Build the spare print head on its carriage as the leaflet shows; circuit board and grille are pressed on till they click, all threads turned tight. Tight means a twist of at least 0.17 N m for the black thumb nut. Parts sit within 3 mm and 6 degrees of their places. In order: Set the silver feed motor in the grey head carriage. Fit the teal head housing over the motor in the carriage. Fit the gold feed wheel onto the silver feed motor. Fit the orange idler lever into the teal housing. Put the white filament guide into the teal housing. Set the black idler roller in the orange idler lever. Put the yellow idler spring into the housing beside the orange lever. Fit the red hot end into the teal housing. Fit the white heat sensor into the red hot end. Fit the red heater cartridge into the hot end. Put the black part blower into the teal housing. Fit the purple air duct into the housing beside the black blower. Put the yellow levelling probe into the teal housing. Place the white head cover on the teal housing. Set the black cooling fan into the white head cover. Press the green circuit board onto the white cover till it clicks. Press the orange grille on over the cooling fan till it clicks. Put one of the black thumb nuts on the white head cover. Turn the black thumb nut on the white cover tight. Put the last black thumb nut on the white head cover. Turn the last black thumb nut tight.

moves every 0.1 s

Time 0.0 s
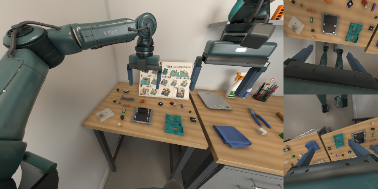C534 R552539310500600499403500525110e605496257 L503552343501600500597499474110e434511315 E516534

hold
R500498500 L500498500
R500492500e500492500 L500492500e500492500
R500484500e500483500 L500484500e500484500
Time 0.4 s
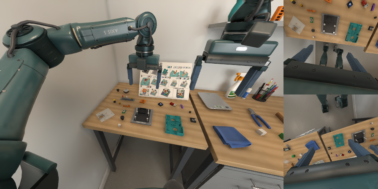C534 R552539310500600499403500525110e605497257 L503552343501600500597499474110e434512315 E516534

R500478500e500478500 L500477500e500478500
R500474500e499477500 L500474500e501477499
R500474500e499478500 L500474500e501477499
R500477500e500479500 L500478500e500479500
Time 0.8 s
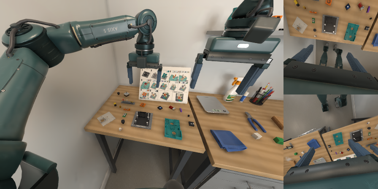C534 R552537310500600499403500525110e605497257 L503550343501600500597499474110e434511315 E516534

R500479500e500479500 L500479500e500479500
R500480500e500479500 L500480500e500479500
R500481500e500480500 L500481500e500479500
R500480500e500480500 L500481500e500480500
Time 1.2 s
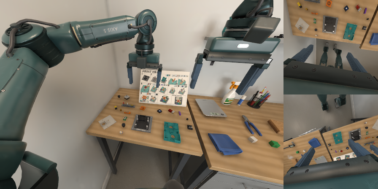C534 R552537310500600499403500525110e605496257 L503550343501600500597499474110e434510315 E516534

R500481500e500480500 L500480500e500480500
R500484500e501481500 L500484500e499482501
R500491500e502486501 L500491500e499487501
hold
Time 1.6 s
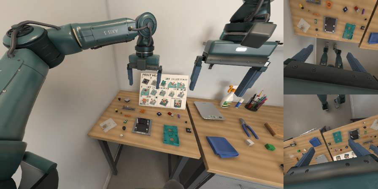C534 R552539310500600499403500525110e605496257 L503552343501600500597499474110e434511315 E516534

hold
L500500500
hold
hold
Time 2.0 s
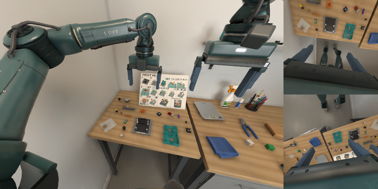C534 R552539310500600499403500525110e606496257 L503552343501600500597499474110e434511315 E516534

B500497497
B501491489
B503482479
B504475471
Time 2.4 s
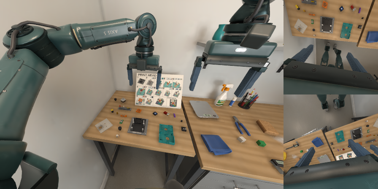C534 R553539310500600499403500525110e604496258 L503552343501600500597499474110e432511314 E516534

B504471467
B504472468
B503476472
B502483480
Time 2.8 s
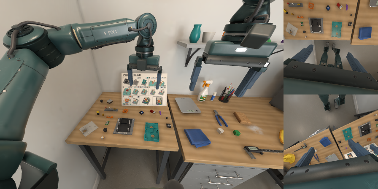C534 R552539310500600499403500525110e604496258 L503552343501600500597499474110e431511315 E516534

B501492490
hold
hold
hold
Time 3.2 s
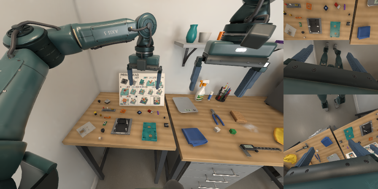C534 R552539310500600499403500525110e606496257 L503552343501600500597499474110e434511315 E516534

hold
hold
hold
hold
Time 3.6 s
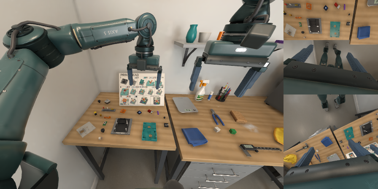C534 R552539310500600499403500525110e606496257 L503552343501600500597499474110e434511315 E516534

R501501499500501500460 L497504495500498500460
R503502499500501500460 L493509488500495500460
R505504498500502500460 L485518477500491500460
R507507497500503500460 L478527467500486500460
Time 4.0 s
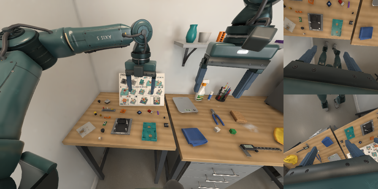C534 R554541309500600499404500528087e606497256 L498558336501600500599499484082e428512314 E516534

R511509495500505500500 L471539458500482500460
R514510494500506500500 L465550452500479501460e458513489
R515511494500507500500 L462561454499479501460e459519488
R515512494500507500500 L460570460499480500460e463528489
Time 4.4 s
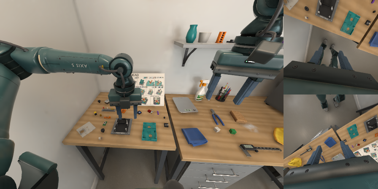C534 R560545307500600500407500536060e611499253 L484580317500600501599500514046e412518310 E516534

R516513494500507500500 L460579469499482500500e466535490
R516513494500507500500 L462584476500485500500
R515512493500507500500 L464587483500488500500
R515512493500507500500 L464591489500489500500e481544491
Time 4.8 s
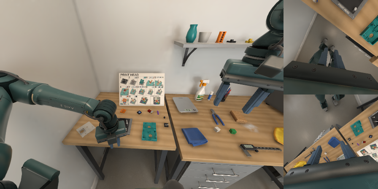C534 R567550304499600500411500546060e616502249 L468617307500600500594500535020e399535306 E516534

R516512494500507499500e506504493 L464595494500490500500e488541493
R516512494500507500500e509505489 L465596496500492500500e495540496
R516512494500507500500 L466595497501493500500e503541499
R516513493500507500500 L466596497501493500500e509543501
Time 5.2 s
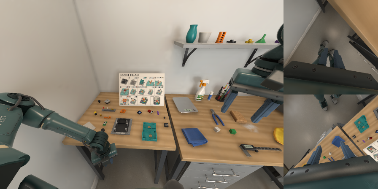C534 R574556302500600500416500555060e621505244 L454658305500600500588500547020e396552304 E516534

R516513493500508500500 L468593495501493500500e513547500
R515512494500507500500 L469590492500492500500e516550497
R515512494500507500500 L470585487500492500500e516551492
R516512493500507500500 L471581481501491499500e516553484
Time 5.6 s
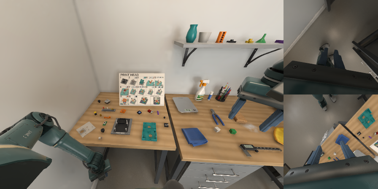C534 R579560300500600500422500562060e625509239 L442692302499600499583501555020e403573303 E516534

R516513493500507500500 L472574472501489499500
R516512493500507500500 L473566463501487500500
R515512493500507500500 L474556452500486500500
R515512494500507499500 L476547444500485500500
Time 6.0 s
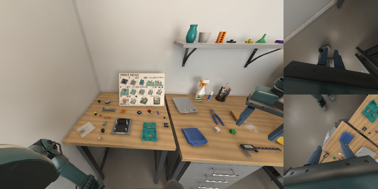C534 R587566296500600500430499571060e629514234 L430724283500600499570500572020e407595289 E516534

R512510495500506499500 L481532449500486500500
R508506497500504500500 L489519460501489500500e488519450
R506505498499502500500 L492512468501492500500e485514445
R506505498500503500500 L490512467500492500500e489512441
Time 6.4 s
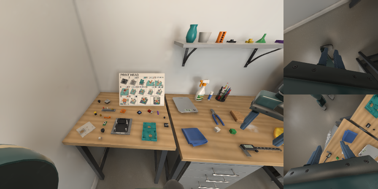C534 R591569295500600500434500575060e630517231 L425732266500600500558500582020e404605267 E516534

R506504497500503500500 L491511470500492500500e497510443
R506504497500503500500 L492510468500492500500e503509442
R506505498500502500500 L491509466501491500500e507507443
R506505498500502500500 L490509464501490500500e512505449
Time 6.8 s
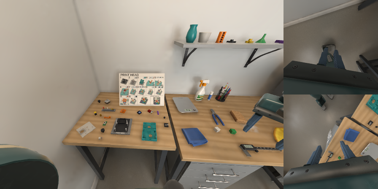C534 R593571294500600500437500578060e631518229 L421737251500600500547500588020e405608243 E516534

R506505497500503500500 L490508465501491500500e515504458
R507505497500503500500 L490508463500490500500e516504466
R508506497500503500500 L490509456500488500500e519504470
R508506497500504500500 L490509453500488500500e521505475
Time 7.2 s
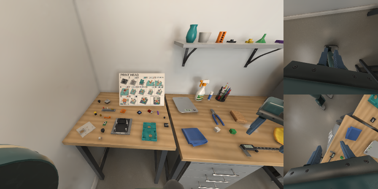C534 R596573293500600500440500580060e633521227 L417740236500600500535500594020e412610228 E516534

R505504498 L492506464500491500500
R503503499500502500500 L495504479500495501500
L498502492
L500501497500499500500
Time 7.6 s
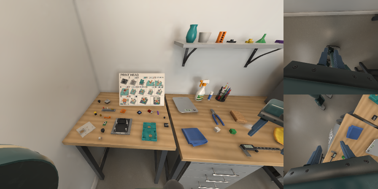C534 R597574293500600500443500582060e633522226 L415742225500600500526500597020e417612224 E516534

hold
L500500501
B500501501
B503502507
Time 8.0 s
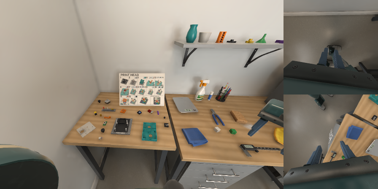C534 R597574293500600500443500582060e633522225 L415742225500600500526500597020e417612224 E516534

B507505516
R500500501 B512508527
B516512537
B520515547
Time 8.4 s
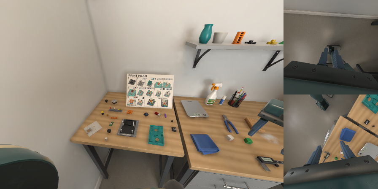C534 R597574293500600500443500582060e633522222 L415742225500600500526500597020e417612224 E516534

B523517555
B526519562
B529522568
B531524574
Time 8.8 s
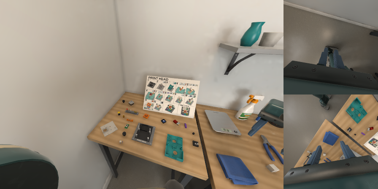C534 R597574293500600500443500582060e634522220 L415742225500600500526500597020e417612224 E516534

B532526578
B533527580
B534527582
B533526582
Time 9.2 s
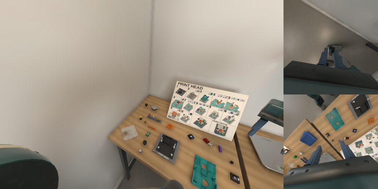C534 R597574293500600500443500582060e634522219 L415742225500600500526500597020e418612224 E516534

B532526580
B531525577
B531524574
B528522567
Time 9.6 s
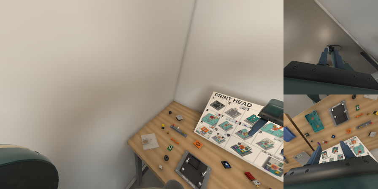C534 R598574293500600500443500582060e634522220 L415742224500600500526500597020e418612224 E516534

B526520561
B522517553
B519513544
B515511536
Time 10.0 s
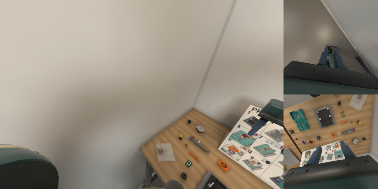C534 R598574293500600500443500582060e633522223 L415742225500600500526500597020e417612224 E516534

B511508526
B506505515
hold
hold
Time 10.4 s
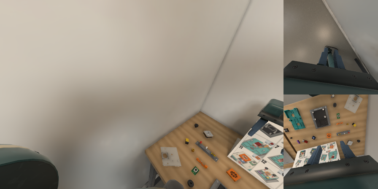C534 R598574293500600500443500582060e633522225 L415742224500600500526500597020e417612224 E516534

hold
hold
hold
hold
hold
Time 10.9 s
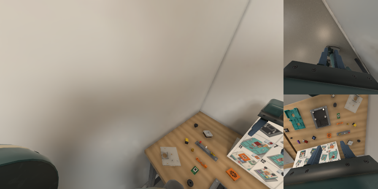C534 R598574293500600500443500582060e633522226 L415742225500600500526500597020e417612224 E516534

E496501
E477508
E446518
E412529
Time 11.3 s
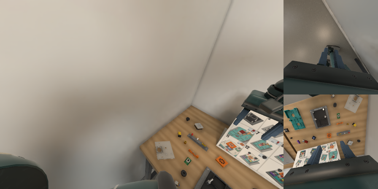C537 R589573304500600500433500574060e632521242 L416741214500600500513500599020e418611214 E509536

E388536
E380539
E391535
E419526
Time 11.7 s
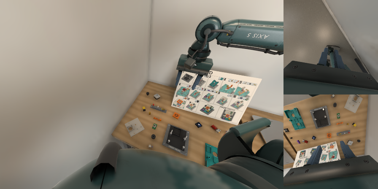C546 R543570337500600500406500535060e611517302 L432737177500600500466500594020e434607177 E481545

hold
hold
hold
hold
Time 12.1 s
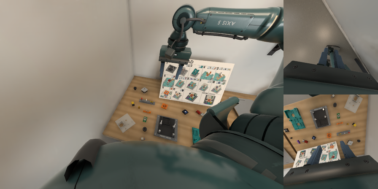C548 R531569341500600500403500524060e602517314 L438737170500600500456500590020e440606170 E475547

hold
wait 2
R496506507500502500497
R491513516500504500500
R484524530500508500500
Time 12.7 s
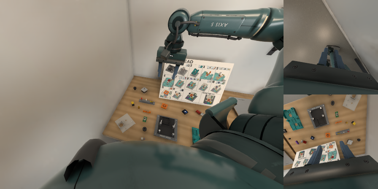C548 R528573345500600500404500528057e599516316 L438737170500600500456500590020e440606170 E475547

R478534542500512500500
R474540550500516500500e457500529
R472542553500519500500e451504529
R471543554501521500500
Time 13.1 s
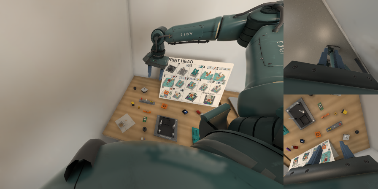C548 R517590366500600499414501551057e582517327 L438737170500600500456500590020e440606171 E475547

R472543553501521500500
R473543551501518500500
R476543546501513500500
R482543533501508500500
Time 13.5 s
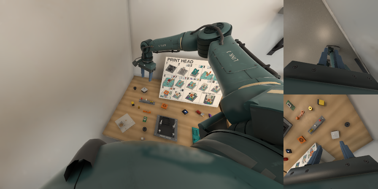C548 R505608386500600499428501569057e559528335 L438737170500600500456500590020e440606170 E475547

R490543519501505500500
R496541508
R499537503
R499528501
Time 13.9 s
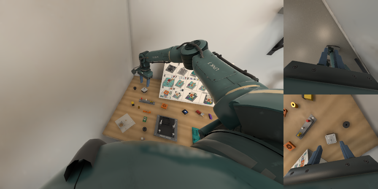C548 R503625389501600499430501571057e549541337 L438737170500600500456500590020e440606170 E475547

R500517500
R500508500
hold
hold
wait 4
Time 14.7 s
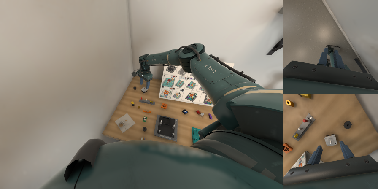C548 R503628389500600500430500571057e548544337 L438737170500600500456500590020e440606170 E475547

R500505500
R500511500
R499520500
R499524500500500501500
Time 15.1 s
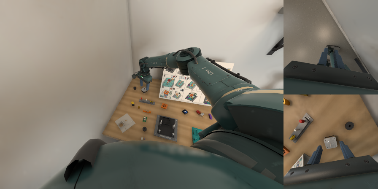C548 R503634389500600500430500571057e547547336 L438737170500600500456500590020e440606170 E475547

R500522499
R500515500
R499507500
hold
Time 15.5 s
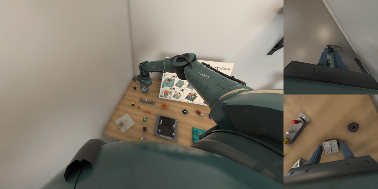C548 R503639389499600499430500571057e545552335 L438737170500600500456500590020e440606170 E475547

hold
R501499500501500500479
R500500500
hold
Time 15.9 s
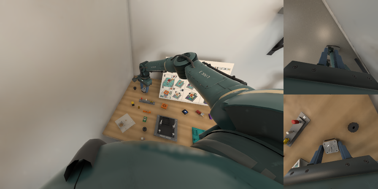C548 R503639389499600500430499571043e545551336 L438737170500600500456500590020e440606170 E475547

hold
hold
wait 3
R501491498
R503480495499503500500e511480503
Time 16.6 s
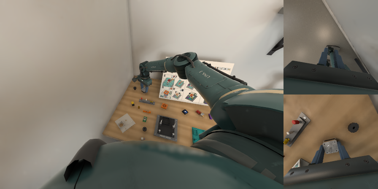C548 R503638389499600500430499571042e546550336 L438737170500600500456500590020e440606170 E475547

R510469485500509500500e528467504
R516463473500514500500e545464500
R523463461500522501500e554465495
R529468451500530501500e562474487
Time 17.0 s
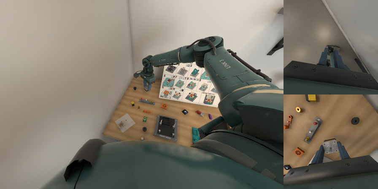C548 R510624379499600501446499584042e563536336 L438737170500600500456500590020e440607171 E475547

R532480444499535500500e560484482
R534490441499538500500e558498478
R533498443499537500500
R533500445500534500500e550509472
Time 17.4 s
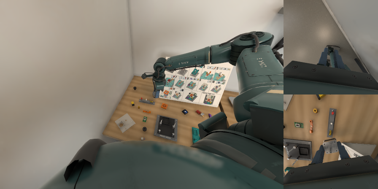C548 R524619355499600500495500600042e588533327 L438737170500600500456500590020e440606170 E475547

R527500455500527500500e541511474
R519500469500518500500
R510500483499510500500
R504500493
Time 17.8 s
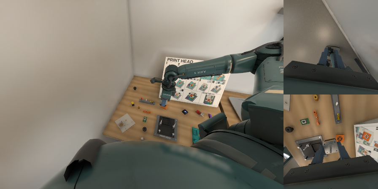C548 R533619341499600500524500597042e601536319 L438737170500600500456500590020e440607171 E475547

hold
hold
hold
B495502500
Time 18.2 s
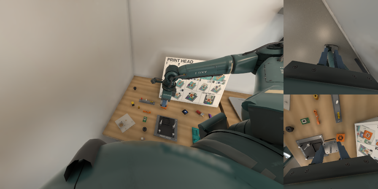C548 R534619340499600500524500597042e601536319 L438737170500600500456500590020e440607171 E475547

B482505499
B467510499
B458513499
B459513499
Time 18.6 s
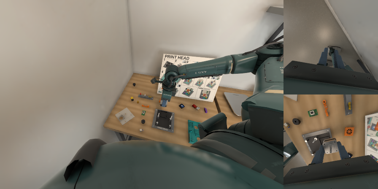C548 R533619341499600500524500597042e600536322 L438737170500600500456500590020e440607173 E475547

B470510499
B486504500
hold
hold
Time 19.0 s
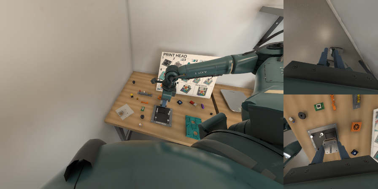C548 R534619340499600500524500597042e601536318 L438737170500600500456500590020e440607170 E475547

hold
hold
hold
hold
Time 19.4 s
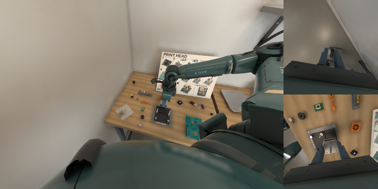C548 R534619340499600500524500597042e601536319 L438737170500600500456500590020e440607171 E475547

R499505500
R499512500
R499522500
R500529500
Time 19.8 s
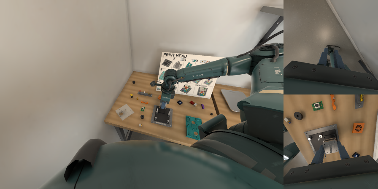C548 R533624341499600500524500597042e599538320 L438737170500600500456500590020e440607171 E475547

R501525500
R500516500
R500507500
R500502500
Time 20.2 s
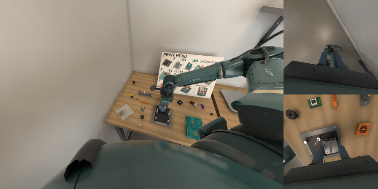C548 R533632341499600500524500597042e597540322 L438737170500600500456500590020e440607171 E475547

hold
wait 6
R500500499
R500501499500499500500
R501503499
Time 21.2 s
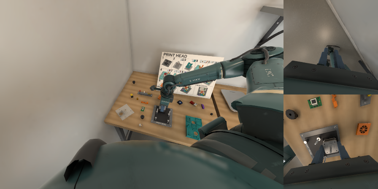C548 R533632340499600500524500597042e597540322 L438737170500600500456500590020e440607171 E475547

R501505500
R500506500
R500505500
R500505500
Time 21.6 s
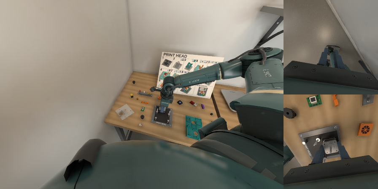C548 R533634340499600500524501597042e597541322 L438737170500600500456500590020e440607171 E475547

R500506500
R500505500
hold
hold
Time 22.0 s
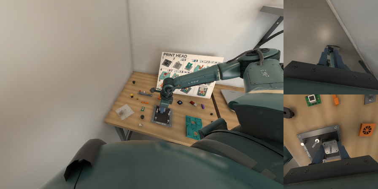C548 R533636340499600500524501597042e596542323 L438737170500600500456500590020e440607171 E475547

R500500500500500500510
R500500500500500500509
hold
hold
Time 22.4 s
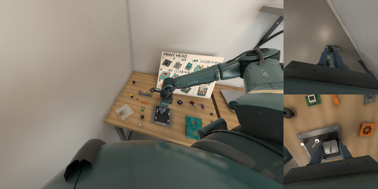C548 R533636340499600500524500597051e596542323 L438737170500600500456500590020e440607171 E475547

hold
hold
R500491500
R500481500
R500470500
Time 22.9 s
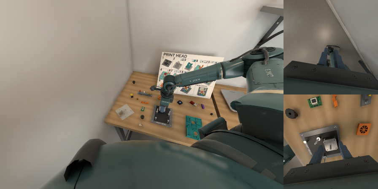C548 R533631340499600500523500597051e597541322 L438737170500600500456500590020e440607171 E475547

R501466498500499500540
R507474494500492500540
R515487487500483500540
R527496477500472499540
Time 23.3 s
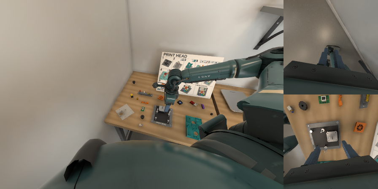C548 R538622337499600500506500600075e604538316 L438737170500600500456500590020e440607171 E475547

R537499468500463499539
R543500463500457500500
R544501462500455500500
R545504462500455499500
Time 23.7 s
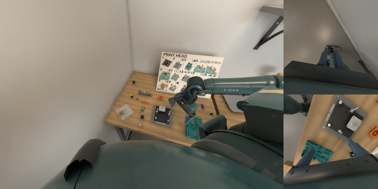C548 R556622322498600500446499584110e620542295 L438737170500600500456500590020e440607171 E475547

R545509462500455499500
R543519463500456499500
R539527467500459499500
R529525476500469499500e503492470
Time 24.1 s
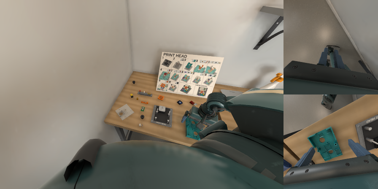C548 R574630307498600501408498538110e628541269 L438737170500600500456500590020e440607171 E475547

R519517485500480499500
R509509492499490499500
R503503497
hold
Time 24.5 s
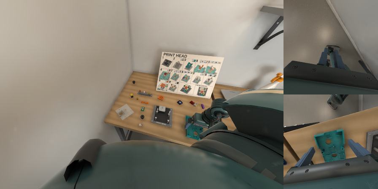C548 R577634305499600500403499526110e629539265 L438737170500600500456500590020e440606170 E475547

hold
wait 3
R500503500
R500507500e499497509
R500513500e499495517
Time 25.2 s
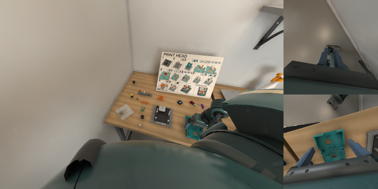C548 R577635305499600500404499526110e629539267 L438737170500600500456500590020e440606170 E475547

R500516500500501500500e497496521
R500514500e497497519
R500509500e498498512
R500504500
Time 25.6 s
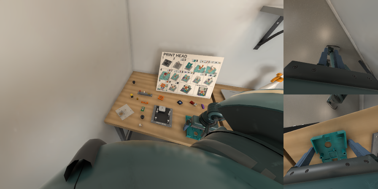C548 R577641304499600500404499527110e628537275 L438737170500600500456500590020e440606170 E475547

R500501500
hold
R500500500500500500479
hold
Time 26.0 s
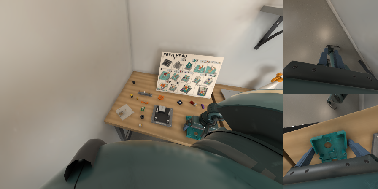C548 R577641305499600500404499527104e628537275 L438737170500600500456500590020e440606170 E475547

hold
Re499498503
hold
hold
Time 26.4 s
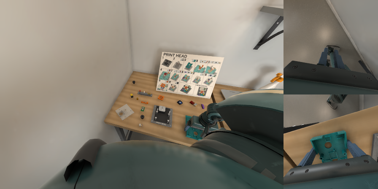C548 R577641304499600500404499527095e627537276 L438737170500600500456500590020e440607171 E475547

hold
hold
R500491500500501500500
R499480501500504500500
R496467503500514500500
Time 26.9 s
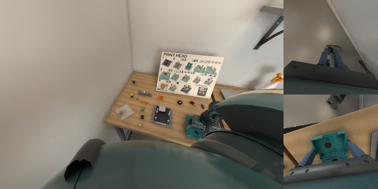C548 R577637305499600500405499530095e628536272 L438737170500600500456500590020e440607171 E475547

R492460506500526500500
R488463510500536500500e501504489
R484473514500543500500e500511504
R479486518500546501500e498513522
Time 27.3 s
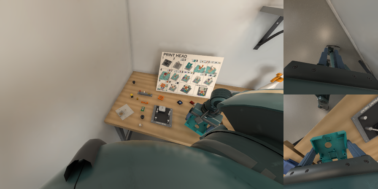C548 R572622309499600500430500571095e629537268 L438737170500600500456500590020e440607171 E475547

R476496521500546501500e495511535
R475500522500547500500e491509541
R474500522500548500500
R474500522501547500500
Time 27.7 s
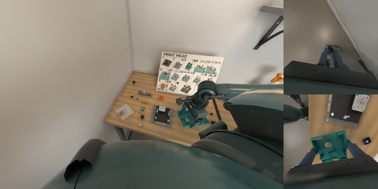C548 R562621317499600499491501600095e625541284 L438737170500600500456500590020e440606170 E475547

R474500523501547500500
R475500523500547501500
R475500522500547501500
R475500522500547500500
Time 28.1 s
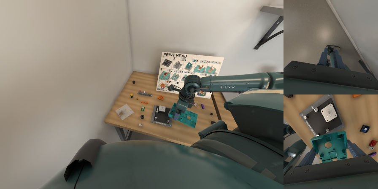C548 R551621326499600499556501583095e618542300 L438737170500600500456500590020e440606170 E475547

R474499522500548500500
R476499521500547500500e480499528
R478500519500547500500e479498525
R481500516501545500500e483499519
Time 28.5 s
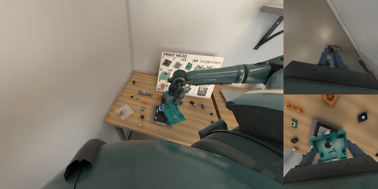C548 R540621335499600499596501528095e608542312 L438737170500600500456500590020e440607171 E475547

R485500512500542500500e487501514
R491502508500533500500e491501509
R495503506500521500500
R497502503500510500500
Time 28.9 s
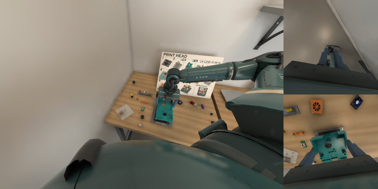C548 R535622339499600499598500480095e604542317 L438737170500600500456500590020e440607171 E475547

hold
R500500500500501500500
hold
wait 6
R500501499
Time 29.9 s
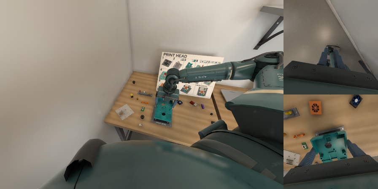C548 R535622339499600499597500477095e603542317 L438737170500600500456500590020e440607171 E475547

R500503499
R500505499
R500506500
R500506500
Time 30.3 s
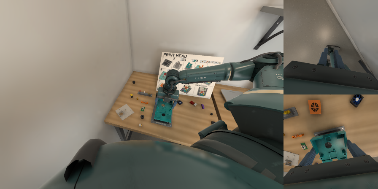C548 R535624339499600499597500477095e603543317 L438737170500600500456500590020e440607171 E475547

R500506500
R500505500
R500505500
R500506500
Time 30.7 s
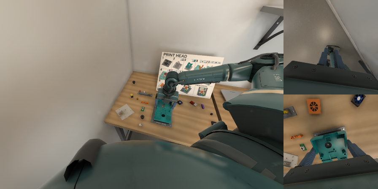C548 R535627339499600499597500477095e602544318 L438737170500600500456500590020e440607171 E475547

R500506500
R500506500
R500505500
R500505500
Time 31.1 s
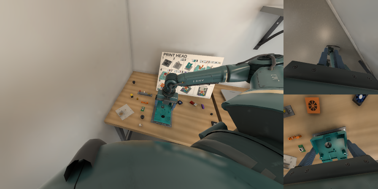C548 R535629339499600499597500477095e602544318 L438737170500600500456500590020e440607171 E475547

R500506500
R500506500
R500505499
R500505499
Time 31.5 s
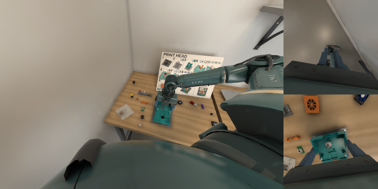C548 R535631339499600499597500477095e601545318 L438737170500600500456500590020e440607171 E475547

R500504500
hold
R500501500
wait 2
R500500500500500500510
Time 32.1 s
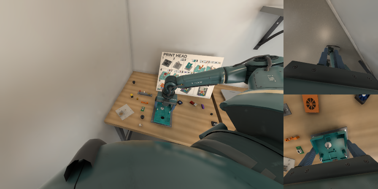C548 R535633339499600499597501477095e601546319 L438737170500600500456500590020e440607171 E475547

R500500500500500500509
hold
hold
hold
hold
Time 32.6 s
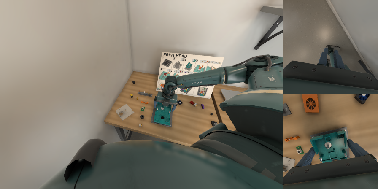C548 R535633339499600498597501477104e601546319 L438737170500600500456500590020e440607171 E475547

R500491500
R500482500
R498475501
R494475503500499500460
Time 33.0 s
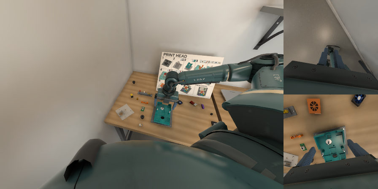C548 R534625339499600499597501477104e602544318 L438737170500600500456500590020e440607171 E475547

R483483511500496500460
R471493518500493500460e473497522
R459498527500489500460e460498529
R451501532500486500460
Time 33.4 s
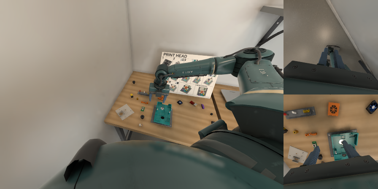C548 R521622348499600499599501489070e592542325 L438737170500600500456500590020e440607171 E475547

R448506533500484500460
R448512533501483500464
R449523532501484500500
R453530530501487500500
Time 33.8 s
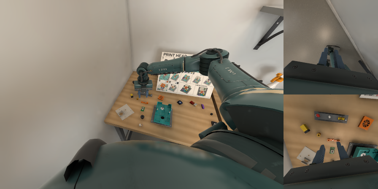C548 R498628361500600499599500512034e568547335 L438737170500600500456500590020e440607171 E475547

R465527522501491500500
R478519514501495501500
R491510507
hold
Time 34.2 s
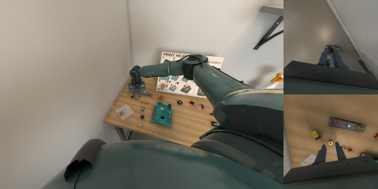C548 R490635366499600499598501519030e554553335 L438737170500600500456500590020e440607171 E475547

hold
R500500500500500500500
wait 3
R500505500
R500511501
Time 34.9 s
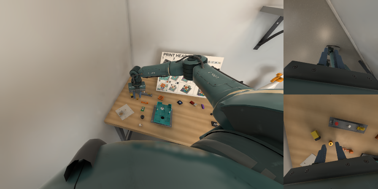C548 R490637366499600499598501519030e554553335 L438737170500600500456500590020e440607171 E475547

R500513501
R500511501
R499507501
hold
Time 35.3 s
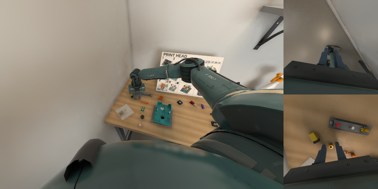C548 R489641366499600499598501519030e552556335 L438737170500600500456500590020e440607171 E475547

R500500500
R501500500500499500480
hold
R500500500
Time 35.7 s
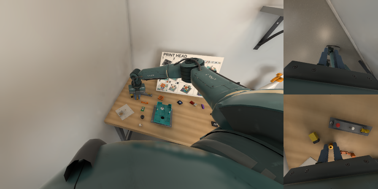C548 R490641366499600499598501520014e552556335 L438737170500600500456500590020e440607171 E475547

hold
hold
hold
R501492499
R504482498500497500500
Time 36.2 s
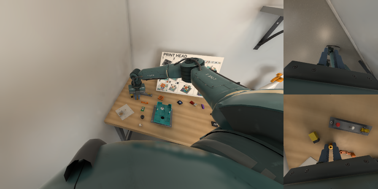C548 R490640366499600499598501520013e553555335 L438737170500600500456500590020e440607171 E475547

R514470492500490500500
R526463483500481500500e537474500
R539467475500470500500
R548478469499463500500
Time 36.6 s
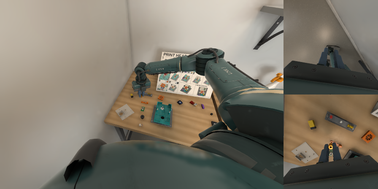C548 R500626360499600500589501545013e568546335 L438737170500600500456500590020e440607171 E475547

R553490467499459499500
R553497467500459499500
R551500467499460499500
R547501469499464500500
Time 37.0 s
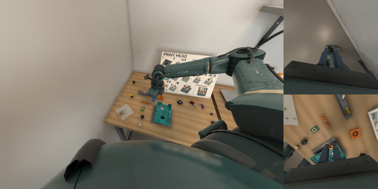C548 R522623347499600500549500587013e591543326 L438737170500600500456500590020e440607171 E475547

R535504477499474500500
R522505486500483500500
R510504494500492499500
hold
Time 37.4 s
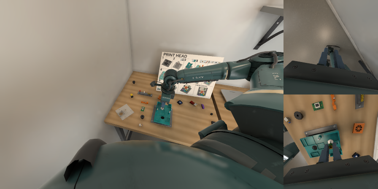C548 R533625340499600500523500597013e601543319 L438737170500600500456500590020e440607171 E475547

hold
R500500500
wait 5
R500501500
hold
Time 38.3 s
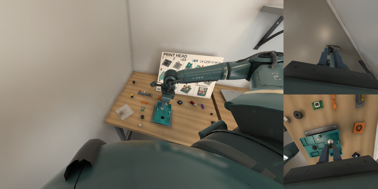C548 R533625340499600500523500597013e601543319 L438737170500600500456500590020e440607171 E475547

R500503500
R500505500
R500506500
R500506500
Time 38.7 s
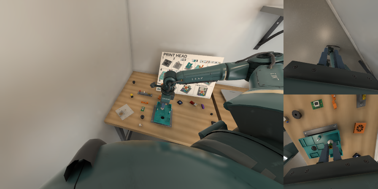C548 R533627340500600500524501597013e601543319 L438737170500600500456500590020e440607171 E475547

R500506500500499501500
R500505500
R500505500500500500500e498498502
R500506500
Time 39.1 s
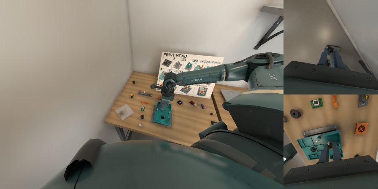C548 R533629340499600499523501597013e600544319 L438737170500600500456500590020e440607171 E475547

R500506500
R500506500
R500505500
hold
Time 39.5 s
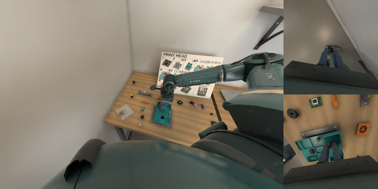C548 R533632340499600500523501597013e599544320 L438737170500600500456500590020e440607171 E475547

hold
R500500500500500500510
R500500500500500500506
hold
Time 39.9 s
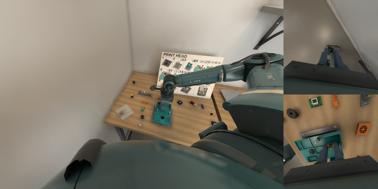C548 R533632340499600500523501597019e599544320 L438737170500600500456500590020e440607171 E475547

hold
hold
hold
R500492500
R499483500500500500505
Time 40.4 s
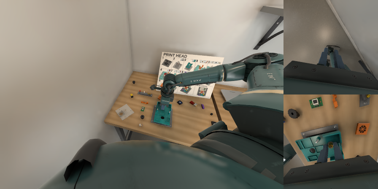C548 R533629340499600500523501597019e600544320 L438737170500600500456500590020e440607171 E475547

R494479503500499500500
R487481509500498500500
R475493518500496500500
R463506526500494500500
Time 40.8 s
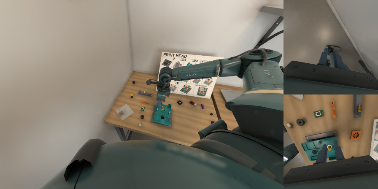C548 R525624345499600500519501598024e596542323 L438737170500600500456500590020e440607171 E475547

R457520530500492500500
R458527529500493500500e448513525
R468525522500495500500e458512517
R480517514500497500500e474507509
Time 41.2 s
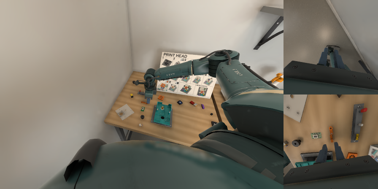C548 R510634355500600499510501599024e576547332 L438737170500600500456500590020e440607171 E475547

R491509507501498500500e489504503
hold
hold
hold
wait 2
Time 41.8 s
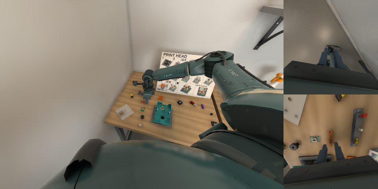C548 R508635356499600500509500600024e573548333 L438737170500600500456500590020e440607171 E475547

hold
R500505500
R500511500
R500514500
R500512500
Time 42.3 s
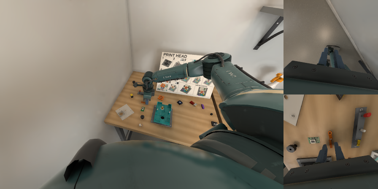C548 R508639357500600500509500600024e572550333 L438737170500600500456500590020e440607171 E475547

R500508499
hold
hold
R500500500500500501482
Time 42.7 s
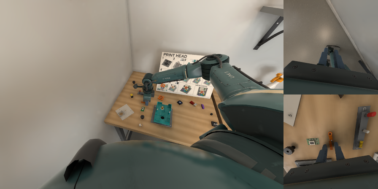C548 R508641356499600500509500600024e571551333 L438737170500600500456500590020e440607171 E475547

hold
hold
hold
hold
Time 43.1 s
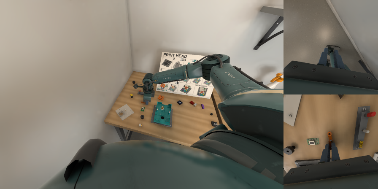C548 R508641356499600500509500600007e572551333 L438737170500600500456500590020e440607171 E475547

hold
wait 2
R500491500
R501481500
R503468499500494500500
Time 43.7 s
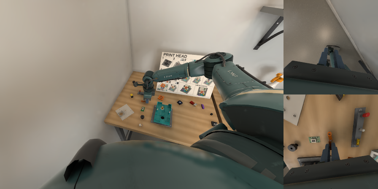C548 R508636356499600500508500600007e573549333 L438737170500600500456500590020e440607171 E475547

R508461496500486500500
R517462493500474500500
R526470489500464499500
R533483486500459499500
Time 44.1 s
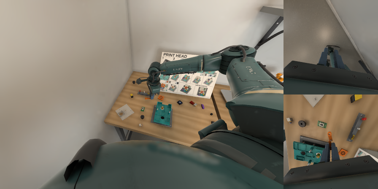C548 R515622354499600500474500597007e583542330 L438737170500600500456500590020e440607171 E475547

R538493484500456500500
R540500483499455500500e535495479
R539501484499455499500
R532500486500458500500
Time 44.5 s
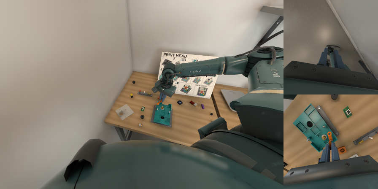C548 R533620347499600499416499555007e598540321 L438737170500600500456500590020e440607171 E475547

R526501489500463500500
R516507493500475499500
R509514496500486499500
R503516499
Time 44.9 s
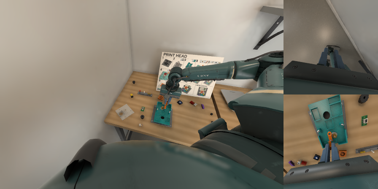C548 R540624344499600500403499525007e605541316 L438737170500600500456500590020e440607171 E475547

R501514500500499500500
R500509500
hold
hold
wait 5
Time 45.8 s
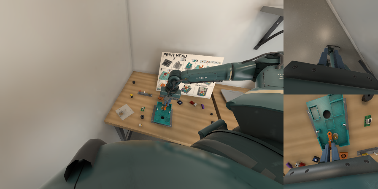C548 R540627344499600500403499525007e604542316 L438737170500600500456500590020e440607171 E475547

hold
R500501500500499500500
R500502500
R500503500
R500505500
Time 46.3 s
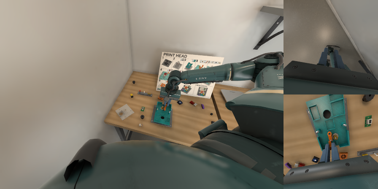C548 R540628344499600500403499524007e604542316 L438737170500600500456500590020e440607171 E475547

R500506500
R500506500
R500506500
R500506500
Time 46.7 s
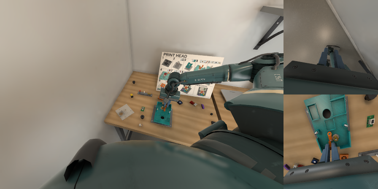C548 R540631344499600500403499524007e603543317 L438737170500600500456500590020e440607171 E475547

R500505500
hold
hold
R500500500499500500505
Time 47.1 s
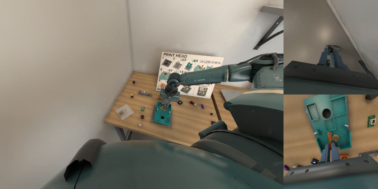C548 R540631344499600499403499524007e603543317 L438737170500600500456500590020e440607171 E475547

hold
hold
hold
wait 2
R500491500
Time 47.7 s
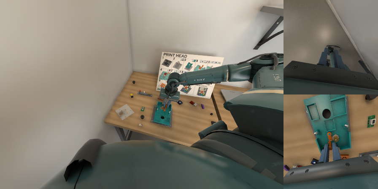C548 R540631344499600499403499524012e603543317 L438737170500600500456500590020e440607171 E475547

R500483499500500500523
R498479498500505500500
R496481497500512500500
R491488494500523500500e499495502
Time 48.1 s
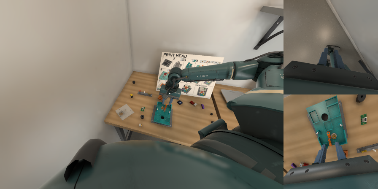C548 R538623343499600499407499536034e604542316 L438737170500600500456500590020e440607171 E475547

R487496490500534500500e494497506
R481500486500540500500
R478500483500543500500
R475500480500545500500
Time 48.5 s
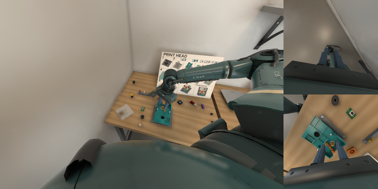C548 R530622336499600499443500582035e601541319 L438737170500600500456500590020e440606170 E475547

R473500479500545500500
R472500479500544500500e480503515
R472500479500545500500e479503515
R472500479500545500500e477504515
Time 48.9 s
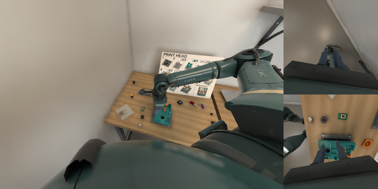C548 R519623327500600499504501600035e592543325 L438737170500600500456500590020e440607171 E475547

R472500479500545501500e476505514
R472500479500545501500
R473501479500545500500
R474505480499545500500
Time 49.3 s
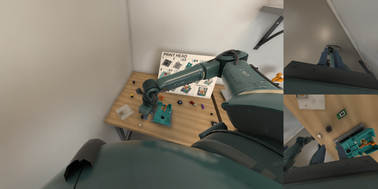C548 R508623317500600499564501577035e581546331 L438737170500600500456500590020e440607171 E475547

R475511482500544501500
R480521485500543500500e474518506
R484529487500540500500
R490526491500530500500
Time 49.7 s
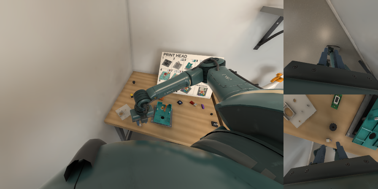C548 R500632311500600499596500528035e570555333 L438737170500600500456500590020e440607171 E475547

R494517495500519501500
R497508498500510501500
R499503499
hold
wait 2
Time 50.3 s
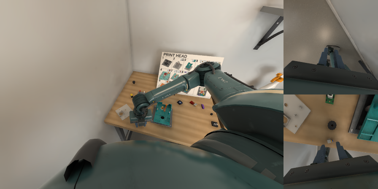C548 R499636310499600499599501516035e568559332 L438737170500600500456500590020e440607171 E475547

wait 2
R500505500
R500510500500501500500
R500513500
R500511500500501500500
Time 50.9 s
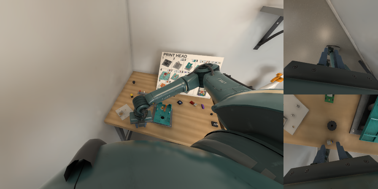C548 R499639310499600499599501515035e568561332 L438737170500600500456500590020e440607171 E475547

R500507500
hold
hold
R500500500500500500481
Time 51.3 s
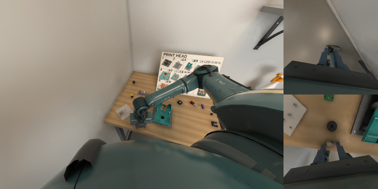C548 R499641310499600499599501514035e568561332 L438737170500600500456500590020e440607171 E475547

hold
hold
hold
hold
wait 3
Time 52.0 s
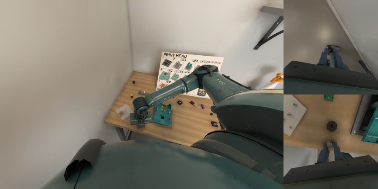C548 R499641310499600499599501514018e568561332 L438737170500600500456500590020e440607171 E475547

R502491501500499500500
R505481503500497500500
R514469512500489500500
R526462522500479500500
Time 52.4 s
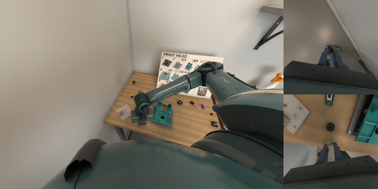C548 R501633312499600499598501521018e572557332 L438737170500600500456500590020e440607171 E475547

R538463531500469500500
R546471537500462499500e549469482
R549484540500458499500
R549495540500457500500
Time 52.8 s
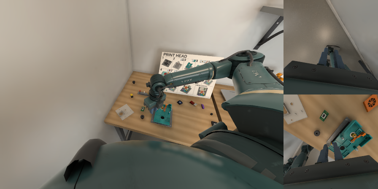C548 R519621328499600499574501567018e592545325 L438737170500600500456500590020e440607171 E475547

R547500538500459500500
R544502535500463499500
R533508527500472499500
R522514518500481500500
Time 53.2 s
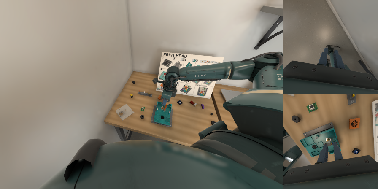C548 R536622343499600499532501595018e603543317 L438737170500600500456500590020e440607171 E475547

R510516509500490500500
R503515503
R500509500
hold
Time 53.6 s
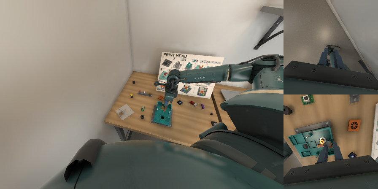C548 R539628345499600499523502597018e603545317 L438737170500600500456500590020e440607171 E475547

hold
hold
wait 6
R500502500
R500503500
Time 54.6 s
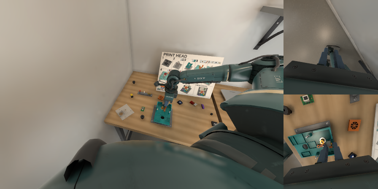C548 R539629345499600499523501597018e603545317 L438737170500600500456500590020e440607171 E475547

R500505500
R500505500
R500505500
R500504500
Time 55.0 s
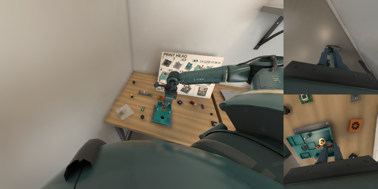C548 R539631345499600499523501597018e603545317 L438737170500600500456500590020e440607171 E475547

R500504500
R500503500
hold
hold
R500500500500500500504
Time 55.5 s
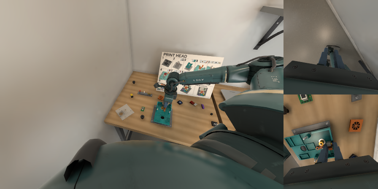C548 R539631345499600499523501597018e603546317 L438737170500600500456500590020e440607171 E475547

hold
hold
hold
hold
R500490500
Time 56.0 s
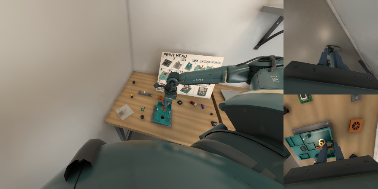C548 R539631345499600499523501597022e603546317 L438737170500600500456500590020e440607171 E475547

R502482499500500500507
R509482498501502500500
R521487497500504500500
R539493494500507500500
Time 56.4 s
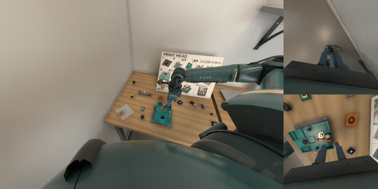C548 R545624345499600499527501596029e607543313 L438737170500600500456500590020e440607171 E475547

R555498491500511500500
R564500490500515500500
R566500489500519500500
R566500489500521500500e522495451
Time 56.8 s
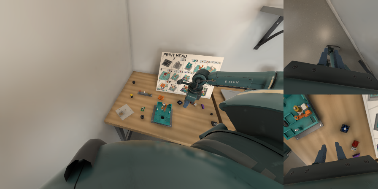C548 R572624341498600500549501587029e621541294 L438737170500600500456500590020e440607171 E475547

R566501489500522499500e518497454
R566503490500522499500e513499458 Le500500502
R565508490500520500500e509498465
R564520490500516500500e505498476
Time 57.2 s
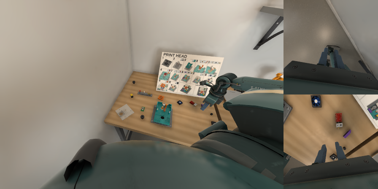C548 R600627338498600501574501568029e627540276 L438737170500600500456500590020e440607171 E475547

R560529490499513499500e502499488
R546526492500509499500
R530518495500505500500
R515510498500502500500
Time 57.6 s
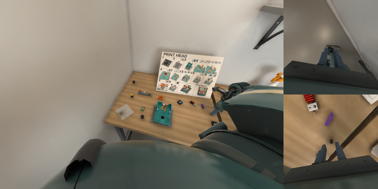C548 R618636336499600500581501559029e628539273 L438736170500600500456500590020e440606170 E475547

hold
hold
hold
hold
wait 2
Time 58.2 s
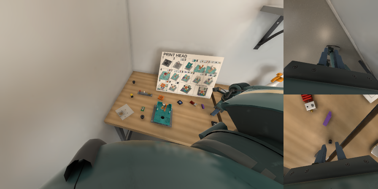C548 R618637336499600500581501559029e628539273 L438736170500600500456500590020e440606170 E475547

R500503500
R500507500
R499509500
R499508501
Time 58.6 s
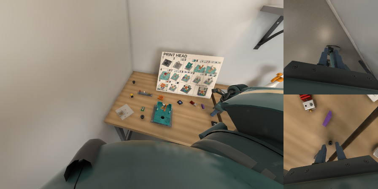C548 R618639336499600500581501559029e628539275 L438736170500600500456500590020e440606170 E475547

R500505500
hold
hold
R500500500500500500480
hold
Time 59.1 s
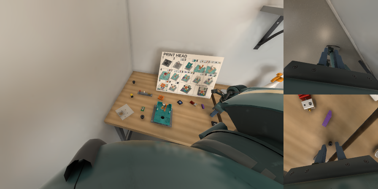C548 R618640336499600500581501559028e627540276 L438736170500600500456500590020e440606170 E475547

hold
hold
hold
hold
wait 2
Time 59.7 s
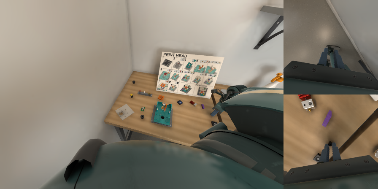C548 R618640336499600500581501559012e627540276 L438736170500600500456500590020e440606170 E475547

R498492500
R495482500
R483471501
R469463502e503499488
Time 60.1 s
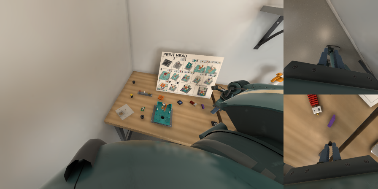C548 R613631336499600500581501559012e628538272 L438737170500600500456500590020e440606170 E475547

R454464503500499500500e501501495
R444470504e499502507
R440483505500498500500e497502521
R439493505500498500500e494503531
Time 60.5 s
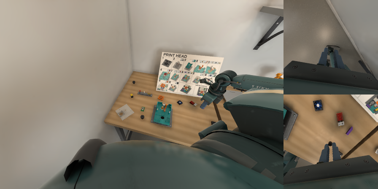C548 R593621337499600501580500560012e628539274 L438737170500600500456500590020e440607171 E475547

R439500504500497500500e491503538
R439500504500497500500e487504542
R438500504
R438500504500498501500
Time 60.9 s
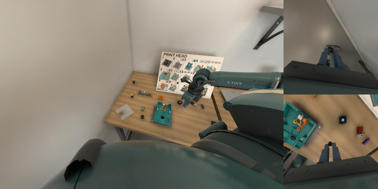C548 R563621337500600500577500563012e622541292 L438737170500600500456500590020e440607170 E475547

R439500504
R442501504499498501500
R453505503
R466510502
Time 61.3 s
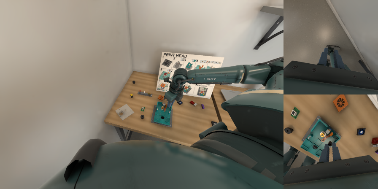C548 R541622338499600499576501565012e610543310 L438737170500600500456500590020e440606170 E475547

R481512501
R494512500
R500508500
hold
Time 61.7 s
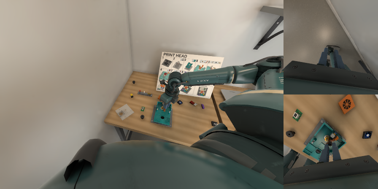C548 R538626338499600499576501565012e605545315 L438737170500600500456500590020e440607170 E475547

hold
hold
hold
R500500500
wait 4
R500501500501499500500
R500503500
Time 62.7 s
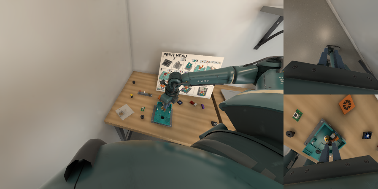C548 R538627338499600500575501566012e606545315 L438737170500600500456500590020e440607170 E475547

R500504500e498498502
R500504500
R500504501
R500505500
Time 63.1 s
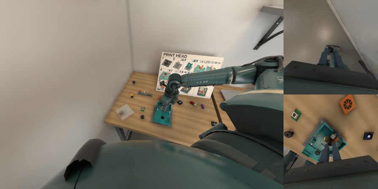C548 R538629338499600500575501566012e605545315 L438737170500600500456500590020e440607171 E475547

R500505500
R500504500
hold
hold
hold
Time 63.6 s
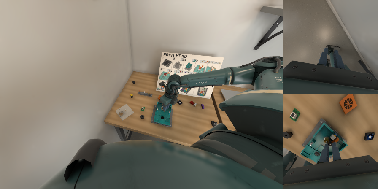C548 R538630338499600500575501566012e605545315 L438737170500600500456500590020e440607171 E475547

R500500500500500500505
hold
hold
hold
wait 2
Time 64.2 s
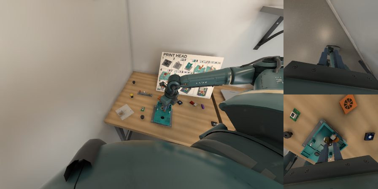C548 R538630338499600500575501566017e605545315 L438737170500600500456500590020e440607171 E475547

R500491500
R500482501500500500508
R496480506500498500500
R491484514500495500500
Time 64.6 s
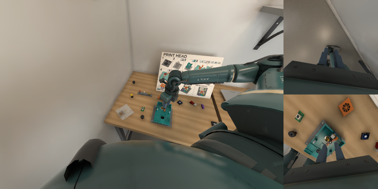C548 R537623340499600500574501567025e605544315 L438737170500600500456500590020e440607171 E475547

R482491529500489500500
R474497543500483500500
R468500552500476500500e458499532
R466503555500472499500
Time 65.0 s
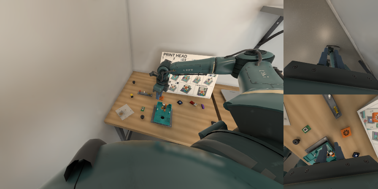C548 R525622358499600500552501585025e593543324 L438737170500600500456500590020e440606171 E475547

R467511555500474500500
R470521550500478500500
R478522538501484500500
R485518524501490500500
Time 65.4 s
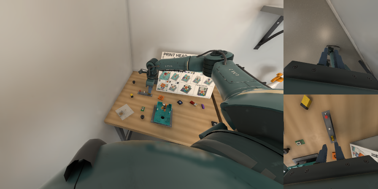C548 R513629376499600499526501597025e572548333 L438737170500600500456500590020e440606170 E475547

R494510512
hold
hold
hold
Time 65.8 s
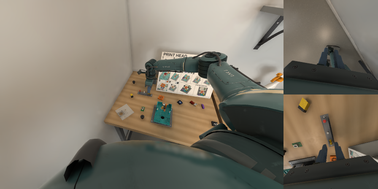C548 R512631378499600500524500597025e568550334 L438737170500600500456500590020e440606170 E475547

hold
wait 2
R500504500500500500489
R500508500
R499514500
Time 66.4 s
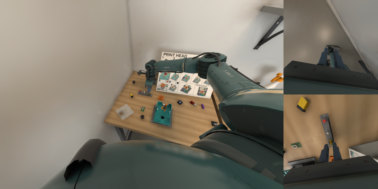C548 R512632378499600500524500597014e568551334 L438737170500600500456500590020e440606170 E475547

R499517500
R500515499
R501510500
R500504500
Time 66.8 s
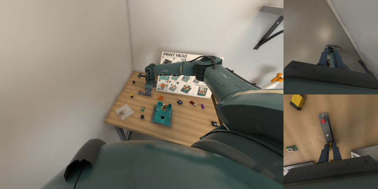C548 R512638378499600500524500597014e566554334 L438737170500600500456500590020e440606170 E475547

hold
R500501500500500500494
hold
hold
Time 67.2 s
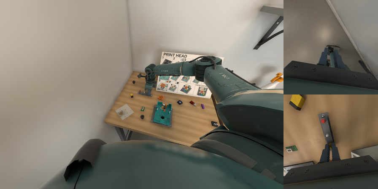C548 R512638378499600500524500597009e566554334 L438737170500600500456500590020e440606170 E475547

hold
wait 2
R500492500
R502481497501500500500
R510467488505500499500
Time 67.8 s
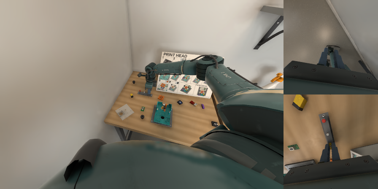C548 R512636378499600500524500597008e568552334 L438737170500600500456500590020e440606170 E475547

R519461478509500497500
R528468468513500496500
R534480462516500495500
R538490457520500494500
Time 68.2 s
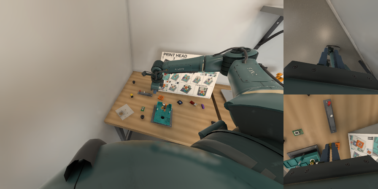C548 R524622366504598518523481595008e588543328 L438737170500600500456500590020e440606170 E475547

R540495454523500493500
R538497455522500494500e536501472
R533498459517500496500e528501475
R524505470511500497500
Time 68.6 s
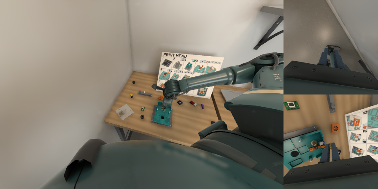C548 R540620347511587547521452585008e604543316 L438737170500600500456500590020e440607171 E475547

R513513483506500498500
R506518494
R502518498
R500512500
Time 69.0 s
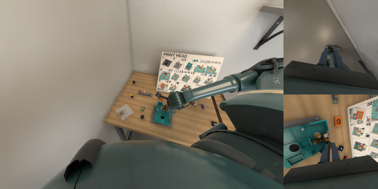C548 R544627343512585552520447582008e605546315 L438737170500600500456500590020e440606170 E475547

hold
hold
hold
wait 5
R500501500
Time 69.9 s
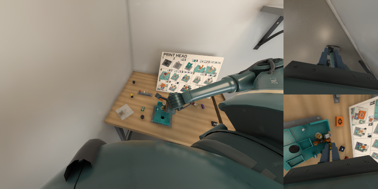C548 R544628343512585552520447582008e605546315 L438737170500600500456500590020e440606170 E475547

hold
R499502500
R499503500
R499504500
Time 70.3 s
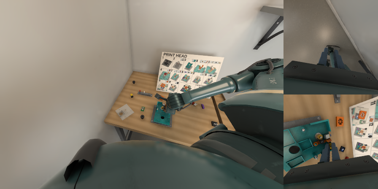C548 R544629343512585552520447582008e604547316 L438737170500600500456500590020e440606170 E475547

R499504500
R499504500
hold
hold
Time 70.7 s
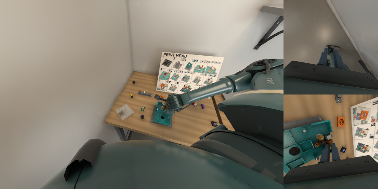C548 R544630343512585552520447582008e603547316 L438737170500600500456500590020e440606170 E475547

hold
R501500500500500500504
hold
R500500500
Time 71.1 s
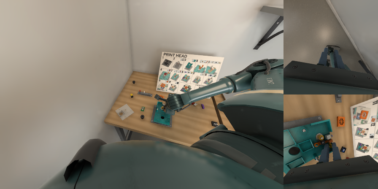C548 R544630343512585552520447582012e604547316 L438737170500600500456500590020e440606170 E475547

hold
hold
hold
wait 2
R500491500
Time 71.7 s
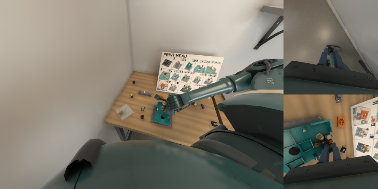C548 R544630343512585552520447582012e603547316 L438737170500600500456500590020e440606170 E475547

R500481500
R501473500500501500500
R504471501499502501526
R516480505496505504500
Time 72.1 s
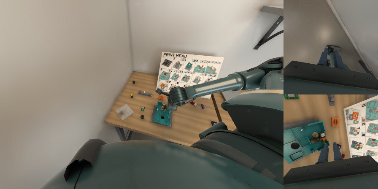C548 R545619343512586550523448582021e608544313 L438737170500600500456500590020e440606170 E475547

R531492509493509507500
R546501514489514510500
R555504516485520513500
R559512516482523514500
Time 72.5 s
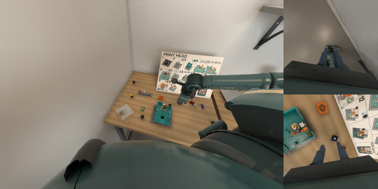C548 R565619350508595531549469581038e619541297 L438737170500600500456500590020e440606171 E475547

R558522516481524513500
R556532516482523510500
R552536515484521507500
R540529511488515505500
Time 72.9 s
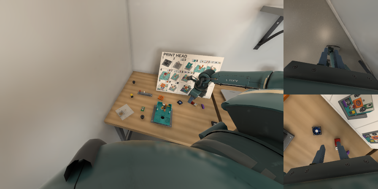C548 R587632358501600504576497565038e620541296 L438737170500600500456500590020e440606170 E475547

R526519507493509503500
R512509503497504500500
hold
hold
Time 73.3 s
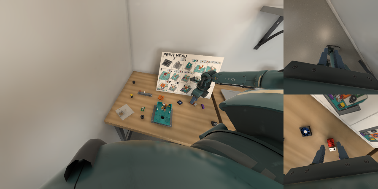C548 R592636359499600500579500561038e618542299 L438737170500600500456500590020e440606170 E475547

R500500500500500500500
hold
hold
hold
R500505500500501500500
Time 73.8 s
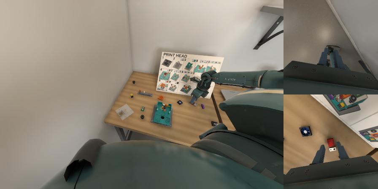C548 R592636359499600500579500561038e618542299 L438737170500600500456500590020e440606170 E475547

R500510500500502500500
R500512500500502500500
R501511501500502500500
R501507501
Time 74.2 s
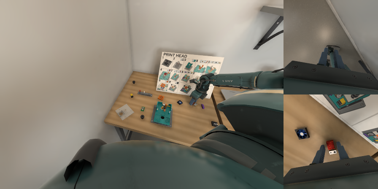C548 R592641359499600500581501559038e617543301 L438737170500600500456500590020e440606170 E475547

hold
hold
R500500500500500500479
hold
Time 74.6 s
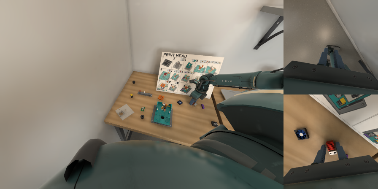C548 R592641360499600500581501559029e616543302 L438737170500600500456500590020e440606170 E475547

hold
hold
hold
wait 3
R498490499500501500500
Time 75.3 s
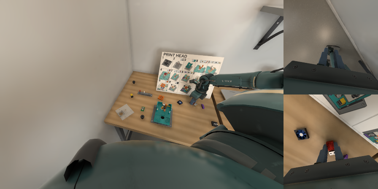C548 R592641359499600500581501559021e616543302 L438737170500600500456500590020e440606170 E475547

R493478496500502500500
R479466490500507500500
R464459483500513500500
R450463477500519500500
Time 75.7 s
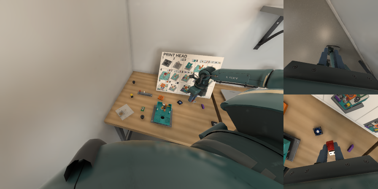C548 R581626354499600500588500547021e620541296 L438737170500600500456500590020e440606170 E475547

R442473473500524500500
R438486471499528500500
R438495471499530501500
R438500472499530501500e482499529 Le500500501
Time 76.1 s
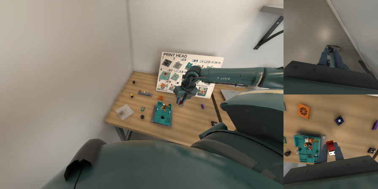C548 R556621341499600499600501509021e617542300 L438737170500600500456500590020e440606170 E475547

R440500472500528501500e476497535
R445499475500523500500
R454503478499518500500
R471511486499511501500
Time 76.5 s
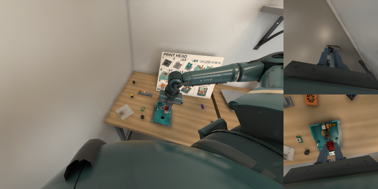C548 R535621330500600499598500479021e606541314 L438737170500600500456500590020e440607171 E475547

R486518494500505501500
R496520498
R500517500
R500510500
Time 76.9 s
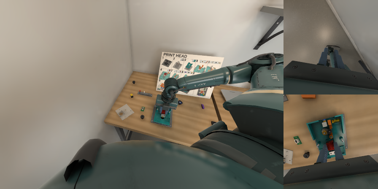C548 R533629329499600499597500476021e602544318 L438737170500600500456500590020e440607171 E475547

hold
hold
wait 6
R500501500
hold
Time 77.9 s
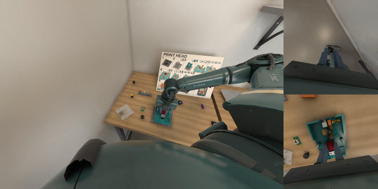C548 R533630329499600499597500476021e602544318 L438737170500600500456500590020e440607171 E475547

R500503500
R500504500
R500505500
R500504500
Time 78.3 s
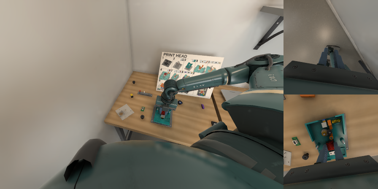C548 R533631329499600499597500476021e601545318 L438737170500600500456500590020e440607171 E475547

R500503500
hold
hold
R500500500500501500510
R500500500500501500507
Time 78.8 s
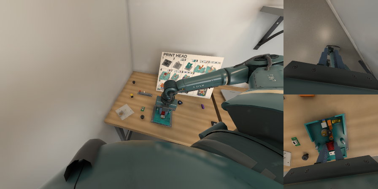C548 R533632329499600499597500476025e601545319 L438737170500600500456500590020e440607171 E475547

hold
hold
hold
hold
R500491500
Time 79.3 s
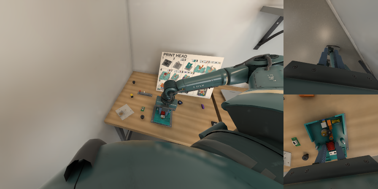C548 R533631329499600499597500475028e601545319 L438737170500600500456500590020e440607171 E475547

R500481501
R498476504
R495478510500499500496
R486486524500498500500e486492513
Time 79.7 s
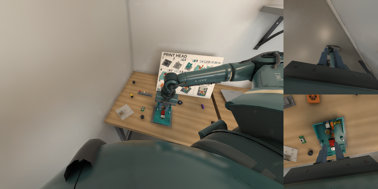C548 R531622332499600499597501476024e602542318 L438737170500600500456500590020e440607171 E475547

R478496539500497500500
R472500551500495500500
R470501556500494500500
R469500557501493500500
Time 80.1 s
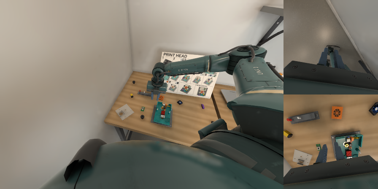C548 R519622353500600499599500483024e588542327 L438737170500600500456500590020e440607170 E475547

R468502558501493500500
R469510556501494500500
R472518552500495500500
R479520540
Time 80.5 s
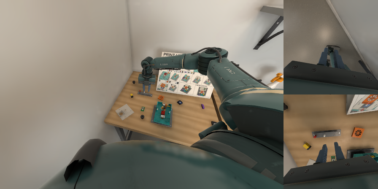C548 R505627376499600499600500492024e567546335 L438737170500600500456500590020e440607170 E475547

R487517526501498500500
R495510512
R498504504
hold
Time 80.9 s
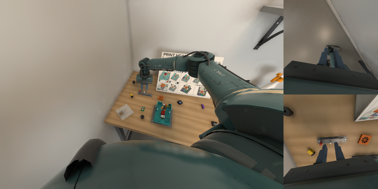C548 R502630381499600499600501493024e558550336 L438737170500600500456500590020e440607170 E475547

R500500500
hold
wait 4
R500500501
hold
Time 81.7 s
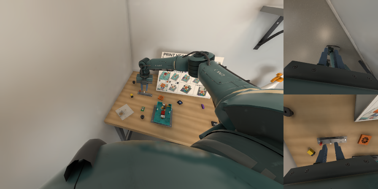C548 R503630381499600500600501493024e558550336 L438737170500600500456500590020e440607170 E475547

hold
R500500500
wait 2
R500503500
R500507500
R500512500
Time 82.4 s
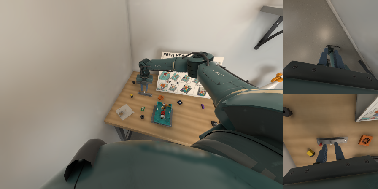C548 R503632381499600500600501493024e558551336 L438737170500600500456500590020e440607170 E475547

R500516500
R500514500
R500509500
hold
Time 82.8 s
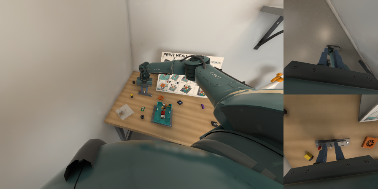C548 R503637381499600500600501493024e556554335 L438737170500600500456500590020e440607170 E475547

R500501500
R500500500500500500476
hold
hold
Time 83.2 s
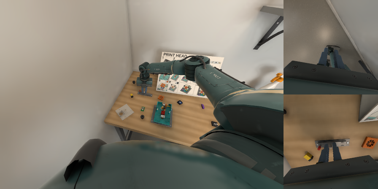C548 R503637381499600500600501493009e556554335 L438737170500600500456500590020e440607170 E475547

hold
hold
hold
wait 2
R500491500
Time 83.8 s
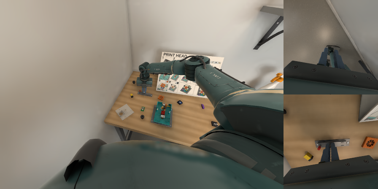C548 R503637381499600500600501493005e556554335 L438737170500600500456500590020e440607170 E475547

R500481498500499500500e507486501
R504468491500494500500e519477500
R509461480500486500500
R516465464500475500500
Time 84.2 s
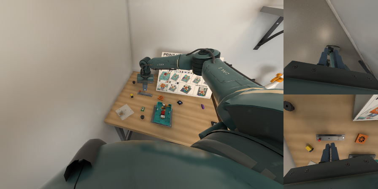C548 R505625377499600500600501503005e564546335 L438737170500600500456500590020e440607171 E475547

R522474450500466500500
R526487443499460500500
R527496441499458500500
R526501441499458499500
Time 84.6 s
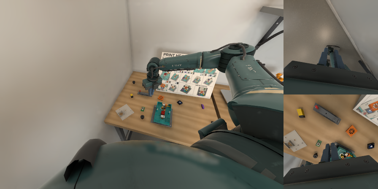C548 R515618354499600500584501555005e584541329 L438737170500600500456500590020e440607171 E475547

R526502441499458499500e536497481
R525505443499460500500e532498479
R524509446499463500500
R518513459499472499500
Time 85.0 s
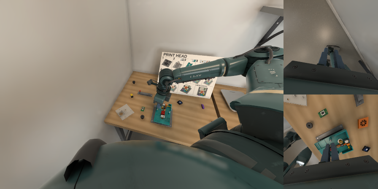C548 R525619333499600500546500589005e599540321 L438737170500600500456500590020e440607171 E475547

R511514474499482499500
R505509488499491500500
hold
hold
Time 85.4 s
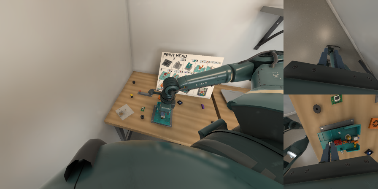C548 R530624324499600499523501597005e601542319 L438737170500600500456500590020e440607171 E475547

hold
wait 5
R500501500
R500502500501501500500
R500503500
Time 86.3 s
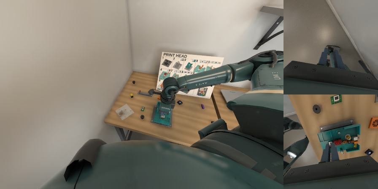C548 R530624324499600500524501597005e601542319 L438737170500600500456500590020e440607171 E475547

R501503499
R501503500
hold
R499501501
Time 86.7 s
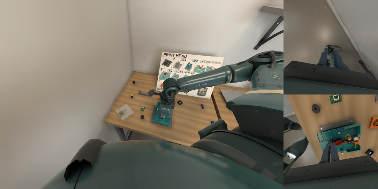C548 R530625324499600500525500597005e601542319 L438737170500600500456500590020e440607171 E475547

R499501500
hold
R500500499
hold
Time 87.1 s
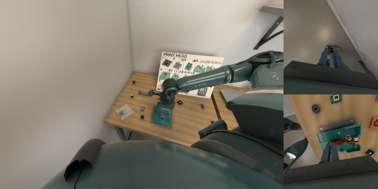C548 R530625324499600500525500597005e601543319 L438737170500600500456500590020e440607171 E475547

R501500500
hold
R500501500
R500502500
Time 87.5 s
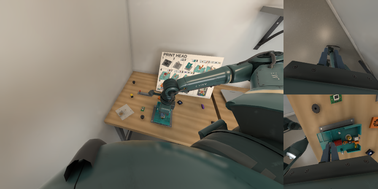C548 R530625324499600500525500597005e601543319 L438737170500600500456500590020e440607171 E475547

R500502500
R500503500
R500504500
R500505500
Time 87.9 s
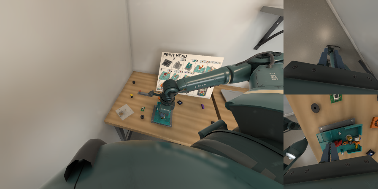C548 R530627324499600500525500597005e601543319 L438737170500600500456500590020e440607171 E475547

R499505500
R500504500
R500502500
hold
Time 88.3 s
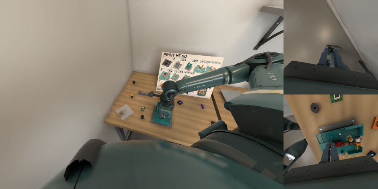C548 R530628324499600500525500597005e600544319 L438737170500600500456500590020e440607171 E475547

hold
R500501500499500500510
R500500500500500500507
hold
hold
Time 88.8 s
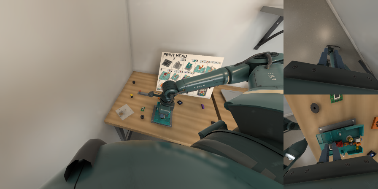C548 R530628324499600500525500597012e600544319 L438737170500600500456500590020e440607171 E475547

hold
hold
hold
R500491500
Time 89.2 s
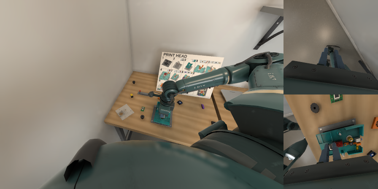C548 R530628324499600500525500597012e600544319 L438737170500600500456500590020e440607171 E475547

R499482501500500500512
R494482510
R488488522500501500500
R478495538e475494520
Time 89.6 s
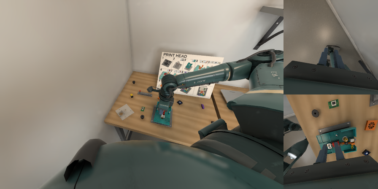C548 R527622328499600500525500597024e599542320 L438737170500600500456500590020e440607171 E475547

R470498552500502500500e464495525
R466500559500503500500e458498526
R466500559500503500500
R467500560500503500500
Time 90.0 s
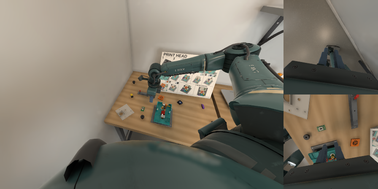C548 R513621351499600499529501596024e582541330 L438737170500600500456500590020e440607170 E475547

R467502560500503500500
R468510557
R470518552501502500500
R477521542
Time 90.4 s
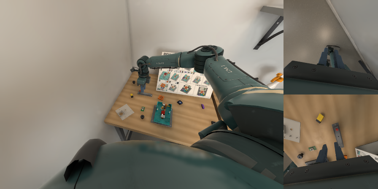C548 R499624375499600499532501595024e560546336 L438737170500600500456500590020e440607170 E475547

R484520529
R492513515
R498506506
hold
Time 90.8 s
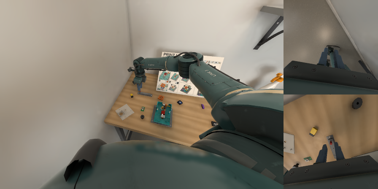C548 R494630383499600500532501595024e549551336 L438737170500600500456500590020e440607170 E475547

hold
hold
hold
hold
R500506500
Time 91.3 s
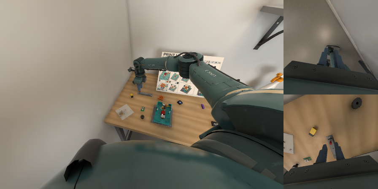C548 R494630383499600500532500595024e549551336 L438737170500600500456500590020e440607171 E475547

R500512500
R499515500
R499514500
R500508500
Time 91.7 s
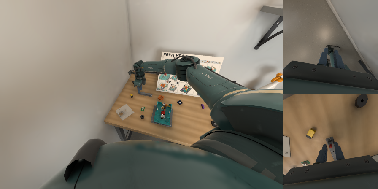C548 R494636383499600500532500595024e547554335 L438737170500600500456500590020e440607170 E475547

hold
R500500500
R500500500500500500476
hold
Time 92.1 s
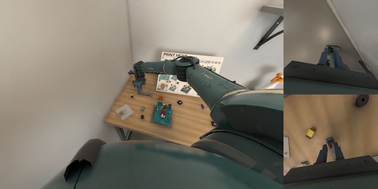C548 R494636383499600500532500595018e547554335 L438737170500600500456500590020e440607171 E475547

hold
hold
hold
hold
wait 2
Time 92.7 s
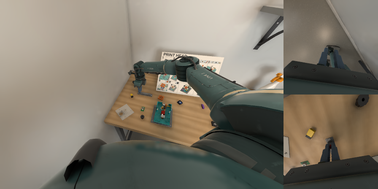C548 R494636383499600500532500595007e547554335 L438737170500600500456500590020e440607171 E475547

R500491500
R501481499
R505469491
R511462481
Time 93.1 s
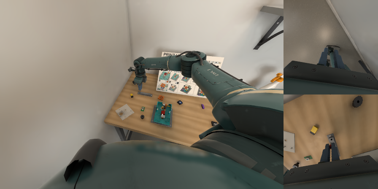C548 R495629381499600500532500595007e551550336 L438737170500600500456500590020e440607170 E475547

R521462467500499500500e547470499
R528469455e554473493
R532482448499498500500e554483488
R533494446499497500500e550491484
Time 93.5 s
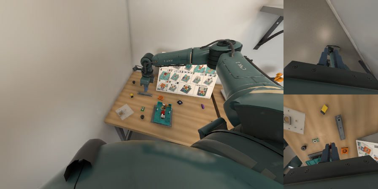C548 R508616362499600501530499595007e573539334 L438737170500600500456500590020e440607171 E475547

R534500445499497500500
R534501445499497500500
R534500445
R533501446499498499500
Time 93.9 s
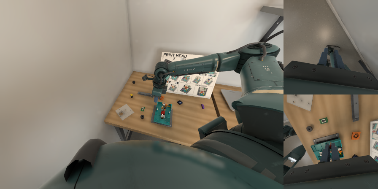C548 R523616339499600501527500596007e592539325 L438737170500600500456500590020e440607171 E475547

R531501450499498499500
R527502456
R518508471499499500500
R510515484
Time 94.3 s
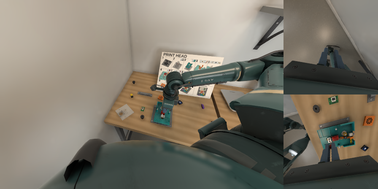C548 R533618324499600500525500597007e605541316 L438737170500600500456500590020e440607171 E475547

R504517494e499501501
R501514498
R500508500
hold
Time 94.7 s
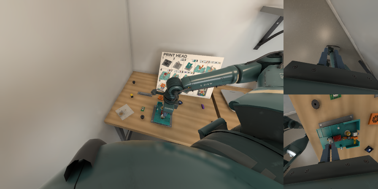C548 R534623323499600499524501597007e604541316 L438737170500600500456500590020e440607171 E475547

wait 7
R500501500
hold
R500502501
R500503500
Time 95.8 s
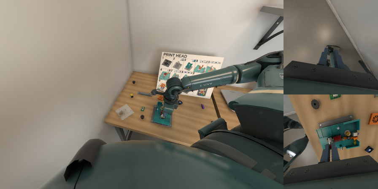C548 R534623323499600499525501597007e604541316 L438737170500600500456500590020e440607171 E475547

R500503500
R500502500
R500501501
hold
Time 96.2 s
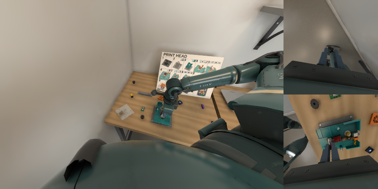C548 R534624323499600499525501597007e604542316 L438737170500600500456500590020e440607171 E475547

R499500499
hold
R500500499
R501500500
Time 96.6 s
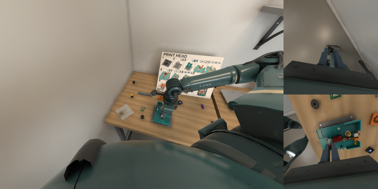C548 R533624323499600499525501597007e604542316 L438737170500600500456500590020e440607171 E475547

R501501500
hold
R500502501
hold
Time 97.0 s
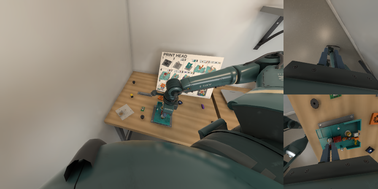C548 R534625323499600499525501597007e604542316 L438737170500600500456500590020e440607171 E475547

R500503500
R500504500
R500505500
R499505500
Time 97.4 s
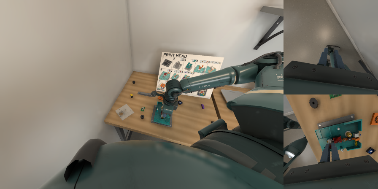C548 R534626323499600499525501597007e604542317 L438737170500600500456500590020e440607171 E475547

R500504499
hold
hold
R500501500
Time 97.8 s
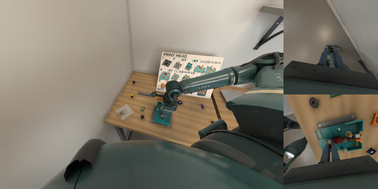C548 R533627323499600500525501597007e603543317 L438737170500600500456500590020e440607171 E475547

R500501500499500500510
R500500500500500500507
R500500500500500500500
hold
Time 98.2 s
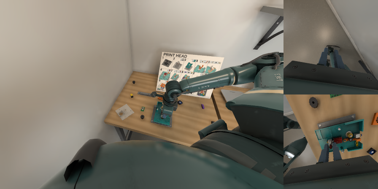C548 R533627323499600499525501597014e603543317 L438737170500600500456500590020e440607171 E475547

hold
hold
R500491500
R502482500500499500532
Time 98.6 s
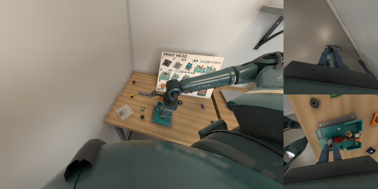C548 R534625323499600499524501597014e604542316 L438737170500600500456500590020e440607171 E475547

R510482499500495500500
R522488498500489500500
R540494497500480500500
R556498496500471499500
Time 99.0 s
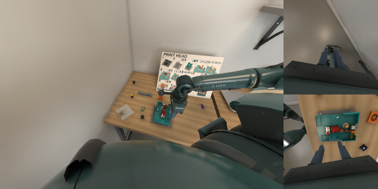C548 R546620322499600499503501600046e613541306 L438737170500600500456500590020e440607171 E475547

R564500494500466499500
R564500494500464500500
R564500494500462500500
R565501495500461499500
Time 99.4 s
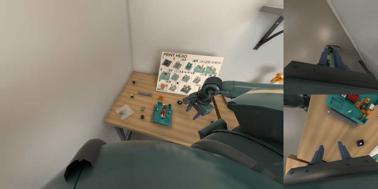C548 R573620321498600500452499588046e627541277 L438737170500600500456500590020e440607171 E475547

R566507495500461499500
R566515494500461499500e503492459
R565526494500462500500e500495474
R562535494500465500500e500497487
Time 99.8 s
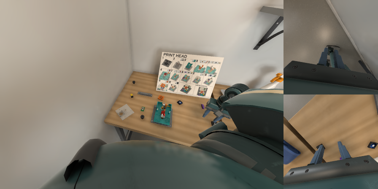C548 R601628320498600500413499550046e629538260 L438737170500600500456500590020e440607171 E475547

R550533496500473499500e500499498
R534523497500482499500e500501502
R517512499500490499500
hold
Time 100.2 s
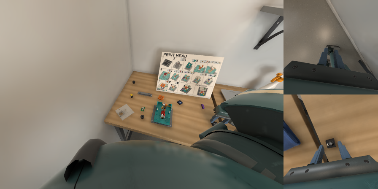C548 R613637319499600500404499529046e629538259 L438737170500600500456500590020e440607170 E475547

R500500500
hold
hold
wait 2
R500505500
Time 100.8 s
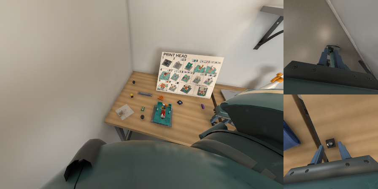C548 R613637319499600500404499529046e629537259 L438737170500600500456500590020e440606170 E475547

R499509500
R499511500
R500510500
R500506500500500501500
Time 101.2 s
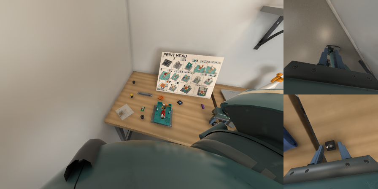C548 R613641319499600500404499529046e629538262 L438737170500600500456500590020e440606170 E475547

hold
hold
R500500500500500500480
hold
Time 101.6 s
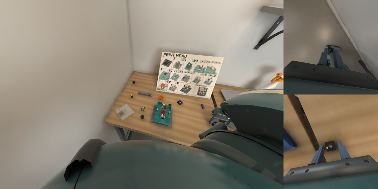C548 R613641319499600500404499529039e629538262 L438737170500600500456500590020e440606170 E475547

hold
hold
hold
hold
R498490501500501500500
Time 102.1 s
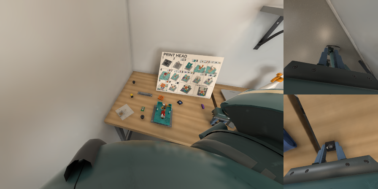C548 R613641319499600500404499529029e629538262 L438737170500600500456500590020e440606170 E475547

R493479501500503500500
R478467501500509500500e500496485
R462459503500516499500e499499491
R447460505500524500500e500501502
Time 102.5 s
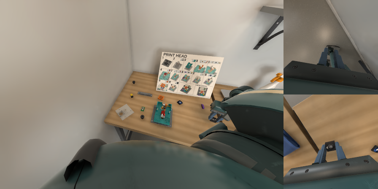C548 R601626320499600500411499545029e629537258 L438737170500600500456500590020e440606171 E475547

R437467506499530500500e501505518
R433481506499534500500e499508535
R433493506500536500500e495509547
R433499506500536501500
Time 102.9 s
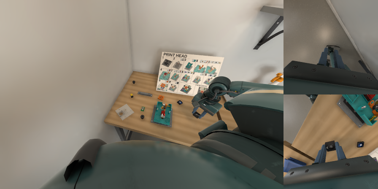C548 R573619321500600500443500582029e628540271 L438737170500600500456500590020e440607170 E475547

R433500506500536501500
R433501506500536501500
R433500506501536501500
R433500506500535501500
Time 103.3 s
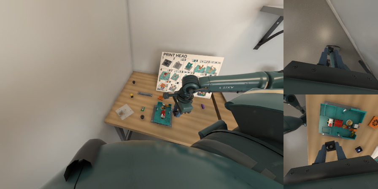C548 R545619322499600499490501600029e617541300 L438737170500600500456500590020e440607170 E475547

R436500505500533501500
R446501504500526500500e454502549
R459504503500518500500e463502534
R477514502500510501500e476504519
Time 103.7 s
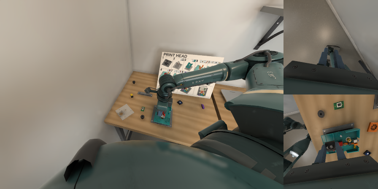C548 R525621323500600499524501597029e598543321 L438737170500600500456500590020e440607171 E475547

R491524501500504501500
R499524500
R501517500
R501510500
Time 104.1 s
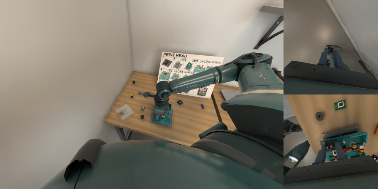C548 R524629323499600499525501597029e594546324 L438737170500600500456500590020e440606170 E475547

hold
R500500500
hold
hold
R500500500
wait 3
R500501500
R500502500
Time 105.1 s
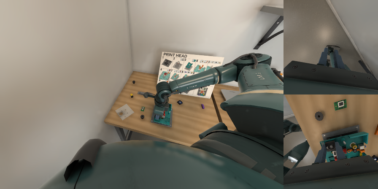C548 R524630323499600499525501597029e594546324 L438737170500600500456500590020e440606170 E475547

R500503500
R500503500
R500504500
R500504500
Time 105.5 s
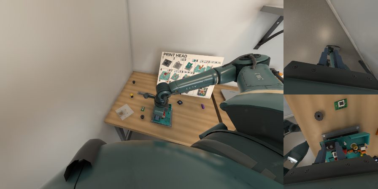C548 R524631323499600499525501597029e594547324 L438737170500600500456500590020e440606170 E475547

R500503500
hold
hold
hold
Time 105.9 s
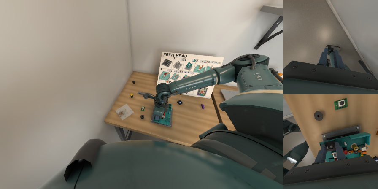C548 R524632323499600499525501597029e594547324 L438737170500600500456500590020e440606170 E475547

R500501500500499500510
R500500500500499500507
hold
hold
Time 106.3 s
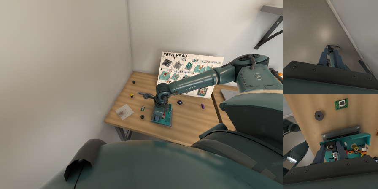C548 R524632323499600499524501597036e594547324 L438737170500600500456500590020e440606170 E475547

hold
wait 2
R500490500
R500480500
R502473501
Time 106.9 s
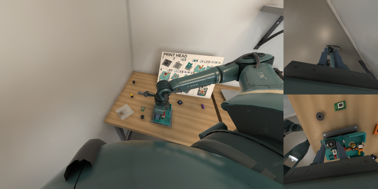C548 R524626323499600499524501597036e595546323 L438737170500600500456500590020e440606170 E475547

R508473502500500500519
R524482507
R541493512
R555499516500499500500
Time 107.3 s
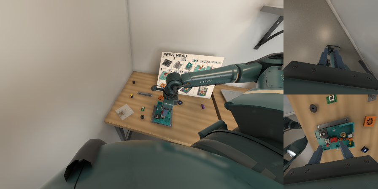C548 R536620328499600499524501597055e605542315 L438737170500600500456500590020e440606170 E475547

R563500519500498499500
R565501519500497499500
R565501519500497499500
R565500519500497500500
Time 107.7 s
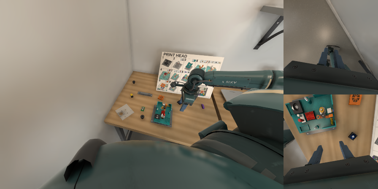C548 R563620337499600499521501598055e620541296 L438737170500600500456500590020e440606170 E475547

R565501520500496500500
R566507519500496500500e509500474
R565515519500497499500e506503484 Le499500502
R563527519500498499500
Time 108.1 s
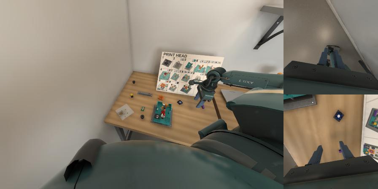C548 R590624346499600500516501599055e625541285 L438737170500600500456500590020e440607170 E475547

R558535518501498500500
R545532514
R529521509
R514510504500499499500
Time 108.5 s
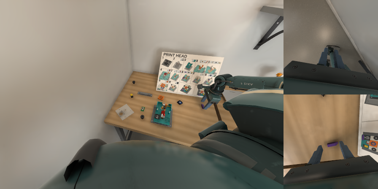C548 R608636352499600500515500599055e623541288 L438737170500600500456500590020e440607171 E475547

R504503502
hold
hold
hold
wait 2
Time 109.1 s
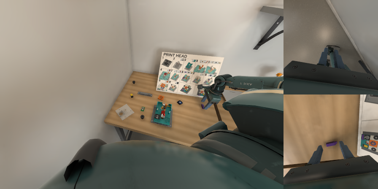C548 R608636352499600500515500599055e623541289 L438737170500600500456500590020e440607171 E475547

R502500501
R504500502500501500500
R503500502
hold
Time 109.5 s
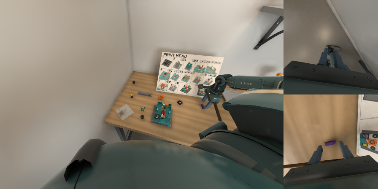C548 R609636353499600500515500599055e623541289 L438737170500600500456500590020e440607171 E475547

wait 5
R501505500
R501510500
R500513500
R500511500
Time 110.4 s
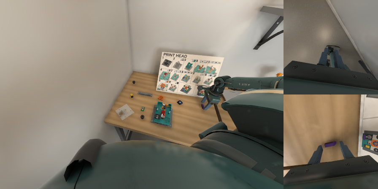C548 R609640353499600500515500599055e622542291 L438737170500600500456500590020e440607171 E475547

R500507500
hold
hold
R500499500500500500481
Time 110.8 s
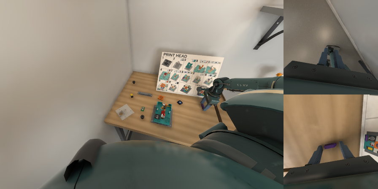C548 R609642353499600500515500599055e622542293 L438737170500600500456500590020e440607171 E475547

R500500500
hold
hold
hold
hold
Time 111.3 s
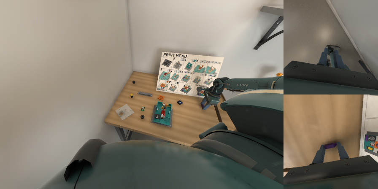C548 R609642353499600500515500599038e622542293 L438737170500600500456500590020e440607171 E475547

R498490499500501500500
R493479497500503500500
R479467492500509500500
R464460487500517500500
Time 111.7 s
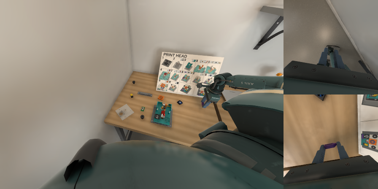C548 R603631350499600500525500597038e624541287 L438737170500600500456500590020e440607171 E475547

R451461482500525500500e505501481
R442469478500532500500e503503491
R438483476500536500500e499502504
R437494476499537500500
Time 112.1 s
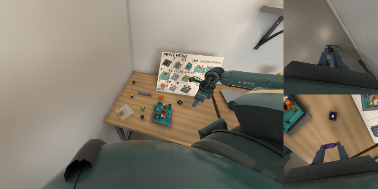C548 R579620340500600500566500575038e625541283 L438737170500600500456500590020e440606170 E475547

R438500476499537501500
R437501477500537501500
R437500476500538501500
R437500476500538501500
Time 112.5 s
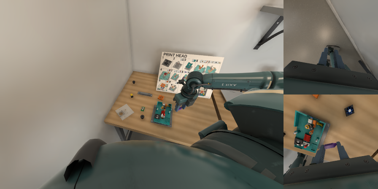C548 R552620329499600500595501531038e619541297 L438737170500600500456500590020e440606170 E475547

R438500477500537500500e468501551
R439500477500535500500
R445500480500530501500
R455503482499524501500
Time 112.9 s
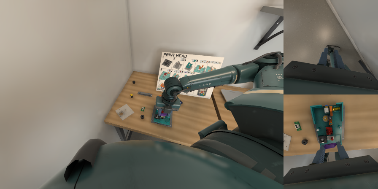C548 R529620319500600500599500485038e603543317 L438737170500600500456500590020e440607171 E475547

R471511489499515501500
R487520495
R496521499500502500500
R500517500
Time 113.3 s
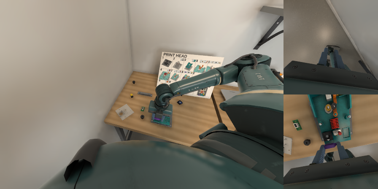C548 R523627316500600499597500476038e594547323 L438737170500600500456500590020e440607171 E475547

R500510500
hold
hold
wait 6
R500501500
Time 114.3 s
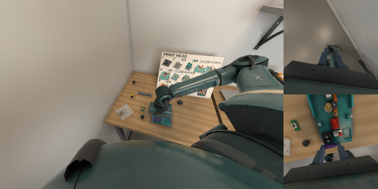C548 R523629316500600499597500475038e594548324 L438737170500600500456500590020e440607171 E475547

R500502500500500501500
R500503499500499501500e500499500
R501504500e499497501
R500505500e498501501
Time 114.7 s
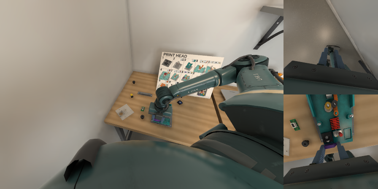C548 R523630316499600499597501476038e594547324 L438737170500600500456500590020e440607171 E475547

R500506500e498502501
R500505500e499501501
Re500501500
hold
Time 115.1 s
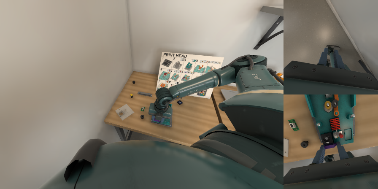C548 R523632316499600499597501476038e593548324 L438737170500600500456500590020e440607171 E475547

hold
hold
hold
R500501500500500500506
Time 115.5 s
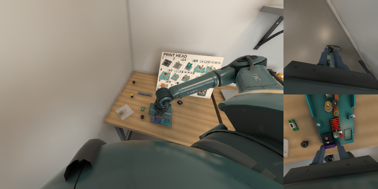C548 R523632316499600499597501476038e593548324 L438737170500600500456500590020e440607171 E475547

R500500500
hold
hold
hold
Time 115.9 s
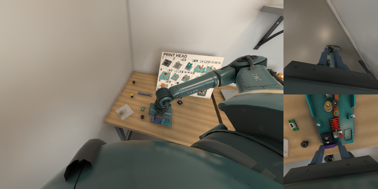C548 R523632316499600499597501476044e593548324 L438737170500600500456500590020e440607171 E475547

hold
hold
hold
hold
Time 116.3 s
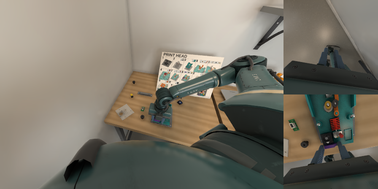C548 R523632316499600499597501476044e593548324 L438737170500600500456500590020e440607171 E475547

hold
hold
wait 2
R500490500
R500480500
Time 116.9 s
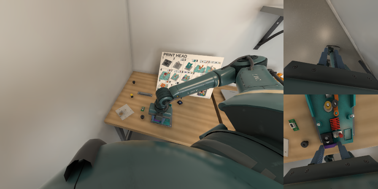C548 R523630316499600499597501476044e594548324 L438737170500600500456500590020e440607171 E475547

R498473502
R495473505500499500488
R487482518500496500500
R477493531500493500500e477494515
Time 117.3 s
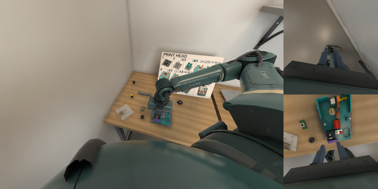C548 R521620320499600499598501479033e594544324 L438737170500600500456500590020e440607171 E475547

R467499543500489500500e467496520
R462500550500485499500e460498521
R461500553500481500500e457500519
R461501553501479500500e456501516
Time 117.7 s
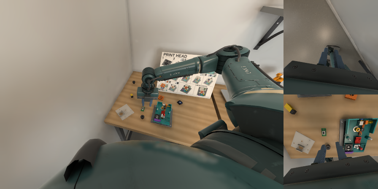C548 R505620339499600499600501499032e578543332 L438737170500600500456500590020e440607171 E475547

R460506554501478500500e451504514
R460513553500480500500e449511510
R464523549500484500500e449518505
R468532544501487500500
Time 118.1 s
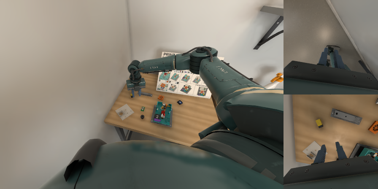C548 R488625361500600498596501528032e556547336 L438737170500600500456500590020e440607171 E475547

R474530536501491500500
R481523526501494500500
R490514514
hold
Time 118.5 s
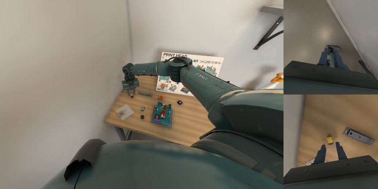C548 R479635372500600499593501537032e539555334 L438737170500600500456500590020e440607171 E475547

R500501502501499501500
R501500501
hold
hold
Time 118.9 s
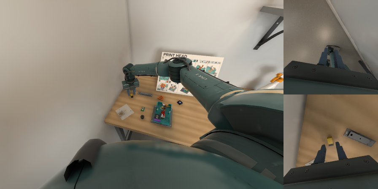C548 R479635372499600500593501538032e540555334 L438737170500600500456500590020e440607171 E475547

hold
R500506500
R500511500
R500513500
R500512500
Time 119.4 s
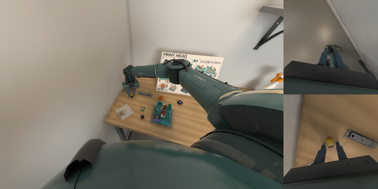C548 R479639372499600500593501538032e538557333 L438737170500600500456500590020e440607171 E475547

R500508500
hold
hold
R500500500500500500480
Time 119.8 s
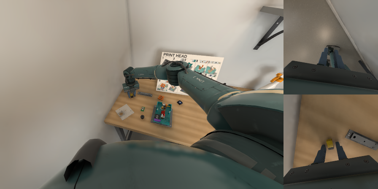C548 R478641372499600500593501538032e538558333 L438737170500600500456500590020e440607171 E475547

hold
hold
hold
hold
hold
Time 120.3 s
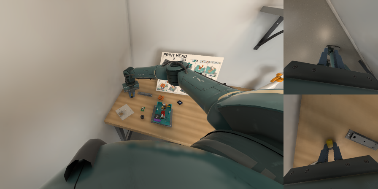C548 R478641372499600500593501538017e538558333 L438737170500600500456500590020e440607171 E475547

R502490498
R506478495500501500500
R516466485500503500500
R527459473500506500500
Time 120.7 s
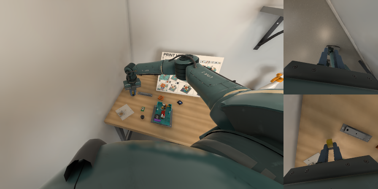C548 R483630368499600500594501535016e546553335 L438737170500600500456500590020e440607171 E475547

R538460462500510500500
R546466455499514500500
R549481452498517500500
R550493451498520499500e556490484
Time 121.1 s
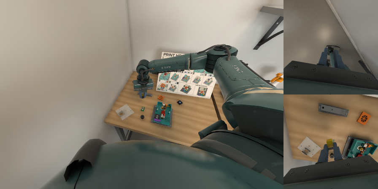C548 R503619350499600500599501514016e572543334 L438737170500600500456500590020e440607171 E475547

R550499451499521499500e554493479
R549500451499521500500e553497474
R549501451499519500500e552500469
R549501452499516499500e549501465
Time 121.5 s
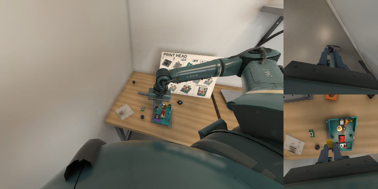C548 R524618330498600500599501486016e595542324 L438737170500600500456500590020e440607171 E475547

R544502456499512499500e543501464
R536503464499509499500
R524512477499505499500
R511521490
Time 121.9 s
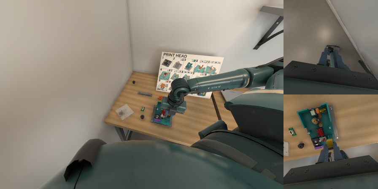C548 R538622317499600499597500475016e609542311 L438737170500600500456500590020e440606171 E475547

R503523497500501500500
R501519500
R500511500
hold
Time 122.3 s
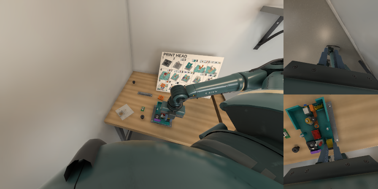C548 R538628317499600499597501474016e608544312 L438737170500600500456500590020e440606170 E475547

hold
hold
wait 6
R500502500500499500500
R500503500
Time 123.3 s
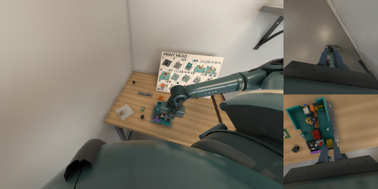C548 R538629317499600499597501475016e608545312 L438737170500600500456500590020e440606170 E475547

R500505500
R500506500
R500506499
R500504500
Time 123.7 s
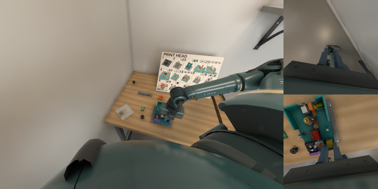C548 R538631317499600499597501475016e608545312 L438737170500600500456500590020e440606170 E475547

R500502500
hold
hold
R500501500500500500510
R500500500500500500505
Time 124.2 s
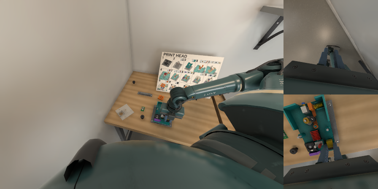C548 R538631317499600499597501475021e608545312 L438737170500600500456500590020e440606171 E475547

hold
hold
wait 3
R500490500
R499480500
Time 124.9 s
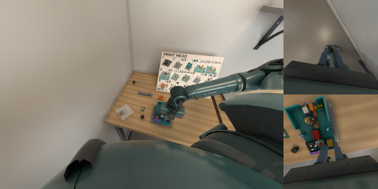C548 R538628317499600499597501475021e608545312 L438737170500600500456500590020e440606170 E475547

R496474501
R491475503500502500529
R476484507500504500500e480495521
R459494512500507500500
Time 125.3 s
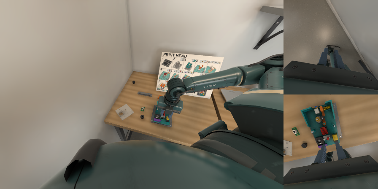C548 R531620319499600499596501471036e606543314 L438737170500600500456500590020e440607171 E475547

R445499517500511500500
R439500518500515500500
R436500518500518500500
R436501518500520501500
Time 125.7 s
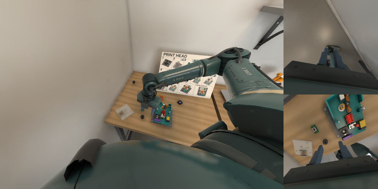C548 R505620325500600499586500450050e581545331 L438737170500600500456500590020e440606170 E475547

R436507519500520501500e438508519
R437515519500519500500e437511513
R438527518500516500500e437518506
R442535517500512500500e440524499
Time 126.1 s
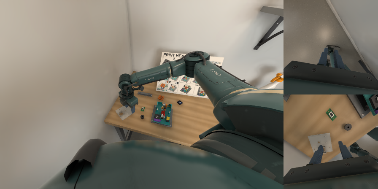C548 R478628332500600498571499429050e554550336 L438737170500600500456500590020e440607171 E475547

R456532513501508501500e453519496
R472522509501505501500e470513495
R487511505
hold
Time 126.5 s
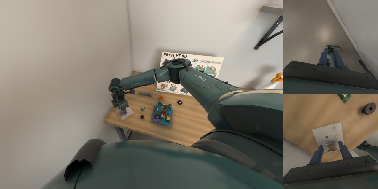C548 R467636335500600499566499425050e539556334 L438737170500600500456500590020e440607171 E475547

hold
hold
hold
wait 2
R500506501
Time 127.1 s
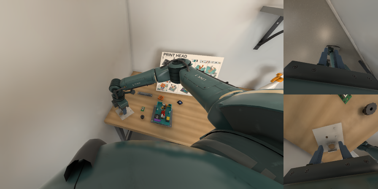C548 R467636335499600499566500425050e539556334 L438737170500600500456500590020e440607171 E475547

R500511501
R501513500
R500511500
R500507500
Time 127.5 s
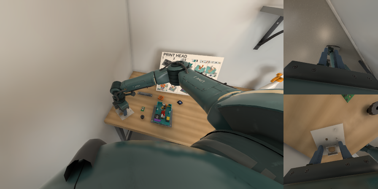C548 R467641335499600499566500425050e539559333 L438737170500600500456500590020e440607171 E475547

hold
hold
R500500500500500500477
hold
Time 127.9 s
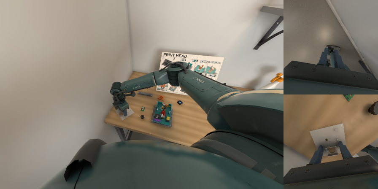C548 R467641335499600499566500425046e538559333 L438737170500600500456500590020e440607171 E475547

hold
hold
hold
hold
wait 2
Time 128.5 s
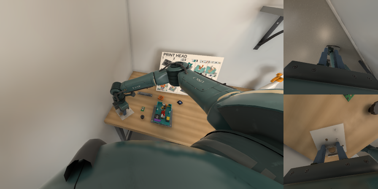C548 R467641335499600499566500425034e538559333 L438737170500600500456500590020e440607171 E475547

R502492500
R505482500500499500500
R517470499500497500500
R530462498500494500500
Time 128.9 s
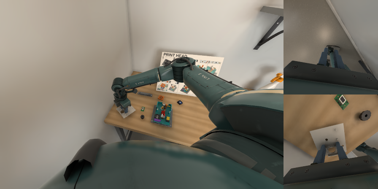C548 R472632335499600499568500427034e543555335 L438737170500600500456500590020e440607171 E475547

R546460498500490500500
R556464498500486500500
R562477497499483499500
R562490496499480499500
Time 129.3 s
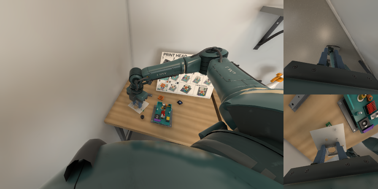C548 R496620335499600499582501443034e567546335 L438737170500600500456500590020e440607171 E475547

R562498497500479499500e558491482
R563500497500480499500e558492476
R562500497500483500500e554494471
R558501497499486500500
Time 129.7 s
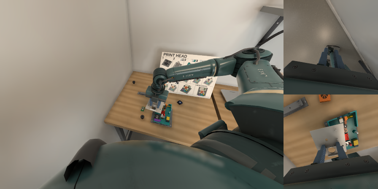C548 R519619334499600500594501465034e592543325 L438737170500600500456500590020e440607171 E475547

R546502497499490499500
R533504498500493499500
R517509500
R506511500
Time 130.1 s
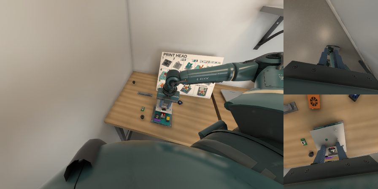C548 R534622334499600499597501476034e604543316 L438737170500600500456500590020e440607171 E475547

R501508500
hold
hold
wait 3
R500500500500499500500
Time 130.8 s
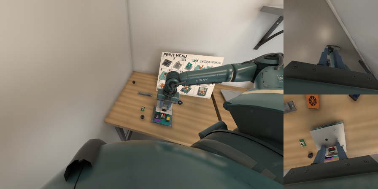C548 R534623334499600499597501476034e604543316 L438737170500600500456500590020e440607171 E475547

hold
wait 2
R499501500
R499502500
R500504500
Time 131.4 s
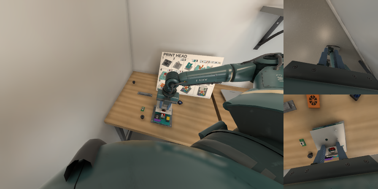C548 R534624334499600499597501477034e603543317 L438737170500600500456500590020e440607171 E475547

R500505499
R500506499
R500506500
R500506500
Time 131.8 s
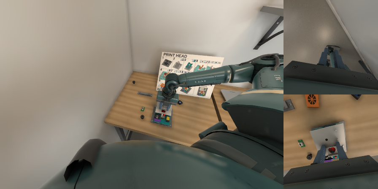C548 R534626334499600499597501477034e603544317 L438737170500600500456500590020e440607171 E475547

R500505500
R500504500
hold
hold
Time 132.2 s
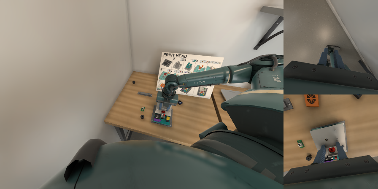C548 R534627334499600499597501477034e603545317 L438737170500600500456500590020e440607171 E475547

R500501500500500500510
R500500500500500500507
hold
hold
hold
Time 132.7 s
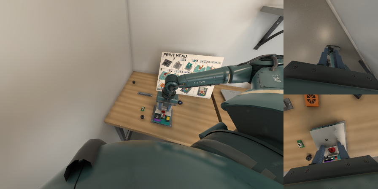C548 R534627334499600499597501477041e603545317 L438737170500600500456500590020e440607171 E475547

hold
R500492500
R501484500500501500505
R506482504500503500500
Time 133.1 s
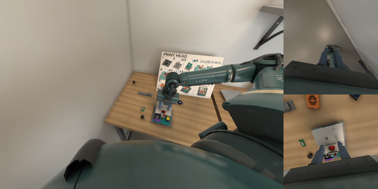C548 R534623334499600499597501476046e604544317 L438737170500600500456500590020e440607171 E475547

R513485509500507500500
R526493518500515500500
R538500526500523500500
R547512531500529500500
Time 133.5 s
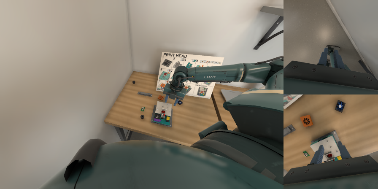C548 R544621341499600499590501457046e610542311 L438737170500600500456500590020e440607171 E475547

R550521533500532500500
R549530533500531500500
R545534531500528500500
R534528523500520499500e496502506
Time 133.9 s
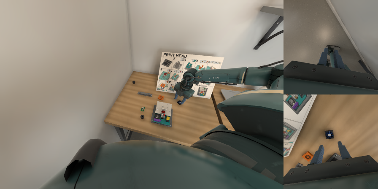C548 R566634357498600499559500419046e612544307 L438737170500600500456500590020e440607171 E475547

R521518514501512499500
R510508507
hold
R500500500500500500500
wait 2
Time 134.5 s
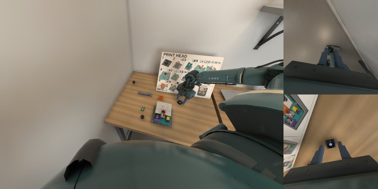C548 R570637360499600500553500415046e611544309 L438737170500600500456500590020e440607171 E475547

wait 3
R499504500
R499508500
R500510500
R500509500
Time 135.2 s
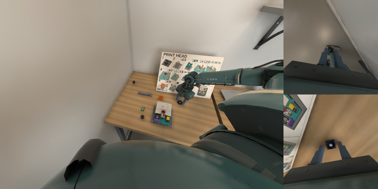C548 R569640360499600500553500415046e610545310 L438737170500600500456500590020e440607171 E475547

R500506500
hold
hold
R500500500500500500480
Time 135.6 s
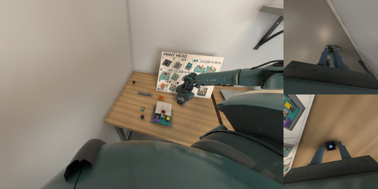C548 R569641360499600500553500415046e610545310 L438737170500600500456500590020e440607171 E475547

hold
hold
hold
hold
hold
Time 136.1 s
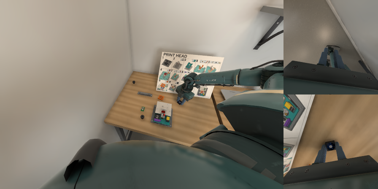C548 R569641360499600500553500415029e610545310 L438737170500600500456500590020e440607171 E475547

R498491498500499500500
R494480496500497500500
R483467487500491500500
R470459477500484500500
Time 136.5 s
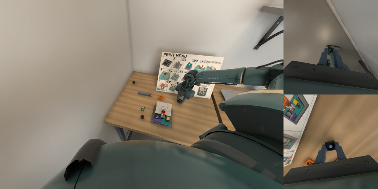C548 R566633357499600500558501419029e612543308 L438737170500600500456500590020e440607170 E475547

R459460468500476500500
R451467463499470500500
R447480460499467500500
R448492461499468500500e483499522
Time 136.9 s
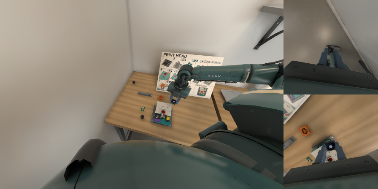C548 R547619342499600500586501449029e612542308 L438737170500600500456500590020e440607171 E475547

R457500466499474500500e481499522
R467503475500481501500
R480508484500489501500
R492511494
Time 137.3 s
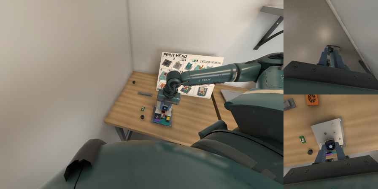C548 R533621330499600500597501476029e604543316 L438737170500600500456500590020e440607171 E475547

R498508498
R500503500
R500500500500500500500
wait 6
R500501501
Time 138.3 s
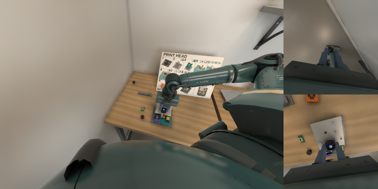C548 R533623330499600499597501476029e604543316 L438737170500600500456500590020e440607171 E475547

R500502501
R500503500
R500504500
R500505500
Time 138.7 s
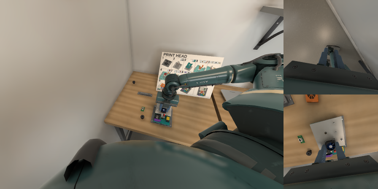C548 R533624330499600499597501476029e603544317 L438737170500600500456500590020e440607171 E475547

R500506500
R500506500
R500505500
R500504500
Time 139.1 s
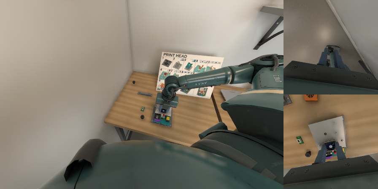C548 R533626330499600499597501476029e603544317 L438737170500600500456500590020e440607171 E475547

hold
hold
R500500500
hold
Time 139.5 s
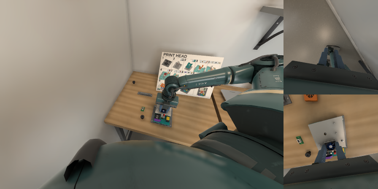C548 R533626330499600499597501476029e603544317 L438737170500600500456500590020e440607171 E475547

hold
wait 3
R500500500500500500510
R500500500500500500506
hold
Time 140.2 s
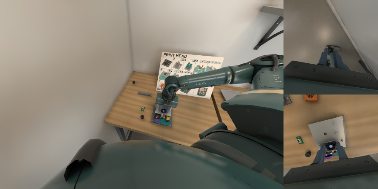C548 R533626330499600499597501476035e603544317 L438737170500600500456500590020e440607171 E475547

hold
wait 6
R500492499
R498485500500500500493
R490485504
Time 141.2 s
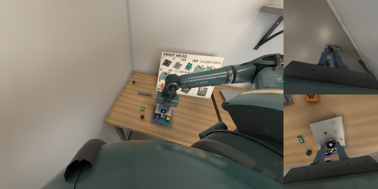C548 R532623330499600499597501476034e603544317 L438737170500600500456500590020e440607171 E475547

R480492510
R464504518
R453517523
R447529525
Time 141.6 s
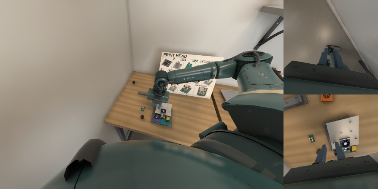C548 R519624336499600499597500476028e590546326 L438737170500600500456500590020e440607171 E475547

R449534524500501500500e443517525
R461529518
R475519511
R488509506
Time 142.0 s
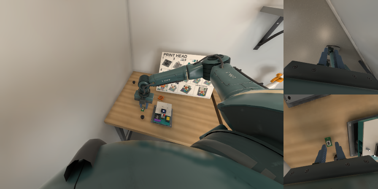C548 R502636343500600499597500475028e571552333 L438737170500600500456500590020e440607171 E475547

R497503502
hold
hold
hold
hold
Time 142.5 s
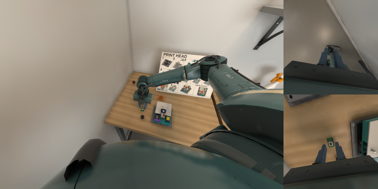C548 R501637344499600499597500475028e570552333 L438737170500600500456500590020e440607171 E475547

hold
R500505500
R500510500
R500512500
R501511500500501500500
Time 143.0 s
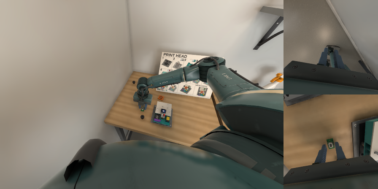C548 R501640344499600499597500475028e569554333 L438737170500600500456500590020e440607171 E475547

R501507500
hold
hold
R500500500500500500472
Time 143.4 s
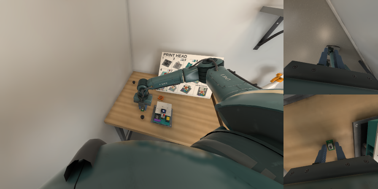C548 R501642344499600499597500475028e569555333 L438737170500600500456500590020e440607171 E475547

hold
hold
hold
hold
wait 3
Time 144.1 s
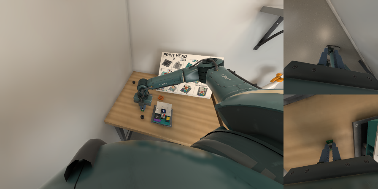C548 R501642344499600499597500475011e569555333 L438737170500600500456500590020e440607171 E475547

R502491500
R506481499
R520468498
R535460496500499500500
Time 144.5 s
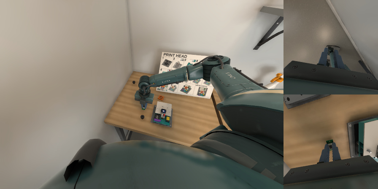C548 R505634343499600499597500475011e575551332 L438737170500600500456500590020e440607171 E475547

R550462495
R559471493499499500500
R562484493e554486466
R558496493499499499500
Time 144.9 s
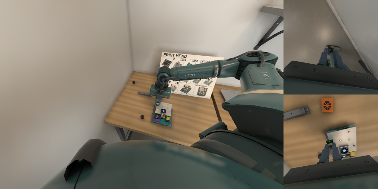C548 R528621342499600499597501476011e598544321 L438737170500600500456500590020e440607171 E475547

R544504494
R528508496
R514506499
hold
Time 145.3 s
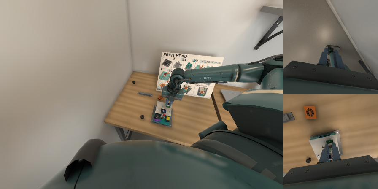C548 R542623340499600499597500477011e607543313 L438737170500600500456500590020e440607171 E475547

hold
hold
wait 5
R500501500
R500502500501500501500
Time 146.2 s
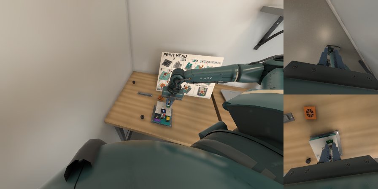C548 R542624341499600499597500477011e607543313 L438737170500600500456500590020e440607171 E475547

R500503500
R500503500
R499504500
R499504500
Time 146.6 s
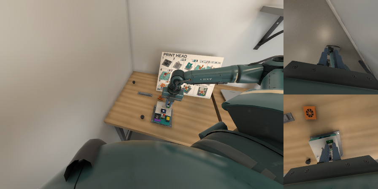C548 R541625341499600500597501477011e607543313 L438737170500600500456500590020e440607171 E475547

R500503500
R500502500
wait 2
R500503500
R500505500
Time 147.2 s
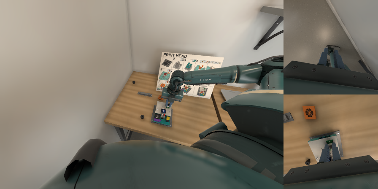C548 R541626341499600500597501477011e607544313 L438737170500600500456500590020e440607171 E475547

R500507500
R500509500
R500510500
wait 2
R501512500
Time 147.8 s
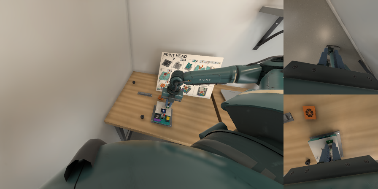C548 R541626341499600500597501477011e607544314 L438737170500600500456500590020e440607172 E475547

R500515500
hold
hold
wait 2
R500511500
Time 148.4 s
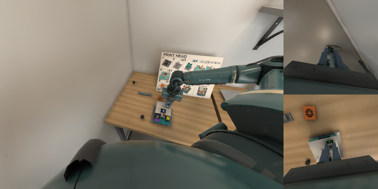C547 R541626341499600500597501477011e607544314 L438737171500600500456500590020e440607172 E475547

R500507500
R500503500
R500500500500500500500
hold
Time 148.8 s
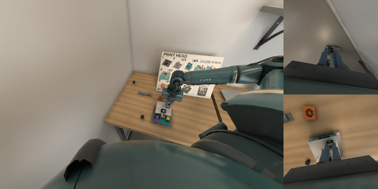C548 R541626341499600500597501477011e607544313 L438737170500600500456500590020e440607171 E475547

hold
hold
R500500500500500500510
R500500500500500500507
hold
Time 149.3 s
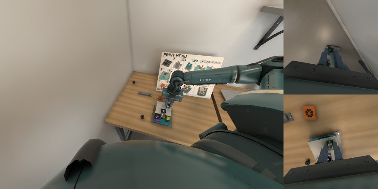C548 R541626341499600500597501477019e607544313 L438737170500600500456500590020e440607171 E475547

hold
hold
hold
R500492500
R500485502500500500538
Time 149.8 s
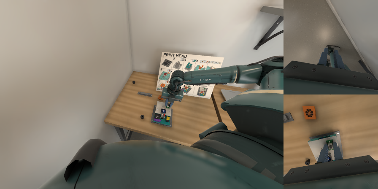C548 R541625341499600500597501477018e607543313 L438737170500600500456500590020e440607171 E475547

R498486510500502500500
R496494522500505500500
R493507538499508500500
R492520550499511500500e470504527
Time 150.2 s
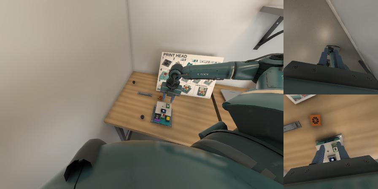C548 R540622350499600500596501470044e604543317 L438737170500600500456500590020e440607171 E475547

R491531554500512500500
R492534550501511500500
R495530534500507500500
R498519518501504500500
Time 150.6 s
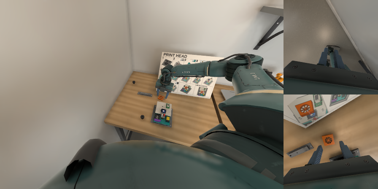C548 R536635369499600499590500457056e590548326 L438737170500600500456500590020e440607171 E475547

R499509507
hold
hold
hold
hold
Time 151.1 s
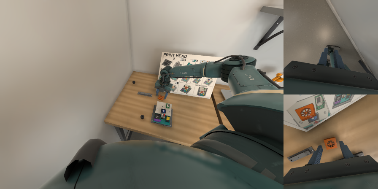C548 R535638371499600500589501455056e588550327 L438737170500600500456500590020e440607171 E475547

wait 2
R500505500
R500509500
R500511500
R500510500
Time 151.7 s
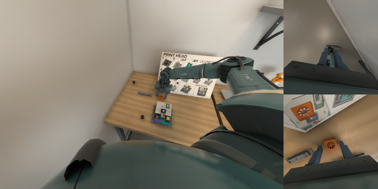C548 R535640371499600500589501455056e587551327 L438737170500600500456500590020e440607171 E475547

R501507500
hold
R500500500
R499500500500500500474
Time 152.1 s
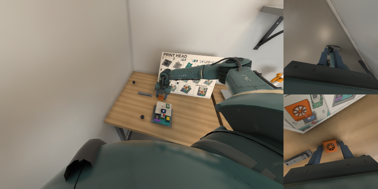C548 R536642371499600500589501455056e587552327 L438737170500600500456500590020e440607171 E475547

hold
R500500500
hold
hold
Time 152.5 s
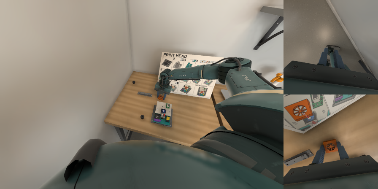C548 R535642371499600500589501455039e587552327 L438737170500600500456500590020e440607171 E475547

hold
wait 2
R500492499
R499482495500499500500
R498470483500497500500
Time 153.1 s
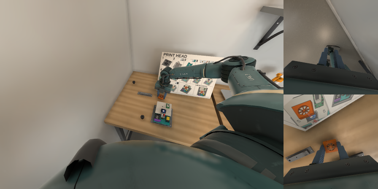C548 R535637369499600500590501456039e588550327 L438737170500600500456500590020e440607171 E475547

R497463468499495500500
R496461454499493500500
R495465444499491500500
R494477440499490500500
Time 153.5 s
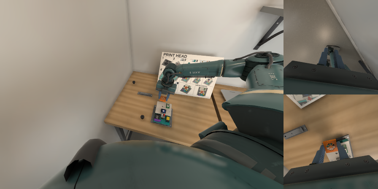C548 R534622349499600500594501467039e599544320 L438737170500600500456500590020e440607171 E475547

R494489441499490500500e516494487
R496499452499492500500
R497504465499495500500
R498509480
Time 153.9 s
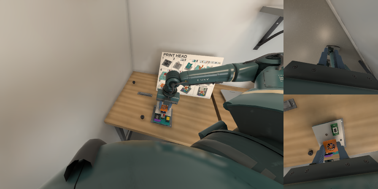C548 R533621331499600499597501476039e604543316 L438737170500600500456500590020e440607171 E475547

R499510492500499500500
R499507498
R500503500
hold
hold
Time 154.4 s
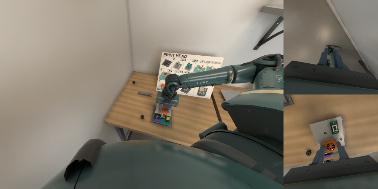C548 R533624330499600499597501477039e604544316 L438737170500600500456500590020e440607171 E475547

hold
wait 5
R500502500
R499503500
R499504500
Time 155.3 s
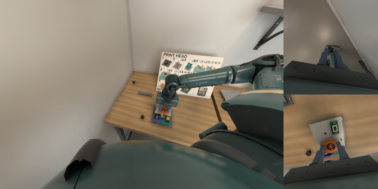C548 R533625330499600499597501477039e603544317 L438737170500600500456500590020e440607171 E475547

R500504500
R501504500
R500503500
R500502500
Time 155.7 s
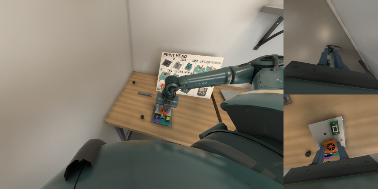C548 R533626330499600499597501477039e603545317 L438737170500600500456500590020e440607171 E475547

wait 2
R500503500
R500505500
R500508500
R500510500
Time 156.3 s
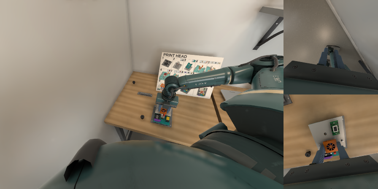C548 R533626330499600500597501477039e603545317 L438737170500600500456500590020e440607172 E475547

hold
hold
hold
R501513500
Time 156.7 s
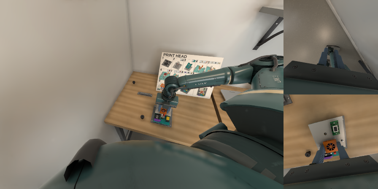C548 R533626330499600500597501477039e603545318 L438737170500600500456500590020e440607172 E475547

R501515500
hold
hold
hold
R500511500
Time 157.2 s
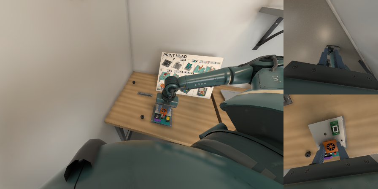C547 R533627331499600500597501477039e603545318 L438737170500600500456500590020e440607172 E475547

R500507500
R500503500500500500500
R500500500
hold
hold
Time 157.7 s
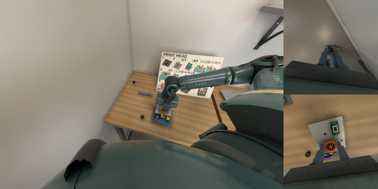C548 R533626330499600500597501477039e603545317 L438737170500600500456500590020e440607171 E475547

hold
R500499500500500500510
R500499500500500500506
hold
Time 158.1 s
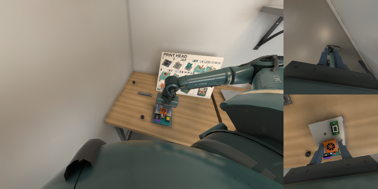C548 R533626330499600500597501477045e603545317 L438737170500600500456500590020e440607171 E475547

hold
hold
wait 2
R499492500
R498484500500498500496
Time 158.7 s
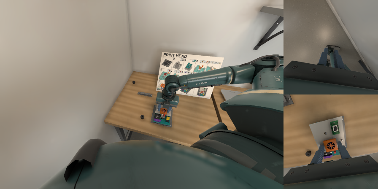C548 R533624330499600500597501477045e603545317 L438737170500600500456500590020e440607171 E475547

R490485499500491500500
R478492497500482500500e484496515
R462500496500469500500e466499527
R451508496499459500500
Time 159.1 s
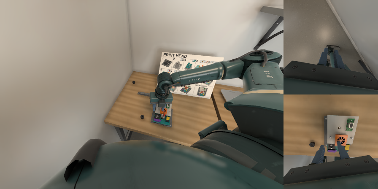C548 R524621329499600500600501503041e596543322 L438737170500600500456500590020e440607171 E475547

R446521495499456499500
R448530494500457500500
R461528495500467501500
R476519498500479501500
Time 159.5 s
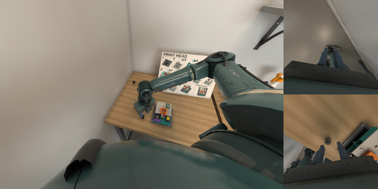C548 R502632326500600499579501562041e574549333 L438737170500600500456500590020e440607170 E475547

R489510499500490500500
hold
hold
hold
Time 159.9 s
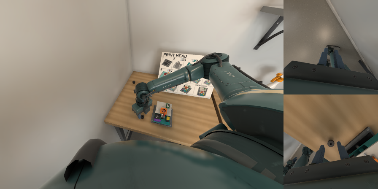C548 R501633325500600499575501566041e571550334 L438737170500600500456500590020e440607171 E475547

hold
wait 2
R500505500
R500510500
R500512500e498504500
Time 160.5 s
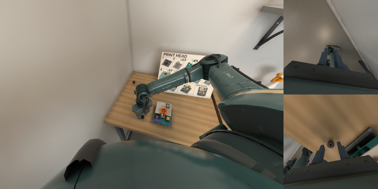C548 R501635325500600499576501565041e570551333 L438737170500600500456500590020e440607171 E475547

R500511500e498503500
R500507500e499502500
Re500501500
hold
R500500500500500500480
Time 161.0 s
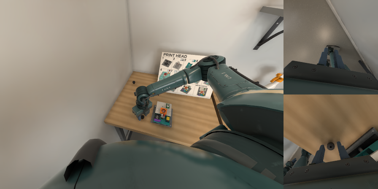C548 R501639325500600499576501565041e570553333 L438737170500600500456500590020e440607171 E475547

hold
hold
hold
hold
hold
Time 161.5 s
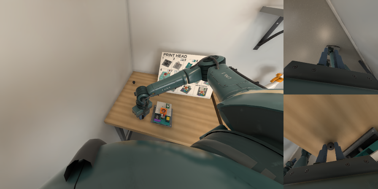C548 R501639325500600499576501565024e570553333 L438737170500600500456500590020e440607171 E475547

R501492501500499500500
R505482502500496501500
R517470505500488501500
R530463509500478500500
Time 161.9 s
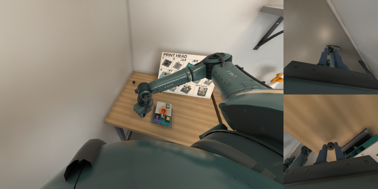C548 R504631327499600499570502571024e575549333 L438737170500600500456500590020e440607171 E475547

R542462513500469499500
R547466515500465499500
R540479512500471500500e538485479
R527494508500480500500
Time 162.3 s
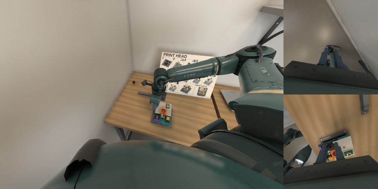C548 R521618333499600499532501595024e593540324 L438737170500600500456500590020e440607171 E475547

R513505504500489499500
R505510502
hold
R499503500
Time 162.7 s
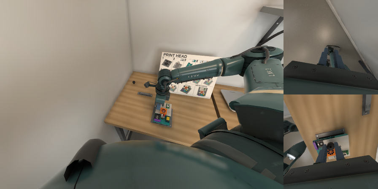C548 R525620334499600499523501597024e596540323 L438737170500600500456500590020e440607171 E475547

hold
hold
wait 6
R500501500
R500503500
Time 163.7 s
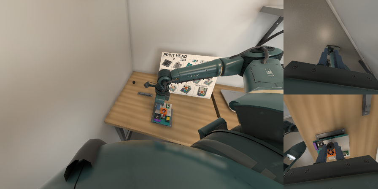C548 R524621334499600499523501597024e595541323 L438737170500600500456500590020e440607171 E475547

R500505500
R500505500
R500505500
R501504500
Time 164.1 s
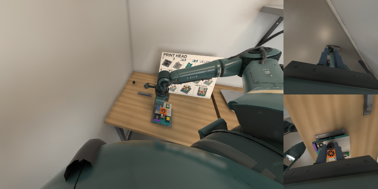C548 R524623334499600499523501597024e595541323 L438737170500600500456500590020e440607171 E475547

hold
hold
R500501500500522500505
R500501500500545500500
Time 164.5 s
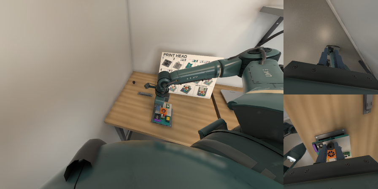C548 R524623334499600499534501594024e595542323 L438737170500600500456500590020e440607171 E475547

R500501500500554500500
R501501500500555500500e500501500
R501501500500554500500
R501501500500554500500
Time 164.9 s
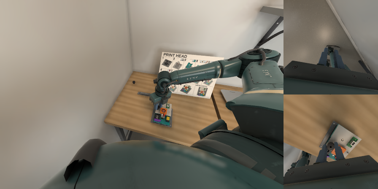C548 R524623334499600499591501542024e595543323 L438737170500600500456500590020e440607171 E475547

R501501500500554500500
R501501500500554500500e500501500
R501501500500555501500
R501501500500555501500
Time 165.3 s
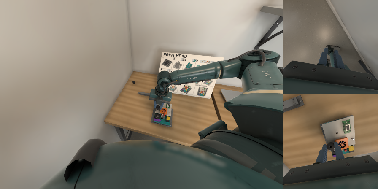C548 R524623334499600500593501464024e596543323 L438737170500600500456500590020e440607171 E475547

R501501500500554500500
R501501500499554500500e500501500
R501501500500555500500
R501501500500551500500
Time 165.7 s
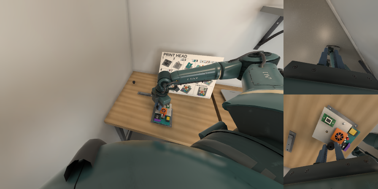C548 R524623334499600500540500408024e596544322 L438737170500600500456500590020e440607171 E475547

R501501500500533500500
hold
hold
hold
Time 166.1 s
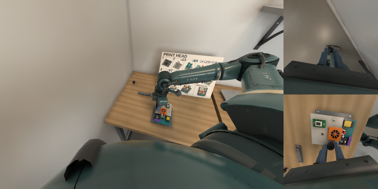C548 R524623334499600500512500401024e596545322 L438737170500600500456500590020e440607171 E475547

R501501500500500500510
R501501500500500500508
hold
hold
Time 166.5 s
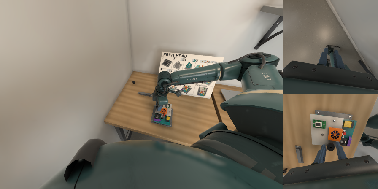C548 R525623334499600500511500401032e596545322 L438737170500600500456500590020e440607171 E475547

R499499500500487500500
R500499500500465500500e498497501
R500500500500449500500
R499500500500444500500
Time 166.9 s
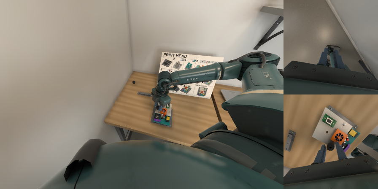C548 R525623334499600499561500420032e596545322 L438737170500600500456500590020e440607171 E475547

R499500500500443500500e498495502
R500500500500443500500
R500500500501443500500
R500500500501443500500
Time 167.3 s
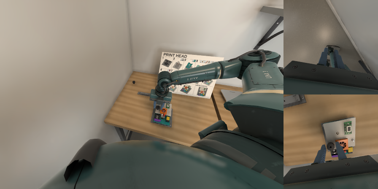C548 R524623334499600499600501491032e596543323 L438737170500600500456500590020e440607171 E475547

R500500500500443499500
R500500500500443499500e498496502
R500500500500443500500
R500500500500442500500
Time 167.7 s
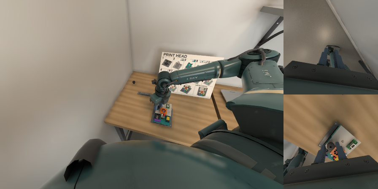C548 R524623334499600499573501568032e595542323 L438737170500600500456500590020e440607171 E475547

R500500500500443500500
R500500500500443500500e500495501
R500500500500444500500
R500500500500443500500
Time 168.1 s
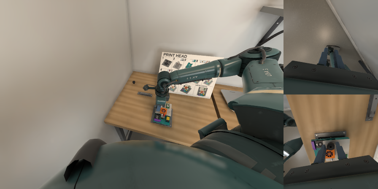C548 R524623334499600499499501600032e595541323 L438737170500600500456500590020e440607171 E475547

R500500500500443500500
R500500500500444500500e498496502
R500500500500443500500
R500500500500443500500
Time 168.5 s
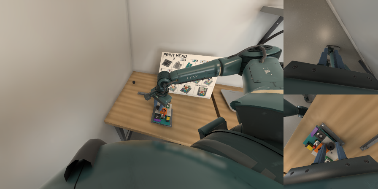C548 R524623334499600499425500566032e594540324 L438737170500600500456500590020e440607171 E475547

R500500500500443500500
R500500500500444500500e498496501
R500500500500444500500
R499500500501443500500
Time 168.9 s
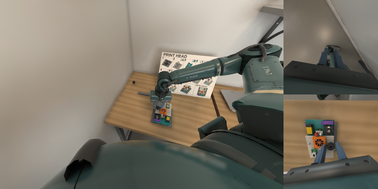C548 R525623334499600499401499490032e594539324 L438737170500600500456500590020e440607171 E475547

R500500500500442500500
R500500500500443500500e498495501
R500500500500444500500
R499500500501443500500
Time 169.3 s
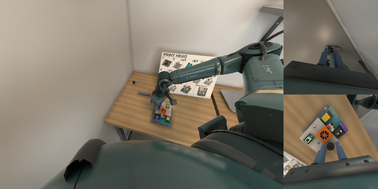C548 R524623334499600499441499419032e594538324 L438737170500600500456500590020e440607171 E475547

R500500500501456500500
R500500500500478500500
hold
R500500500500499499500
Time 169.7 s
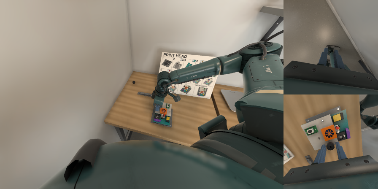C548 R524623334499600499468499405032e594538324 L438737170500600500456500590020e440607171 E475547

hold
R500500500500500500500
R500500500500501500487
hold
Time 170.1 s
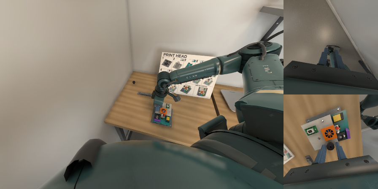C548 R524623334499600499468499405031e593538325 L438737170500600500456500590020e440607171 E475547

R500500500500500500500
hold
R500500499500511500500
R500500499500532500500e500499500
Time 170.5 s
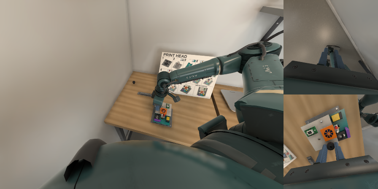C548 R524623334500600500457500410024e593538324 L438737170500600500456500590020e440607171 E475547

R500500499500547501500
R500500499500553501500
R500500499499553500500
R500500499499554500500e500501500
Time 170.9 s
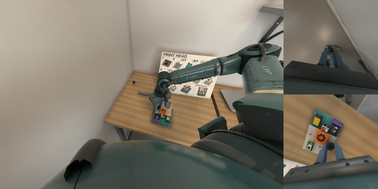C548 R524623334500600499406500465024e594539324 L438737170500600500456500590020e440607171 E475547

R500500499500553501500
R500500499500553501500
R500500499499553501500
R500500499499553501500e501501500
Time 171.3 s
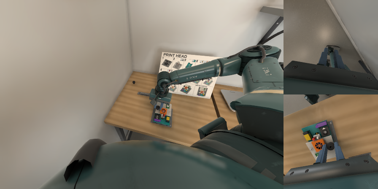C548 R524623334499600499408500540024e594540324 L438737170500600500456500590020e440607171 E475547

R500500499500553500500
R500500499500553500500
R500500499500553500500
R500500499500553500500
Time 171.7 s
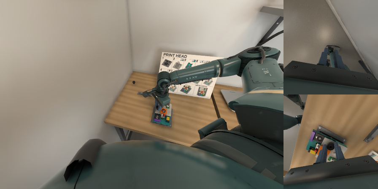C548 R524623334500600499463501593024e594541324 L438737170500600500456500590020e440607171 E475547

R500500499500553501500e502501499
R500500499500553501500
R500500500500553500500
R500500500500553500500
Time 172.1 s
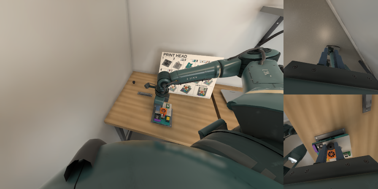C548 R524623334499600499539501592024e595542323 L438737170500600500456500590020e440607171 E475547

R500500500500553500500e501500500
R500500500500553500500
R500500500500553500500
R500500500500553501500
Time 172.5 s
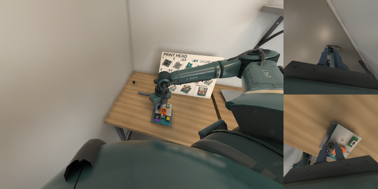C548 R524623334499600499592501539024e595543323 L438737170500600500456500590020e440607171 E475547

R500500500500553501500e501501499
R500500500500553500500
R500500500500552500500
R500500500500553501500
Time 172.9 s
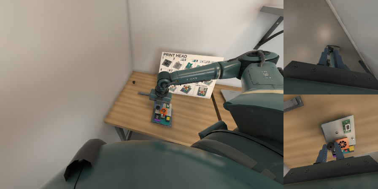C548 R524623334499600500593500464024e596544323 L438737170500600500456500590020e440607171 E475547

R501500500500553501500e501500499
R501500500500553500500
R501500500500553500500
R501500500500553500500
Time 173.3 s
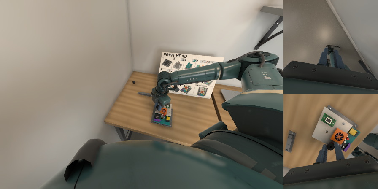C548 R524623334499600500541500409024e596545323 L438737170500600500456500590020e440607171 E475547

R501500500500541500500
R501500500500521500500
hold
hold
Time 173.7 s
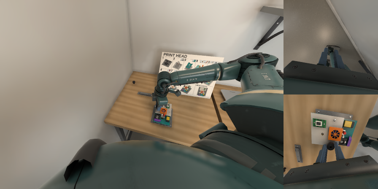C548 R524623334499600500513500401024e596546322 L438737170500600500456500590020e440607171 E475547

R501500500500499500510
R501500500500499500508
hold
R499500500500500500500
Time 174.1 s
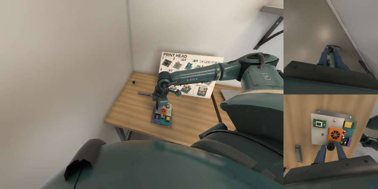C548 R525623334499600500514500401032e596545322 L438737170500600500456500590020e440607171 E475547

R499500500500496500500
R500500500500477500500
R500500500500456500500e499496501
R500500500500445500500
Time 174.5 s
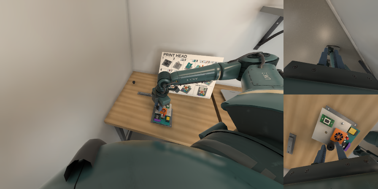C548 R524624334499600499554500416032e596545322 L438737170500600500456500590020e440607171 E475547

R499500500500443500500
R500500500500443500500e499497501
R500500500500443500500
R500500500501443500500
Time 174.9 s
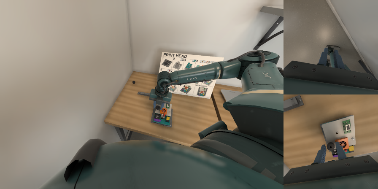C548 R524623334499600499599501483032e596544323 L438737170500600500456500590020e440607171 E475547

R500500500501444500500e499496501
R500500500500443500500
R500499500500443500500
R500500500500444500500
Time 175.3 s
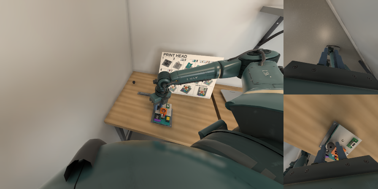C548 R524623334499600499579501561032e595543323 L438737170500600500456500590020e440607171 E475547

R500500500500443500500e498495502
R500500500500443500500
R500500500501443500500
R500500500500443500500
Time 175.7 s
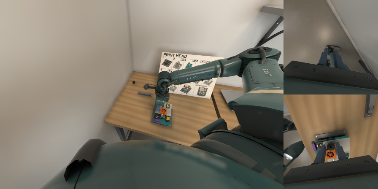C548 R524623334499600499508501600032e595541323 L438737170500600500456500590020e440607171 E475547

R500500500500443499500
R500500500500443500500e499497501
R500500499500443500500
R500500500500444500500
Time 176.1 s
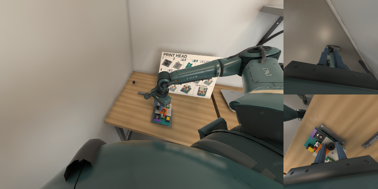C548 R524623334499600499432500573032e594541324 L438737170500600500456500590020e440607171 E475547

R500500500500443500500e498496502
R500500500500443500500
R499500500500444500500
R500500500500443500500
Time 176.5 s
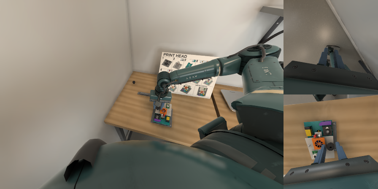C548 R524624334499600499400499499032e594540324 L438737170500600500456500590020e440607171 E475547

R500500500500443500500e499495500
R500500500501443500500
R499500500501443500500
R500500500500443500500
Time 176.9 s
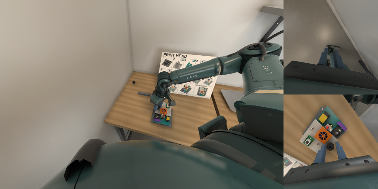C548 R524623334499600500434499425032e594538324 L438737170500600500456500590020e440607171 E475547

R500500500500447500500e498496501
R500500500500466500500
R500500500
hold
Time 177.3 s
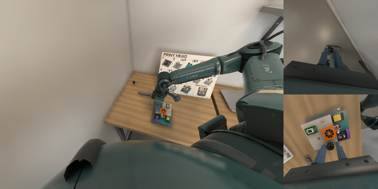C548 R524624334499600499469499405032e593537325 L438737170500600500456500590020e440607171 E475547

hold
R500500500500500500487
hold
hold
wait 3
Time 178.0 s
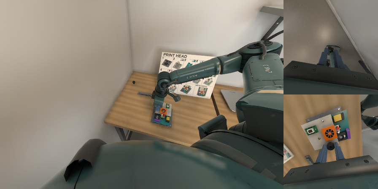C548 R524624334499600500469499405024e593537324 L438737170500600500456500590020e440607171 E475547

R500500499500512500500
R500500499500532500500
R500500499500547500500
R500500499499553500500e499500500
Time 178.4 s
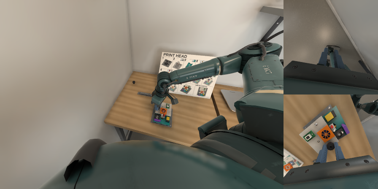C548 R524624334499600500435499424024e594538324 L438737170500600500456500590020e440607171 E475547

R500500499499554500500
R500500499500554500500
R500500499500553500500
R500500499500553500500
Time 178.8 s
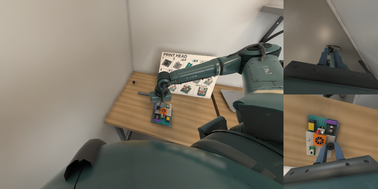C548 R524624334500600500400500492024e594539324 L438737170500600500456500590020e440607171 E475547

R500500499500553501500
R500500499500553501500e501501499
R499500499499554501500
R499500499499553501500
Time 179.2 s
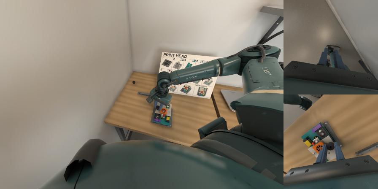C548 R524624334500600499423500564024e594540324 L438737170500600500456500590020e440607171 E475547

R499500499500553501500
R499500499500553500500e499501501
R499500499500553500500
R499500499500553500500
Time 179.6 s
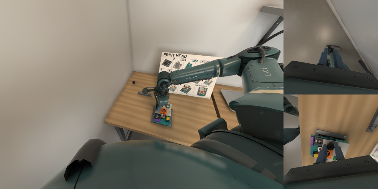C548 R524624334500600499481501598024e594541324 L438737170500600500456500590020e440607171 E475547

R499500500500553501500
R499500500500553501500e502501499
R499500500500553500500
R499500500500553500500
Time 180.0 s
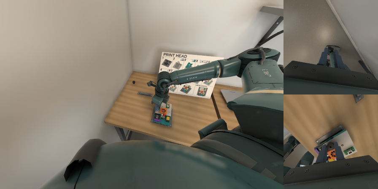C548 R524624334499600499563501578024e595542323 L438737170500600500456500590020e440607171 E475547

R500500500500553500500
R500500500500554501500e501501499
R500500500500553501500
R500500500500553500500
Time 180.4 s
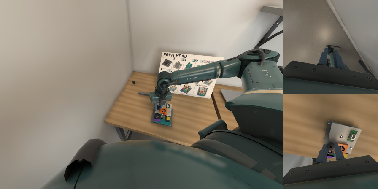C548 R524623334499600499599501511024e595543323 L438737170500600500456500590020e440607171 E475547

R500500500500553500500
R500500500500553500500
R500500500500553500500e500500500
R500500500500553500500
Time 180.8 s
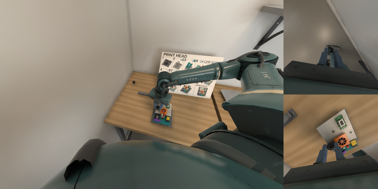C548 R524624334499600499579500438024e596544323 L438737170500600500456500590020e440607171 E475547

R500500500500553501500
R500500500500553501500
R501500500500541500500
R501500500500521500500
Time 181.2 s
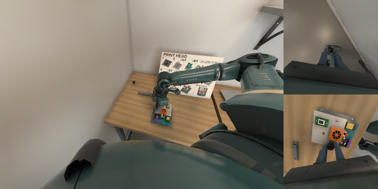C548 R524624334499600499519500402024e596546322 L438737170500600500456500590020e440607171 E475547

hold
hold
R501500500500500500510
R501500500500499500508
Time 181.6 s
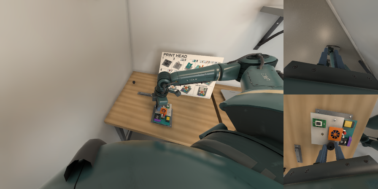C548 R524624334499600499513499401028e596546322 L438737170500600500456500590020e440607171 E475547

hold
hold
R499499500500496500500
R499499500500477500500e498495502
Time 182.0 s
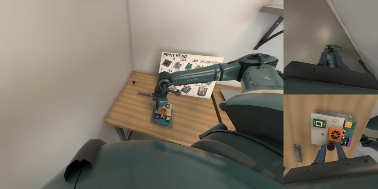C548 R524624334499600499516499401032e596546322 L438737170500600500456500590020e440607171 E475547

R500500500500456500500
R500500500500446500500
R500500500501444500500
R500500500501443500500e497496502
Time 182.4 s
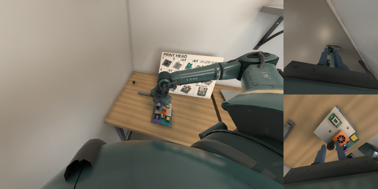C548 R524624334499600499577501436032e596545322 L438737170500600500456500590020e440607171 E475547

R500500500500443499500
R500500500500443500500
R500500500500443500500
R500500500500443500500
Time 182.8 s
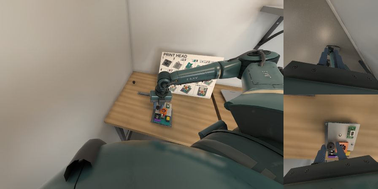C548 R524623334499600499599501514032e596543323 L438737170500600500456500590020e440607171 E475547

R500500500500443500500e497495502
R500500500500443500500
R500500500500443500500
R500500500500443500500
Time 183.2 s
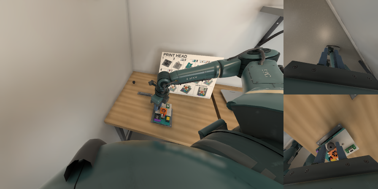C548 R524623334499600499556501583032e595542323 L438737170500600500456500590020e440607171 E475547

R500500500500443500500
R500500500500444500500e498495502
R500500500500443500500
R500500500500443500500
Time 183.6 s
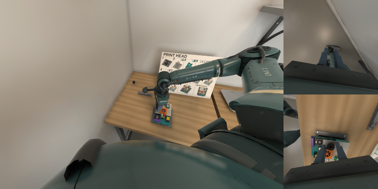C548 R524623334500600499476501597032e594541324 L438737170500600500456500590020e440607171 E475547

R500500500500443500500
R500500500500443500500e499496501
R499500500500443500500
R499500500500443500500
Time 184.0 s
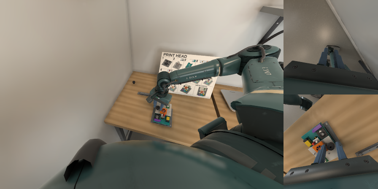C548 R524624334500600499412500548032e594540324 L438737170500600500456500590020e440607171 E475547

R500500500500444500500
R501500500500444500500e499496500
R500500500500443500500
R499500500500443500500
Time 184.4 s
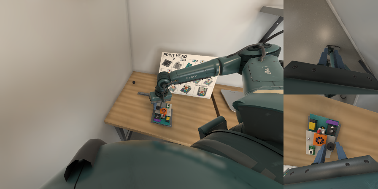C548 R524624334500600499405499468032e593539324 L438737170500600500456500590020e440607171 E475547

R500500500500443500500e499496500
R500500500500443500500
R500500500500447500500
R500500500500467500500
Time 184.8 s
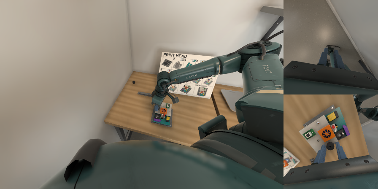C548 R524623334499600499459499409032e593538325 L438737170500600500456500590020e440607171 E475547

R501500500500487500500
hold
R500500500
R500500500500501500487
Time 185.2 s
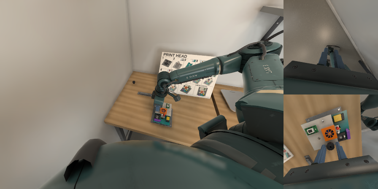C548 R524623334499600499470499405032e593538325 L438737170500600500456500590020e440607171 E475547

hold
hold
hold
R500500499500503500500
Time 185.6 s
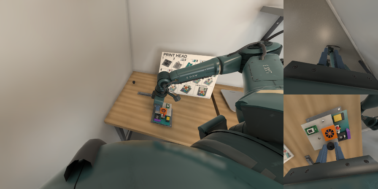C548 R524623334499600499469499405024e593538324 L438737170500600500456500590020e440607171 E475547

R500500499500521500500
R500500499500541500500e500500500
R500500499500551500500
R500500499500554500500
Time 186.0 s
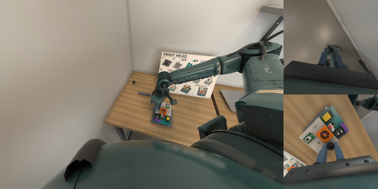C548 R524624334499600500428499431024e593538324 L438737170500600500456500590020e440607171 E475547

R500500499500554500500
R500500499500554500500e500501500
R500500499500554500500
R499500499499554501500
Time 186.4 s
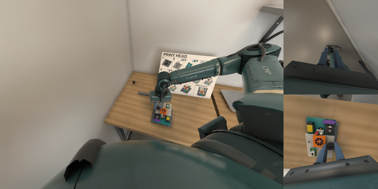C548 R524624334500600500400500501024e594539324 L438737170500600500456500590020e440607171 E475547

R499500499499553501500
R499500499500553501500e500501500
R499500499500554500500
R499500499500554500500
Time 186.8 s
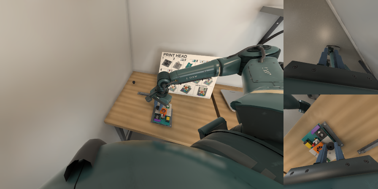C548 R524624334500600499430500571024e594540324 L438737170500600500456500590020e440607171 E475547

R499500499500553501500
R499500499500553501500e500501500
R499500499500554501500
R499500500500554500500
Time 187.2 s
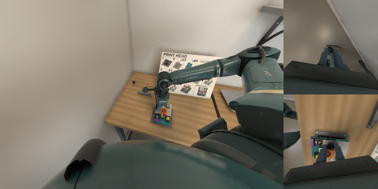C548 R525624334499600499500501600024e595541324 L438737170500600500456500590020e440607171 E475547

R499500500500554500500
R499500500500553500500
R499500500500553501500e501502499
R499500500500553501500
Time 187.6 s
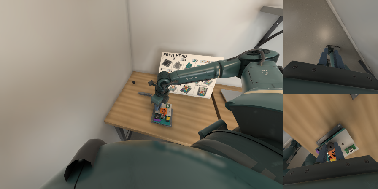C548 R524624334499600499570501571024e595543323 L438737170500600500456500590020e440607171 E475547

R499500500500553500500
R499500500500553500500e500501500
R500500500500554501500
R500500500500554500500
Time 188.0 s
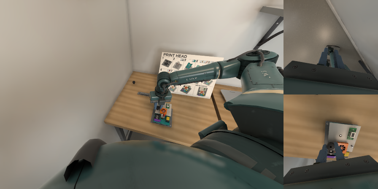C548 R524624334499600499600501501024e595544323 L438737170500600500456500590020e440607171 E475547

R500500500500553500500
R500500500500553500500e501500500
R500500500500553500500
R500500500500553500500
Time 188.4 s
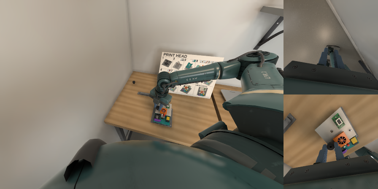C548 R524624334499600499572500430024e596544323 L438737170500600500456500590020e440607171 E475547

R500500500500553500500
R500500500500550500500
R500500500500532500500e501499500
hold
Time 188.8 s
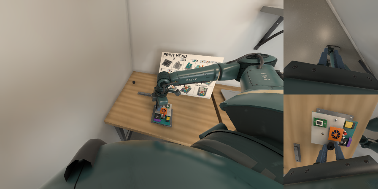C548 R524624334499600499515499401024e596546323 L438737170500600500456500590020e440607171 E475547

hold
hold
R501500500500500500510
R501500500500500500508
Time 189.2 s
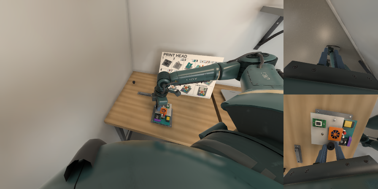C548 R524624334499600499513499401030e596545323 L438737170500600500456500590020e440607171 E475547

R500500500
hold
R499500500500488500500
R500500500500465500500
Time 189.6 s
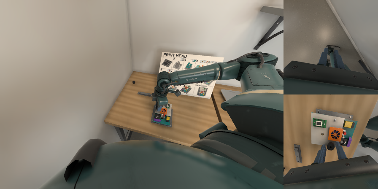C548 R524624334499600499519499402032e596545323 L438737170500600500456500590020e440607171 E475547

R500500500500449500500
R500500500500444500500e499496501
R500500500500444500500
R500500500500443500500
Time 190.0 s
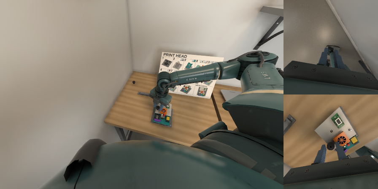C548 R524624334499600499583500444032e595544323 L438737170500600500456500590020e440607171 E475547

R500500500500443500500
R500500500500443500500e500495501
R500500500500443500500
R500500500500443500500
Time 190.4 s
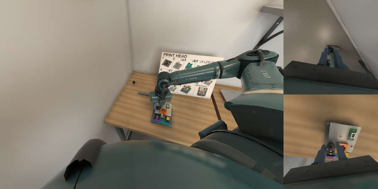C548 R524624334499600499597501524032e595543323 L438737170500600500456500590020e440607171 E475547

R500500500500443500500
R500500500500443500500e500496501
R500500500500443500500
R499500500500443500500
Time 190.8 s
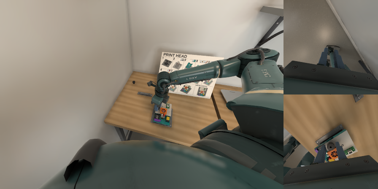C548 R524624334499600499548501588032e595542324 L438737170500600500456500590020e440607171 E475547

R500500500500455500500
R500500500500477500500
hold
hold
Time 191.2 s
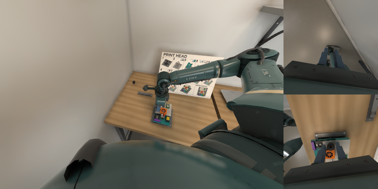C548 R524624334499600499508501600032e595542324 L438737170500600500456500590020e440607171 E475547

R500500500500501500487
hold
hold
hold
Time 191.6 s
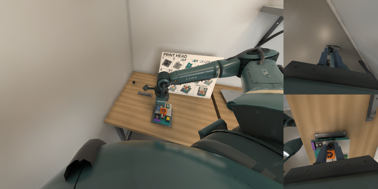C548 R524624334499600499509501600024e595542324 L438737170500600500456500590020e440607171 E475547

R500500500500503500500
R500500500500520500500e501498500
R500500500500539500500
R500500500500548500500
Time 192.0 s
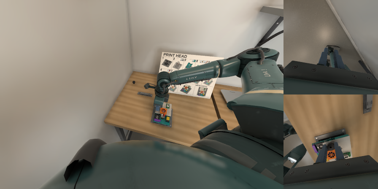C548 R524624334499600499537501593024e595542324 L438737170500600500456500590020e440607171 E475547

R500500499500549500500e500501500
R500500499500550500500
R500500499500550500500
R500500499500550500500
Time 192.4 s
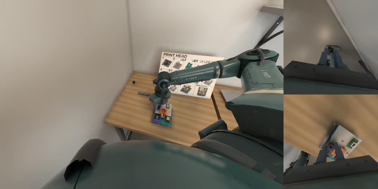C548 R524624334499600499590501544024e595543323 L438737170500600500456500590020e440607171 E475547

R500500499500550500500e502502499
R500500499500550500500
R500500499500550500500
R500500499500550501500e501500499
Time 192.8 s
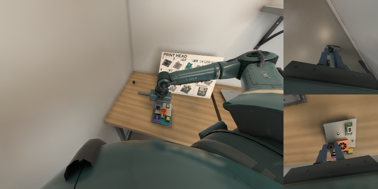C548 R524624334499600499596500474024e595544323 L438737170500600500456500590020e440607171 E475547

R499500499500551501500
R499500499500550500500
R499500499500550500500
R499500499500550500500
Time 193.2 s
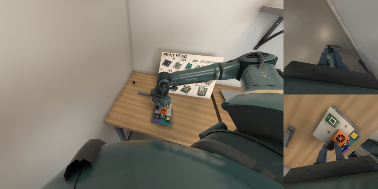C548 R524624334500600500553500415024e596545323 L438737170500600500456500590020e440607171 E475547

R499500499500546501500e500500500
R499500500500529501500
R499500500500511501500
hold
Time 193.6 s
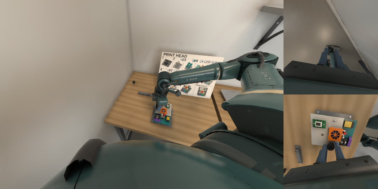C548 R524624334500600499512499401024e596545323 L438737170500600500456500590020e440607170 E475547

hold
R499500500500500500510
R499500500500500500508
hold
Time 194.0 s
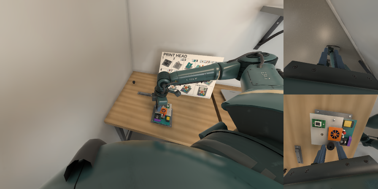C548 R524624334499600499511499401034e596545323 L438737170500600500456500590020e440607171 E475547

hold
R500500500500496500500
R500500500500476500500
R500500500500455500500
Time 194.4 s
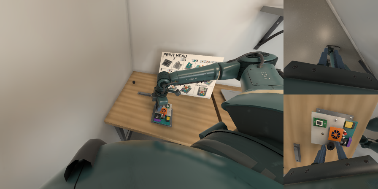C548 R524624334499600499525499403032e596545323 L438737170500600500456500590020e440607171 E475547

R500500500500445500500
R500500500500443500500e499496501
R500500500500442500500
R500500500500442500500
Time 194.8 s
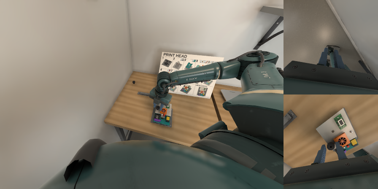C548 R524624334499600499588500453032e595544323 L438737170500600500456500590020e440607171 E475547

R501500500500443500500
R501500500500443500500e499496501
R500500500500443500500
R499500500501443500500
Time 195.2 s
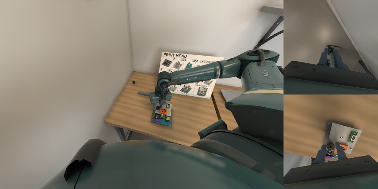C548 R524624334499600499594501533032e595543323 L438737170500600500456500590020e440607171 E475547

R500500500500442500500
R500500500500442500500e499495501
R500500500500443500500
R500500500500447500500
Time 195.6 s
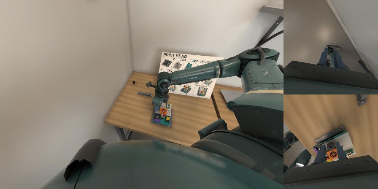C548 R524624334499600499537501593032e595542324 L438737170500600500456500590020e440607171 E475547

R500500500500466500500
hold
R500500500500498500500
hold
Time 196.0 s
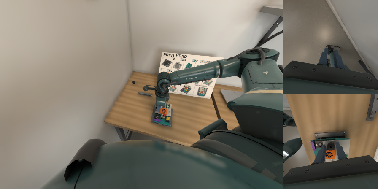C548 R524624334499600499508501600032e595542324 L438737170500600500456500590020e440607171 E475547

R500500500
R500500500500500500485
hold
hold
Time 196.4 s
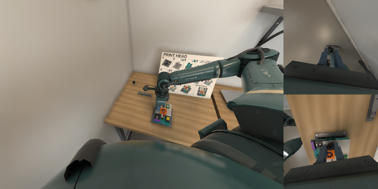C548 R524624334499600499508501600024e595542324 L438737170500600500456500590020e440607171 E475547

hold
R500500500500504500500
R500500500500523500500
R500500500500543500500e501500500
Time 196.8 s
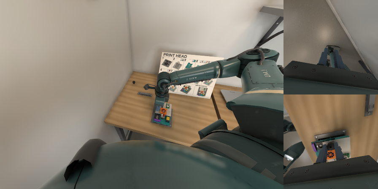C548 R524624334499600499530501595023e595542323 L438737170500600500456500590020e440607171 E475547

R500500500500553500500
R500500500500554500500
R500500500500555500500
R500500500500556500500e502502499
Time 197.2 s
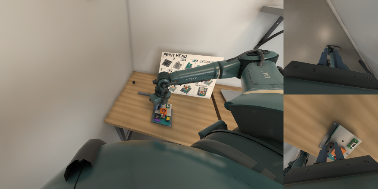C548 R524624334499600499589501546023e595543323 L438737170500600500456500590020e440607171 E475547

R500500500500555501500
R500500500500555501500e501500499
R500500500500555500500
R500500500500555500500
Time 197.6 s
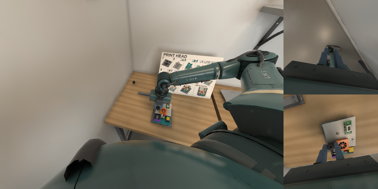C548 R524624334499600499595500468023e595544323 L438737170500600500456500590020e440607171 E475547

R500500500500556501500
R500500500500553501500e501501499
R500500500500533500500
R500500500500513500500
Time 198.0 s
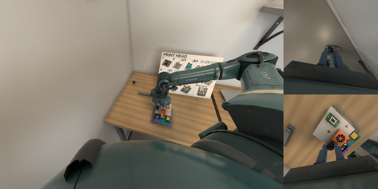C548 R524624334499600499561500421024e596545323 L438737170500600500456500590020e440607171 E475547

hold
hold
R500500500500501500510
R500500500500501500507
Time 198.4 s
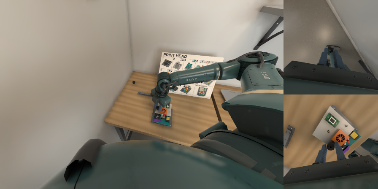C548 R524624334499600499560500420032e596545323 L438737170500600500456500590020e440607171 E475547

hold
hold
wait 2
R500494500
R500489500
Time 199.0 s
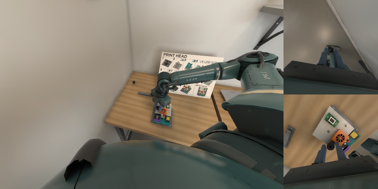C548 R524623334499600499560500420031e596544323 L438737170500600500456500590020e440607171 E475547

R500486500
R500488500
R500492500
hold
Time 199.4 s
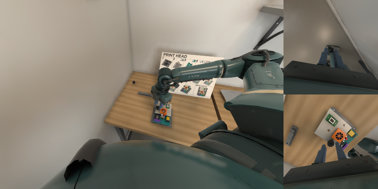C548 R524618334499600500560500420031e597543322 L438737170500600500456500590020e440607171 E475547

hold
hold
B501499504
B504495516
B509489534
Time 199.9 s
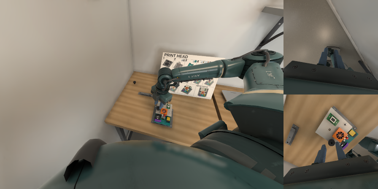C548 R524618334499600500560500420031e597543322 L438737170500600500456500590020e440607172 E475547

B514483550
B518480561
B520478566
B519479567
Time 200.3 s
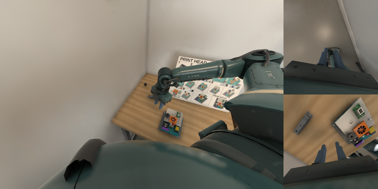C548 R524618334499600499560500420031e597543322 L438737170500600500456500590020e440607171 E475547

B517481561
B514484551
B510488535
B505494518
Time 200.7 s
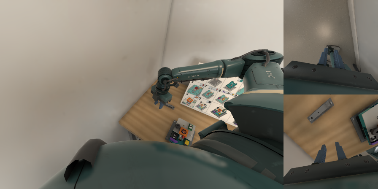C548 R524618334499600499560500420031e597543322 L438737170500600500456500590020e440607171 E475547

hold
hold
hold
hold
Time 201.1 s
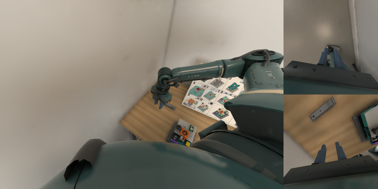C548 R524618334499600499560500420031e597543322 L438737170500600500456500590020e440607171 E475547

hold
hold
R502500508500499500510
R504500519500498500500
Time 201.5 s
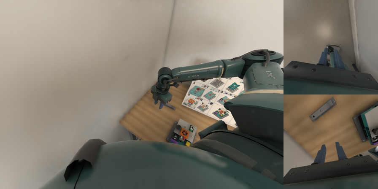C548 R525618335499600500560500420037e597543322 L438737170500600500456500590020e440607171 E475547

R506500536500497500500
R509500549500495500500
R511500558500493500500
R511501561500491500500
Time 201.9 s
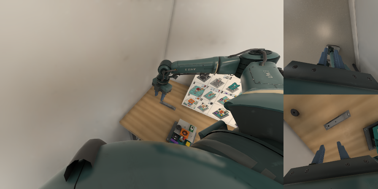C548 R527618354499600499566500425041e594543324 L438737170500600500456500590020e440607171 E475547

R511508563500491500500
R511516562501491500500
R511526559501492500500
R511532553501494500500
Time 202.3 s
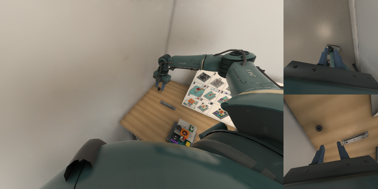C548 R531625381499600499575500434041e583547330 L438737170500600500456500590020e440607171 E475547

R508529542501496500500
R505520528501497499500
R502510514
hold
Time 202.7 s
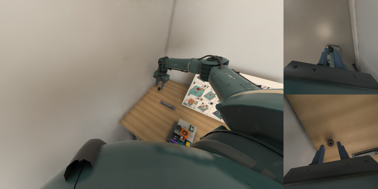C548 R533634394499600500578500437041e571553333 L438737170500600500456500590020e440607171 E475547

hold
hold
hold
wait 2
R501505500
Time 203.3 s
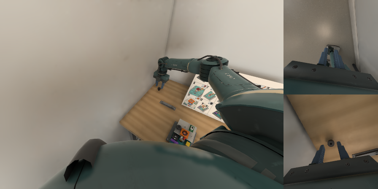C548 R533634394499600500578501437041e571553333 L438737170500600500456500590020e440607171 E475547

R501510500
R500512500
R500510500
R500507500
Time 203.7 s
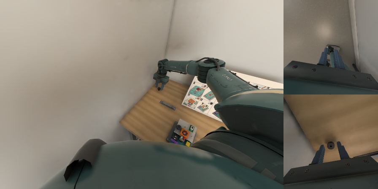C548 R533638394499600500578501437041e569556333 L438737170500600500456500590020e440607171 E475547

hold
hold
R500500500500500500480
hold
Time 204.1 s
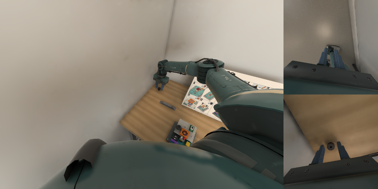C548 R533639394499600500578501437038e569556333 L438737170500600500456500590020e440607171 E475547

hold
hold
hold
hold
R500490498500498500500
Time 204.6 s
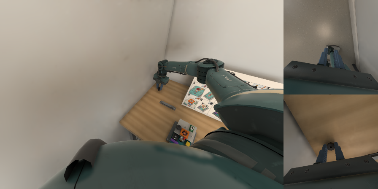C548 R534639394499600500578501437024e569556333 L438737170500600500456500590020e440607171 E475547

R501478494500495500500
R503465481500484501500e531475495
R504459467500472500500
R506458452500462500500
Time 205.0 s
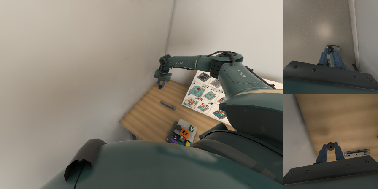C548 R535626386499600501590501456024e581547330 L438737170500600500456500590020e440607171 E475547

R507461442499455500500
R508475438499452500500
R508489437499451500500
R507498436499450500500
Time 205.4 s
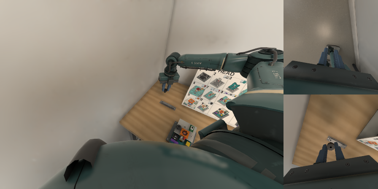C548 R539614361499600501597501522024e600541319 L438737170500600500456500590020e440607171 E475547

R507500436499450500500
R508500438499451499500
R507500442499454499500
R505501455499464500500
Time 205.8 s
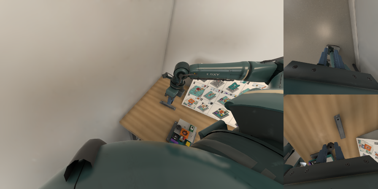C548 R542614338499600500566501575024e611541308 L438737170500600500456500590020e440607171 E475547

R504501470499475500500
R502501486500487500500
hold
hold
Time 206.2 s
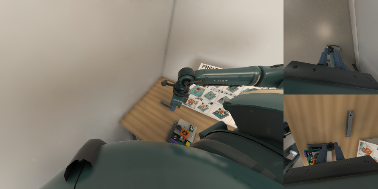C548 R544614327499600500539501592024e614542305 L438737170500600500456500590020e440607171 E475547

hold
B496501496
B485504485
B470509470
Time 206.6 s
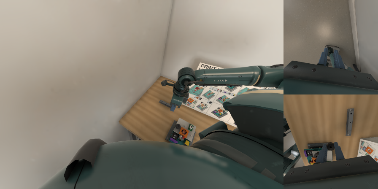C548 R544614327499600499540501592024e615541304 L439737169500600499456501590020e440607170 E475547

B458513458
B453514453
B456513456
B466510466
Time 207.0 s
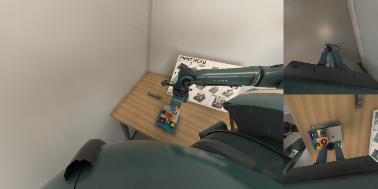C548 R544614328499600500540501592024e614542305 L438737170500600500456500590020e440607171 E475547

B482505482
hold
hold
R500501501499500500500
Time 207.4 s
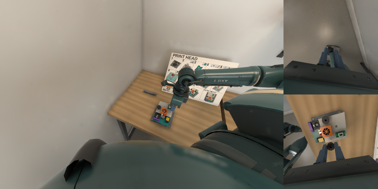C548 R544614327499600499540501592024e614541304 L438737169500600500456500590020e440607170 E475547

hold
hold
hold
R500506500
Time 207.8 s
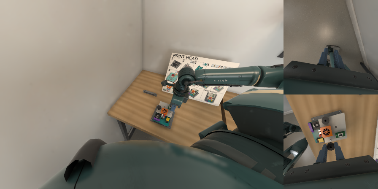C548 R544614327499600499540501592024e614542304 L438737170500600500456500590020e440607171 E475547

R500511500
R500513500
R500512500
R500507500
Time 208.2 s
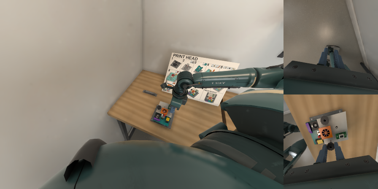C548 R544619327499600499540501592024e614542306 L438737170500600500456500590020e440607171 E475547

hold
R500500500
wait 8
R499500501
hold
hold
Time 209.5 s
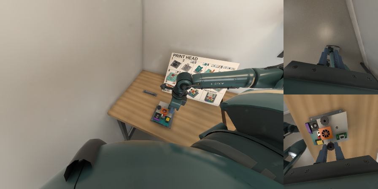C548 R544620327499600499540501592024e613543306 L438737170500600500456500590020e440607171 E475547

hold
hold
R500502501
R500504501
R500505501
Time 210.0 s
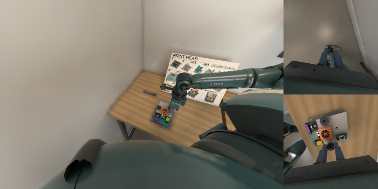C548 R543621328499600499540501592024e613543306 L438737170500600500456500590020e440607171 E475547

R500505500
R500506500
R500505500
R500500500
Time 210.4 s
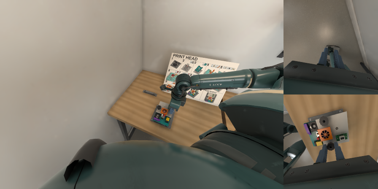C548 R544622328499600499540501592024e613543307 L438737170500600500456500590020e440607171 E475547

R500500501500500500500
hold
hold
hold
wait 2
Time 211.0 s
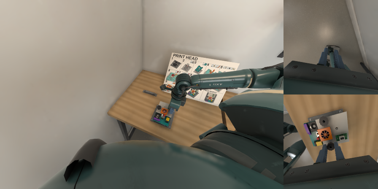C548 R543622328499600499540501592024e613543307 L438737170500600500456500590020e440607171 E475547

R500499500
R499498500
hold
R500499500
hold
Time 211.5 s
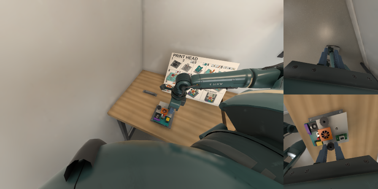C548 R543621328499600499540501592024e613543307 L438737170500600500456500590020e440607171 E475547

hold
hold
hold
hold
R500500499
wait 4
R501500499
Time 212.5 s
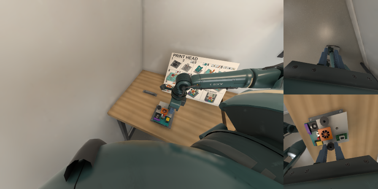C548 R543621328499600499540501592024e613543307 L438737170500600500456500590020e440607171 E475547

R501501498
R501503499
R500504500
R500505500
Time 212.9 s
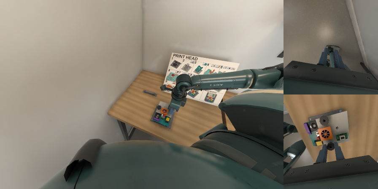C548 R544622327499600499540501592024e613543306 L438737170500600500456500590020e440607171 E475547

R500505499
hold
R500501499
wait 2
R500501499500522500505
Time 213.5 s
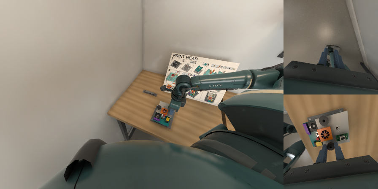C548 R544623327499600500540501592024e613543307 L438737170500600500456500590020e440607171 E475547

R500501499500544500500
R500501499500553500500
R500501499499553500500
R500501499499554500500
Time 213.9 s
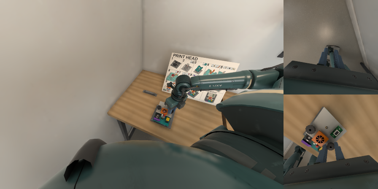C548 R544623328499600500589501545024e613544306 L438737170500600500456500590020e440607171 E475547

R500501499500555500500
R499501498500554500500
R499501498499554501500
R499501498499555501500e500498501
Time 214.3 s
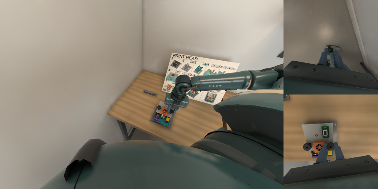C548 R544623327499600499595501469024e613544306 L438737170500600500456500590020e440607171 E475547

R499501499500554501500
R499501499500554501500
R499501499500554501500
R499501499499554501500
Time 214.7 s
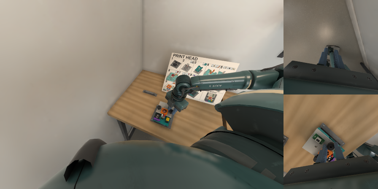C548 R544623327499600499545500411024e613544306 L438737170500600500456500590020e440607171 E475547

R499501499500551501500
R499501499500533501500
hold
hold
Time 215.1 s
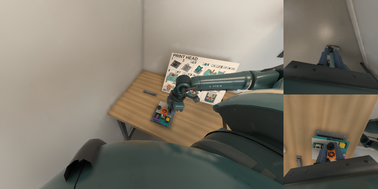C548 R544623327499600500499500400024e613544306 L438737170500600500456500590020e440607171 E475547

hold
R500500500500500500500
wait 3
R500500500500500500510
R500500500500500500508
hold
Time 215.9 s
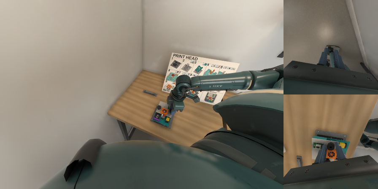C548 R544623327499600499499499400032e613544306 L438737170500600500456500590020e440607171 E475547

hold
R500500500500492500500
R499500500500470500500
R499501499500452500500
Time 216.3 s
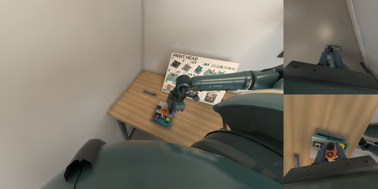C548 R544623327499600499517500401032e613545306 L438737170500600500456500590020e440607171 E475547

R499501499500444500500
R500500500500443500500
R500500500500443500500
R500500500500443500500
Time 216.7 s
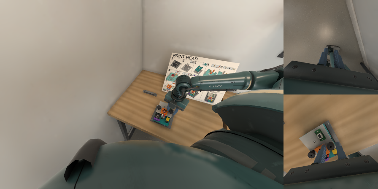C548 R544623327499600499578501437032e613545306 L438737170500600500456500590020e440607171 E475547

R500500500500443500500
R500500500500444499500
R500500500501443499500e500497502
R500500501500443500500
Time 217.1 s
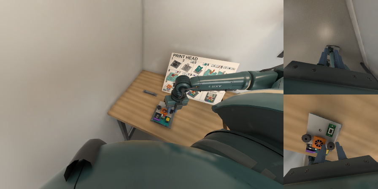C548 R544623327499600499597501526032e613545307 L438737170500600500456500590020e440607171 E475547

R500500501500443500500
R500500500500443500500
R500500500500443500500
R500500500500444500500
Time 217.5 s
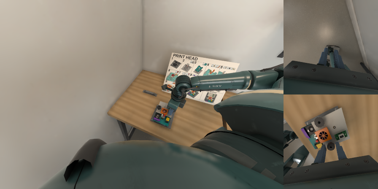C548 R544623327499600500555501584032e613544306 L438737170500600500456500590020e440607171 E475547

R500500500500443500500
R500500500500442500500
R500500500500444500500
R500500500500444500500e501496501
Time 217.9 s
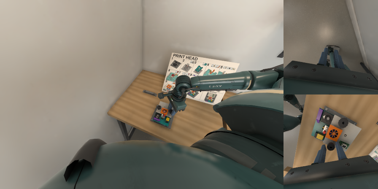C548 R544623327499600499466500594032e613545306 L438737170500600500456500590020e440607171 E475547

R500500500500443500500
R500500500501443500500
R501500499500443500500
R501500500500443499500
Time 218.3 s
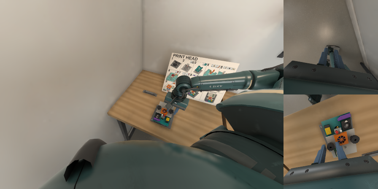C548 R544623327498600500412499547032e613544306 L438737170500600500456500590020e440607171 E475547

R500500500500443499500
R500500500500443500500
R500500500500442500500
R500500500500443500500
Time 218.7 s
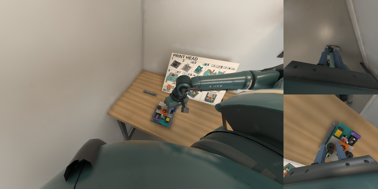C548 R544623327498600499410498456032e613544306 L438737170500600500456500590020e440607171 E475547

R500500500500443500500
R500500500500452500500
R500500500501473500500
hold
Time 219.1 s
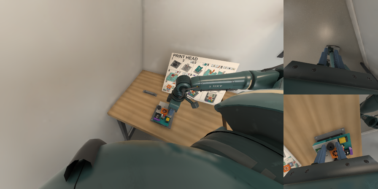C548 R544623327498600499455499411032e613544306 L438737170500600500456500590020e440607171 E475547

R500500500500499500500e499496503
Re498497502
hold
hold
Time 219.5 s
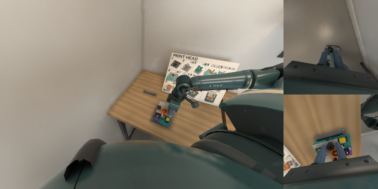C548 R544623327498600499456499410032e613543307 L438737170500600500456500590020e440607171 E475547

R500500500500500500487
hold
hold
hold
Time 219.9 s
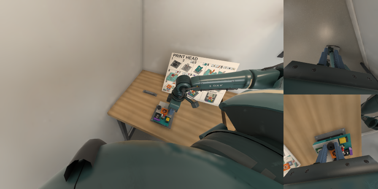C548 R544623327498600499455499410024e613543306 L438737170500600500456500590020e440607171 E475547

R500500499500508500500
R500500499500528500500
R500500499500545500500
R500500499500553500500
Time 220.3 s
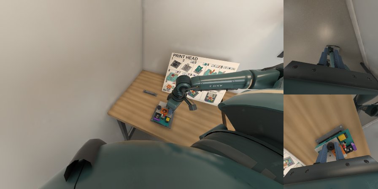C548 R544623327499600500427499431024e613543306 L438737170500600500456500590020e440607171 E475547

R500500499500554501500
R500500499500554501500
R500500499499553500500
R500500499499553501500
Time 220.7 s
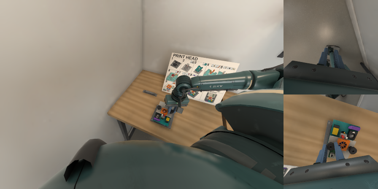C548 R544623327499600500400499503024e613544306 L438737170500600500456500590020e440607171 E475547

R500500499499553501500
R500500499500553501500
R500500499500554501500e499497502
R500500499499553501500
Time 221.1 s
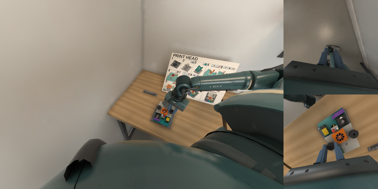C548 R544623327499600500424499566024e613544306 L438737170500600500456500590020e440607171 E475547

R500500499499553501500
R500500499500553500500
R500500499500554500500
R500500499500554500500
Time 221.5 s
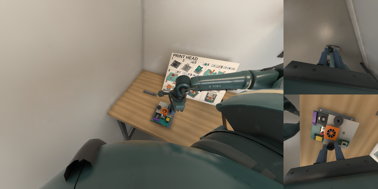C548 R544623327499600500502500600024e613544306 L438737170500600500456500590020e440607171 E475547

R500500499500553500500
R500500499500553501500
R500500499500553501500
R500500499500553500500
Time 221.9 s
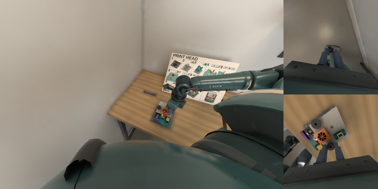C548 R544623327499600500572501570024e613544306 L438737170500600500456500590020e440607171 E475547

R500500499499553500500
R500500499499553500500
R500500499500554500500
R500500499500553501500e500497501
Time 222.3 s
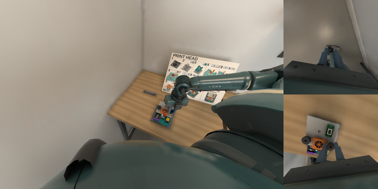C548 R544623327499600500600501499024e613545306 L438737170500600500456500590020e440607171 E475547

R500500499499553501500
R500500499499553501500
R500500499500553501500
R500500499500553500500
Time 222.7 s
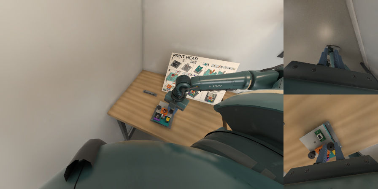C548 R544623327499600499571500430024e613544306 L438737170500600500456500590020e440607171 E475547

R500500499500554500500
R500500499500553501500
R500500499500545501500
R500500499500525500500
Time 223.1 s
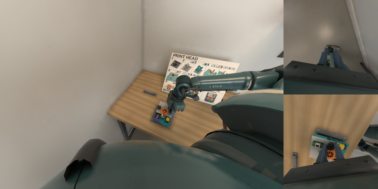C548 R544623327499600500505500400024e613545306 L438737170500600500456500590020e440607171 E475547

R500500499500508500500
hold
hold
R500500499500499500510
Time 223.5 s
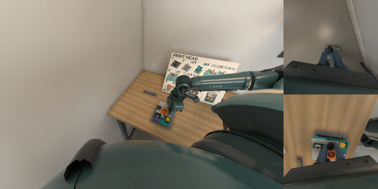C548 R544623327499600499497499400024e613545306 L438737170500600500456500590020e440607171 E475547

R500500499500499500508
hold
R500500501500500500500
R500500501500491500500
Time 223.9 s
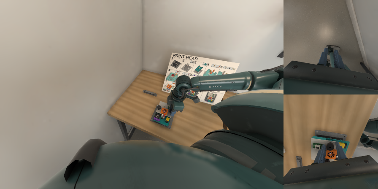C548 R544623327499600499498499400032e613545306 L438737170500600500456500590020e440607171 E475547

R500500501500470500500
R500500500500452500500
R500500500500445500500
R500500500500443500500
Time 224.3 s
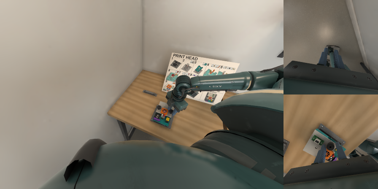C548 R544623327499600499554500416032e613545306 L438737170500600500456500590020e440607171 E475547

R500500500500442500500e500496502
R500500500500443500500
R500499501501443500500
R500500500500443500500
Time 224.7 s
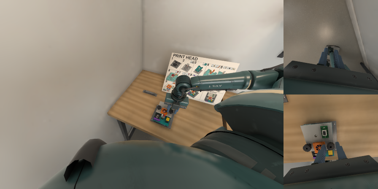C548 R544623327499600499599501483032e613544306 L438737170500600500456500590020e440607171 E475547

R500500500500442500500
R500500500500443500500
R500500500501443500500
R500500500501443500500
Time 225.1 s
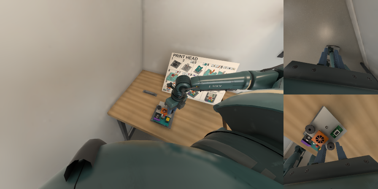C548 R544623327499600499578501562032e613544306 L438737170500600500456500590020e440607171 E475547

R500500500500443500500
R500500500500444499500
R500500500500443500500
R500500500500442500500e501496501
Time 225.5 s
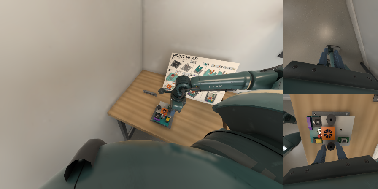C548 R544623327499600500506501600032e613545306 L438737170500600500456500590020e440607171 E475547

R500500500500443500500
R499500500501443500500
R500500499500443500500
R501500500500443499500
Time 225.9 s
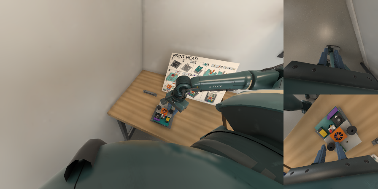C548 R544624327498600500430499572032e613544306 L438737170500600500456500590020e440607171 E475547

R501500501500443499500
R500500500500443500500
R500500500500443500500
R500500500500443500500
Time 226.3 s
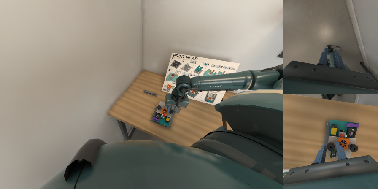C548 R544623327498600500400498507032e613544306 L438737170500600500456500590020e440607171 E475547

R500500500500443500500
R500500500500443500500e499498502
R500500500501443500500
R499500500501451500500
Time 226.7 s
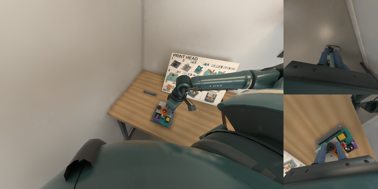C548 R544623327498600499436498423032e613543306 L438737170500600500456500590020e440607171 E475547

R500500499500473499500
R500500500
hold
hold
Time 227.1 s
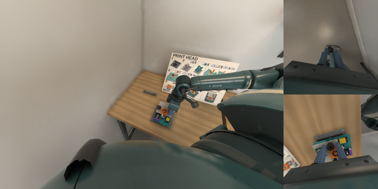C548 R544623327499600499456499410032e613544307 L438737170500600500456500590020e440607171 E475547

R500500500500500500487
hold
hold
hold
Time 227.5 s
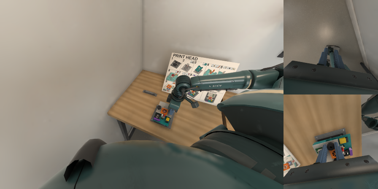C548 R544623327499600499456499410024e613544307 L438737170500600500456500590020e440607171 E475547

R500500499500508501500
R500500499500528501500
R500500499500546500500
R500500499499552500500
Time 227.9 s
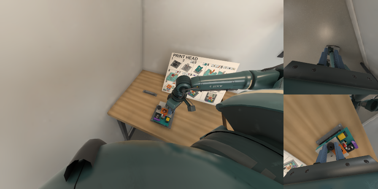C548 R544623327499600500421499439024e613544306 L438737170500600500456500590020e440607171 E475547

R500500499499553500500
R500500499499553501500
R500500500500554501500e500497501
R500500500500554501500
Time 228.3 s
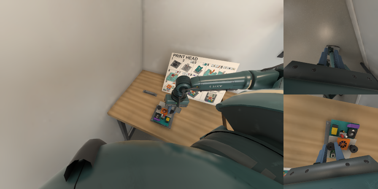C548 R544624327499600500401499512024e613544306 L438737170500600500456500590020e440607171 E475547

R500500500500553501500
R500500500500553501500
R500500500500553501500
R500500500500553501500
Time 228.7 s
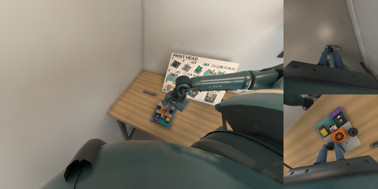C548 R544624327499600500431499572024e613544306 L438737170500600500456500590020e440607171 E475547

R500500500500553501500
R500500500500554501500
R500500500500554500500
R500500499500554500500
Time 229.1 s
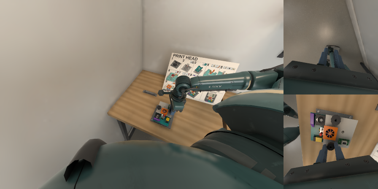C548 R544624327499600500501500600024e613545306 L438737170500600500456500590020e440607171 E475547

R500500499500553500500
R500500499500553501500e500497501
R500500499500553501500
R500500499500553500500
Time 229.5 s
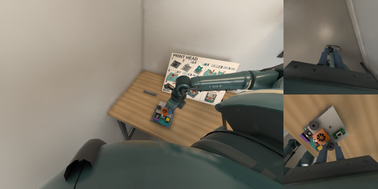C548 R544624327499600500578501563024e613544306 L438737170500600500456500590020e440607171 E475547

R500500499499554500500
R500500499499554500500
R500500499499553500500
R500500499500553501500
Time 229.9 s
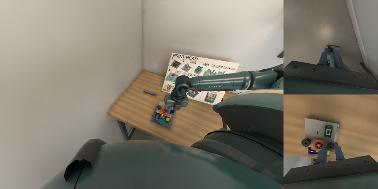C548 R544624327499600499600501490024e613545306 L438737170500600500456500590020e440607171 E475547

R500500499500553501500
R500500499500553501500
R500500499499553500500
R500500499499554500500
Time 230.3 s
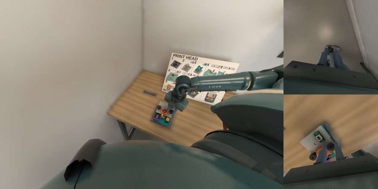C548 R544624327499600499564500423024e613545306 L438737170500600500456500590020e440607171 E475547

R500500499500553501500
R500500499500553501500e501497500
R500500499500545500500
R500500499499525500500
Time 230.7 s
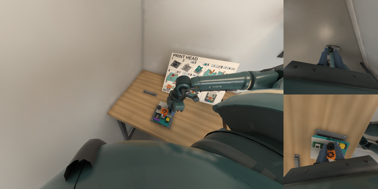C548 R544624327499600500505500400024e613545306 L438737170500600500456500590020e440607171 E475547

hold
R500500499500501500500
hold
hold
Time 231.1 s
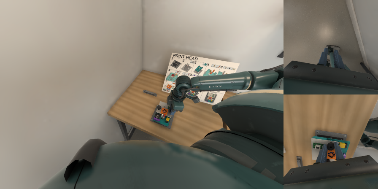C548 R544624327499600499497499400024e613545306 L438737170500600500456500590020e440607171 E475547

R500500499500499500510
R500500499500499500508
hold
R500500501500500500500
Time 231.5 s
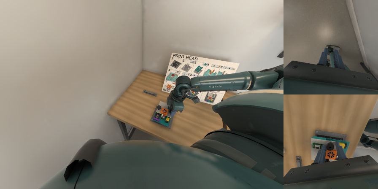C548 R544624327499600499498499400032e613545306 L438737170500600500456500590020e440607171 E475547

R500500501500492500500
R500499501500470500500
R500499500500451500500
R500500500500444500500
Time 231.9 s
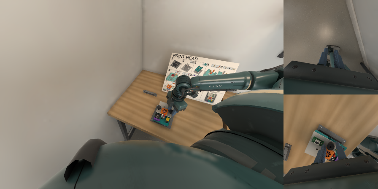C548 R544624327499600499546500411032e613545306 L438737170500600500456500590020e440607171 E475547

R500500500500443500500
R500500500500443500500
R500500500501443500500
R500500500501443500500
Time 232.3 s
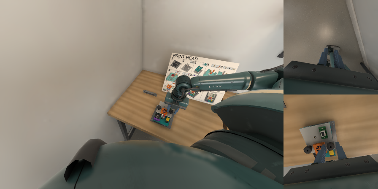C548 R544624327499600499596501474032e613545306 L438737170500600500456500590020e440607171 E475547

R500500500500443500500
R500500500500443499500e499497503
R500500500500443499500
R500500501500443500500
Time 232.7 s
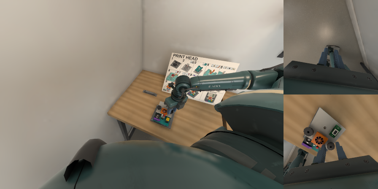C548 R544624327500600499584501554032e613544307 L438737170500600500456500590020e440607171 E475547

R500501500500443500500
R500500500500443500500
R500499500500443500500
R500500500500443500500
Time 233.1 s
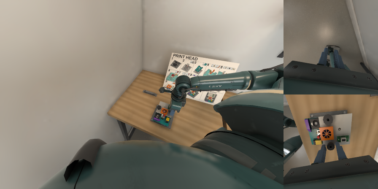C548 R544624327499600499516501599032e613544306 L438737170500600500456500590020e440607171 E475547

R500500500500443500500
R500500500500443500500
R500500500500443500500
R500500500500443500500e500496502
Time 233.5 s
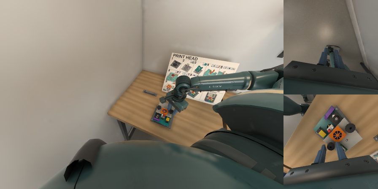C548 R544624327499600499438500578032e613545306 L438737170500600500456500590020e440607171 E475547

R500500500500443500500
R500500500500443500500
R500501499500443500500
R500500500501443500500
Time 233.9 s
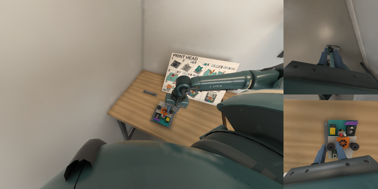C548 R544624327498600499400498506032e613544306 L438737170500600500456500590020e440607171 E475547

R500499500501443500500
R500500500500443499500
R500500500500443499500
R500500500500443500500
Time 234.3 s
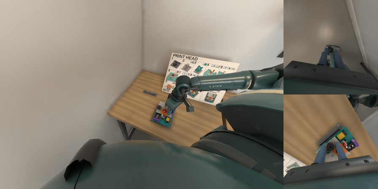C548 R544624327498600499428499430032e613544306 L438737170500600500456500590020e440607171 E475547

R500500500500451500500
R500500500500473500500
hold
hold
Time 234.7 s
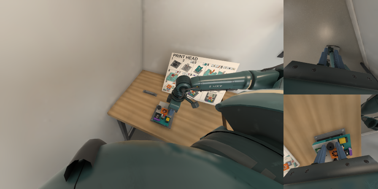C548 R544624327498600499456498410032e613544306 L438737170500600500456500590020e440607171 E475547

R500500500500500500487
hold
hold
hold
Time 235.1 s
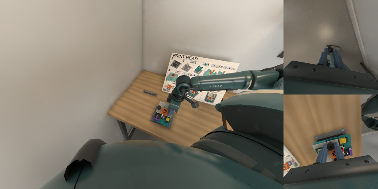C548 R544624327498600499456499410024e613544306 L438737170500600500456500590020e440607171 E475547

R500500499500502500500
R500500499500518500500
R500500499500538500500e499498502
R500500499500550500500
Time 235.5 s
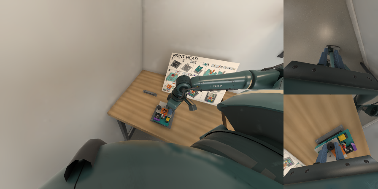C548 R544624327498600500427499431024e613544306 L438737170500600500456500590020e440607171 E475547

R500500500500553500500
R500500500500553500500
R500500500500553500500
R500500500500553501500
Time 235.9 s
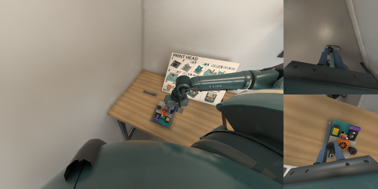C548 R544624327499600500400499502024e613544306 L438737170500600500456500590020e440607171 E475547

R500500500500554501500
R500500500500554501500
R500500500500553501500
R500500500500553501500
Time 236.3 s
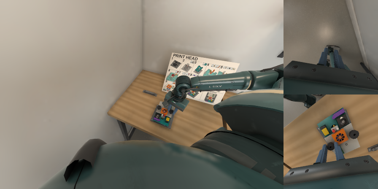C548 R544624327499600500424499565024e613544306 L438737170500600500456500590020e440607171 E475547

R500500500500554501500e500497501
R500500500500554501500
R500500500500553501500
R500500499500553500500
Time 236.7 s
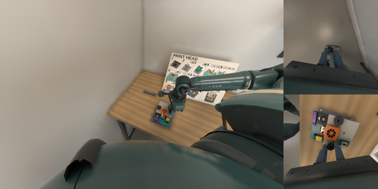C548 R544624327499600500502500600024e613544307 L438737170500600500456500590020e440607171 E475547

R500500499500553500500
R500500499500553500500
R500500499500554500500
R500500499500553501500
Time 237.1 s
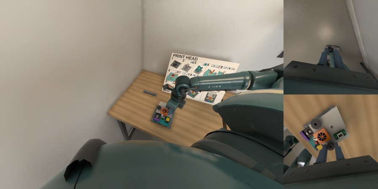C548 R544624327499600500572501569024e613545306 L438737170500600500456500590020e440607171 E475547

R500500499500553501500
R500500499500553500500
R500500499499554500500
R500500499499553500500
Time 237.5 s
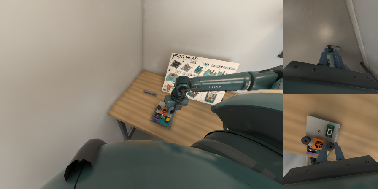C548 R544624327499600499600501499024e613545306 L438737170500600500456500590020e440607171 E475547

R500500499499553501500e500497501
R500500499500553501500
R500500499500554500500
R500500499500553500500
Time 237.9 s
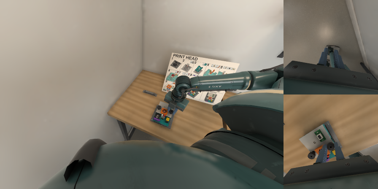C548 R544624327499600499570500429024e613545306 L438737170500600500456500590020e440607171 E475547

R500500499500553501500
R500500499500553501500
R500500499500552501500
R500500499500536500500
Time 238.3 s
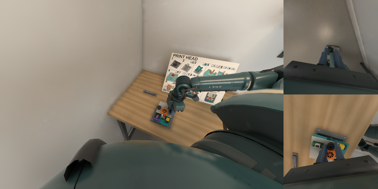C548 R544624327499600499511500401024e613545306 L438737170500600500456500590020e440607171 E475547

R500500499500515500500
hold
hold
R500500499500500500510
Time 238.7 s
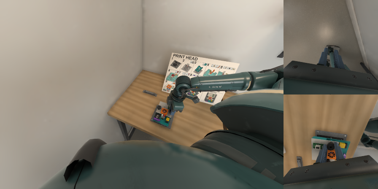C548 R544624327499600499497499400025e613545306 L438737170500600500456500590020e440607171 E475547

R500500499500500500507
hold
R500500501
R500500501500491500500
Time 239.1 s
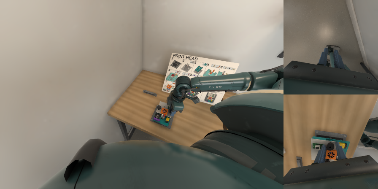C548 R544624327499600499498499400031e613545306 L438737170500600500456500590020e440607171 E475547

R500500501500470500500
R500500500500451500500
R500500500500444500500
R500500500500444500500e499497502
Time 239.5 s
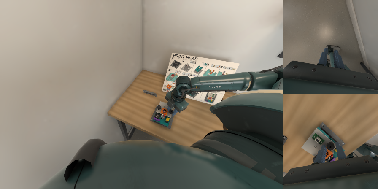C548 R544624327499600499562500422031e613545306 L438737170500600500456500590020e440607171 E475547

R500500500500444500500
R500499500500443500500
R500500500500443499500
R500500500500442500500
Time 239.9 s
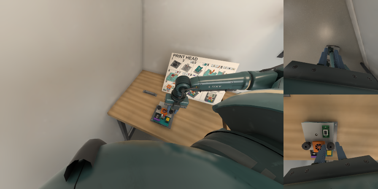C548 R544624327499600499600501494031e613545306 L438737170500600500456500590020e440607171 E475547

R500500500500443500500
R500500500500443500500
R500500500501442500500
R500500500500443500500
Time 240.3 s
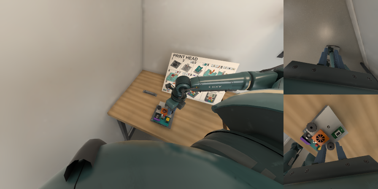C548 R544624327499600499571501570031e613545306 L438737170500600500456500590020e440607171 E475547

R500500500500444500500
R500500500500444500500e500496502
R500500500500443500500
R500499501501443500500
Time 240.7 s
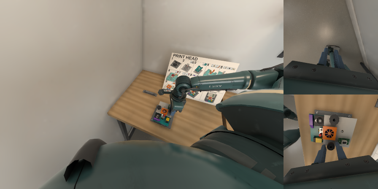C548 R544624327499600500496500600031e613544307 L438737170500600500456500590020e440607171 E475547

R500500500500443500500
R500500500500443500500
R500500500500443500500
R500500500500443500500
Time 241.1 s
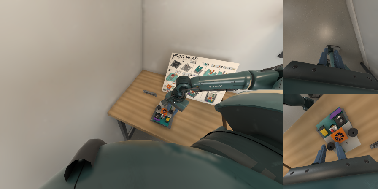C548 R544624327498600499423499564031e613544306 L438737170500600500456500590020e440607171 E475547

R500501500500444499500
R500501500501443499500
R500500500501443500500
R500499500500443500500
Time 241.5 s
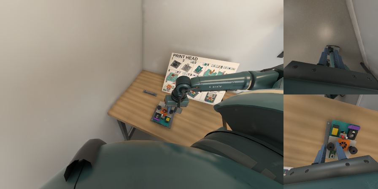C548 R544624327498600500401498487031e613544306 L438737170500600500456500590020e440607171 E475547

R500500500500443500500e499496503
R500500500500443500500
R500499500500443500500
R500500499500451499500
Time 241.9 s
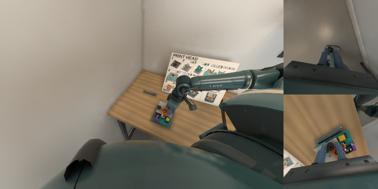C548 R544624327498600499442498418031e613543307 L438737170500600500456500590020e440607171 E475547

R500501500500472500500
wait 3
R500500500500500500486
hold
hold
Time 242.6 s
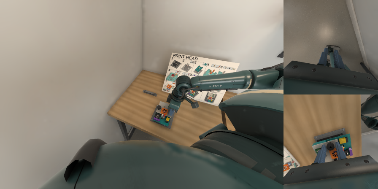C548 R544624327498600499456498410031e613543307 L438737170500600500456500590020e440607171 E475547

hold
hold
hold
hold
hold
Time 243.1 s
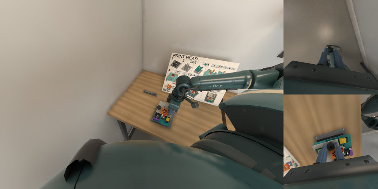C548 R544624327498600499455498411024e613543307 L438737170500600500456500590020e440607171 E475547

R500500499500509500500
R500500499500530500504
R500500499500548500500
R500500499500555500500
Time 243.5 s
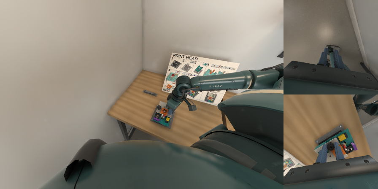C548 R544624327498600499425498433024e613544306 L438737170500600500456500590020e440607171 E475547

R500500499500556500500
R500500499500556500500
R500500499499556500500
R500500499499557500500
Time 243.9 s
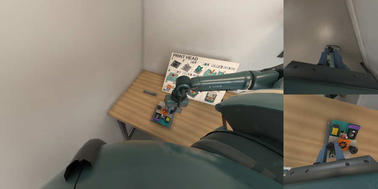C548 R544624327499600500400499509024e613544306 L438737170500600500456500590020e440607171 E475547

R500500500500557500500
R500500500500556500500e501498501
R500500500500556501500
R500500500500555501500
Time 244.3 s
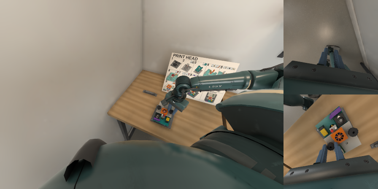C548 R544624327499600500439500579024e613544307 L438737170500600500456500590020e440607171 E475547

R500500499500556501500
R500500499500556500500
R500500499500556500500
R500500500500556500500
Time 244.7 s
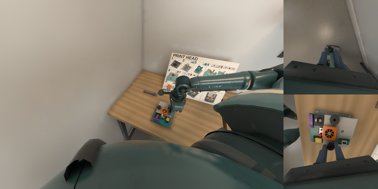C548 R544624327499600500516500599024e613545306 L438737170500600500456500590020e440607171 E475547

R500500500500556501500
R500500499500556501500e500497501
R500500499500556500500
R500500499499556500500
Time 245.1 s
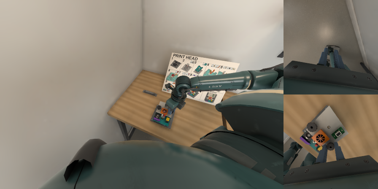C548 R544624327499600500583501556024e613544307 L438737170500600500456500590020e440607171 E475547

R500500499499556500500
R500500499500555501500
R500500499500555501500
R500500499499556501500
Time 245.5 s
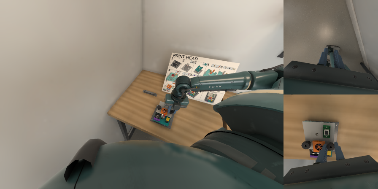C548 R544624327499600500598501478024e613545306 L438737170500600500456500590020e440607171 E475547

R500500499499556501500
R500500499500556500500
R500500499500548500500
R500500500500528500500
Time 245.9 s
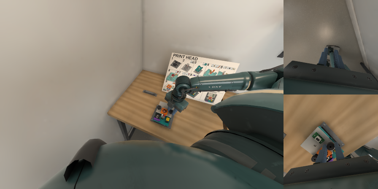C548 R543624327499600499555500416024e613545306 L438737170500600500456500590020e440607171 E475547

hold
hold
R501500500500504500500
R501500500500508500500
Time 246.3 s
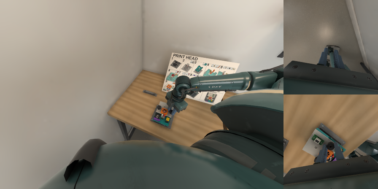C548 R543624327499600499546500411024e613545306 L438737170500600500456500590020e440607171 E475547

R501500500500510500500
R501500500500510500500
R501500500500510500500
R501500500500510500500
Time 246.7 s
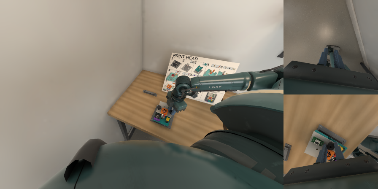C548 R544624327499600499534500406024e613545306 L438737170500600500456500590020e440607171 E475547

R501500500500507500500
hold
hold
R501500500500501500510
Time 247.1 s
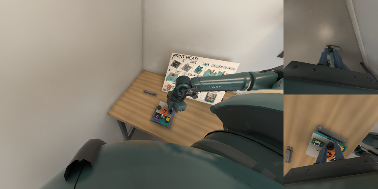C548 R544624327498600499529500404024e613545306 L438737170500600500456500590020e440607171 E475547

R501500500500501500507
hold
hold
hold
hold
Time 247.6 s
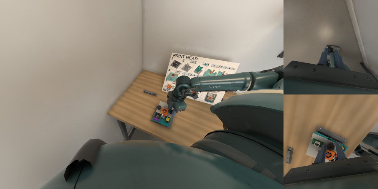C548 R544624327499600499528500404031e613545306 L438737170500600500456500590020e440607171 E475547

R499490499
R499478497500500500520
R498466487
R497459476
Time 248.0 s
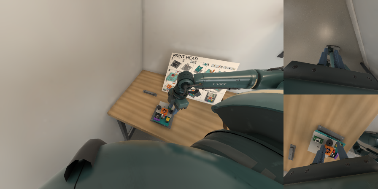C548 R543616325498600499528500404041e615543304 L438737170500600500456500590020e440607171 E475547

R497464473
R498474476
R499487486
R500496495
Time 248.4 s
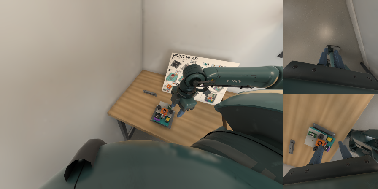C548 R543604316499600500528500404051e617541300 L438737170500600500456500590020e440607171 E475547

hold
hold
hold
hold
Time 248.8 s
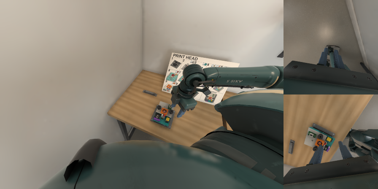C548 R543604315499600499528500404051e617541300 L438737170500600500456500590020e440607171 E475547

hold
hold
hold
hold
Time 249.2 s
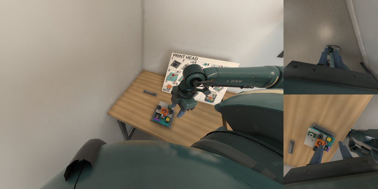C548 R543604315499600499528500404051e617541300 L438737170500600500456500590020e440607171 E475547

done
